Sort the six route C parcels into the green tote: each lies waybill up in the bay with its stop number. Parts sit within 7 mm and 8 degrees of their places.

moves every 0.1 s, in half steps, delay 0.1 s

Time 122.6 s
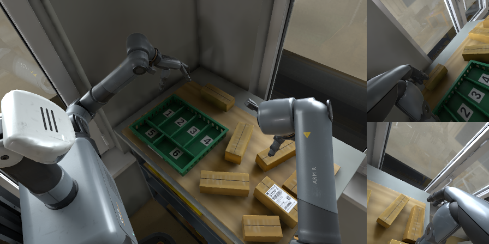C550 R560651350499600500589501546096t517487622i529606624m506607625r482607621e533628253 L476664438500600499411499454096t517513622i529394623m506393625r482393621e385670413

hold
R500496500 L500496500
R500486500e500486500 L500484500e500486500
R500470500e500470500 L500470500e500470500
R498458498e500460500 L500458500e500460500
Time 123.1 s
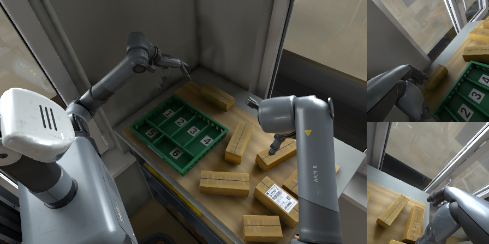C550 R560649351499600500589501546096t517487622i529606624m506607625r482607621e533627253 L476661438500600499411499454096t517513622i529394623m506393625r482393621e385669413

R498448498e500454500 L498450498e502454504
R500450500e500454502 L498450500e502454504
R500456500e500458500 L500456500e502458502
R500460500e500460500 L500460500e500460500
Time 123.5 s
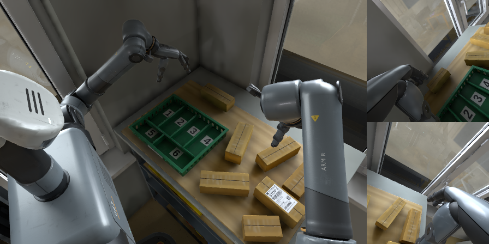C550 R560638350499600500589501546096t517487622i529606624m506607625r482607621e533618254 L476651438500600499411499454096t517513622i529394623m506393625r482393621e385660414

R500460500e500460500 L500460500e500460500
R500460500e500460500 L500460500e500460500
R500462500e500460500 L500462498e500462498
R500460500e500460500 L500462500e500460498
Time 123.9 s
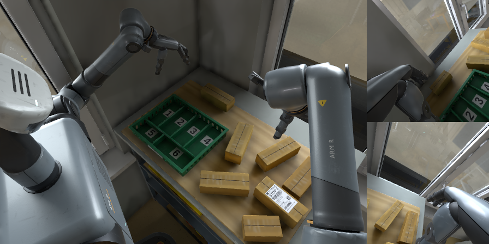C550 R560629350499600500589501546096t517487622i529606624m506607625r482607621e533609254 L476642438500600499411499454096t517513622i529394623m506393625r482393621e385651414

R500460500e500460500 L500460500e498458498
R500458500e500458500 L500458500e498456500
R500464500e500460498 L500462500e498460498
R500474498e500468496 L500474500e496470494
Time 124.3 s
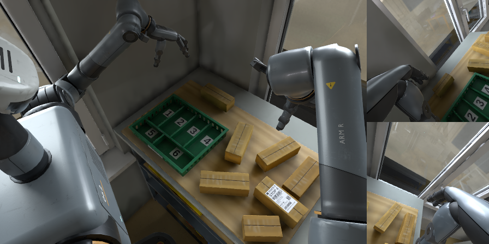C550 R560621351499600500589501546096t517487622i529606624m506607625r482607621e533600254 L476633438500600499411499454096t517513622i529394623m506393625r482393621e385642414

hold
hold
hold
L500498500
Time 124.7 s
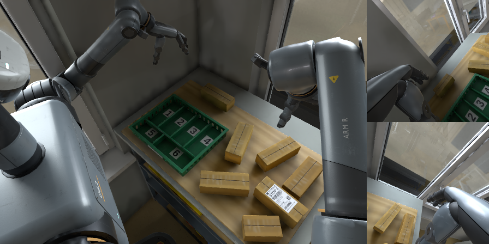C550 R560619350499600500589501546096t517487622i529606624m506607625r482607621e533596253 L476631438500600499411499454096t517513622i529394623m506393625r482393621e385638413

hold
hold
R496500500502500502500
R490506505504500506500
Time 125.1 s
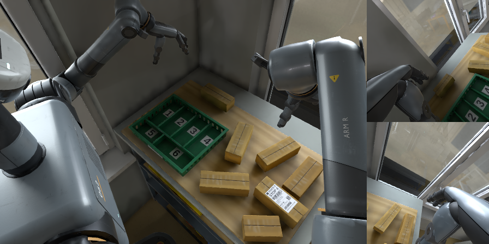C550 R560618350499600500589501546096t517487622i529606623m506607625r482607621e533596253 L476631438500600499411499454096t517513622i529394623m506393625r482393621e385638413

R481514512507502513500
R471520516512504521500e500510500
R460526521516506529500e500510496
R450530524521510536500e499516492
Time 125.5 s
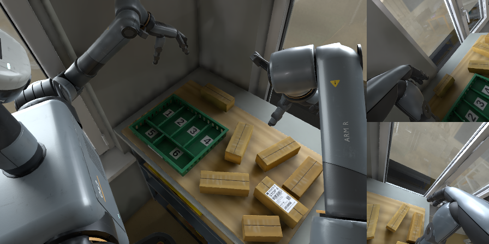C550 R556621353490599506589507545096t517487622i529606623m506607625r482607621e533598253 L476631438500600499411499454096t517513622i529394623m506393625r482393621e385638413

R440530527524512544500e498528496
R432526528525516554500e498532494
R424522530525520562500e497530492
R420516531526526572500e495538490
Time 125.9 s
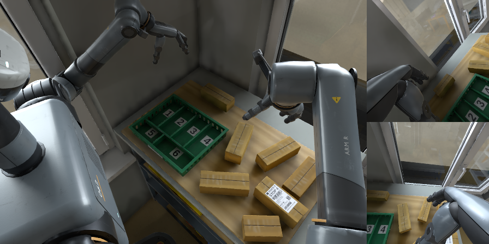C550 R542627359460588525587528540096t517487622i529606623m506607625r482607621e533603252 L476631438500600499411499454096t517513622i529394623m506393625r482393621e384638413

R420502531525530582500e493540491
R424492530522534591500e491544489
R434480528516540599500e489546489
R448468526511544609500e487548487
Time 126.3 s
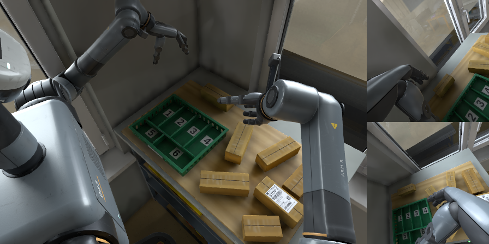C550 R524626367427547550566569531096t517487622i529606623m506607625r482607621e531611250 L476631438500600499411499454096t517513622i529394623m506393625r482393621e385638413

R466456527510546616500e485548485
R486448527506546622500e483550485
R510440527505548630500e481548486
R536438525503550634500e481546486
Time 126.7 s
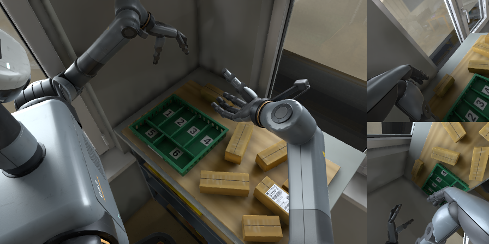C550 R517613375445473579489596525096t517487622i529606623m506607625r482607621e528621247 L476631438500600499411499454096t517513622i529394623m506393625r482393621e385638413

R560444521503550636500e481540486
R576460516503548632500e481538490
R581480511500546624500e481536492
R579504503496542617500e481532494
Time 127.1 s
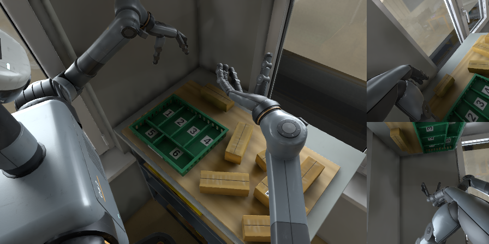C550 R534602379519452586424548544096t517487622i529606623m506607625r482607621e524629244 L476631438500600499411499454096t517513622i529394623m506393625r482393621e385638413

R572528498493540611500e483528493
R562550493489538607500e483526493
R543574488485536604500e484524495
R525588484480532600500e486522495
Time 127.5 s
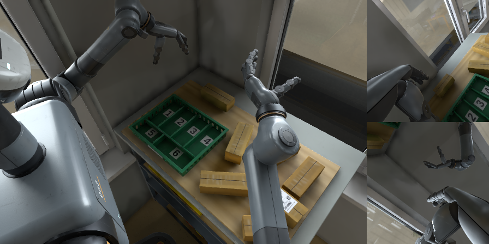C550 R550612378567496574426486566096t517487622i529606623m506607625r482607621e521635243 L476631438500600499411499454096t517513622i529394623m506393625r482393621e385638413

R506598479478530596500e486522495
R486606475473528591500e486520495
R469604470471524585500e488516495
R453600466470522579500
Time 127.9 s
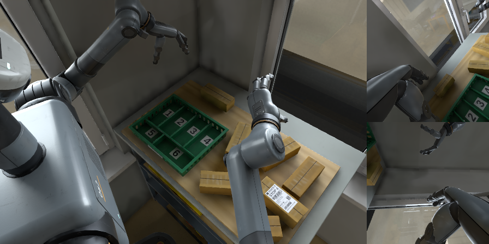C550 R550636373563556554465458584096t517487622i529606623m506607625r482607621e518640242 L476631438500600499411499454096t517513622i529394623m506393625r482393621e385638413

R443592463468520571500
R437584461467516563500e492510497
R434572459468514555500e490512497
R434560459470512549500e490510499
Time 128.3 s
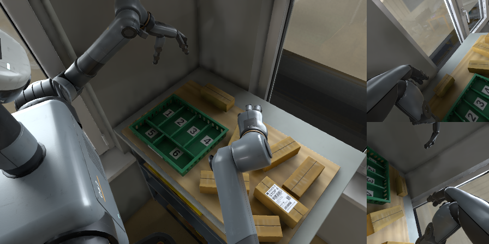C550 R536657364530590530497469595096t517487622i529606623m506607625r482607621e515643241 L476631438500600499411499454096t517513622i529394623m506393625r482393621e385638413

R439548461471510543500e494508499
R445538462473508534500e494506501
R451530468476506528500
R460520475482504522500
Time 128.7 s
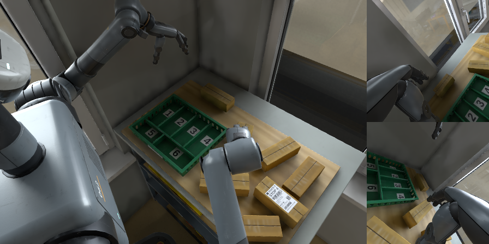C550 R523667356506599512509488599096t517487622i529606623m506607625r482607621e513645240 L476631438500600499411499454096t517513622i529394623m506393625r482393621e385638413

R472514480487502515500
R483508487493500509500
R491504493496500504500
R498502498498500502500
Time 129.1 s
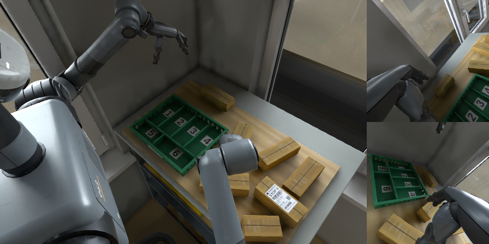C550 R516670351494600501512499599096t517487622i529606623m506607625r482607621e513645240 L476631438500600499411499454096t517513622i529394623m506393625r482393621e385638413

R500500500
hold
hold
R500518500t500505501i499495501m500494500r500495500
R502544498t500511502i499489501m500489500r501489500
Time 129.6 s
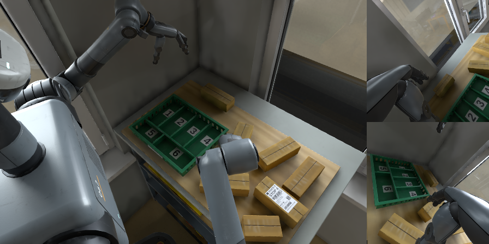C550 R515670351493600501512500599096t517487622i529606623m506607625r482607621e513645240 L476631438500600499411499454096t517513622i529394623m506393625r482393621e385638413

R502576498i499493501m500488500r501489500
R504598498t500507500i500495500m500495500r500495500
R502602498498500500500t500504500i500495500m500495500r500495500
R500592498t500504500m500495500r500495500
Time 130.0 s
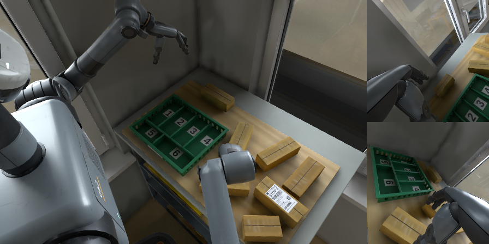C550 R516685350493600501512500599081t517498624i528597625m506595625r483596621e508649238 L476631438500600499411499454096t517513622i529394623m506393625r482393621e385638413

R500574500t500505500i500496500m500495500
R500558500t500505500i500495500m500495500r500495500
R500538500t500504500m500495500r500495500
R500524500t500504500i500495500m500495500r500495500
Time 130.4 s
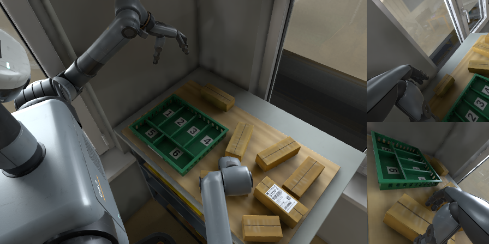C550 R516702350493600500512501599069t517504624i528590625m506590625r484590621e504653238 L476631438500600499411499454096t517513622i529394623m506393625r482393621e385638413

Rt500504500i500495500m500495500r500495500
R500502500t500504500i500495500m500495500r500495500
Rt500499500i500495500m500499500r500495500
Rt500503500i500499500r500496500
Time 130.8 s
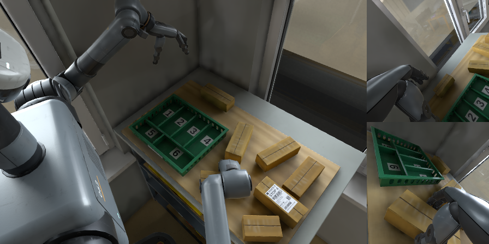C550 R516705350493600500512501599061t517506624i527584625m506584625r484584621e503654238 L476631438500600499411499454096t517513622i529394623m506393625r482393621e385638413

Rt500509500i500498500m500499500r500499500
hold
R500498498t500509500i500497500m500498500 Lt500498501i500502501m500503500r500503500
R500490500 L504500498496502496500t500492502i499508501m500508500r501508500
R500476500i500496500r500499500 L507498493493506491500t500489501i499511501m500512500r501512500
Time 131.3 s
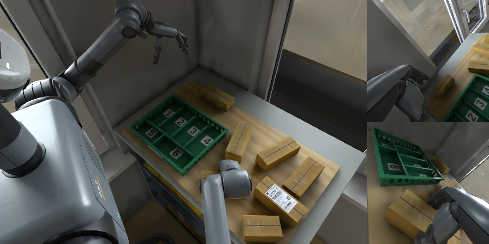C550 R516705350493600500512501599060t517508624i527584625m506584625r484583621e503654238 L476631438500600499411499454096t517511622i529395624m506395625r482395621e385638413

R500452500 L515498489487510483500t500492501i499506500m500505500r500505500
R500432500502500500500 L523500482482512477500t500495500i500504500m500505500r500505500
R502422502508502505500 L528500480480514474500m500502500
R504424502515502511500 L530500477478514472500t500493501i500504501m500503500
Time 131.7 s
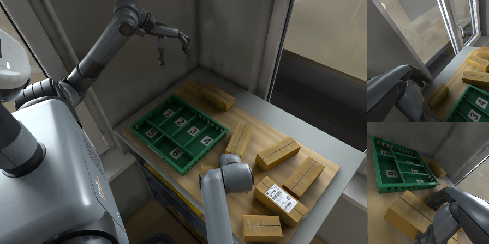C550 R516694350492600501512500599060t517508624i527584625m506584625r484584621e505652237 L480631435513598487408507460080t517501624i528405625m506404625r483404621e386643410

R508432505523500514500 L532502475478514472500t500499500i500501500m500501500
R513442509530500518500 L534504475478516474500t500501500
R513450513534502519500 L534506475478516474500
R515454515534502519500 L534510477478514474500i500499500
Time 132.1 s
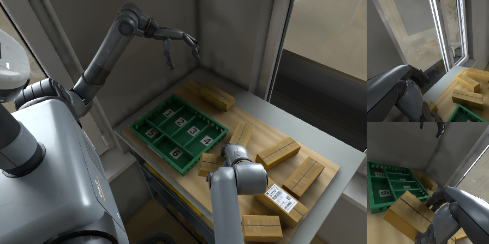C550 R518680353481596520514483597060t517508624i527584625m506584625r484584621e506650233 L488631429530590469407520469077t517499624i528407625m506406625r483406621e390651405

R517456517534502519500 L532516477480514472500
R517456517532502519500 L532520475480514472500
R517456517532502521500 L534524475478514474500
R518456519532502521500 L534526477478514474500
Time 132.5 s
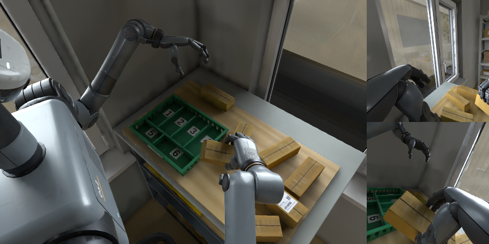C550 R520671356470587540519464591060t517508624i527584625m506584625r484584621e504650231 L495634424542578454409533474078t517500624i528406625m506406625r483406621e395658397

R518458519534502519500e485520511 L534530477478514472500
R515458517534502519500 L534532477478516474500
R515458517532502519500 L536532477480516474500
R516458519532502519500 L536532475480514474500
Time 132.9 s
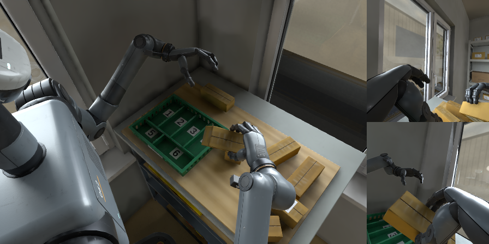C550 R524660362458566563528444578060t517508624i527584625m506584625r484584621e502653233 L504641417550557435415548477078t517500624i528406625m506406625r483406621e401664390

R516466521534502519500 L536532475478514474500
R516472521534502519500 L536532477478514474500
R516480521532502519500 L536532477478514474500
R514488519532502519500 L536532475480514474500
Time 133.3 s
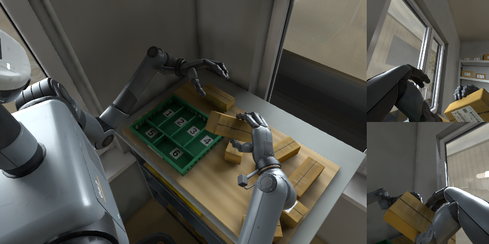C550 R528652367452542577538431562060t517508624i527584625m506584625r484584621e496660240 L512647411552535422424561477078t517500624i528406625m506406625r483406621e410667383

R514496521534500521500 L534532475480516472500e542498493
R514500521534500519500 L532532479478516474500e539492505
R514504521532502519500e473514560 L527532486478514476500e537488513
R512504521530502520500e484506550 L521528488480514476500e537486515
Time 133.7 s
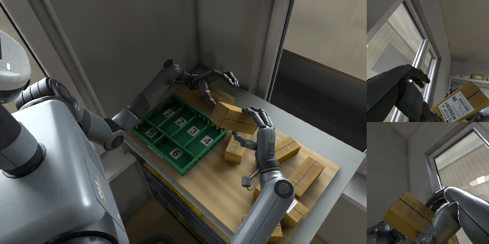C550 R531651371449515584549424543060t517508624i527584625m506584625r484583621e488666254 L519653406547510412435571474078t517500624i528406625m506406625r483406621e419667381

R509502515523500514500e491502541 L513520491486510481500e533488513
R505502508515500509500e493502531 L509510493491506487500
R502500502508502505500t502508500e493500515 L504504496496504494500
hold
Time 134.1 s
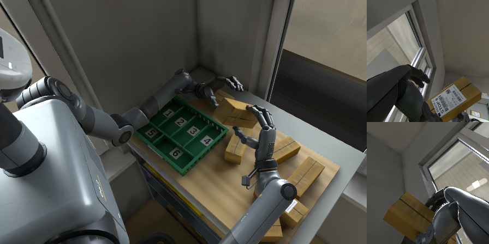C550 R533651374449497586557424531060t517508624i527584625m506584625r484583621e485667263 L522656404541496409443577470078t517500624i528406625m506406625r483406621e426665383

R498498500500500500500
L498500500500500500500
L500500498
L501494490500498500500
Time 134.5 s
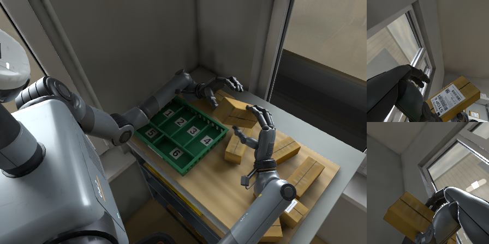C550 R533651374449496586557424530060t518507624i527584625m506584625r484583621e485667263 L522656404541495409443577471078t517500624i528406625m506406625r483406621e427664383

L502488476500496502500e477512490
R498498498 L502482458500496502500e459516491
L504478448498494504500t500499500i500502500m500503500r500503500e451516490
L505480445498494504500t500497500i500504500m500505500r500505500e458514483
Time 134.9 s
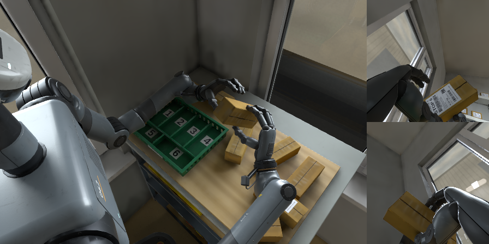C550 R533651374449496586557424530060t518507624i527584625m506584625r484583621e485667263 L523654398543496410443576469078t517500624i528406625m506406625r483406621e422666381

L506484451500496502500m500505500r500505500e474512478
L509490461500498500500t500497500i500504500m500505500r500505500e487506485
L512494473t500497500i500504500m500505500r500505500e492502497
L509498483i500504500m500505500r500505500e494498504
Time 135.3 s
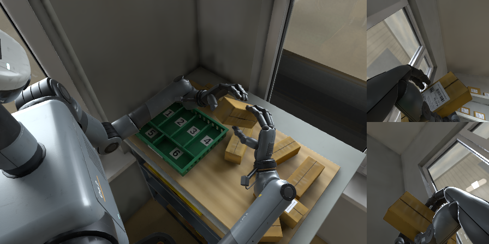C550 R533651374449496586557424530060t518507624i527584625m506584625r484583621e485667263 L525651388546497411442575467069t517497624i527411625m506412625r484412621e416669378

L505500490t500497500i500504500m500505500r500505500e495498506
Lt500497500i500504500m500505500r500505500
Li500504500m500501500r500505500
Lt500502500i500504500m500499500r500499500
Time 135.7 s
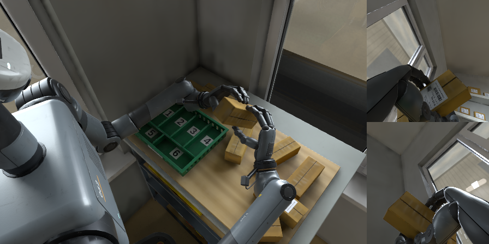C550 R533651374449496586557424531060t518507624i527584625m506584625r484583621e485667263 L526651386546496411442575467062t517494624i527416625m506417625r484418621e415668379

Lt499500500i500500499m500501500r500501500
Lt500495500i500501500m500502500
Li500502500r500501500
Li500503500m500502500
Li500504500m500503500
hold
Li500503500
Rt500508500i500497500r500499500
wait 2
B500500504
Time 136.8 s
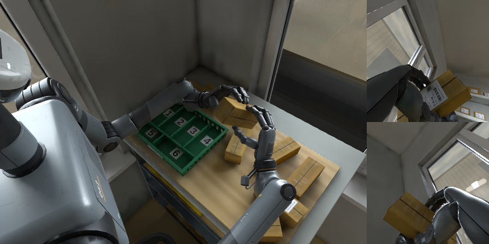C550 R533651374449496586557424531060t517507624i527584625m506584625r484583621e485667263 L526651386546496411442575467061t517494624i527417625m506417625r484418621e415668379

B498500517
B496500536
R496498502 L494500502 B494500553
R492496505 L492500505500498500500 B494500562
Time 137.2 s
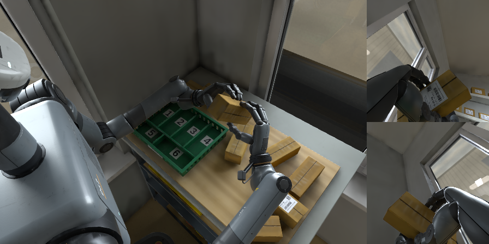C550 R527651381443496582555424534060t517507624i527584625m506584625r484583621e486667266 L519651393552497415444575463061t517494624i527417625m506417625r484418621e411668378

B493500565
R498498500 B493500562
B494500552
B496500537
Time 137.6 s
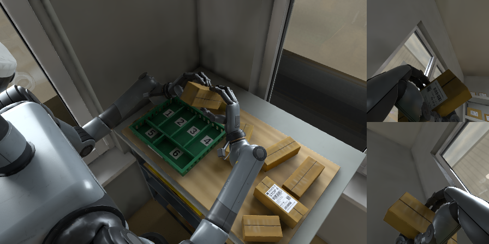C550 R505651400429496570548424544060t517507624i527584625m506583625r484583621e488667278 L496651410568496426453575453061t517494624i527417625m506417625r484418621e393669374

R504498498 B498500519
L504500498
R506500498 L506500498
hold
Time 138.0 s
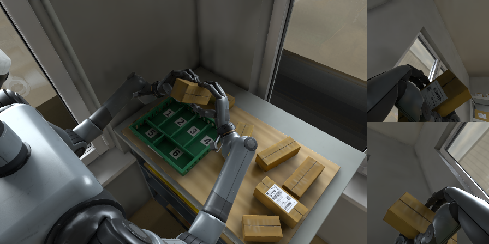C550 R499651404425496566545424547060t517507624i527584625m506583625r484583621e488667283 L489651413571497430455575451061t517494624i527417625m506417625r484418621e386669372

hold
hold
hold
hold
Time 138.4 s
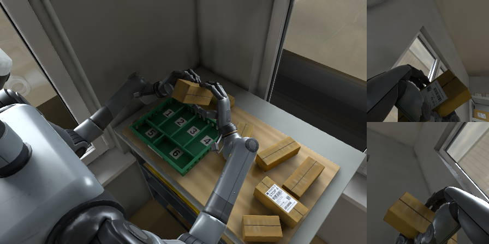C550 R500651403426496567546424546060t517507624i527584625m506583625r484583621e488667283 L490651413571497430455575451061t517494624i527417625m506417625r484418621e386669372

hold
Rt500506500i500498500 L500498498t500494500i500503500m500503499
R500496498t500502500i500499500m500499500 L500496498t500493500i500504500
Rt500499500i500501500m500501500r500501500 L498496500
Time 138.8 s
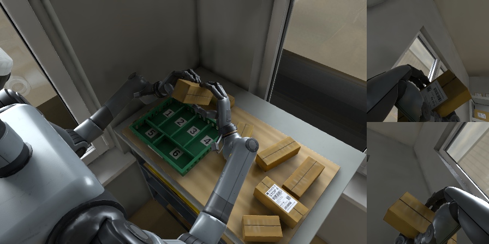C550 R500651403426496567546424546060t517507624i527584625m506583625r484583621e488667283 L490651413571497430455575451060t517494624i527417625m506418625r484418621e386669372

R500496498 L498496500r500502500
R505498494i500501500m500502500r500502500 L498496502
R515500485t500499500i500502500m500502500r500502500 L496498504
R530500469496500494500t500495500i501506500m500507500r499507500 L496498502506502499500
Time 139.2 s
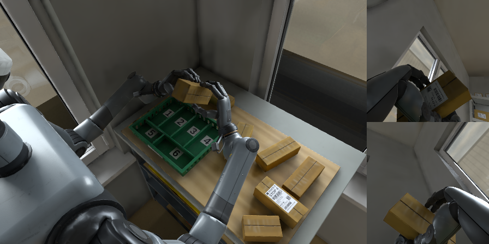C550 R501650402426496567546424546063t517505624i527585625m506585625r484584621e488667282 L490650413571497430455575451060t517494624i527418625m506418624r484418621e386669372

R540500452493498489500t500493500i501508500m500509500r499510500 L498498496514506499500
R545498436488498481500t500495500i501507500 L507496483524508500500
R544496426482498475500t500498500e552482423 L518494470532510503500
R540494422480498472500 L529492457537510507500
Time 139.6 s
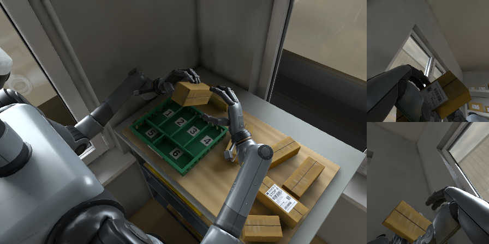C550 R509651391425509566537423552078t517499624i528593625m506593625r483594621e494667274 L490650411568506427453580463060t516495624i527418625m506418624r484418621e387667375

R534494421479496470500 L534494451537506511500
R528496423477496470500 L534492451535502515500
R526498428477498470500 L528494453532496519500
R524506430477498470500 L522496454528492524500
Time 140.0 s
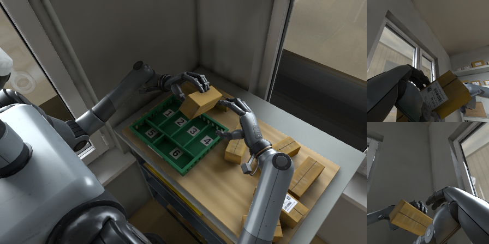C550 R517651374429536561519427566078t517499624i528594625m506594625r483594621e504660256 L497650401563533429444582487060t516495624i527418625m506418624r484419621e387665379

R524514428477498470500e529454433 L516502456526488526500
R526522428478498472500e523454436 L513508459522484528500
R526530428478498472500e513456441 L509514463518482529500t502492500
R526538430478498472500 L505520465516480529500
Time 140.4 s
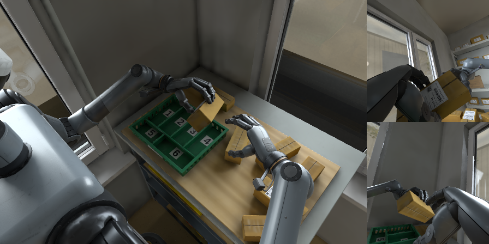C550 R523655358439560551503437578078t517499624i528594625m506594625r483594621e509651241 L501652393560557444428570495060t516495624i527418625m506418624r484419621e380664382

R526544430475500470500 L499526468514478529500
R526548430476502472500 L494530472512476527500
R526548428476502472500 L490530477510476527500
R524550428474502472500 L484530479510474527500
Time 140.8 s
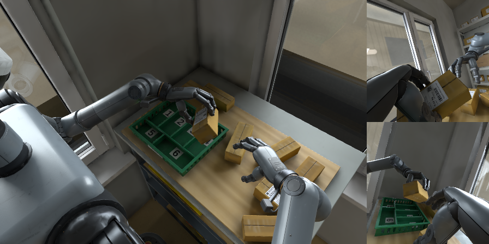C550 R529666342454580539492453588078t517499624i528594625m506594625r483594621e509642229 L500659387553575460416554489060t518495624i527418625m506418624r484419621e373662382

R524550430474504472500 L480532482510474527500
R524550430474506474500 L475532486508472527500
R524548432474508474500e491452459 L471532490506472528500t499492500
R523550434474512476500e489450461 L465532495506472528500
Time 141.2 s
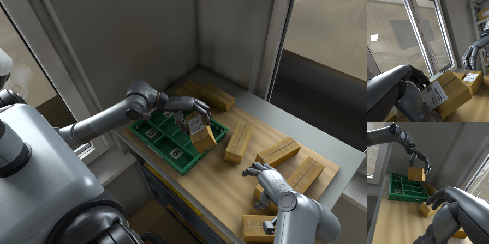C550 R534676328471592525487471595078t517499624i528594625m506594625r483594621e507633219 L496666384544586473411538477060t518495624i527418625m506418624r484419621e371666374

R521550440474516478500 L460534497506472528500
R516548450474520482500 L456534500506472526500
R513542461479522486500 L450534504506470526500
R510530475485518491500 L446534507504470526500
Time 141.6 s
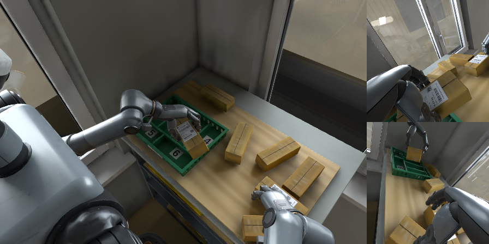C550 R540688313489599506497494600078t517499624i528594625m506594625r483594621e505624212 L486675383529595486412520457060t516494624i527418625m506418624r484418621e370669366

R505518486492514495500 L447534508504472526500
R501508494496508498500 L451534510504472526500
L459530509504472526500
R502500500 L470522506502478520500
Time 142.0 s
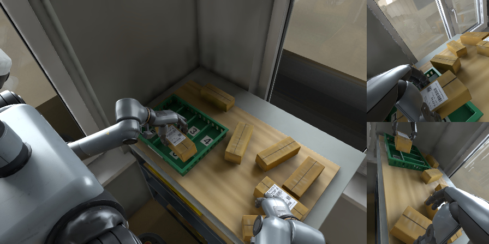C550 R541691310493600501506499600078t517499624i528594625m506594625r483594621e503622210 L474682385512599493421506438060t516494624i527418625m506418624r484418621e367669360

L482512503501486512500
R500500500 L492504503501492506500
hold
Lt501492500
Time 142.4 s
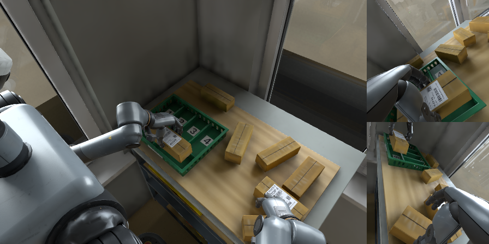C550 R541692310493600501506499600078t517499624i528594625m506594625r483594621e503622210 L471685386505600495428500431060t516494624i527418625m506418624r484418621e368670358

L500500500
L500502500500500502500
R500506500 L502508500498500504500
R500514500 L504516500497500506500
R500526500498500500500 L506528501495502506500
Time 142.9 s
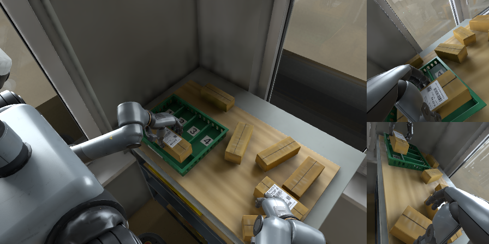C550 R541692310493600501506499600078t517499624i528594625m506594625r483594621e503622210 L471686386504600494428499431060t517494624i527418625m506418624r484418621e369670358

R498534500 L506538501495502508500
R498534500 L504542502497500506500
R500532500t500503500i500498500m500498500r500498500 L502538502
R500528500t500505500i500496500m500495500r500496500 L500532500
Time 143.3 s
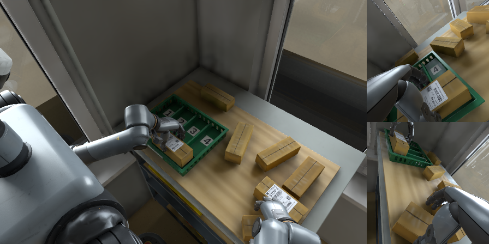C550 R541698310492600500506500600078t517499624i528594625m506594625r483594621e503625212 L472692386498600491427493432060t517494624i527418625m506418624r484418621e370670358

R500524500r500496500 L498526498
R498520500500498498500t500504500i500496500m500495500r500496500 L500522498
R500516500t500504500i500496500m500495500r500496500 L500518500t501494500i500503500m500502500
R500510500500500500500t500504500i500496500m500495500r500495500 L500512500t500498500i500501500m500501500r500501500
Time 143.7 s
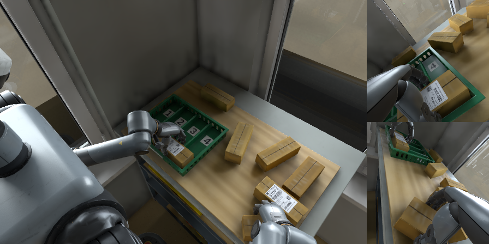C550 R541704310492600500506500600070t517503624i528590625m506589625r484590621e503628213 L472699386498600491428492431060t517494624i527418625m506418624r484418621e369670357

R500504500t500504500i500496500m500495500r500495500 L498506500t500501500i500499500m500499500r500499500
Rt500504500i500496500m500495500r500495500 L498500498t500501500i500499500r500498500
Rt500499500i500496500m500500499r500495500 L498498496t500502500i500498500m500498500r500497500
Rt500501500i500501500m500499500r500495500 L498498496t500502500i500497500m500497500r500497500
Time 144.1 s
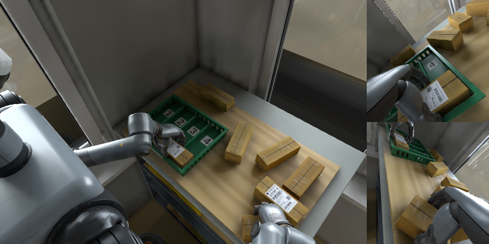C550 R541706310493600500505500600061t517507624i527585625m506584625r484584621e503629213 L472702386498600491428492431063t517496624i527417625m506417625r484418621e368670357

Rt500506500i500499500r500500499 Lt500503500i500497500m500497500r500497500
Rt500509500i500497500m500498500r500499500 Lt500501500i500497500m500497500r500497500
Lt500499500i500497500m500496500r500496500
Rm500496499 Lt500498500
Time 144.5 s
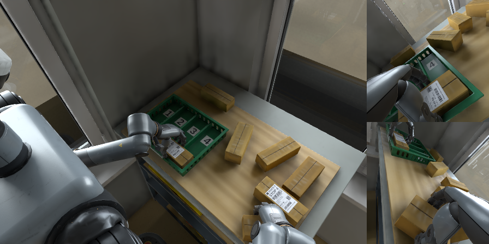C550 R541706310493600500505500600060t517507624i527584625m506584625r484583621e503629213 L471701385498600491428492431069t517498624i527413625m506413625r484413621e368670356

R500490500 L500490500
R498476500 L500478500t500502500i500496500m500496500r500496500
R498454500m500497500 L500462500t500504500i501495500m500495500r499495500
R498434500502500502500 L498448502498502496500
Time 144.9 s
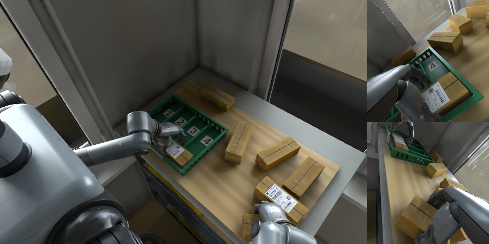C550 R541702310493600500505500600060t517507624i527584625m506583624r484583621e503628213 L471698385498600491428492431073t517498624i528409625m506409625r483409621e368670357

R497424506507500507500 L501446506495506486500
R493426517513498513500 L501452510492508479500r500499500
R491434531520498518500 L503458516490512473500
R487444541526498522500 L508462521489514467500
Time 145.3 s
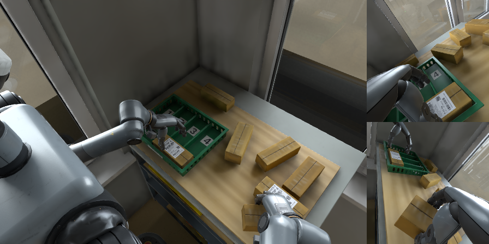C550 R540686313487599507505493600060t517507624i527584625m506583625r484583621e504622210 L472687387509599486424498435078t517501623i528407625m506406624r483406621e367670357

R483452556528498526500 L510464523487514465500
R477456564528496526500 L512466525487512467500
R478456570528496526500 L512466527487512467500
R476458570528498526500 L512468527489514465500
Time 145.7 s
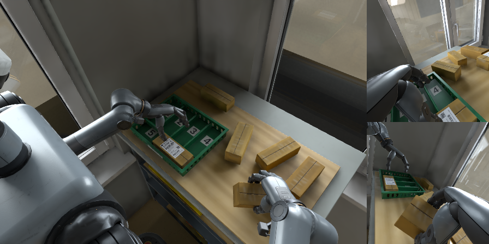C550 R535676326469591527506474596060t517507624i527584625m506583625r484583621e504629214 L475679392531592475419512443078t517501624i528407625m506406624r483406621e362668358

R476458570528498526500 L512468527489514465500
R476456570528498526500 L512468527487514467500
R476458570528498526500 L514466527487514467500
R474458570530498526500 L514468527487512465500
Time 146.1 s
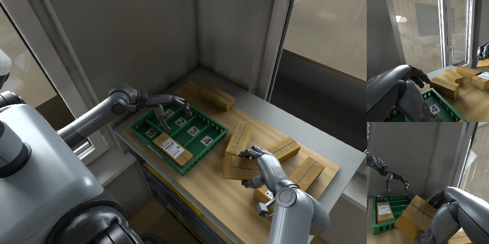C550 R529666342452576544511455589060t517507624i527584625m506583625r484583621e506640223 L479672397550578463418529450078t517501624i528407625m506406624r483406621e359666362

R474460570530498526500 L514470527487512465500
R474462570528498526500e499544558 L514468527487514465500
R474466572528498524500 L514468527487514467500
R476472572528498524500 L514472527487514467500
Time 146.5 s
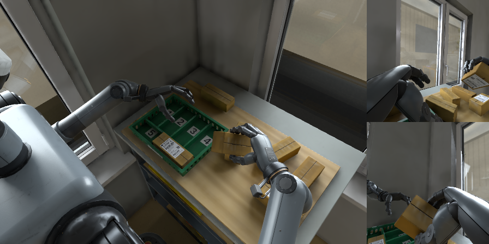C550 R523657358438554557520440578060t517507624i527584625m506583625r484583621e505650235 L483664403564559451423545454078t517501624i528407625m506406624r483406621e359665368

R474480572528496526500 L516476527487514465500
R474486570528498526500 L516482527487514465500
R474496572528498526500 L516488527487514467500
R476502572528498526500 L516492527487514467500
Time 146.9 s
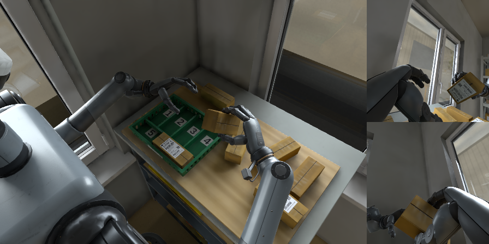C550 R517652374429528565531430564060t517507624i527584625m506583625r484583621e501661251 L486659409571537440432559456078t517501624i528407625m506406624r483406621e368667371

R476504570528498524500 L516498527487514465500
R477504566526498522500 L518504527487514465500
R482504550522498518500 L518506527489512467500
R488502529513500513500e485502541 L516504523489512469500
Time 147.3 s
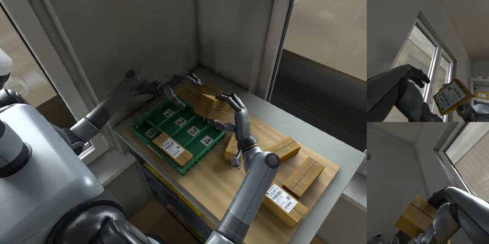C550 R512652389425502566542424550060t517507624i527584625m506583625r484583621e493667271 L490658414571512430445571456078t517501624i528407625m506406624r483406621e383668372

R493500513e495500514 L511502515490510477500
R498498502502500502500e500500504 L509502507495508484500e530488522
L504502504497504492500
R500500498 L500500502
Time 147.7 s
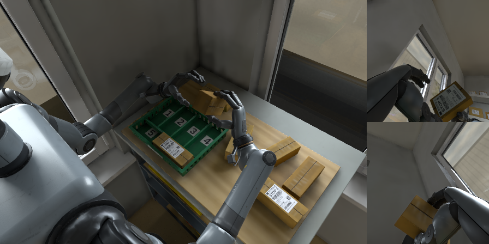C550 R511652392425495566546424546060t517507624i527584625m506583625r484583621e491667277 L493658417567497426454577456078t517501624i528407625m506406624r483406621e395666377

hold
hold
hold
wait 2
R500500498
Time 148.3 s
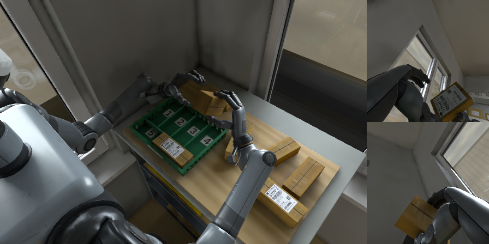C550 R511652392425496566546424546060t517507624i527584625m506583625r484583621e491667277 L492658417567496426454577455078t517501624i528407625m506406624r483406621e395666378

hold
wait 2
L505496490
L510490477498498500500e485506491
L519484458496498500500e475508486
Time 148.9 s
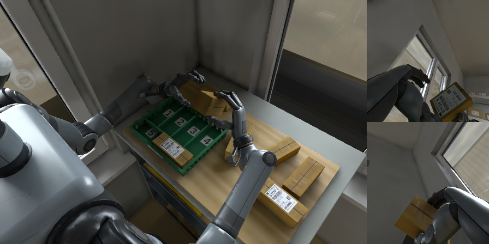C550 R511652392425496566546424546060t517507624i527584625m506583625r484583621e491667277 L493657416567496426455577455078t517501624i528407625m506406624r483406621e395666377

L524480446496498502500t500497500i500502500m500503500r500502500
L527480444496498502500t500495500i500504500m500505500r500504500
L526482452496498500500t500495500i500504500m500505500r500504500e491508483
L523488464t500495500i500504500m500505500r500504500e488500501
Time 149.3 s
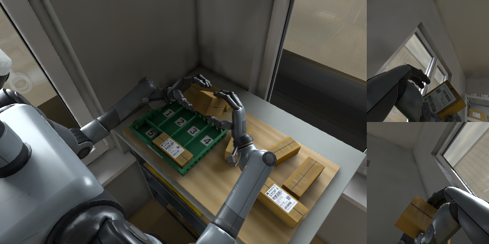C550 R511652392425496566546424546060t517507624i527584625m506583625r484583621e491667277 L498653405568495427454575452072t517497624i528409625m506410624r483409621e391668372

L520496474t500495500i500504500m500505500r500504500e496500502
L513500485t500495500i500504500m500505500r500504500
L509500489t500495500i500504500m500505500r500505500
Lt499500500i500504500m500499500r500505500
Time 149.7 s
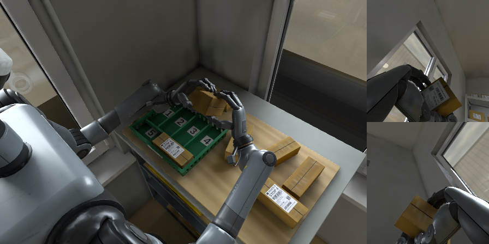C550 R511652392425496566546424546060t517507624i527584625m506583625r484583621e491667277 L502652400568494427455575451062t517492623i527414625m506415625r484414621e390668372

Lt500499500i500501500m500501500r501506500
Lt500494500i500502500r500500499
Lm500502500
Lt500493500
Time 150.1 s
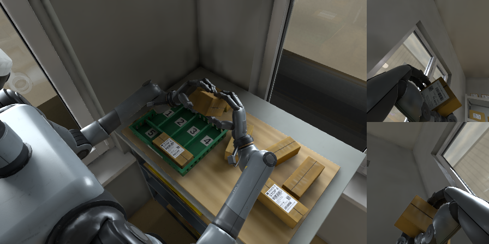C550 R511652391425496566546424546060t517507624i527583625m506583625r484582621e491667276 L503652400568494427455575451061t517492623i527415625m506415625r484416621e390669372

Lm500502500r500501500
Rt500506500i500498500m500498500 Li500503500m500503500
R498498500t500502500i500499500m500499500r500499500 L500498498t501493500i500504500
R498496500t500499500i500501500m500501500r500501500 L500496498
R498496500t500499500i500502500m500502500r500502500 Lt501492500
R500496500t500498500i500503500m500503500r500503500 L500496500
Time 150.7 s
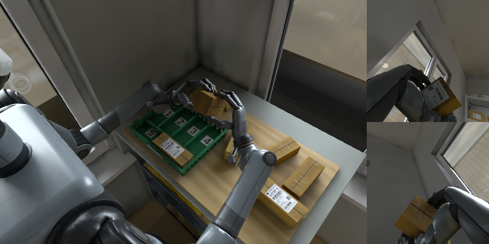C550 R511651392425496566546424546062t517505623i527584625m506583625r484583621e491667276 L502652400568494427455575451060t517491623i527415625m506415625r484415621e390669371

R507498493t500498500i500503500m500503500r500503500 L498496502
R519500486500500498500t500495500i501506500m500507500r499507500 L496498504
R532500475498500494500t500496500r499507500 L493500507504502500500
R545498468493500487500t500499500 L491500507512506499500
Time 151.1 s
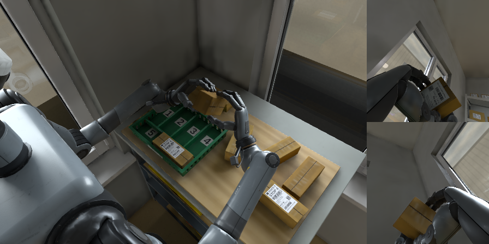C550 R514651390425497566545424547071t517502623i527589625m506589625r484589621e492667276 L502651400568494427454575452060t517491624i527415625m506415625r484415621e390668372

R554498471488498477500 L494496502522508500500
R554496477485498469500 L498496496530508503500
R553494484483498467500 L501496488535508507500
R547494490481498465500 L503494484535506509500
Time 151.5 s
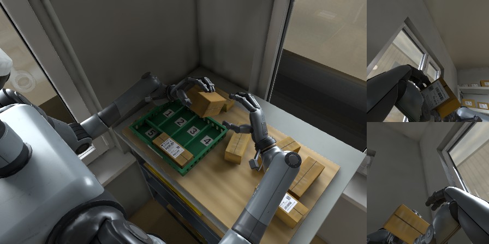C550 R525652384426516565530421554073t517501623i528591625m506591625r483592621e501663272 L501651400564509424451581469060t517491624i527415625m506415625r484415621e390666377

R542494493481498465500e557458491 L502492482533502513500
R542498494483498465500e554456493 L500494482532496517500
R542506494483498463500 L498496482530492520500
R538512495483498465500 L495498484526492522500
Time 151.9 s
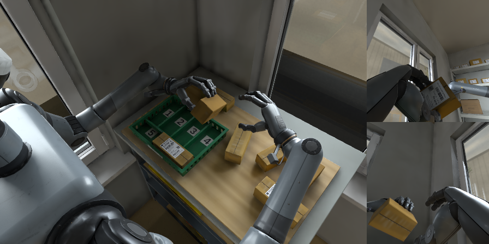C550 R535652382432543559509425565073t517501623i528591625m506592625r483592621e513655270 L501651396561535429442580489060t517491624i527415625m506415625r484415621e386663383

R522508498488498479500 L495498490515494515500e470486521
R508502499 Le487494509
hold
hold
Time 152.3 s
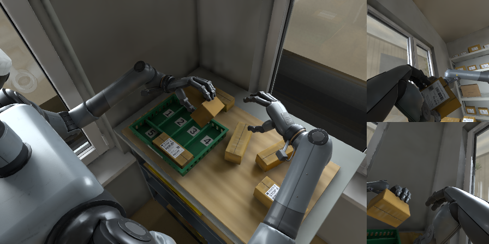C550 R539654381438556555498429570073t517501623i528591625m506592625r483592621e518650270 L500651395560547435435576494060t517491624i527415625m506415625r484415621e380661387

hold
hold
R498500500
R496500502
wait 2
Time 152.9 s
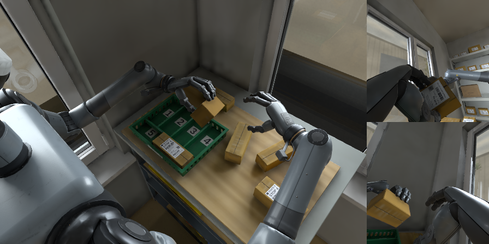C550 R539654382438556555499429570073t517501623i528591625m506592625r483592621e518650270 L501651395560546435435576494060t517491624i527415625m506415625r484415621e380661386

hold
Le505506492
Le518518472
Le529526457
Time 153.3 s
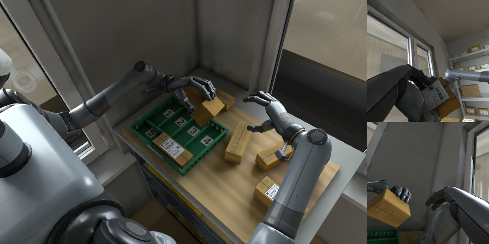C550 R539654382438556555499429570073t517501623i528591625m506592625r483592621e518650270 L501651395560546435435576494060t517491624i527415625m506415625r484415621e380661386

L500500500e536526453
Le538524453
Le533516463
hold
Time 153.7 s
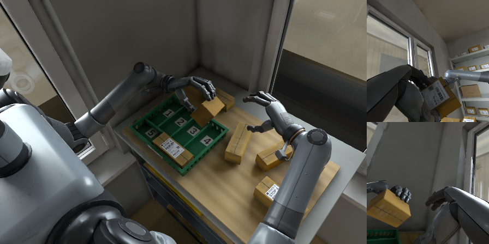C550 R539654382438556555499429570073t517501623i528591625m506592625r483592621e518650270 L501651395560546435435576494060t517491624i527415625m506415625r484415621e387667376

hold
L498500502
hold
L500498500
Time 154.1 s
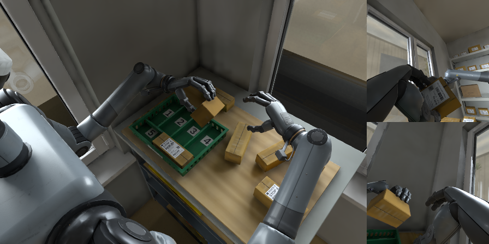C550 R539654382438556555499429570073t517501623i528591625m506592625r483592621e518650270 L501652395560546435435576494060t517491624i527415625m506415625r484415621e389668374

R508506497498500494500 L498500496504496504500
R524520496490498479500 L491504493511490515500
R536530495483498469500 L483510491516484525500
R540536497483498465500 L477516494516480527500
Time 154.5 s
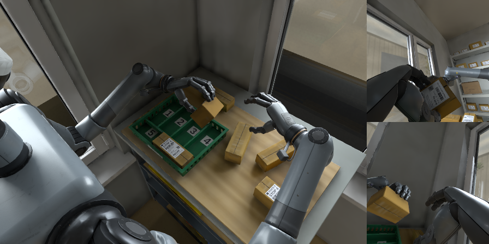C550 R541656381441562553493432573073t517501623i528591625m506592625r483592621e519648271 L500652395560552439432573495060t517491624i527415625m506415625r484415621e387668374

R540544497483498463500 L474522496514480527500
R540546497481498463500 L470524499514478527500
R540546497481498463500 L466526503512476527500e460502481
R540546497483498465500 L462528505510476525500
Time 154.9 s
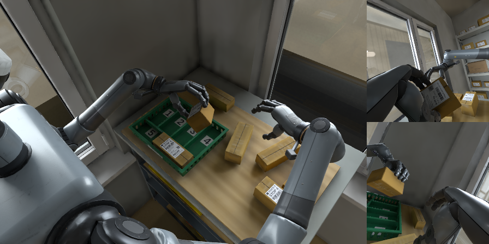C550 R550666380459581542476446581073t517501623i528591625m506592625r483592621e524643273 L494657395555570455419558491060t517491624i527415625m506415625r484415621e376667373

R540546495483498465500 L458528507508476525500
R540546497481498463500 L455528510508476527500
R538546497481498463500 L449528512508474525500
R534548497483498463500 L445530517506474526500t499492500m500503499r500501501
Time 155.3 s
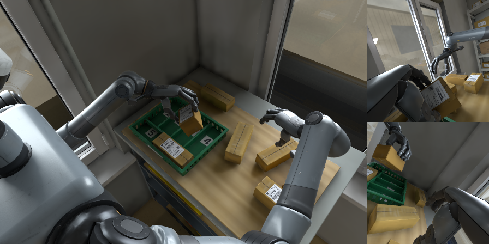C550 R560677379482594529462466586073t517501623i528591625m506592625r483592621e526639276 L485664397546583469412542479060t517491624i527415625m506415625r484415621e368668369

R530546497483498465500 L441530519506474526500
R524542500483498465500 L436530521506474526500
R518534500485498469500 L432530526506472526500
R510524501488498477500 L428530528506472526500
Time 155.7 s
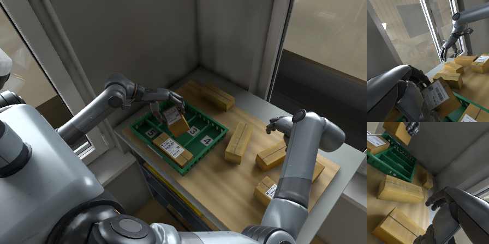C550 R568687378506598516455489588073t517501623i528591625m506592625r483592621e527637279 L472671401535592481411526462060t516491624i527415625m506415624r484415621e360667363

R504514500493500485500 L424530530504472524500
R500506500 L422530533504472524500e474494472
Re504494496 L428528530504472524500t501492500r500501500e482496475
L440528527504472524500
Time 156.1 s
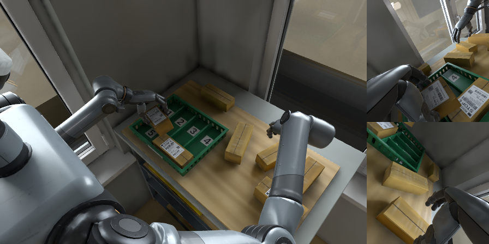C550 R569691377518598510453500588073t517501623i528591625m506592625r483592621e527637279 L455678408520597491418512444060t516491624i527415625m506415624r484415621e353665356

L456524522502476522500
L471516514501482516500
L485508507501488510500
hold
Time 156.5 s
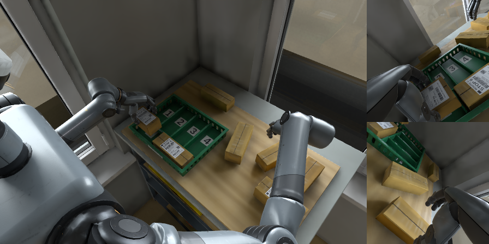C550 R569691377518598510453500588073t517501623i528591625m506592625r483592621e527636279 L444683413508600495427502432060t517491624i527415625m506415624r484415621e351665354

hold
hold
L500500500
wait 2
R502500500 Lt502492500
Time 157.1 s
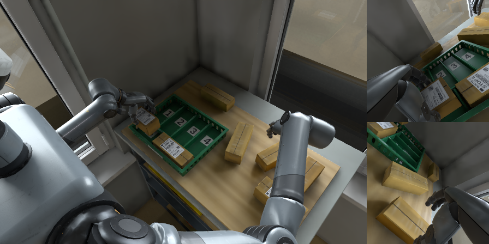C550 R569691377518598510453500588073t517501623i528591625m506592625r483592621e527636279 L443684414505600495429500429060t517491624i527415625m506415624r484415621e352665354

hold
R500500500
hold
hold
R500508498 L500506500
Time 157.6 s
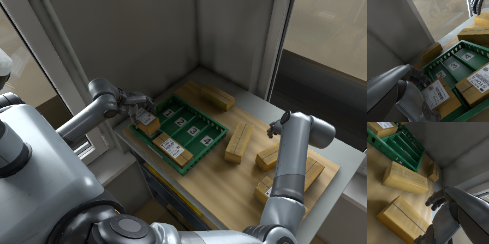C550 R570691378518598510453500588073t517501623i528591625m506592625r483592621e527636279 L443684414505600495429500429060t518491624i527415625m506415624r484415621e352665354

R500516498 L498516500
R498528498 L498532500502502500500
R498538498 L498542500
R498542498498500500500 L498542500500502500500t499492500
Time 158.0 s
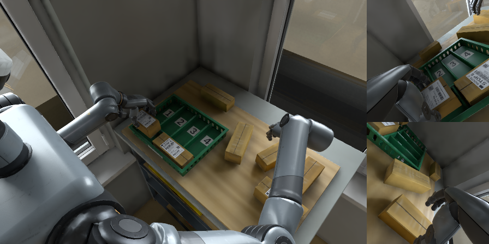C550 R569696377518598510453500588073t517501623i528591625m506592625r483592621e527637279 L443689414505600496429500430060t518491624i527415625m506415624r484415621e351665352

R500536498t500504500i500498500m500497500r500498500 L500540502
R500530500t500506500i500496500m500495500r500496500 L500536500
R500528500t500506500 L500530500
R500522498t500505500i500496500m500495500r500496500 L500522500
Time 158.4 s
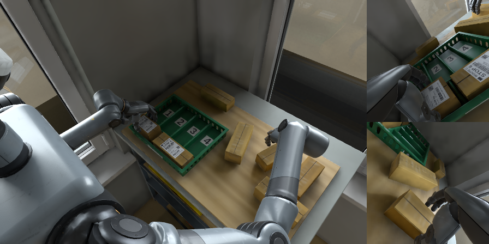C550 R569703377518598509453500588068t517505623i527589625m506589625r484590621e525639282 L443696414505600496428500430060t517491624i527415625m506415624r484415621e350664350

R500516498t500505500i500496500m500495500r500496500 L500516500t501494500i500503500m500502500
R500510500t500505500i500496500m500495500r500496500 L500512500t500498500i500501500m500501500
R500506500t500504500i500496500m500495500r500495500 Lt500501500i500499500m500499500r500499500
Rt500499500i500496500m500500499r500495500 L500502500t500501500i500499500m500499500r500498500
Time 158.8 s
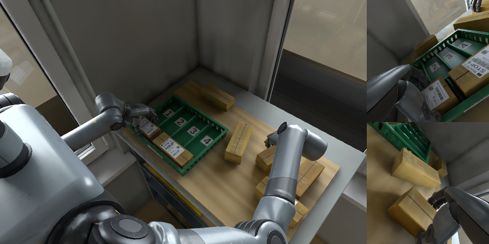C550 R569706377518598509453500588057t517510623i527584625m506583625r484584621e524640283 L443700414505600496428500430061t517492624i527415625m506415624r484415621e350664349

Rt500502500i500500499m500499500r501494500 Lt500502500i500498500m500498500r500497500
Rt500507500i500499500m500498500r500500499 Lt500502500i500497500m500497500r500497500
R502502500t501510500i500498500r500500499 Lt500502500
Ri500497500m500497500 Lt500502500m500498500
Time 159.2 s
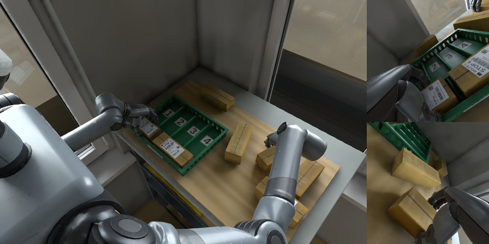C550 R569707377518598509453500588056t517510623i527583625m506583625r484582621e524640283 L443701414505600496428500430066t517494624i527412625m506412624r484412621e350664349

Ri500496500r500499500 Lr500499500
R500500500t500507500 L500498500
R500490500 L500490500
R500476500 L500480500t500503500i500497500m500497500r500497500
R500450500502500502500 L500464498
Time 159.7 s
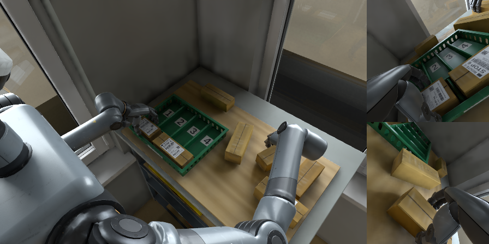C550 R569706377518598509453500588055t517511624i527583625m506583625r484583621e524640283 L443699414505600496428500430069t517496624i527411625m506411624r484411622e350664349

R496430500 L504450496m500498500
R492420501507502507500 L517446489500502498500
R486424501511504517500 L532450479498502494500
R480434502514506525500 L550458470495506486500
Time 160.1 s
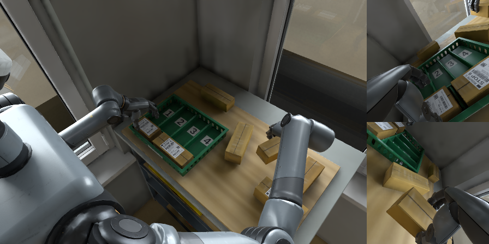C550 R568691377514598513454495589055t517511624i527583625m506583625r484583621e527638279 L445689412506600495428501431074t517498624i528408625m506408624r483408622e351665352

R472442506519506531500 L563464463490510479500
R460450507521506532500 L571464460490514471500
R453452510521506532500 L573466464487516469500
R449454510521508532500 L570466468487516467500
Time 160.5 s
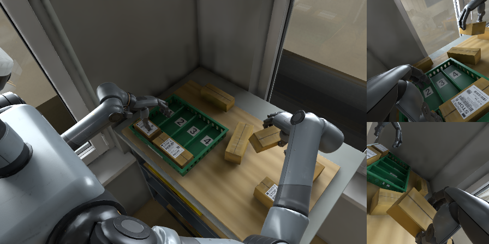C550 R562680379496597524461476589055t517511624i527583625m506583625r484583621e526639274 L458682405520597489424508435074t517498624i528408625m506408624r483408622e357667353

R449454510521508532500 L564466475487514467500
R449456510521508532500e484522477 L553466486487514467500
R451456510521506532500e482522479 L540468499487514467500
R449456510521506532500e478526482 L527470512487514467500
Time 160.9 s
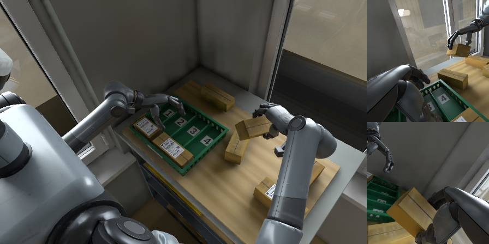C550 R549669382473587542477452585055t517511624i527583625m506583625r484583621e523644269 L474673399542587475421523444074t517498624i528408625m506408624r483408622e362669354

R449456510521508532500 L518470521489514467500
R447458510521508532500 L516468525489514467500
R447460510523506532500 L516468525487514467500
R447464510523506532500 L518470523487514467500
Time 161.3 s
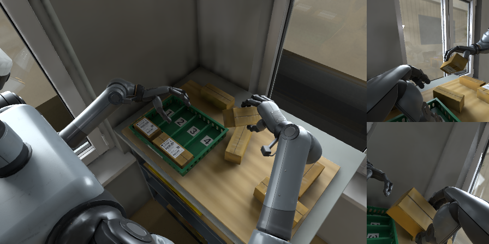C550 R537659385457571556495436577055t517510624i527583625m506583625r484583621e518650265 L479666403559572463422537449074t517498624i528408625m506408624r483408622e363669358

R449470510521506532500 L518472523487514467500e522500522
R449478510521506532500 L518476525487516469500e532504519
R447486510521508534500 L518480525487516469500
R447494512521508532500 L520486522487514467500
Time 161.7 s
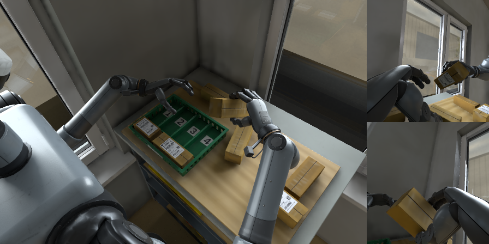C550 R526652388446549569515426565055t517510624i527583625m506583625r484583621e509658264 L483659408569552449428551454074t517498624i528408625m506408624r483408622e367669364

R447500512521506532500 L520492522487514467500
R447504510521506532500 L520498522487514467500
R451506510521508530500 L520502524487514469500
R463504509516506523500 L520504522487516469500
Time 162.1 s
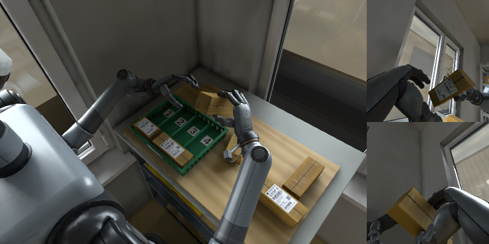C550 R514651391442524578537423552055t517510624i527583625m506582625r484583621e494667265 L488657413573529438437564455074t517498624i528408625m506408624r483408622e378670367

R476502506511502515500 L520504520487516469500e549488536
R490502501505500508500 L517504517489514469500e545484536
L511504515490512471500e543484533
L506504505490510477500e532488525
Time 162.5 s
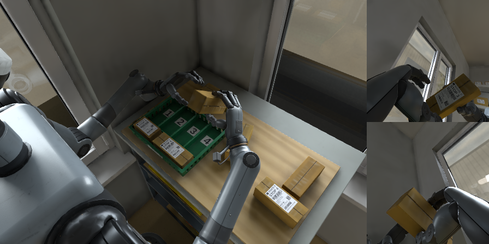C550 R510651392442513580546424545055t516510624i527583625m506582625r484583621e484670268 L492657416570506429449574456074t517498624i528408625m506408624r483408622e390668373

L502502502493506485500
R498498500 L500500500497504492500
hold
hold
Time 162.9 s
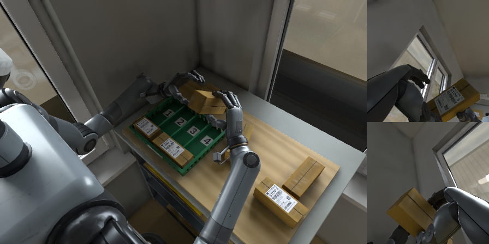C550 R510651392442513580546424546055t516510624i527583625m506582625r484583621e484670267 L492657417567495426455577455074t517498624i528408625m506408624r483408622e395666377

hold
L505496488
L510490475500500502500e487506491
L519482458e475506492
L526478448500500502500t500499500i500503500m500503500r500501499e475508488
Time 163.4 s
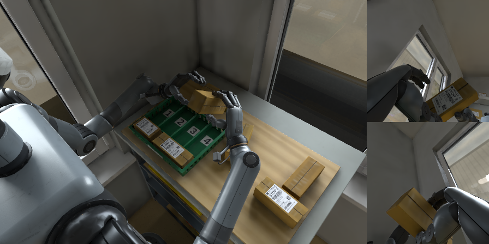C550 R510651392442513580546424546055t516510624i527583625m506582625r484583621e484670268 L494656414567496426454576455074t517498624i528408625m506408624r483408622e394666376

Rt502508499m500497499 L528480446t500497500i500505500m500505500r500504499e486510481
L526480452m500505500r500504500e494508480
L523488464500500502500t500497500i500505500m500505500r501506500e493502493
L520496474t500497500i500505500m500505500r500505500e492498505
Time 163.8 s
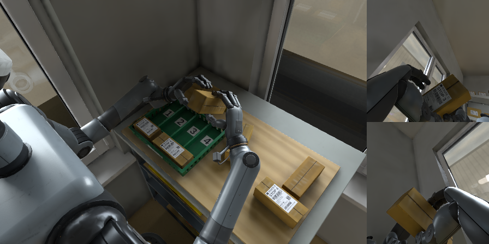C550 R510651392442513580546424546055t517510624i527583625m506582625r484582621e485670268 L498652405567497426453576455068t517496624i527412625m506412624r484411621e391668373

L513500483t500497500i500505500m500505500r500505500e495498506
L509500489t500497500i500499500m500500501r500505500e500500502
Lt500496500i500499500m500499500r500505500e502500498
L502500496r500500501
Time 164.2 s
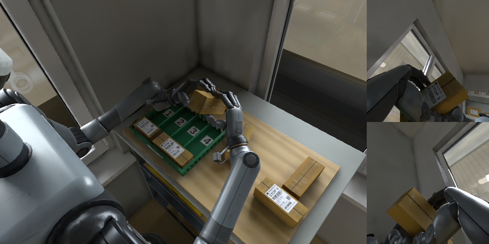C550 R510652392442513580546424546055t517510623i527582625m506582624r484582621e485670267 L502651400567497426453576455060t517493624i527416625m506416625r484417621e390668373

Lt500496500r500499500
Rt499508500r500499500 Lt500496500
Lt500496500
Lt500499500i500502500m500501500
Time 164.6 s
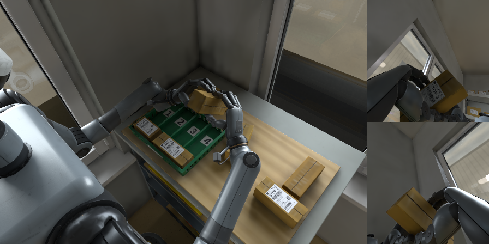C550 R510651392442513580546424546055t518510623i527582625m506582624r484582621e485670267 L503652399567498426453576455058t517489624i527415625m506415625r484416621e390668373

Lt500496500i500504500m500502500
hold
Lm500502500
Lt501496500
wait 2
R500498500t500504500i500499500m500499500 L500498500t501494500i500504500m500502500r500502500
R500496500t500499500i500499500m500499500 L500496500
Ri500501500m500501500r500501500 Lm500503500
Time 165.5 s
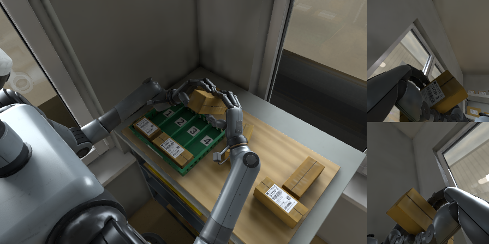C550 R510651392442513580546424546056t517510623i527582625m506582624r484582621e485670267 L503651399567497426453576455056t516488624i527416625m506416625r484416621e390668373

R500496498 L498496500
R503496494t500499500i500502500m500502500r500502500
R509496485i500502500m500502500r500503500 L494498504
R520494472t500493500i501508500m500508500r499509500e508496479 L491498509504502502500
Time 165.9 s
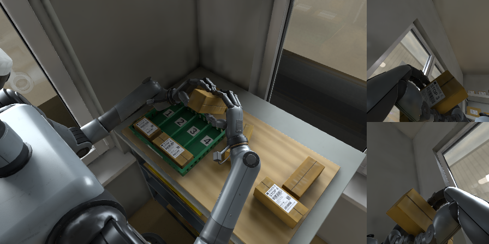C550 R510651392442513580546424546059t517507623i527583625m506583624r484583621e485670267 L503651399567498426453576455056t517489624i527416625m506416625r484417621e390668373

R529492459t500492500i501508500m500508500r499509500e512496473 L487498513510504505500
R534492455t500495500e508496471 L487496515521506508500t501493499m500501499
R532494455t500499500m500503500r500502500e506496475 L487494515527510512500
R522496470e503496484 L487494513531512515500
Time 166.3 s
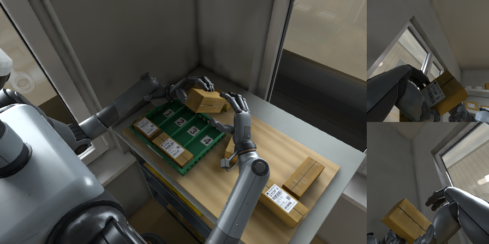C550 R516649384442513580546424546074t516500624i528591625m506591624r483592621e487669262 L500651402565506424449577463056t517489624i527417625m506417625r484417621e388666378

R511498485e501498492 L489494511533512515500
R503498494e500500498 L489496509533512515500
R502500498e500500498 L489498509531514515500
L491504509531512515500
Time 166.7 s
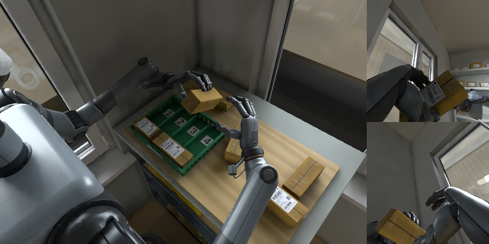C550 R519649379442513580546424546074t516501624i528592625m506592624r483592621e487669259 L497651405555532423438577487056t517489623i527417625m506416624r484417621e386660388

L493510507533512515500
L491518507533512515500
L491524507531512513500
L491530507531512515500
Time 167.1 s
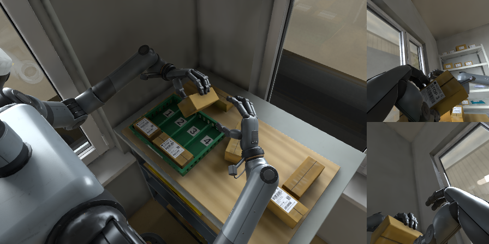C550 R519649379442513580546424546074t516501624i528592625m506592624r483592621e487669259 L495654406543556429429569511056t517489623i527417625m506416624r484417621e386654396

L491536507533512515500
L493538507533512515500
L493540507533514515500
L493538507533514515500e504476522
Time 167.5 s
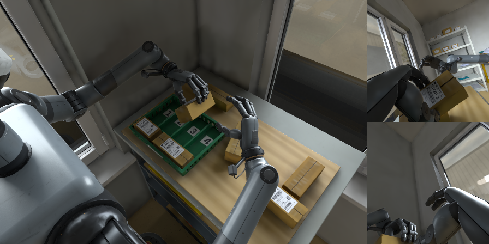C550 R519649379442513580546424546074t516501624i528592625m506592624r483592621e487669259 L493662408530576442424556533056t517489623i527417625m506416624r484417621e387649401

L490538505531512513500e500478518
L490538505531512513500
L492540505533512515500
L492540503533512515500
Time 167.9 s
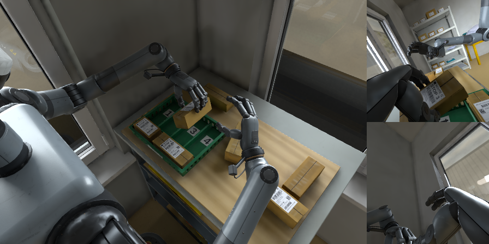C550 R519649379442513580546424546074t516501624i528592625m506592624r483592621e487669259 L490672410516590460423537552056t517489623i527417625m506416624r484417621e388644405

L492540503533512515500
L494538502531512515500
L496532500529512514500
L498522500525508510500
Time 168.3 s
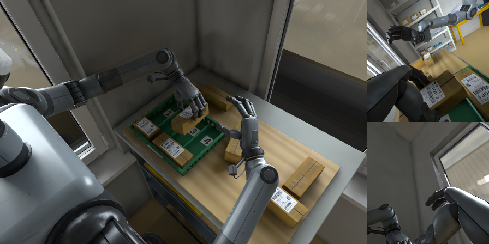C550 R519649379442513580546424546074t516501624i528592625m506592624r483592621e487669260 L488681412502598482426513566056t517489623i527416625m506416624r484417621e389642407

L498514498517506507500
hold
L500500498502500500500
hold
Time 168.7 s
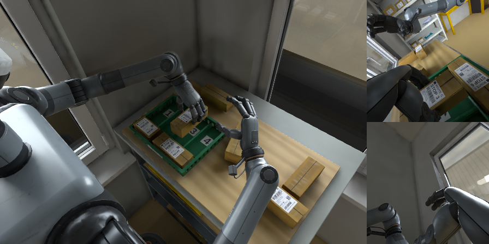C550 R519649379442513580546424546074t516501624i528592625m506592624r483592621e487669259 L488685412495600495429500570056t517489623i527416625m506416624r484417621e391641407

L500500500500500500500
hold
L500506500
L500516502502502498500
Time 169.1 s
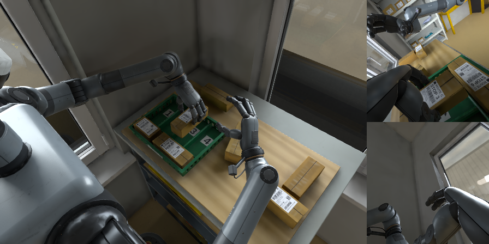C550 R519649379442513580546424546074t516501624i528592625m506592624r483592621e487669259 L488685412496600495429500570056t517489623i527416625m506416624r484417621e391641407

L500532502502504498500
L500542502502504498500
L500544500
L502540500
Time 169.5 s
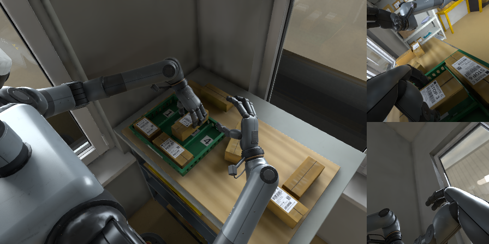C550 R519649379442513580546424546074t516501624i528592625m506592624r483592621e487669259 L488693413497600497430500572056t517489623i527416625m506416624r484417621e391643406

L500534500
L500528500
L500524500
L500518498t500495500i500502500m500501500
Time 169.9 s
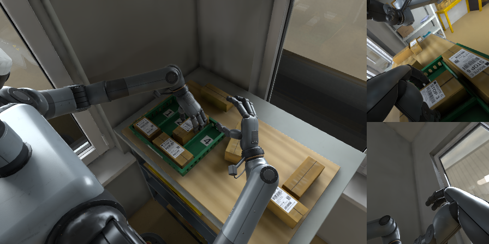C550 R519649379442513580546424546074t516501624i528592625m506592624r483592621e487669259 L488700413497600496430500572056t517489623i527416625m506416624r484417621e392645404

L500512498t500498500i500501500
L500506500t500501500i500499500m500499500r500499500
Lt500501500i500499500m500498500r500498500
Lt500502500i500498500m500498500r500497500
Lt500503500i500497500m500497500r500497500
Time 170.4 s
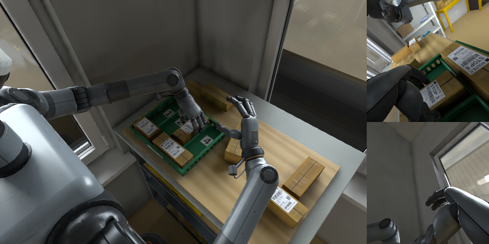C550 R519649379442513580546424546074t516501624i528592625m506592624r483592621e487669259 L488702413497600497430500572059t517490624i527415625m506415624r484416621e393646404

Lm500498500
Lt500503500i500499500m500499500
Lr500499500
R502500500
R512502501502494504500 L500490500500502500500
R524506502507488507500 L500480500t500503500i500498500m500497500r500497500
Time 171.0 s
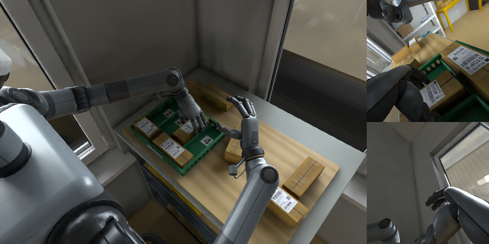C550 R520649379441512580546424546074t516501624i528592625m506592624r483592621e487669260 L488702413497600497430500572065t517494624i527413625m506413624r484413621e393646404

R539520505511480511500 L500464500500498500500t500504500i500496500m500496500r500496500
R547534504515476515500 L500454502500496500500
R539542505513478515500 L505458508500488500500r500498500
R524540504509484509500 L509470515500476498500
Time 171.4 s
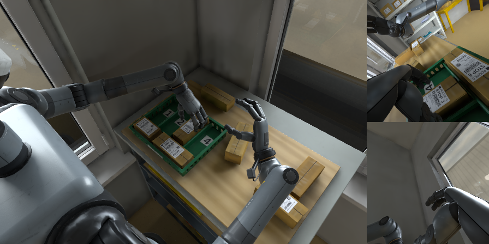C550 R527653380430499571546424545074t516501624i528592625m506592624r483592621e492667270 L488694413497600497429500570072t517497624i528409625m506409624r483409621e391644405

R510524501504492504500 L514484521498468496500
L518494527498464494500
L523498534500464496500
L527500540500464496500
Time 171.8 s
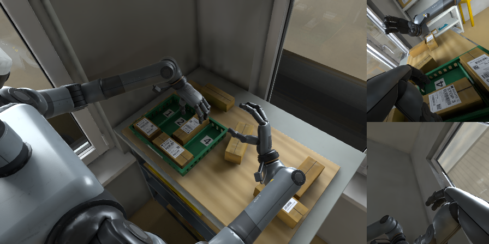C550 R529657380426495567546424545074t516501624i528592625m506592624r483592621e495665277 L492691418501600495414503551073t517498624i528409625m506409624r483408621e389644405

L530500542500462496500
L528500542500462496500
L528498542501462494500
L527498540501462494500
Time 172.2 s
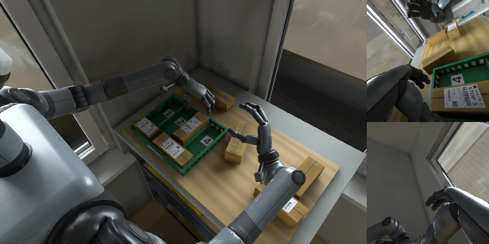C550 R529658380426495567546424545074t516501624i528592625m506592624r483592621e495665277 L498691428504600496403505525073t517498624i528409625m506409624r483408621e391645404

L527500540499462494500
L528500542500464496500
L530500542500464496500
L530498542500462496500
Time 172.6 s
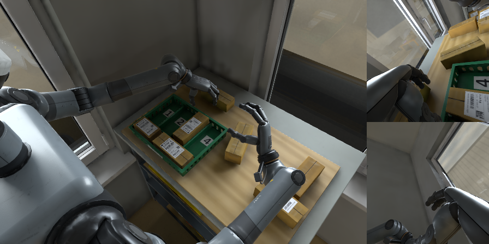C550 R529657380426495567546424545074t516501624i528592625m506592624r483592621e495665277 L504691437508600497400508497073t517498624i528409625m506409624r483408621e395647403

L527498540501462494500
L527498540501462494500
L528500542500462496500
L530500542500462496500
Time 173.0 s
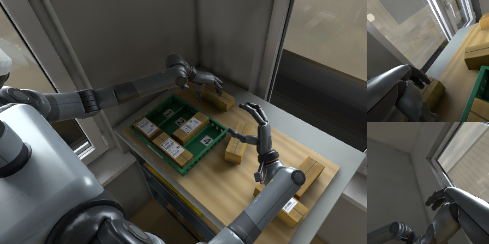C550 R529657380426495567546424545074t516501624i528592625m506592624r483592621e495665277 L511691446512599499406512469073t517498624i528409625m506409624r483408621e400648400

L529500540502462496500
L529498540502464496500
L527498540500464496500
L525500536500464496500
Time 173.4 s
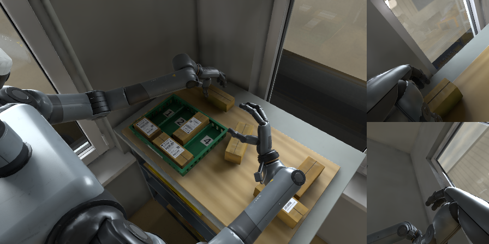C550 R529658380426495567546424545074t516501624i528592625m506592624r483592621e495665277 L517691455515599503418514444073t517498624i528409625m506409624r483408621e410647397

L518500527502472496500
L511500517502482498500
L505498508
hold
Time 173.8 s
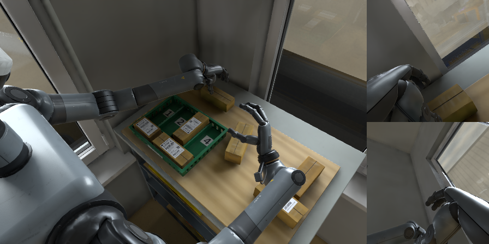C550 R529658380426495567546424545074t516501624i528592625m506592624r483592621e495665277 L521691460516599505429515431073t517498624i528409625m506409624r483408621e418645395

hold
hold
L500510500500498500500
L500520498
L498532496
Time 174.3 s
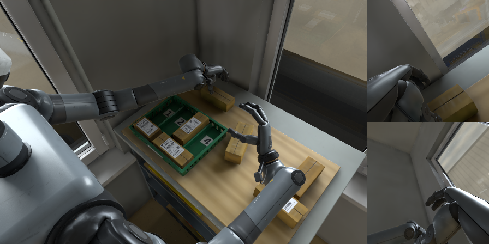C550 R529658380426495567546424545074t516501624i528592625m506592624r483592621e495665277 L521692460516599506430515430073t517498624i528409625m506409624r483408621e418645395

L496542496t500497500i500502500m500503500r500503500
L498544498500498500500t500495500i500505500m500505500r500505500
L500538500t500495500m500505500
L502530500t500495500i500505500m500505500r500505500
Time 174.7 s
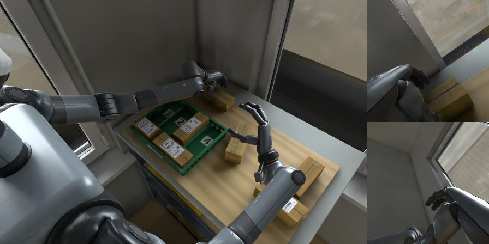C550 R529657380426495567546424545074t516501624i528592625m506592624r483592621e495665277 L520700459516599506431515430068t517495624i527411625m506412624r484411621e419647393

L500526500t500495500i500505500m500505500r500505500
L500516500t500496500i500505500m500505500r500505500
L500510500t500501500i500505500m500500501r500501500
Lt500498500i500501500
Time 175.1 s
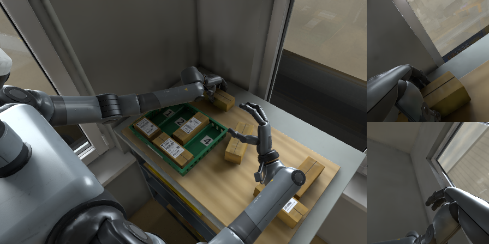C550 R529658380426495567546424545074t516501624i528592625m506592624r483592621e495665277 L520705459516599506431515429058t517491624i527417625m506417624r484416621e422646391

Lt500493500i500502500m500501500r500501500
Lt500491500m500502499
Li500503500m500503499
Li500504500
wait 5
L498490500
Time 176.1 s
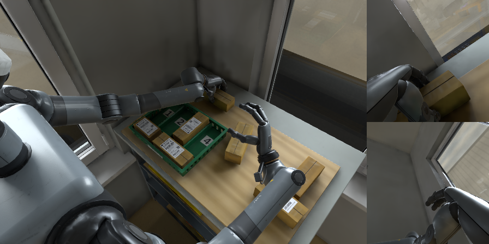C550 R529657380426495567546424545074t516501624i528592625m506592624r483592621e495665277 L520706459516599506431515429057t517490624i527417625m506417624r484416621e422646391

L498476500
L500452500
L500432496500502498500e476498520
L497422492498510496500
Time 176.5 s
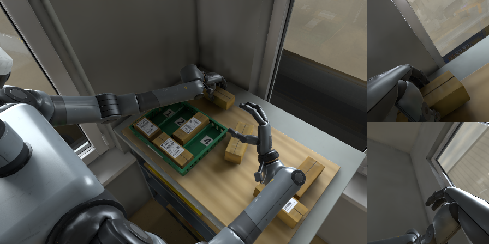C550 R529658380426495567546424545074t516501624i528592625m506592624r483592621e495665277 L520701459516599506431515429057t517490624i527418625m506417624r484417621e420647392

L495426488498518494500
L492438481495526490500
L490450473491532487500
L487458465489534483500
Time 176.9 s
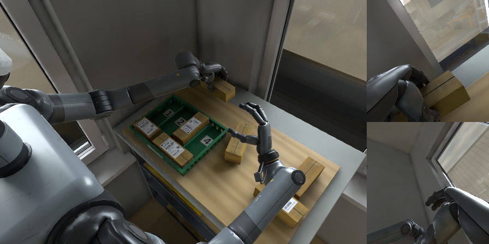C550 R529658380426495567546424545074t516501624i528592625m506592624r483592621e495665277 L520686457521598502424518438057t517490624i527418625m506417624r484417621e412646397

L485460459488532479500
L484462457488530477500
L484462457486528477500
L486462457486526475500
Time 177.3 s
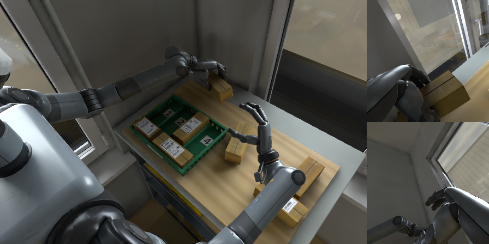C550 R529658380426495567546424545074t516501624i528592625m506592624r483592621e495665277 L517677448534593488414525456057t517490624i527418625m506417624r484417621e402648400

L486464457484524473500t502492500m500502500
L484464457484522471500
L484464457481520469500
L484464457481516469500
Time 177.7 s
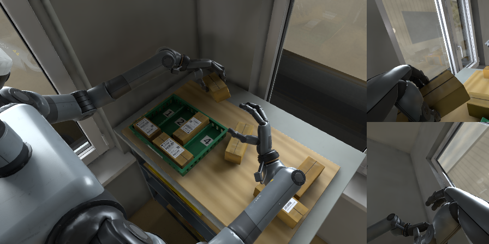C550 R529658380426495567546424545074t516501624i528592625m506592624r483592621e495665277 L515669438547583471413538468057t517490624i527417625m506417625r484417621e395650400

L486464457481516469500
L486466457479514468500
L486466457479512468500
L486468457479510470500t500492500
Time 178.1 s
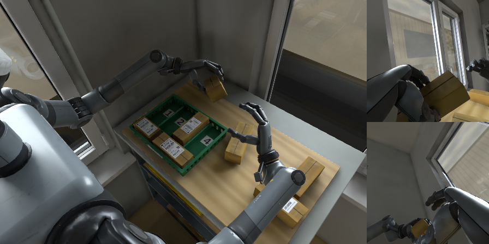C550 R529658380426495567546424545074t516501624i528592625m506592624r483592621e495665277 L512660428561565454421554471057t518490624i527417625m506417625r484417621e391655395

L486470457479510470500
L486478455477510468500
L488484455477508468500
L488490457477506470500
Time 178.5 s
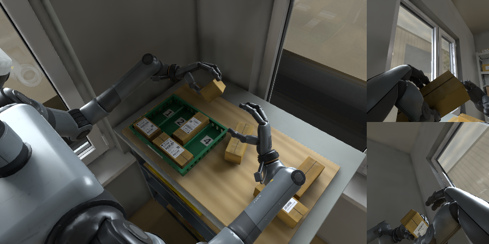C550 R529658380426495567546424545074t516501624i528592625m506592624r483592621e495665277 L509653418570541442433567467057t517490624i527417625m506417625r484417621e390661386

L488494457477504470500
L486502455475504470500e509526443
L488504453475504470500e502518456
L490506455475504470500e497512466
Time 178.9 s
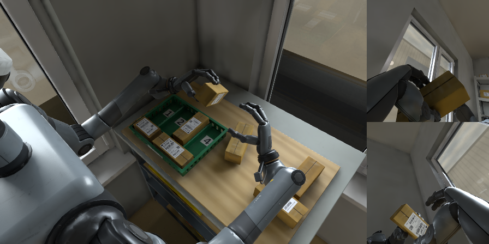C550 R529658380426495567546424545074t516501624i528592625m506592624r483592621e495665277 L507651410574517435446573458057t517490624i527417625m506417625r484417621e392667374

L491506459478502472500e498510472
L491506469482502477500e500508478
L494502480489502485500e503504486
L497500490493500493500e503502494
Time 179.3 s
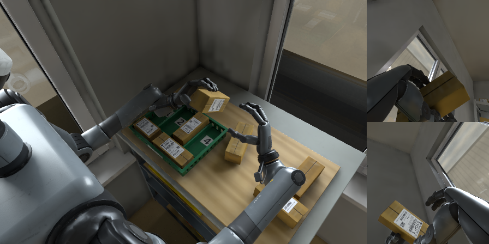C550 R529658380426495567546424545074t516501624i528592625m506592624r483592621e495665277 L505651400574488434463575445057t517490624i527417625m506417625r484417621e392670367

hold
hold
hold
R490494505
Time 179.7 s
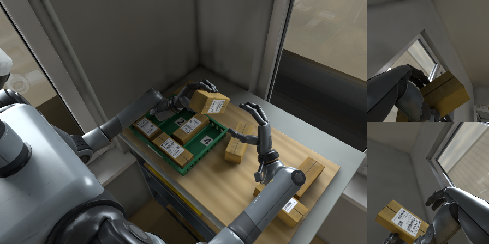C550 R529658380426495567546424545074t516501624i528592625m506592624r483592621e495665276 L504651398573484434465575443057t517490624i527417625m506417625r484417621e392670366

R477488510500498500500
R459482519
R448478526500498500500t500503500i500498500m500497500r500497500
R448476528500498502500t500505500i500495500m500495500r500495500e486506497 Lt500492499
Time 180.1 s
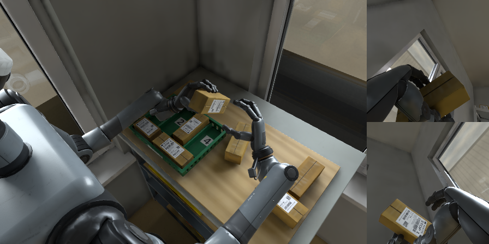C550 R523655383425495566546424546074t516501624i528592625m506592624r483592621e493666276 L504651398573484434465575443057t517490624i527417625m506417625r484417621e392670366

R454480524500498500500t500505500m500495500r500495500e499502492
R464490521500498500500t500505500i500495500m500495500r500495500e507498491
R475496518t500505500i500495500m500495500r500495500
R485498513t500505500i500495500m500495500r500495500
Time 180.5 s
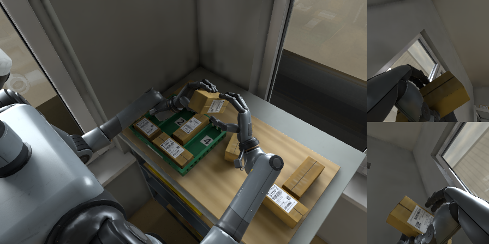C550 R514651388424495565545424547062t517507624i527586625m506586624r484586621e492667275 L504651399573484434465575443057t517490623i527418625m506417625r484417621e392670366

R489498509t500505500i500495500m500495500r500495500
Rt500499500i500499500m500499500r500495500
R496500500t500504500i500499500r500499500
Rt501506500i500498500
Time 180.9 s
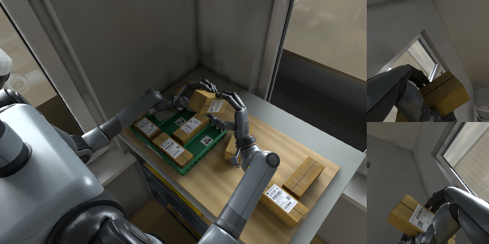C550 R513651390424495565545424547057t516508623i527582625m506582624r484581621e492667276 L504651399573484434465575443057t517490623i527418625m506417625r484417621e392670366

Rt501507500m500499500
Ri500497500m500498500
hold
B500500501
B502500511
B505500529
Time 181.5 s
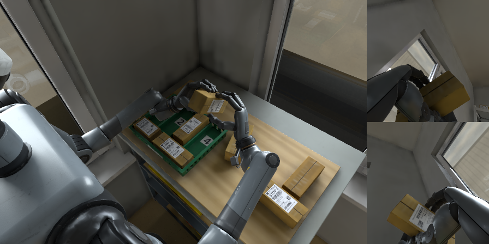C550 R512651390424495565545424547056t517510624i527582625m506583625r484582621e491667276 L504651399573484434465575443057t517490623i527418625m506417625r484417621e392670366

R498500504 L500500502 B508500547
R495500508 B510500554
B509500549
B506500533
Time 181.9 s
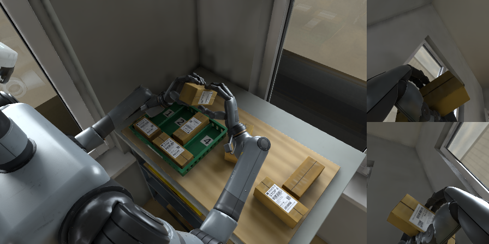C550 R505651400419495558541424551056t517510624i527582625m506583625r484582621e495667288 L496651408579484441471575440057t517490623i527418625m506417625r484417621e385670366

R499498494 B502500513
R503498490500500500500 L505496490
hold
hold
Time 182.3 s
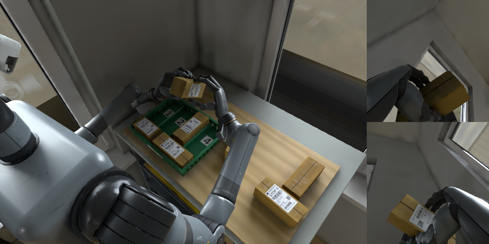C550 R497651410414495551536424554056t517510624i527582625m506583625r484582621e496667294 L487651417584484448476575438057t517490623i527418625m506417625r484417621e382670365

hold
R496500504
hold
hold
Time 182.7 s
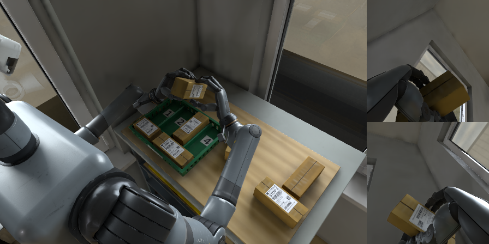C550 R497651409414495551536424554056t517510624i527582625m506583625r484582621e496667293 L488651417584484448476574438057t517490623i527418625m506417625r484417621e382670365

hold
hold
R500498500t500506500i500496500m500498500 Lt500495500i500502500m500501500
Rt500507500 L500496500t500499500i500501500
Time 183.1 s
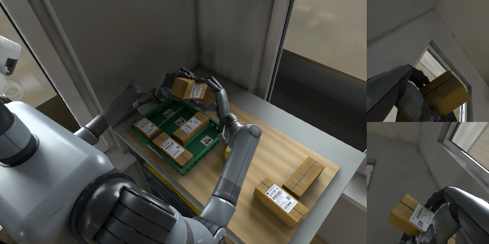C550 R497651409414495551536424554056t517510624i527582625m506583625r484582621e496667293 L488651416584484448476575438057t517490623i527418625m506417625r484417621e382670365

R500496500 Lt500501500i500499500m500499500r500499500
Rm500497500 L498496500
R502496498 L492498503i500499500m500498500r500498500
R504498498 L485500507t500501500i500498500m500498500r500498500
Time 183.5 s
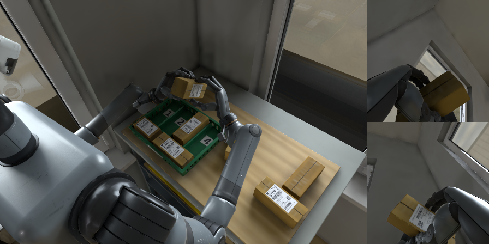C550 R497651409414495551536424554055t516510624i527582625m506582625r484582621e497667293 L487651417584484448476575438059t517492623i527417625m506417625r484416621e382670365

R506498498498500496500 L473496512t500505500i501494500m500494500r499494500
R504498500497498488500 L463486511t500507500i501492500m500492500r499493500
R494496504494494478500 L456464498m500494500
R485496513490492473500 L454444482
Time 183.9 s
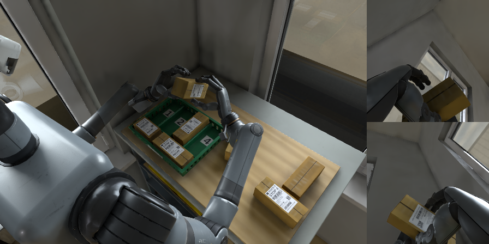C550 R498651409414499550533424555055t516510624i527582625m506582625r484582621e498667293 L482649419584484448476575438069t517496623i527411625m506411625r484411621e379670365

R474492520489492467500 L457426461t500501500e440500477
R468492525489492465500 L459416445
R466494527489492467500 L460416431
R464498529489492467500 L462424425
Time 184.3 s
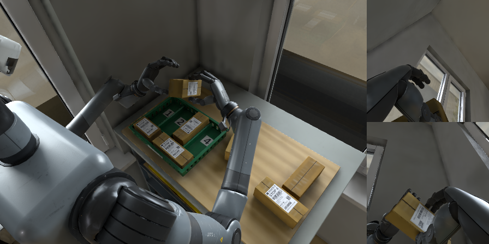C550 R494650412413520545514423562056t516510624i527582625m506582625r484582621e507662295 L474637414584484448476575438075t516499623i528408625m506408625r483408621e367670361

R464504529489492465500 L461434423e439490463
R464508529489492465500 L459444423e441486463
R464514529487492467500 L460460425
R464522527487492467500t502508500r500499500e529464534 L462472427
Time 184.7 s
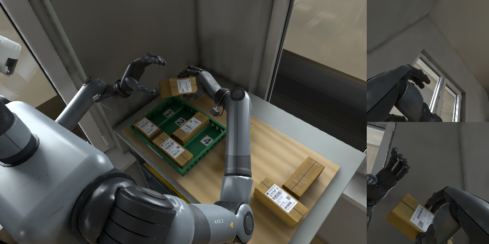C550 R486652419420548535488429570056t516510624i527582625m506582625r484582621e514656301 L464620396584484448476575438075t516499623i528408625m506408625r483408621e353668352

R464530527489492465500 L464484429
R464534529489492465500 L466494435e461478443
R464536529489492467500 L476498452500502498500e454472482
R462538529489492467500 L486500471e450468520
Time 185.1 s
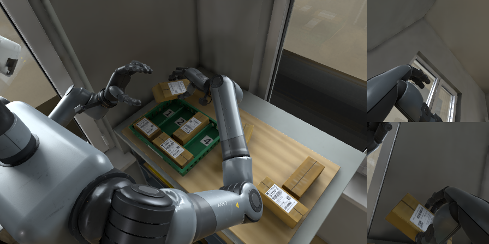C550 R478659425433570524466442574055t517510624i527582625m506582625r484581621e519648309 L456616381584484449476575438075t516499623i528408625m506408625r483408621e343664339

R460540531489492465500 L493502491500502500500e468478525
R460540531489492465500 Le489492511
R462538529489492465500 L500500500
R464538527489492467500
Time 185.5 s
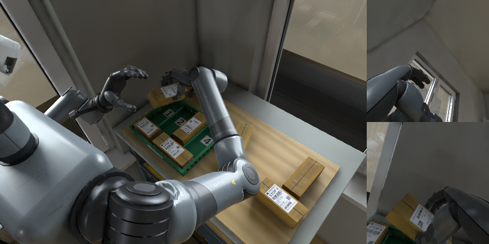C550 R471669432452587513448460576055t517510624i527582625m506582625r484581621e518641320 L454616377584484448476575438075t516499623i528408625m506408625r483408621e336659342

R464538527489492467500t500508499m500498499
R464538527489492465500
R468536523489492465500
R475534518491492469500
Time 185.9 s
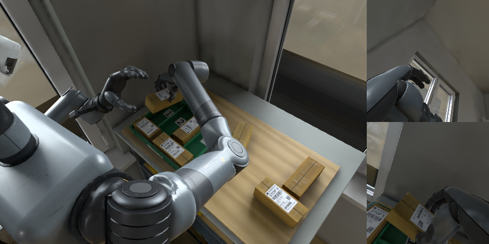C550 R464678437475597502436482574055t517510623i527582625m506582625r484581621e511634333 L454616377584484448476575438075t516499623i528408625m506408625r483408621e336659342

R485524511494494476500
R490512505495496484500
R496504500497498492500
hold
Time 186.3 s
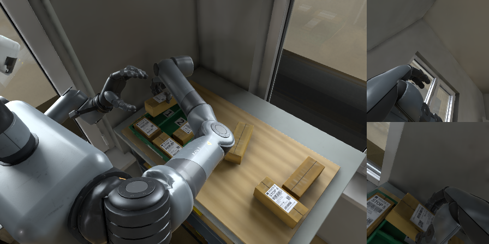C550 R460684440493600495430499572055t517510623i527582625m506582624r484581621e504630341 L454616377584484448476575438075t516499623i528408625m506408625r483408621e336659342

hold
hold
R500506498504500500500
R500516498510498499500
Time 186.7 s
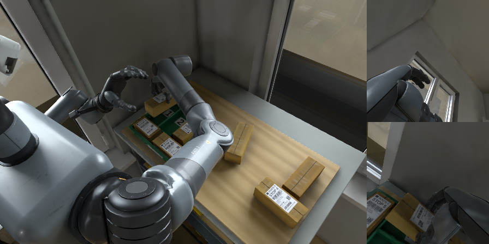C550 R460684440494600495430499571055t517510623i527582625m506582624r484581621e504630341 L454616377584484448476575438075t516499623i528408625m506408625r483408621e336659342

R502530498514496499500t499507500r500499500
R502540496514496499500
R502544498510496499500
R500540500
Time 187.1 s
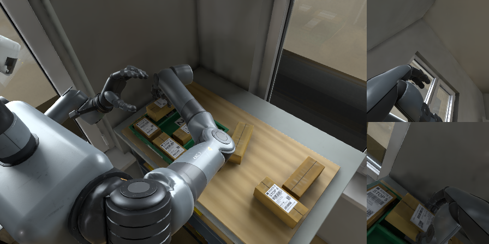C550 R461691439495600504428493569056t516510623i527582625m506582624r484581621e505634338 L454616377584484448476575438075t516499623i528408625m506408625r483408621e336659342

R500534500
R500530498
R500522500
R500516500t501506500i500497500m500498500
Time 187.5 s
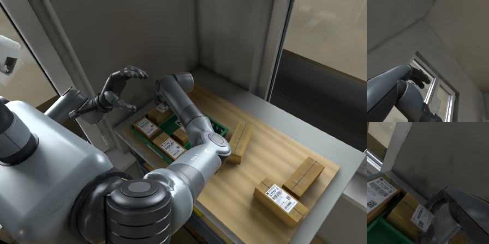C550 R461699439495600505428493569055t516510623i527582625m506582624r484581621e503637337 L454616377584484448476575438075t516499623i528408625m506408625r483408621e336659342

R500510500t500502500i500499500m500499500r500499500
R500508500t500499500i500501500m500501500r500501500
Rt500499500i500501500r500502500
R502502498t500498500i500502500m500502500r500503500
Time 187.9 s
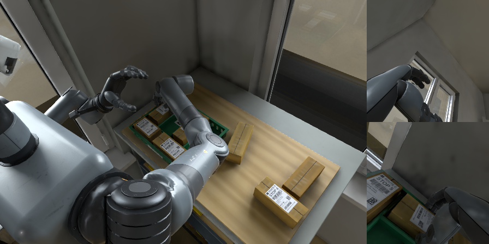C550 R460701440495600505428493569058t516509623i527583625m506583625r484582621e501637337 L454616377584484448476575438075t516499623i528408625m506408625r483408621e336659342

Rt500497500i500503500m500503500r500503500
hold
Rt500499500m500502500r500503500
hold
R500498500t501500500
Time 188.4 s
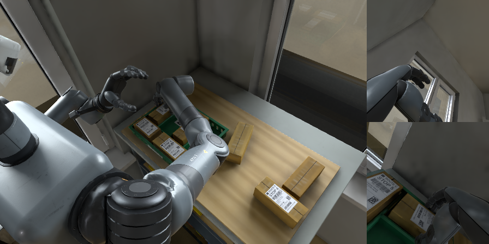C550 R461701439495600505428493569063t516506623i527586625m506586625r484586621e501638337 L454616377584484448476575438075t516499623i528408625m506408625r483408621e336659342

R500490500 L504500506
R500482498t501498500i500503500m500503500r500503500 L511498511
R502468498t500493500i501508500m500508500r499507500 L520498522502502502500
R506456498 L529500534502502504500
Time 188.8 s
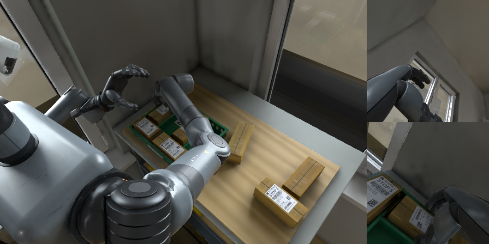C550 R461698439495600505428493569066t517505624i527588625m506588625r484589621e502637337 L456616379584484447475575438075t516499623i528408625m506408625r483408621e337660344

R517456491500498500500e533484491 L540502545502502504500
R534468479498496500500 L547504552502502504500e547520558
R557482465496494500500 L549510554502504502500
R574494452496492500500 L551518554502502502500e560518541
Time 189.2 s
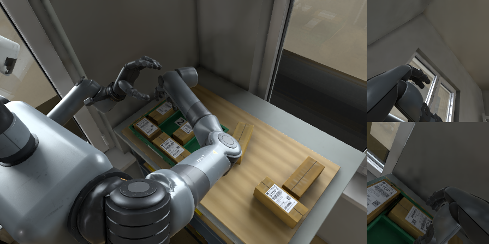C550 R466690436495600505426493567078t516499623i528594625m506594625r483594621e509635335 L464617389583487445472575440075t516499623i528408625m506408625r483408621e344663356

R584498445496490500500 L551528556502502504500e563518533
R588500444496490500500 L549540556502502504500e561514531
R590502444496492500500 L549552556502502504500
R590502444494492499500 L549562556502502504500
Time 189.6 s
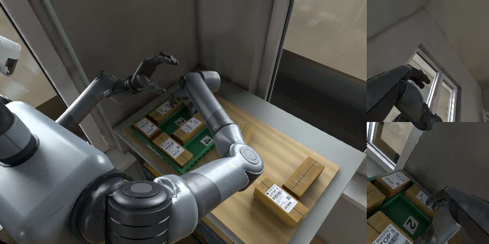C550 R482690426495600503422494563078t516499623i528594625m506594625r483594621e520635325 L474623399581489443470576442075t516499623i528408625m506408625r483408621e358667365

R588502444494490499500 L547572556502502504500
R590502444496490500500 L545580554504502504500
R590502444496492500500 L542582549
R590502444496492498500 L536582541502502504500e552492528
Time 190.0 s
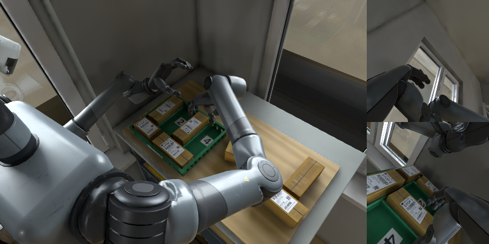C550 R503690412495600500418496557078t516499623i528594625m506594625r483594621e528634314 L485640412580492441466576445075t516499623i528408625m506408625r483408621e372668370

R590502444496492498500 L529572534502502504500e541490529
R588502444494492501500 L520558526502502504500e534490523
R580502447494492501500 L513540517
R572500454496490498500 L507524511
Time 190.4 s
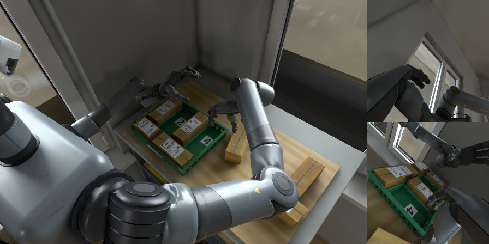C550 R522690400496600496415498552078t516499623i528594625m506594625r483594621e533631306 L491655418579495439464576447075t516499623i528408625m506408625r483408621e383666376

R559502461496490498500 L502512506
R548500472496492498500
R531500481496494500500 L500500500500500502500
R517500489e504488502
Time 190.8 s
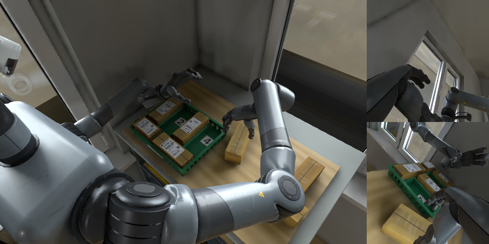C550 R534691392496600494412500547078t516499623i528594625m506594625r483594621e535629303 L492657420579495439464576447075t516499623i528408625m506408625r483408621e385666377

R508500495
hold
hold
hold
R500508500
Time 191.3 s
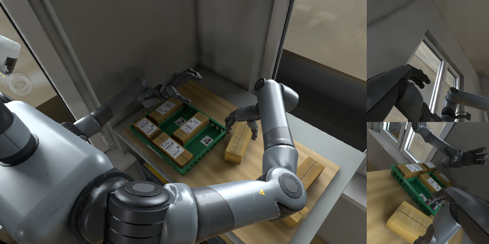C550 R536691391496600493411500546078t516499623i528594625m506594625r483594621e535628304 L492657420579495439463576447075t516499623i528408625m506408625r483408621e385665377

R498516498
R498528498500498500500
R498538498t500503500i500499500m500497500r500497500
R498540500t500506500i500496500m500495500r500495500
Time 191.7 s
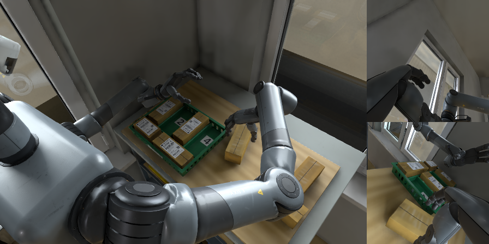C550 R536695391496600493411500545078t516499623i528594625m506594625r483594621e535629304 L492657420579496439463576447075t516499623i528408625m506408625r483408621e385665377

R500534500m500495500r500495500
R500526500t500505500i500496500m500495500r500495500
R500522500t500505500i500496500m500495500r500495500
R500514500t500505500i500496500m500495500r500495500
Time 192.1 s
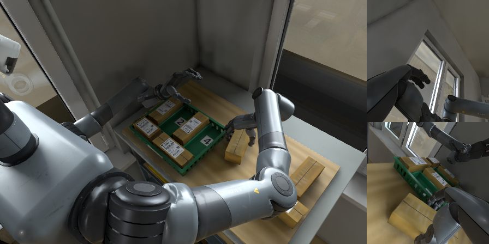C550 R536702391496600493411500545066t517506623i527589625m506588625r484588621e533632306 L492657420579496439463576447075t516499623i528408625m506408625r483408621e385665377

R500508500t500505500i500496500m500495500r500495500
Rt500499500i500496500m500501500r500499500
Rt500499500i500496500m500501500r500501500
Rt500503500i500501500m500499500r500499500
Rt500508500i500499500m500497500r500499500
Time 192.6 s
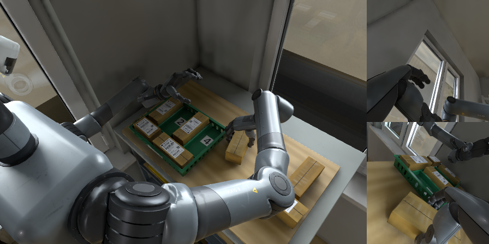C550 R536704391496600493411500545062t517506623i527585625m506586625r484585621e532632307 L492657420579495439463576447075t516499623i528408625m506408625r483408621e385665377

Rt501510500i500498500
Ri500496500m500497500
hold
R500490500t500507500
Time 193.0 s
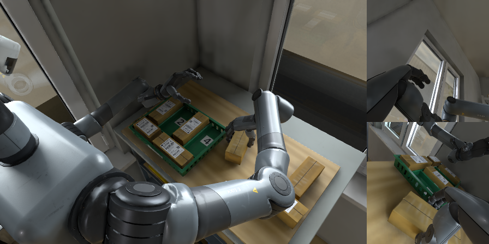C550 R536704391496600493411500545060t517509624i527585625m506585625r484585621e532632307 L492657420579496439463576447075t516499623i528408625m506408625r483408621e385665377

R500476500
R500452500
R498432498
R498422498503504508500
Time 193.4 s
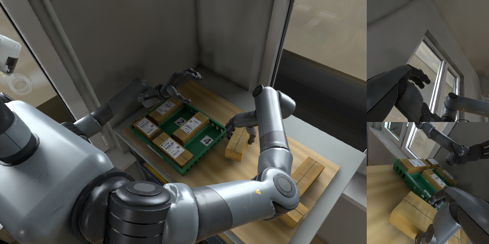C550 R536699391496600493411500545060t517509624i527585625m506585625r484585621e533631305 L492657420579495439463576447075t516499623i528408625m506408625r483408621e385665377

R496426500503508518500
R496438502504510528500e507488487
R494450502505512534500e505494492
R490456503507514536500
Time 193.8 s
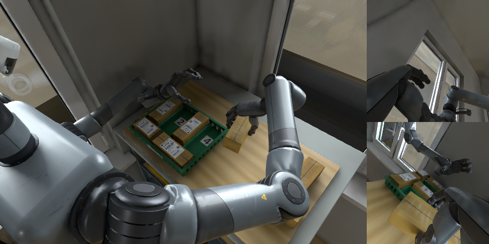C550 R535682391481598497415485550060t517509624i527585625m506585625r484585621e536627302 L492657420579495439463576447075t516499623i528408625m506408625r483408621e385665377

R488460501507516536500
R488460501505516536500
R486460501505514536500
R484462503507514536500
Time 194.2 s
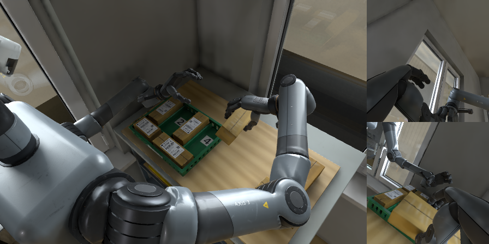C550 R532674392459591504426464557060t517509624i527585625m506585625r484585621e536629299 L492657420579496439463576447075t516499623i528408625m506408625r483408621e385666377

R484464503507514536500
R484464501507514536500
R484462501507514536500
R484462501507514536500
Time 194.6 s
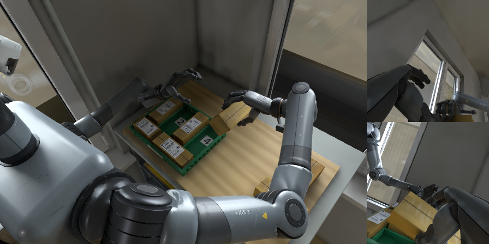C550 R527664393436575516447442562060t517508624i527585625m506585625r484585621e535633295 L492657420579496439463576447075t516499623i528408625m506408625r483408621e385666377

R484464503505514536500e492518479
R484466503505514536500e492518477
R484466501507514536500e486526475
R482470502507514536500e472544478
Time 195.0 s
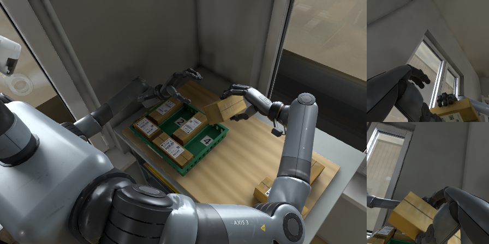C550 R524657394422558525468430564060t517508624i527585625m506585625r484585621e533637291 L492657420579496439463576447075t516499623i528408625m506408625r483408621e385665377

R482478502507514536500e458558481
R482486503507516536500e452560484
R482492503507516536500e447558486
R480498502507514536500e443556491
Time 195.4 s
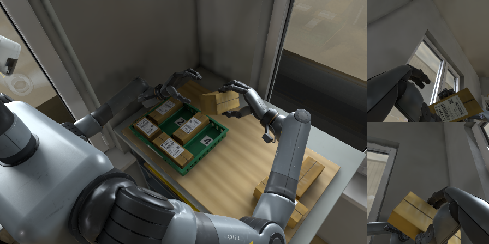C550 R520651395413531538499421561060t517508624i527585625m506585625r484585621e526648286 L492657420579496439463576447075t516499623i528408625m506408625r483408621e385665377

R480502502507514536500e443552491
R480504504507514536500e437550495
R482504503507514534500e436546497
R486502501504510526500e448534498
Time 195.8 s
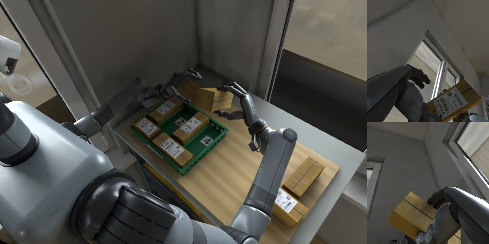C550 R516650396413506549526421556060t517508624i527585625m506585625r484585621e513659284 L492657420579496439463576447075t516499623i528408625m506408625r483408621e385665377

R492500501503506516500e462522499
R496500500503504508500
hold
hold
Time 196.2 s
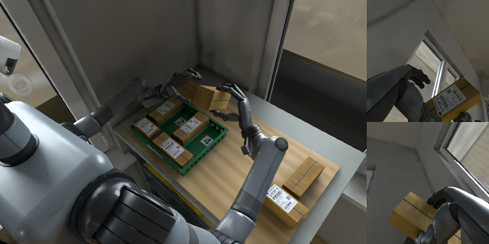C550 R514650396415495553537424553060t517508624i527585625m506585625r484585621e505665284 L492657420579495439463576447075t516499623i528408625m506408625r483408621e385666377

hold
hold
hold
R498498500
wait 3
L505494490
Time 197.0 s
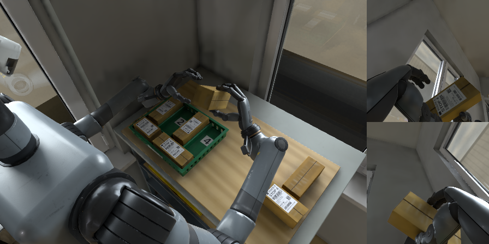C550 R514650396415495553537424553060t517508624i527585625m506585625r484585621e504665284 L492657420579496439463576447075t516499623i528408625m506408625r483408621e385666377

L514488479
L525482464498500498500
L532478453
L534478453498498498500
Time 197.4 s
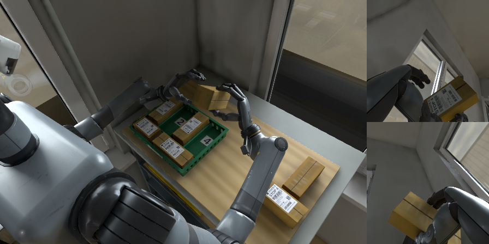C550 R514650396415495553537424553060t517508624i527585625m506585625r484585621e504665284 L496654414579494439464576446075t516499623i528408625m506408625r483408621e385666375

L531480459498498498500t500496500i500502500m500503500r500503500
R498500500 L527490468t500494500i500504500m500505500r500505500
L522494478t500494500i500504500m500505500e508498499
L517498487t500494500i500504500m500505500r500505500
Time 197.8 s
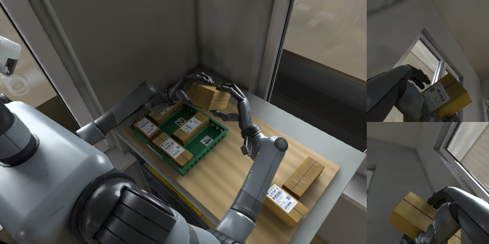C550 R514650396415495553537424553060t517508624i527585625m506585625r484585621e504665284 L503651406579493440465575445067t516495623i527411625m506412625r484412621e387668370

L509500493t500495500i500504500m500505500r500505500
Lt501500500i500504500m500505500r500505500
L502498498t500501500i500505500m500500499r500501500
Lm500499500r500499500
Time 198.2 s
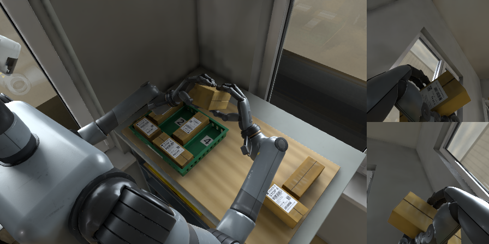C550 R514650396415495553537424553060t517508624i527585625m506585625r484585621e504665284 L504651405580493440465575445062t517494623i527415625m506416625r484416621e388668371

R498498500 Lt500497500i500499500m500501500r500501500
Lt500492500i500501500m500502500r500501500
Li500502500
Rt500506500i500498500 Li500504500m500503500
Rt500502500i500499500m500499500 Lt501492500
R498496500t500499500i500501500m500501500r500501500 L500498500
Rt500499500i500502500m500502500r500502500 L500496500
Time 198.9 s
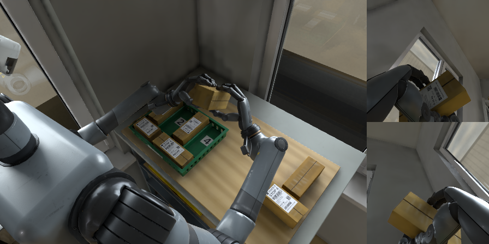C550 R514650396415495553537424553060t516508624i527585625m506585625r484584621e504665284 L505651405579493440465576445060t517493623i527416625m506416625r484416621e388668371

R500496500i500501500m500501500r500501500
R508498495i500501500m500501500r500501500 L498496500
R517498489t500496500i500504500m500504500r500504500 L494498504
R534500479498498496500t500491500i501507500m500508500r499508500 L487502509506504498500
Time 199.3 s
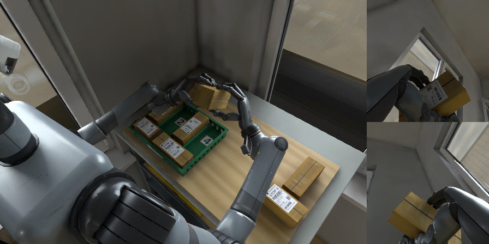C550 R515650396415495553537424553063t516506623i527586625m506586625r484586621e505665284 L505650405579493440464575445060t517493623i527416625m506416625r484416621e388668371

R550500470495496490500t501493500 L481504516512508495500
R559498463492496481500 L480502520520514494500
R563498461490494471500 L480504522528520494500
R563496461487492467500t500501500e561456485 L478506526532522495500
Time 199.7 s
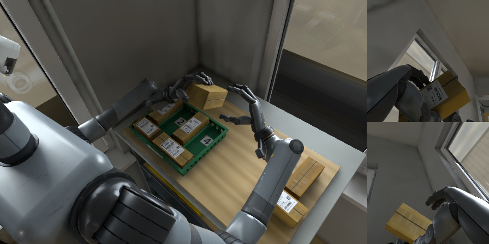C550 R524650390414504551530423556077t517499624i528593625m506594625r483593621e510661282 L501651407576496435464581453060t517493623i527416625m506416625r484416621e389666375

R559494463487492467500e559452487 L476508526534520499500
R555496463487492467500 L478508522534520503500
R551498466487492465500 L479506518535518505500
R551506466487492465500 L483508513535518507500
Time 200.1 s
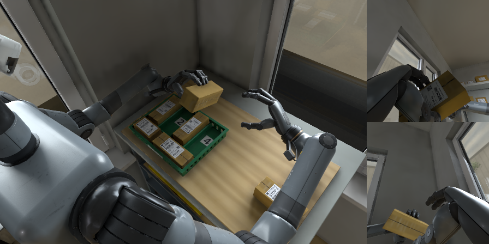C550 R537650381415529544507424564077t517500624i528593625m506594625r483594621e522652279 L496653412565513425460589481060t517493623i527416625m506416625r484416621e393658387

R551512466487492467500 L487512511535516509500
R551522468485490467500 L491518507533514511500
R551530468485490467500 L494522502533512513500
R551538468487492465500 L496528500535512515500
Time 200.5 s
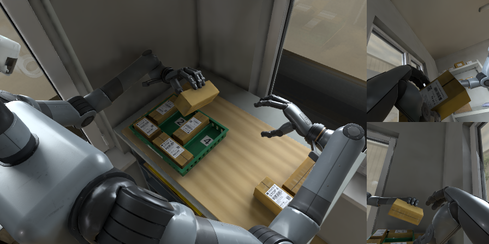C550 R549653374423554535484432572077t517500624i528593625m506594625r483594621e530643280 L492657415554536424453588509060t517493623i527416625m506416625r484416621e395651395

R551544466487492465500 L498530496536512517500
R549546466487492465500 L501530492534510517500
R549546466487492465500 L503530488534508517500
R549548468487492467500 L507528483534506519500e489490513
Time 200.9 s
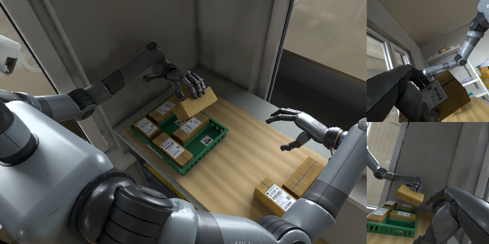C550 R560663366438575524464446576077t517500624i528593625m506594625r483594621e534636282 L492664414542561432445576535060t517493623i527416625m506416625r484416621e396647399

R549550468487492467500 L510528481534506519500e491490513
R549550468487492465500e513476509 L512526479534504519500e495490510
R549548468487492465500 L516524475532504521500
R545548468487492465500 L520524470532504521500
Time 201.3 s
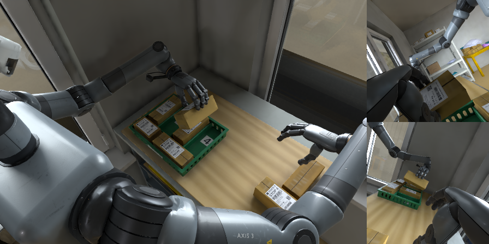C550 R571675358457590513448464578077t517500624i528593625m506594625r483594621e537632285 L493672411528581449438556555060t517493623i527416625m506416625r484416621e394645402

R540550471485492465500 L521524466532502521500
R534546477487492465500 L523522464532502521500
R525540484489492467500 L525520462532502521500
R515528489490494475500 L525520464532500519500
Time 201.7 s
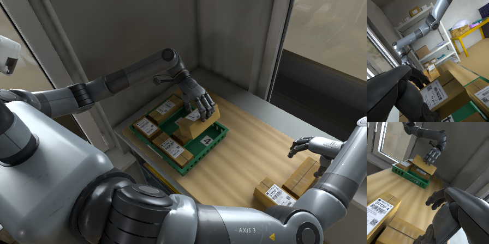C550 R581686352481598501437487577077t517500624i528593625m506594625r483594621e538630285 L497678405512595470432530567060t517493623i527416625m506416625r484416621e396643403

R509518493493496485500 L522518470532500519500
R504508498497498492500 L514514479523500516500
R500502500 L509508487515498511500
L503504494508498505500
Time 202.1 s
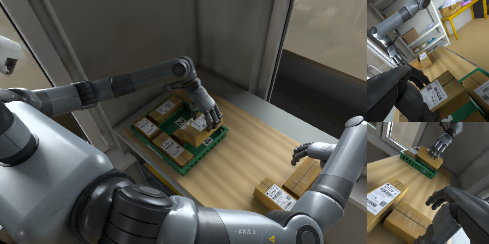C550 R584691350494600495433500575077t517500624i528593625m506594625r483594621e537631283 L501682399498600491430504571060t517493623i527416625m506416625r484416621e401640403

hold
L498498500
hold
L500500500
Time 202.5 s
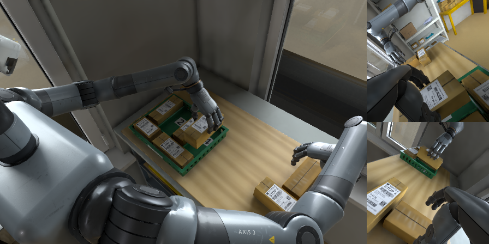C550 R584691350494600495434500575077t517500624i528593625m506594625r483594621e537631283 L502682399495600495429500570060t517492623i527416625m506416625r484416621e402640403

R498506500 L500508498500502498500
R498514498 L500516498
R496526498 L500530498498502496500
R496532498 L500542498
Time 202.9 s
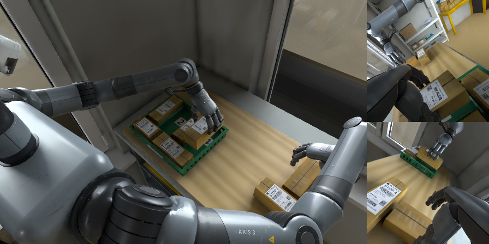C550 R584692350494600496433500575077t517500624i528593625m506594625r483594621e537631283 L502684398496600495429501571060t517492623i527416625m506416625r484416621e402641403

R498534498 L500546498500500496500
R500532498t500503500i500498500m500498500r500497500 L500540500
R500528500t500505500i500496500m500495500r500495500 L500534500t499492500
R500524500t500505500r500495500 L500530500
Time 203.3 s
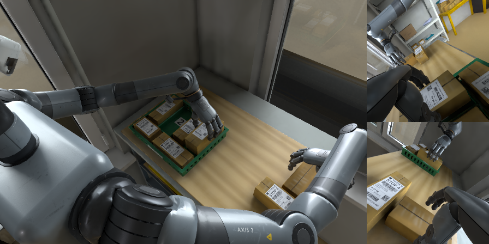C550 R583699349494600495434499575076t517500624i528593625m506594625r483593621e536633285 L502694398499600494430503571060t517492623i527416625m506416625r484416621e402644400

R498518500t500505500i500496500m500495500r500495500 L500524500
R498514500t500505500i500496500m500495500r500495500 L500518500t500494500i500503500
R500510500t500505500i500496500m500495500r500495500 L498512500t500498500i500501500m500501500
Rt500505500i500496500m500495500r500495500 L498506500t500501500i500499500m500499500r500499500
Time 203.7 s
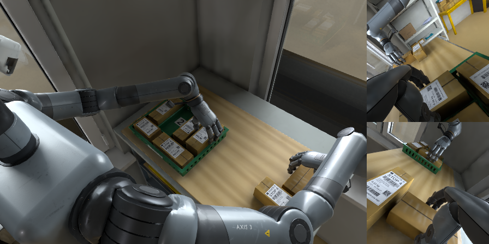C550 R583704349494600495433499575064t517507624i527588625m506587625r484586621e535634288 L502699398499600494430503571060t516493623i527416625m506416625r484416621e402645399

R500502498t500499500i500496500m500500499r500500501 Lt500501500i500498500m500498500
Rt499500500i500501500m500499500r500500501 L498500500t500502500i500498500m500498500r500498500
Rt500505500i500499500 Lt500502500i500497500m500497500r500497500
Rt500509500i500498500m500497500r500500499 Lt501503500
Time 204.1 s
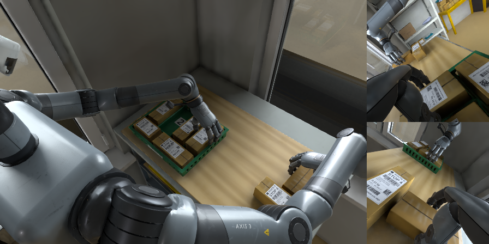C550 R583704349494600496434499575062t517506623i527585625m506585624r484585622e535634288 L502700398499600495430503571064t516494623i527414625m506414625r484415621e402645399

Ri500496500
Rr500499499 Lr500499500
Lt500501500
hold
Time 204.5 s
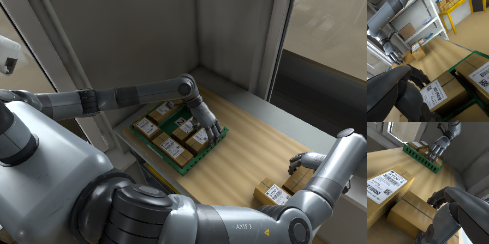C550 R583704349494600496434500575060t517508624i527585625m506585625r484585621e535634288 L502700398499600495430503571068t517496623i527412625m506412625r484412621e402645399

Rr500498500 L500498500
R500490500 L500490500
R500474500 L500480500t500503500i500497500m500496500r500496500
R500450500 L500464500498500500500t500504500i501494500m500494500r499494500
R496428500500500502500 L498448502496500498500
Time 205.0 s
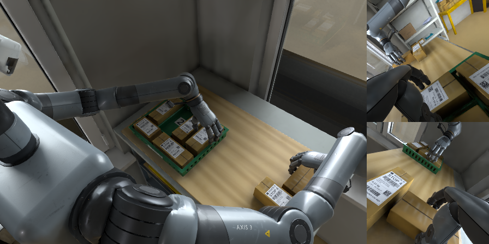C550 R583702349494600495434500575060t517508624i527585625m506585625r484585621e536634287 L502698398499600494430503571070t517497623i527411625m506411625r484411621e402645399

R490420505505502512500 L496444504489496493500
R483424509508504519500e511480491 L493452507481492490500
R473434518510506527500e508486497 L491460513475488486500
R464446527513508533500e502496504 L491462517471486484500
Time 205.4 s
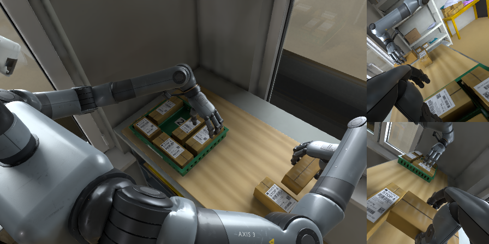C550 R581687350487599498435493576060t517508624i527585625m506585625r484585621e537630282 L501687399503599487428512568078t517501623i528406625m506406625r483406621e399644401

R455452534513510537500 L490466519469486485500
R445454537513508537500 L490466521469486485500
R441458539513508535500 L488468519468486483500
R441458539515510535500 L488466519468486483500
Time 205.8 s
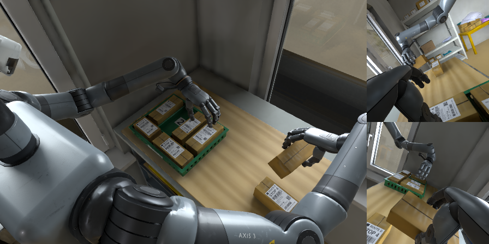C550 R571675358462592509445470578060t517508624i527585625m506585625r484585621e537631283 L500679402517592466424534555078t517501623i528406625m506406625r483406621e394647400

R439458539515510537500 L488466519470486482500
R439458539515508537500 L490468519471486484500
R441458539515508537500 L490470519469486485500
R441460539513508537500 L490468519468486483500
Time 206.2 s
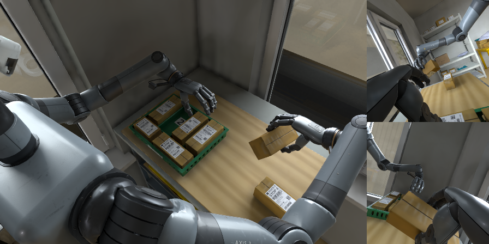C550 R558666367441578522461449576060t517508624i527585625m506585625r484584621e534637281 L498671406533579449425555537078t517501623i528406625m506406625r483406621e390651397

R439462539513510537500e477532490 L487468517468484483500
R439460539515510535500t501508500e475534490 L487468517470486482500
R439466539515508535500e469538495 L489470517470486482500
R437472539515508537500e464542501 L489472517468486483500e488516481
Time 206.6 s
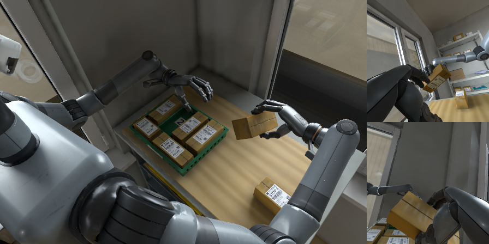C550 R544657376425557533482433572060t517508624i527585625m506585625r484584621e529645279 L496664410549561437430570514078t517501623i528406625m506406625r483406621e387655393

R437480539513508537500e458544502 L489478517469486485500
R437486541513510537500e454544506 L489482517471486484500
R437494541515510537500e449546510 L489488515470486482500
R437500539515508535500 L489494515468486483500
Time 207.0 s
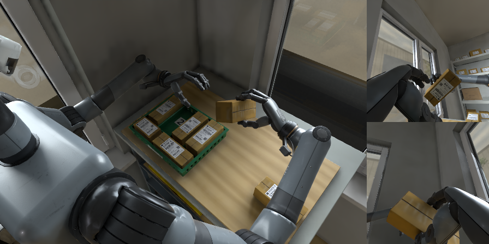C550 R531651386415531543506425565060t517508624i527585625m506585625r484584621e520654280 L495658413562539432439579489078t517501623i528406625m506406625r483406621e385659389

R439504537513508535500 L491500515468486483500
R443504537513508533500 L491502515470486482500
R458504528510508525500 L491504515470486482500
R473502516507506517500 L491504513471486484500
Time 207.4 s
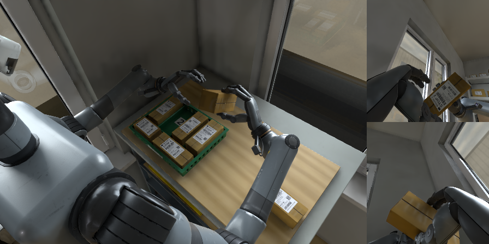C550 R519651393414507550527423558060t517508624i527585625m506585625r484584621e508663284 L493657416572517432450581468078t517501623i528406625m506406625r483406621e385663381

R486500505505502510500 L495504506477490488500
R496500500 L496502502485494491500
L500500502494496497500
hold
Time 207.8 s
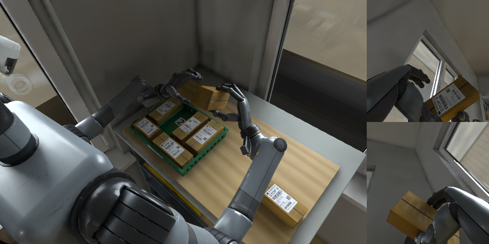C550 R514651397415494553538424553060t517508624i527585625m506585625r484584621e503665286 L492657419578496438463577448078t517501623i528406625m506406625r483406621e387666375

hold
hold
hold
hold
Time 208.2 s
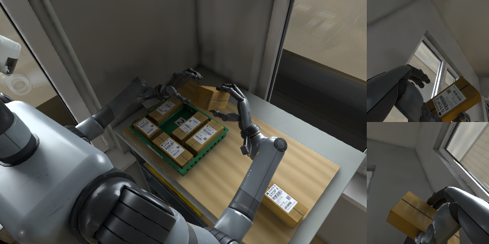C550 R514651397415495553538424553060t517508624i527585625m506585625r484584621e503665286 L492657419579495439464577447078t517501623i528406625m506406625r483406621e387666374

L500498498
R502500500
L500500498
hold
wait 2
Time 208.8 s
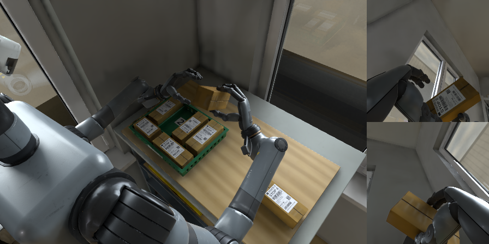C550 R515651397415495553538424553060t517508624i527585625m506585625r484584621e503665286 L492657419579495439464577447078t517501623i528406625m506406625r483406621e387667374

L505494490
L512488479498500500500
L523484466
L533480457498500498500t500496500i500502500m500502500r500503500e503506484
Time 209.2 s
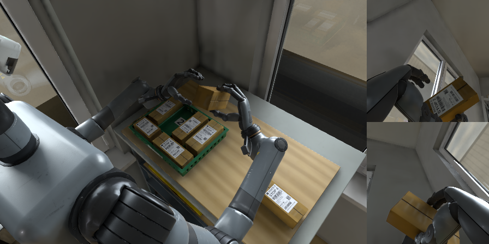C550 R515651397415495553538424553060t517508624i527585625m506585625r484584621e503665286 L493656417579495439464576447078t517501623i528406625m506406625r483406621e387667373

L534480455498500498500t500494500i500504500m500505500r500505500e499502492
L531484459t500494500i500504500e494500501
L526490470498500500500t500494500i500504500m500505500r500505500
L522494480t500495500i500504500m500505500r500505500
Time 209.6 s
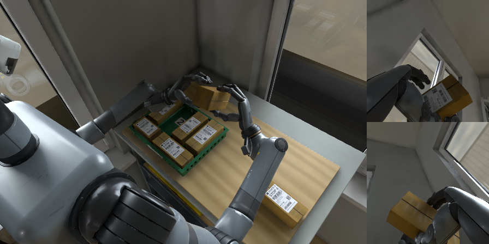C550 R515651397415495553538424553060t517508624i527585625m506585625r484584621e503665286 L501652407579494439464576446068t517495623i527410625m506411625r484411621e387668371

L517498487t500495500i500504500m500505500r500505500
L509500491t500500501i500504500m500505500r500505500
L504500496i500504500m500500499r500501500
Li500505500r500499500
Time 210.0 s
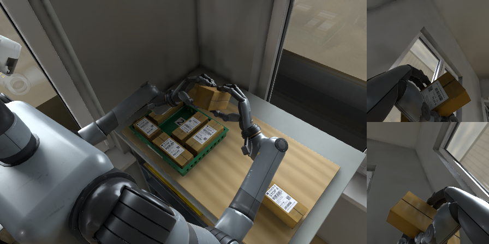C550 R515651397415495553538424553060t517508624i527584625m506584625r484584621e503665286 L504651405579493439464575445062t517493624i527415625m506415625r484416621e388668370

Lt500499500i500499500m500501500r500501500
Lt500495499i500501500m500503500r500501500
R498498500
Li500503500m500502500
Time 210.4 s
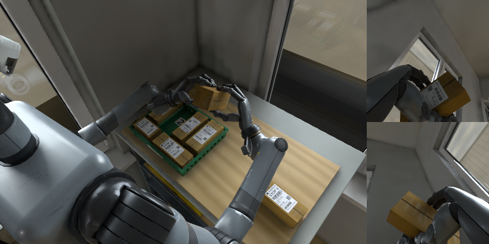C550 R515651397415495553538424553060t517508624i527584625m506584625r484584621e503665286 L504651405579493439464575445061t517493624i527415625m506415624r484415621e389668370

Lt500495500i500504500m500503500
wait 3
Rt501504500i500499500m500499500 L500498498t501493500i500504500m500504500
R500496500t500501500i500501500m500499500r500500501 L500496498
R500494500t500499500m500501500r500501500 L500496498
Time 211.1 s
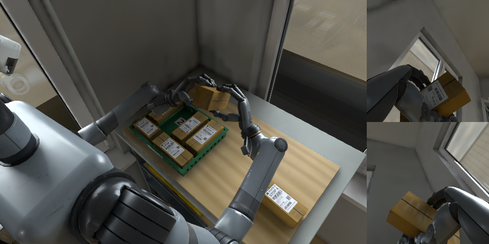C550 R515651397415495553538424553060t518507624i527584625m506584625r484584621e503665286 L504651405579493439464575445060t517492623i527416625m506416625r484416621e388668370

Rt500499500i500502500m500502500r500502500 L500496500i500504500r500501500
R506498496t500499500i500503500m500503500r500503499 L498498502
R513500491t500498500i500503500m500504500r500504500 L494498504502502500500
R530502479t500495500i500505500m500506500r499506500 L491498507506504503500
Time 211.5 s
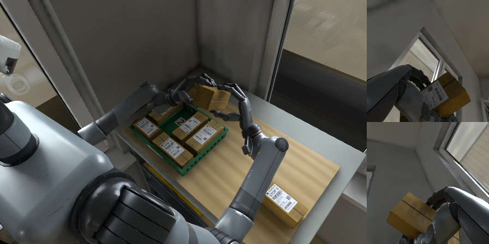C550 R515650396415495553538424553065t517505624i527586625m506586625r484586621e503665286 L504650405579493439464575445060t517493623i527416625m506416625r484416621e388668370

R546502472e521490488 L489498509511506507500
R550502470 L489496509519508510500
R546502472t499500500 L493494507527512514500
R531502481t500501500i500501500 L496492504532516517500
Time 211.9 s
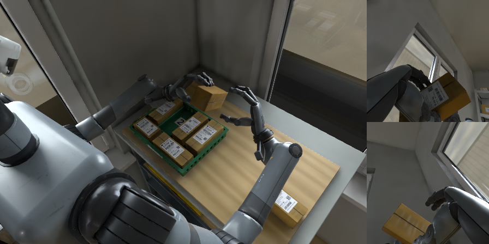C550 R525651390415495553538424553075t517500623i528591625m506592625r483592621e507664284 L502651407576505435456578456060t517493623i527417625m506417625r484416621e386666375

R515500491 L500492502532516517500
L500494502532514517500e493464557
L502498500530514518500
L502502500532514517500
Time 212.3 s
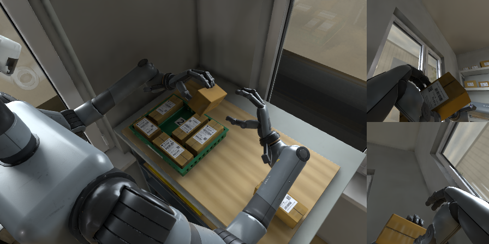C550 R528651388415494553538424553074t517501623i528592625m506592625r483592621e508663284 L501650407567528431444580478060t517493623i527417625m506417625r484416621e384660387

L502506500530514518500
L500504502517508511500
L500500500506504503500
hold
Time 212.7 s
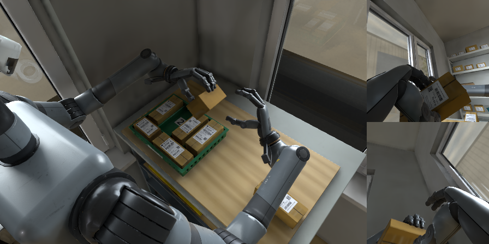C550 R528651388415494553538424553074t517501623i528592625m506592625r483592621e508663284 L502652407556548432434575498060t517493623i527417625m506417625r484416621e385653395

hold
hold
Le510516481
Le525530462
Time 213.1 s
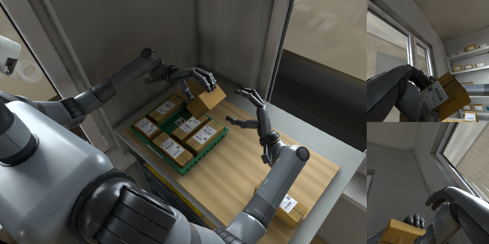C550 R528651388415494553538424553074t517501623i528592625m506592625r483592621e508663284 L501652407555549432433575499060t517493623i527417625m506417625r484416621e385653395

Le534532455
L500498500e538526453
L500498500500498500500e542522452
Le541518456
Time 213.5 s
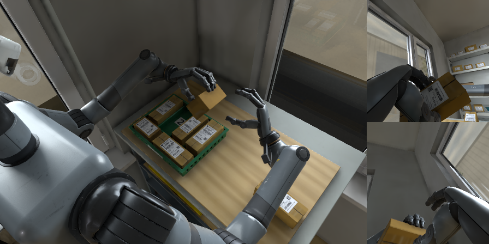C550 R528651388415494553538424553074t517501623i528592625m506592625r483592621e508663284 L502652407555548432434575499060t517493623i527417625m506417625r484416621e392659386

L498500500
R500500500
hold
hold
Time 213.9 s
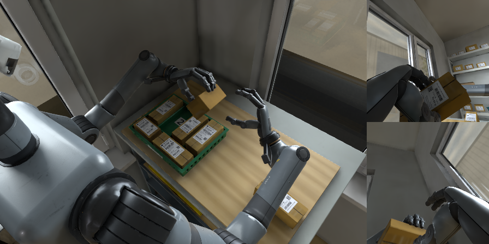C550 R528651388415494553538424553074t517501623i528592625m506592625r483592621e508663284 L501652407556549433433575499060t517493623i527417625m506417625r484416621e397661381

L500498500
L502502500504502502500
L502512498517508509500e491482535
L502522498527514516500e490472547
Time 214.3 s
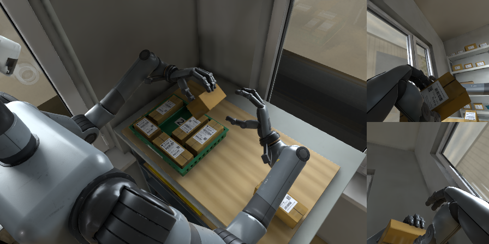C550 R528651388415494553538424553074t517501623i528592625m506592625r483592621e508663284 L502653407554551433433574502060t517493623i527417625m506417625r484416621e397661381

L502528500532516517500t500492500r500501500
L502530500532516517500
L504532498532514519500
L504532498532514519500
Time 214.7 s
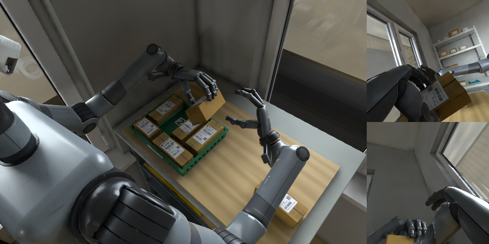C550 R528651389415495553538424553074t517501623i528592625m506592625r483592621e508663284 L502660407538572442425561526060t516493623i527417625m506417625r484416621e397655390

L502534498532514517500
L494534502532514517500
L481534512532516517500
L466534523532516517500
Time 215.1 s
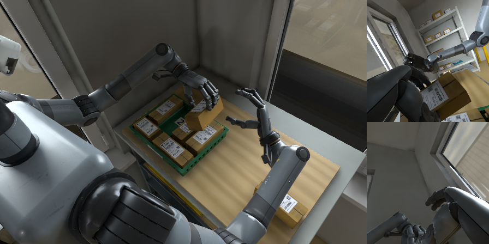C550 R528651388415494553538424553074t517501623i528592625m506592625r483592621e508663284 L501668408522588458422542547060t516493623i527417625m506417625r484416621e399651395

L449534534530514518500
L437532539530514518500
L431534544532516517500
L433532544530514518500
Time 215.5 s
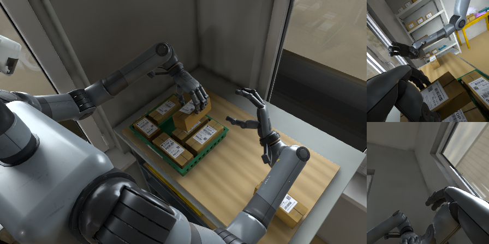C550 R528651388415494553538424553074t517501623i528592625m506592625r483592621e508663284 L489676416506597478425519563060t516493623i527417625m506417625r484416621e396647399

L437522541525512514500
L447514535517508511500
L462506525508504505500
L479500514
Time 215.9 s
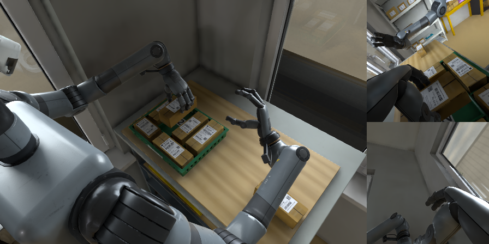C550 R528651389415494553538424553074t517501623i528592625m506592625r483592621e508663284 L476682425496600494429501570060t516493623i527417625m506417625r484416621e389645402

hold
L498498500500500502500
hold
hold
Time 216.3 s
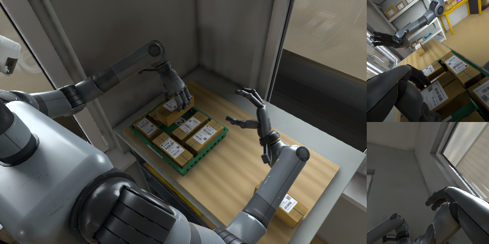C550 R528651389415494553538424553074t517501623i528592625m506592625r483592621e508663284 L474681426495600494429500570060t516493623i527417625m506417625r484416621e387645403

L500506500
L500518500500502500500
L500532500500504498500
L500542500
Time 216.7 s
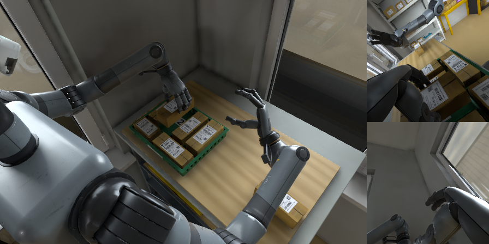C550 R528651388415494553538424553074t517501623i528592625m506592625r483592621e508663284 L474684426495600494430500571060t516493623i527417625m506417625r484416621e388645402

L500546500
L500542500
L500536500500500500500
L500530500
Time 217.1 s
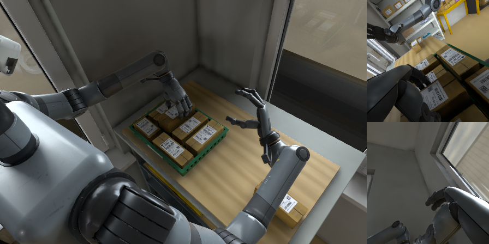C550 R528651389415494553538424553074t517501623i528592625m506592625r483592621e508663284 L474694427496600494430501572060t516493623i527417625m506417625r484416621e388647401

L500524498
L500518498t500494500i500502500m500502499
L500512500t500498500i500501500m500501500
L500506500t500501500i500499500m500499500r500499500
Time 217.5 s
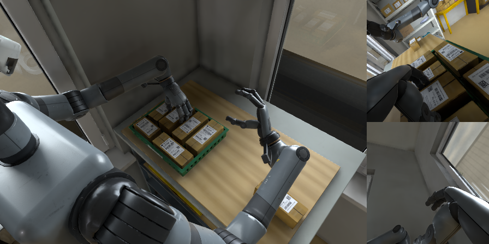C550 R528651388415494553538424553074t517501623i528592625m506592625r483592621e508663284 L474699426495600494430501572060t516493623i527416625m506416625r484416621e389648400

L498502500t500501500i500499500m500499500r500498500
L498502502t500502500i500498500m500498500r500497500
L498500502t500502500i500498500m500497500r500497500
Li500498500
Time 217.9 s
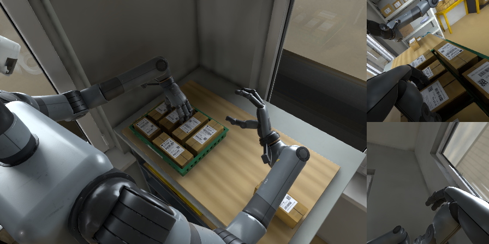C550 R528651388415494553538424553074t517501623i528592625m506592625r483592621e508663284 L474700427496600494430501572064t516495623i527415625m506415625r484414621e389648400

Lm500498500
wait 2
Lt500502500
hold
R508500499 L500492500
R516502499 L498480500
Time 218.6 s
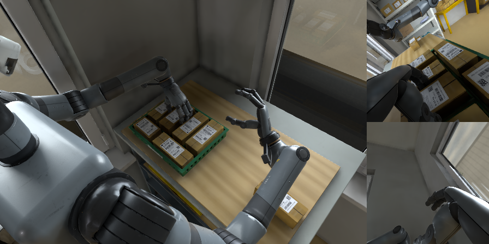C550 R528651388415494553538424553074t517501623i528592625m506592625r483592621e508663284 L474700427495600494430501572067t516496623i527413625m506413625r484413621e389648400

R524510500 L498462500t501500500m500499500r500499500
R530520499 L500444500t500502500i500496500m500496500r500496500
R526526500498502498500 L502428500t500503500i501494500m500494500r499494500
R516526501 L500418500
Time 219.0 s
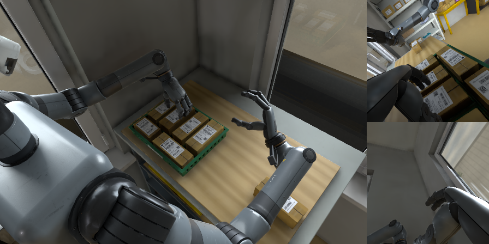C550 R534654388415495553538424552074t517501623i528592625m506592625r483592621e510661287 L474690427496600494430501572071t517498623i527411625m506411625r484410621e388647401

R506518499500500500500 L498424498
L498436498
L500454500
L500472500
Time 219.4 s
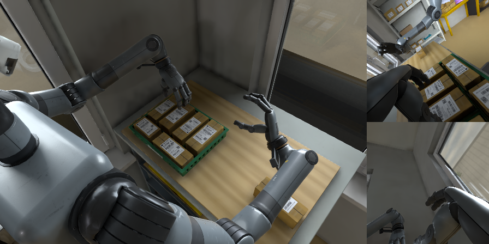C550 R535657388415495553538424553074t517501623i528592625m506592625r483592621e511660289 L473675427496600495430501572076t516500623i528407625m506407625r483407621e387643404

L500488500
hold
hold
hold
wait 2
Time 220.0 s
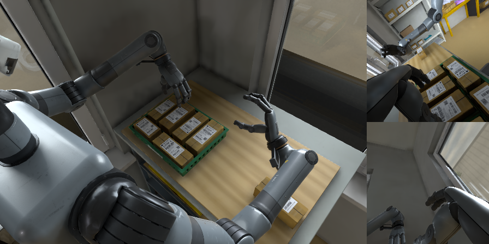C550 R535657388415495553538424553074t517501623i528592625m506592625r483592621e511660289 L474672427496600494430501572076t516500623i528407625m506407625r483407621e388642405

hold
hold
L500502500
hold
L500500500
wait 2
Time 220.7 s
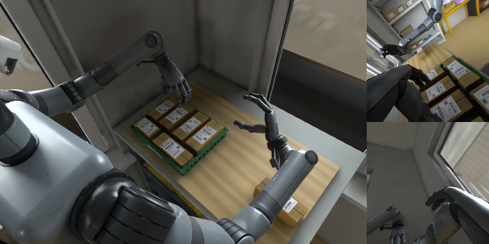C550 R535657388415495553538424553074t517501623i528592625m506592625r483592621e511660289 L474673427496600494430501572076t516500623i528407625m506407625r483407621e388642405

hold
hold
hold
hold
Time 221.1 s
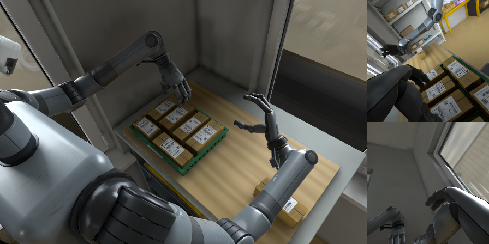C550 R535657388415495553538424553074t517501623i528592625m506592625r483592621e511660289 L474673427496600494430501572076t516500623i528407625m506407625r483407621e388642405

hold
hold
hold
hold
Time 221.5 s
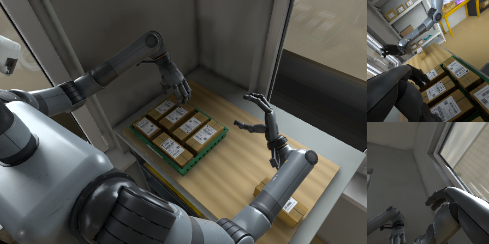C550 R535657388415495553538424553074t517501623i528592625m506592625r483592621e511660289 L474673427496600494430501572076t516500623i528407625m506407625r483407621e388642405

done
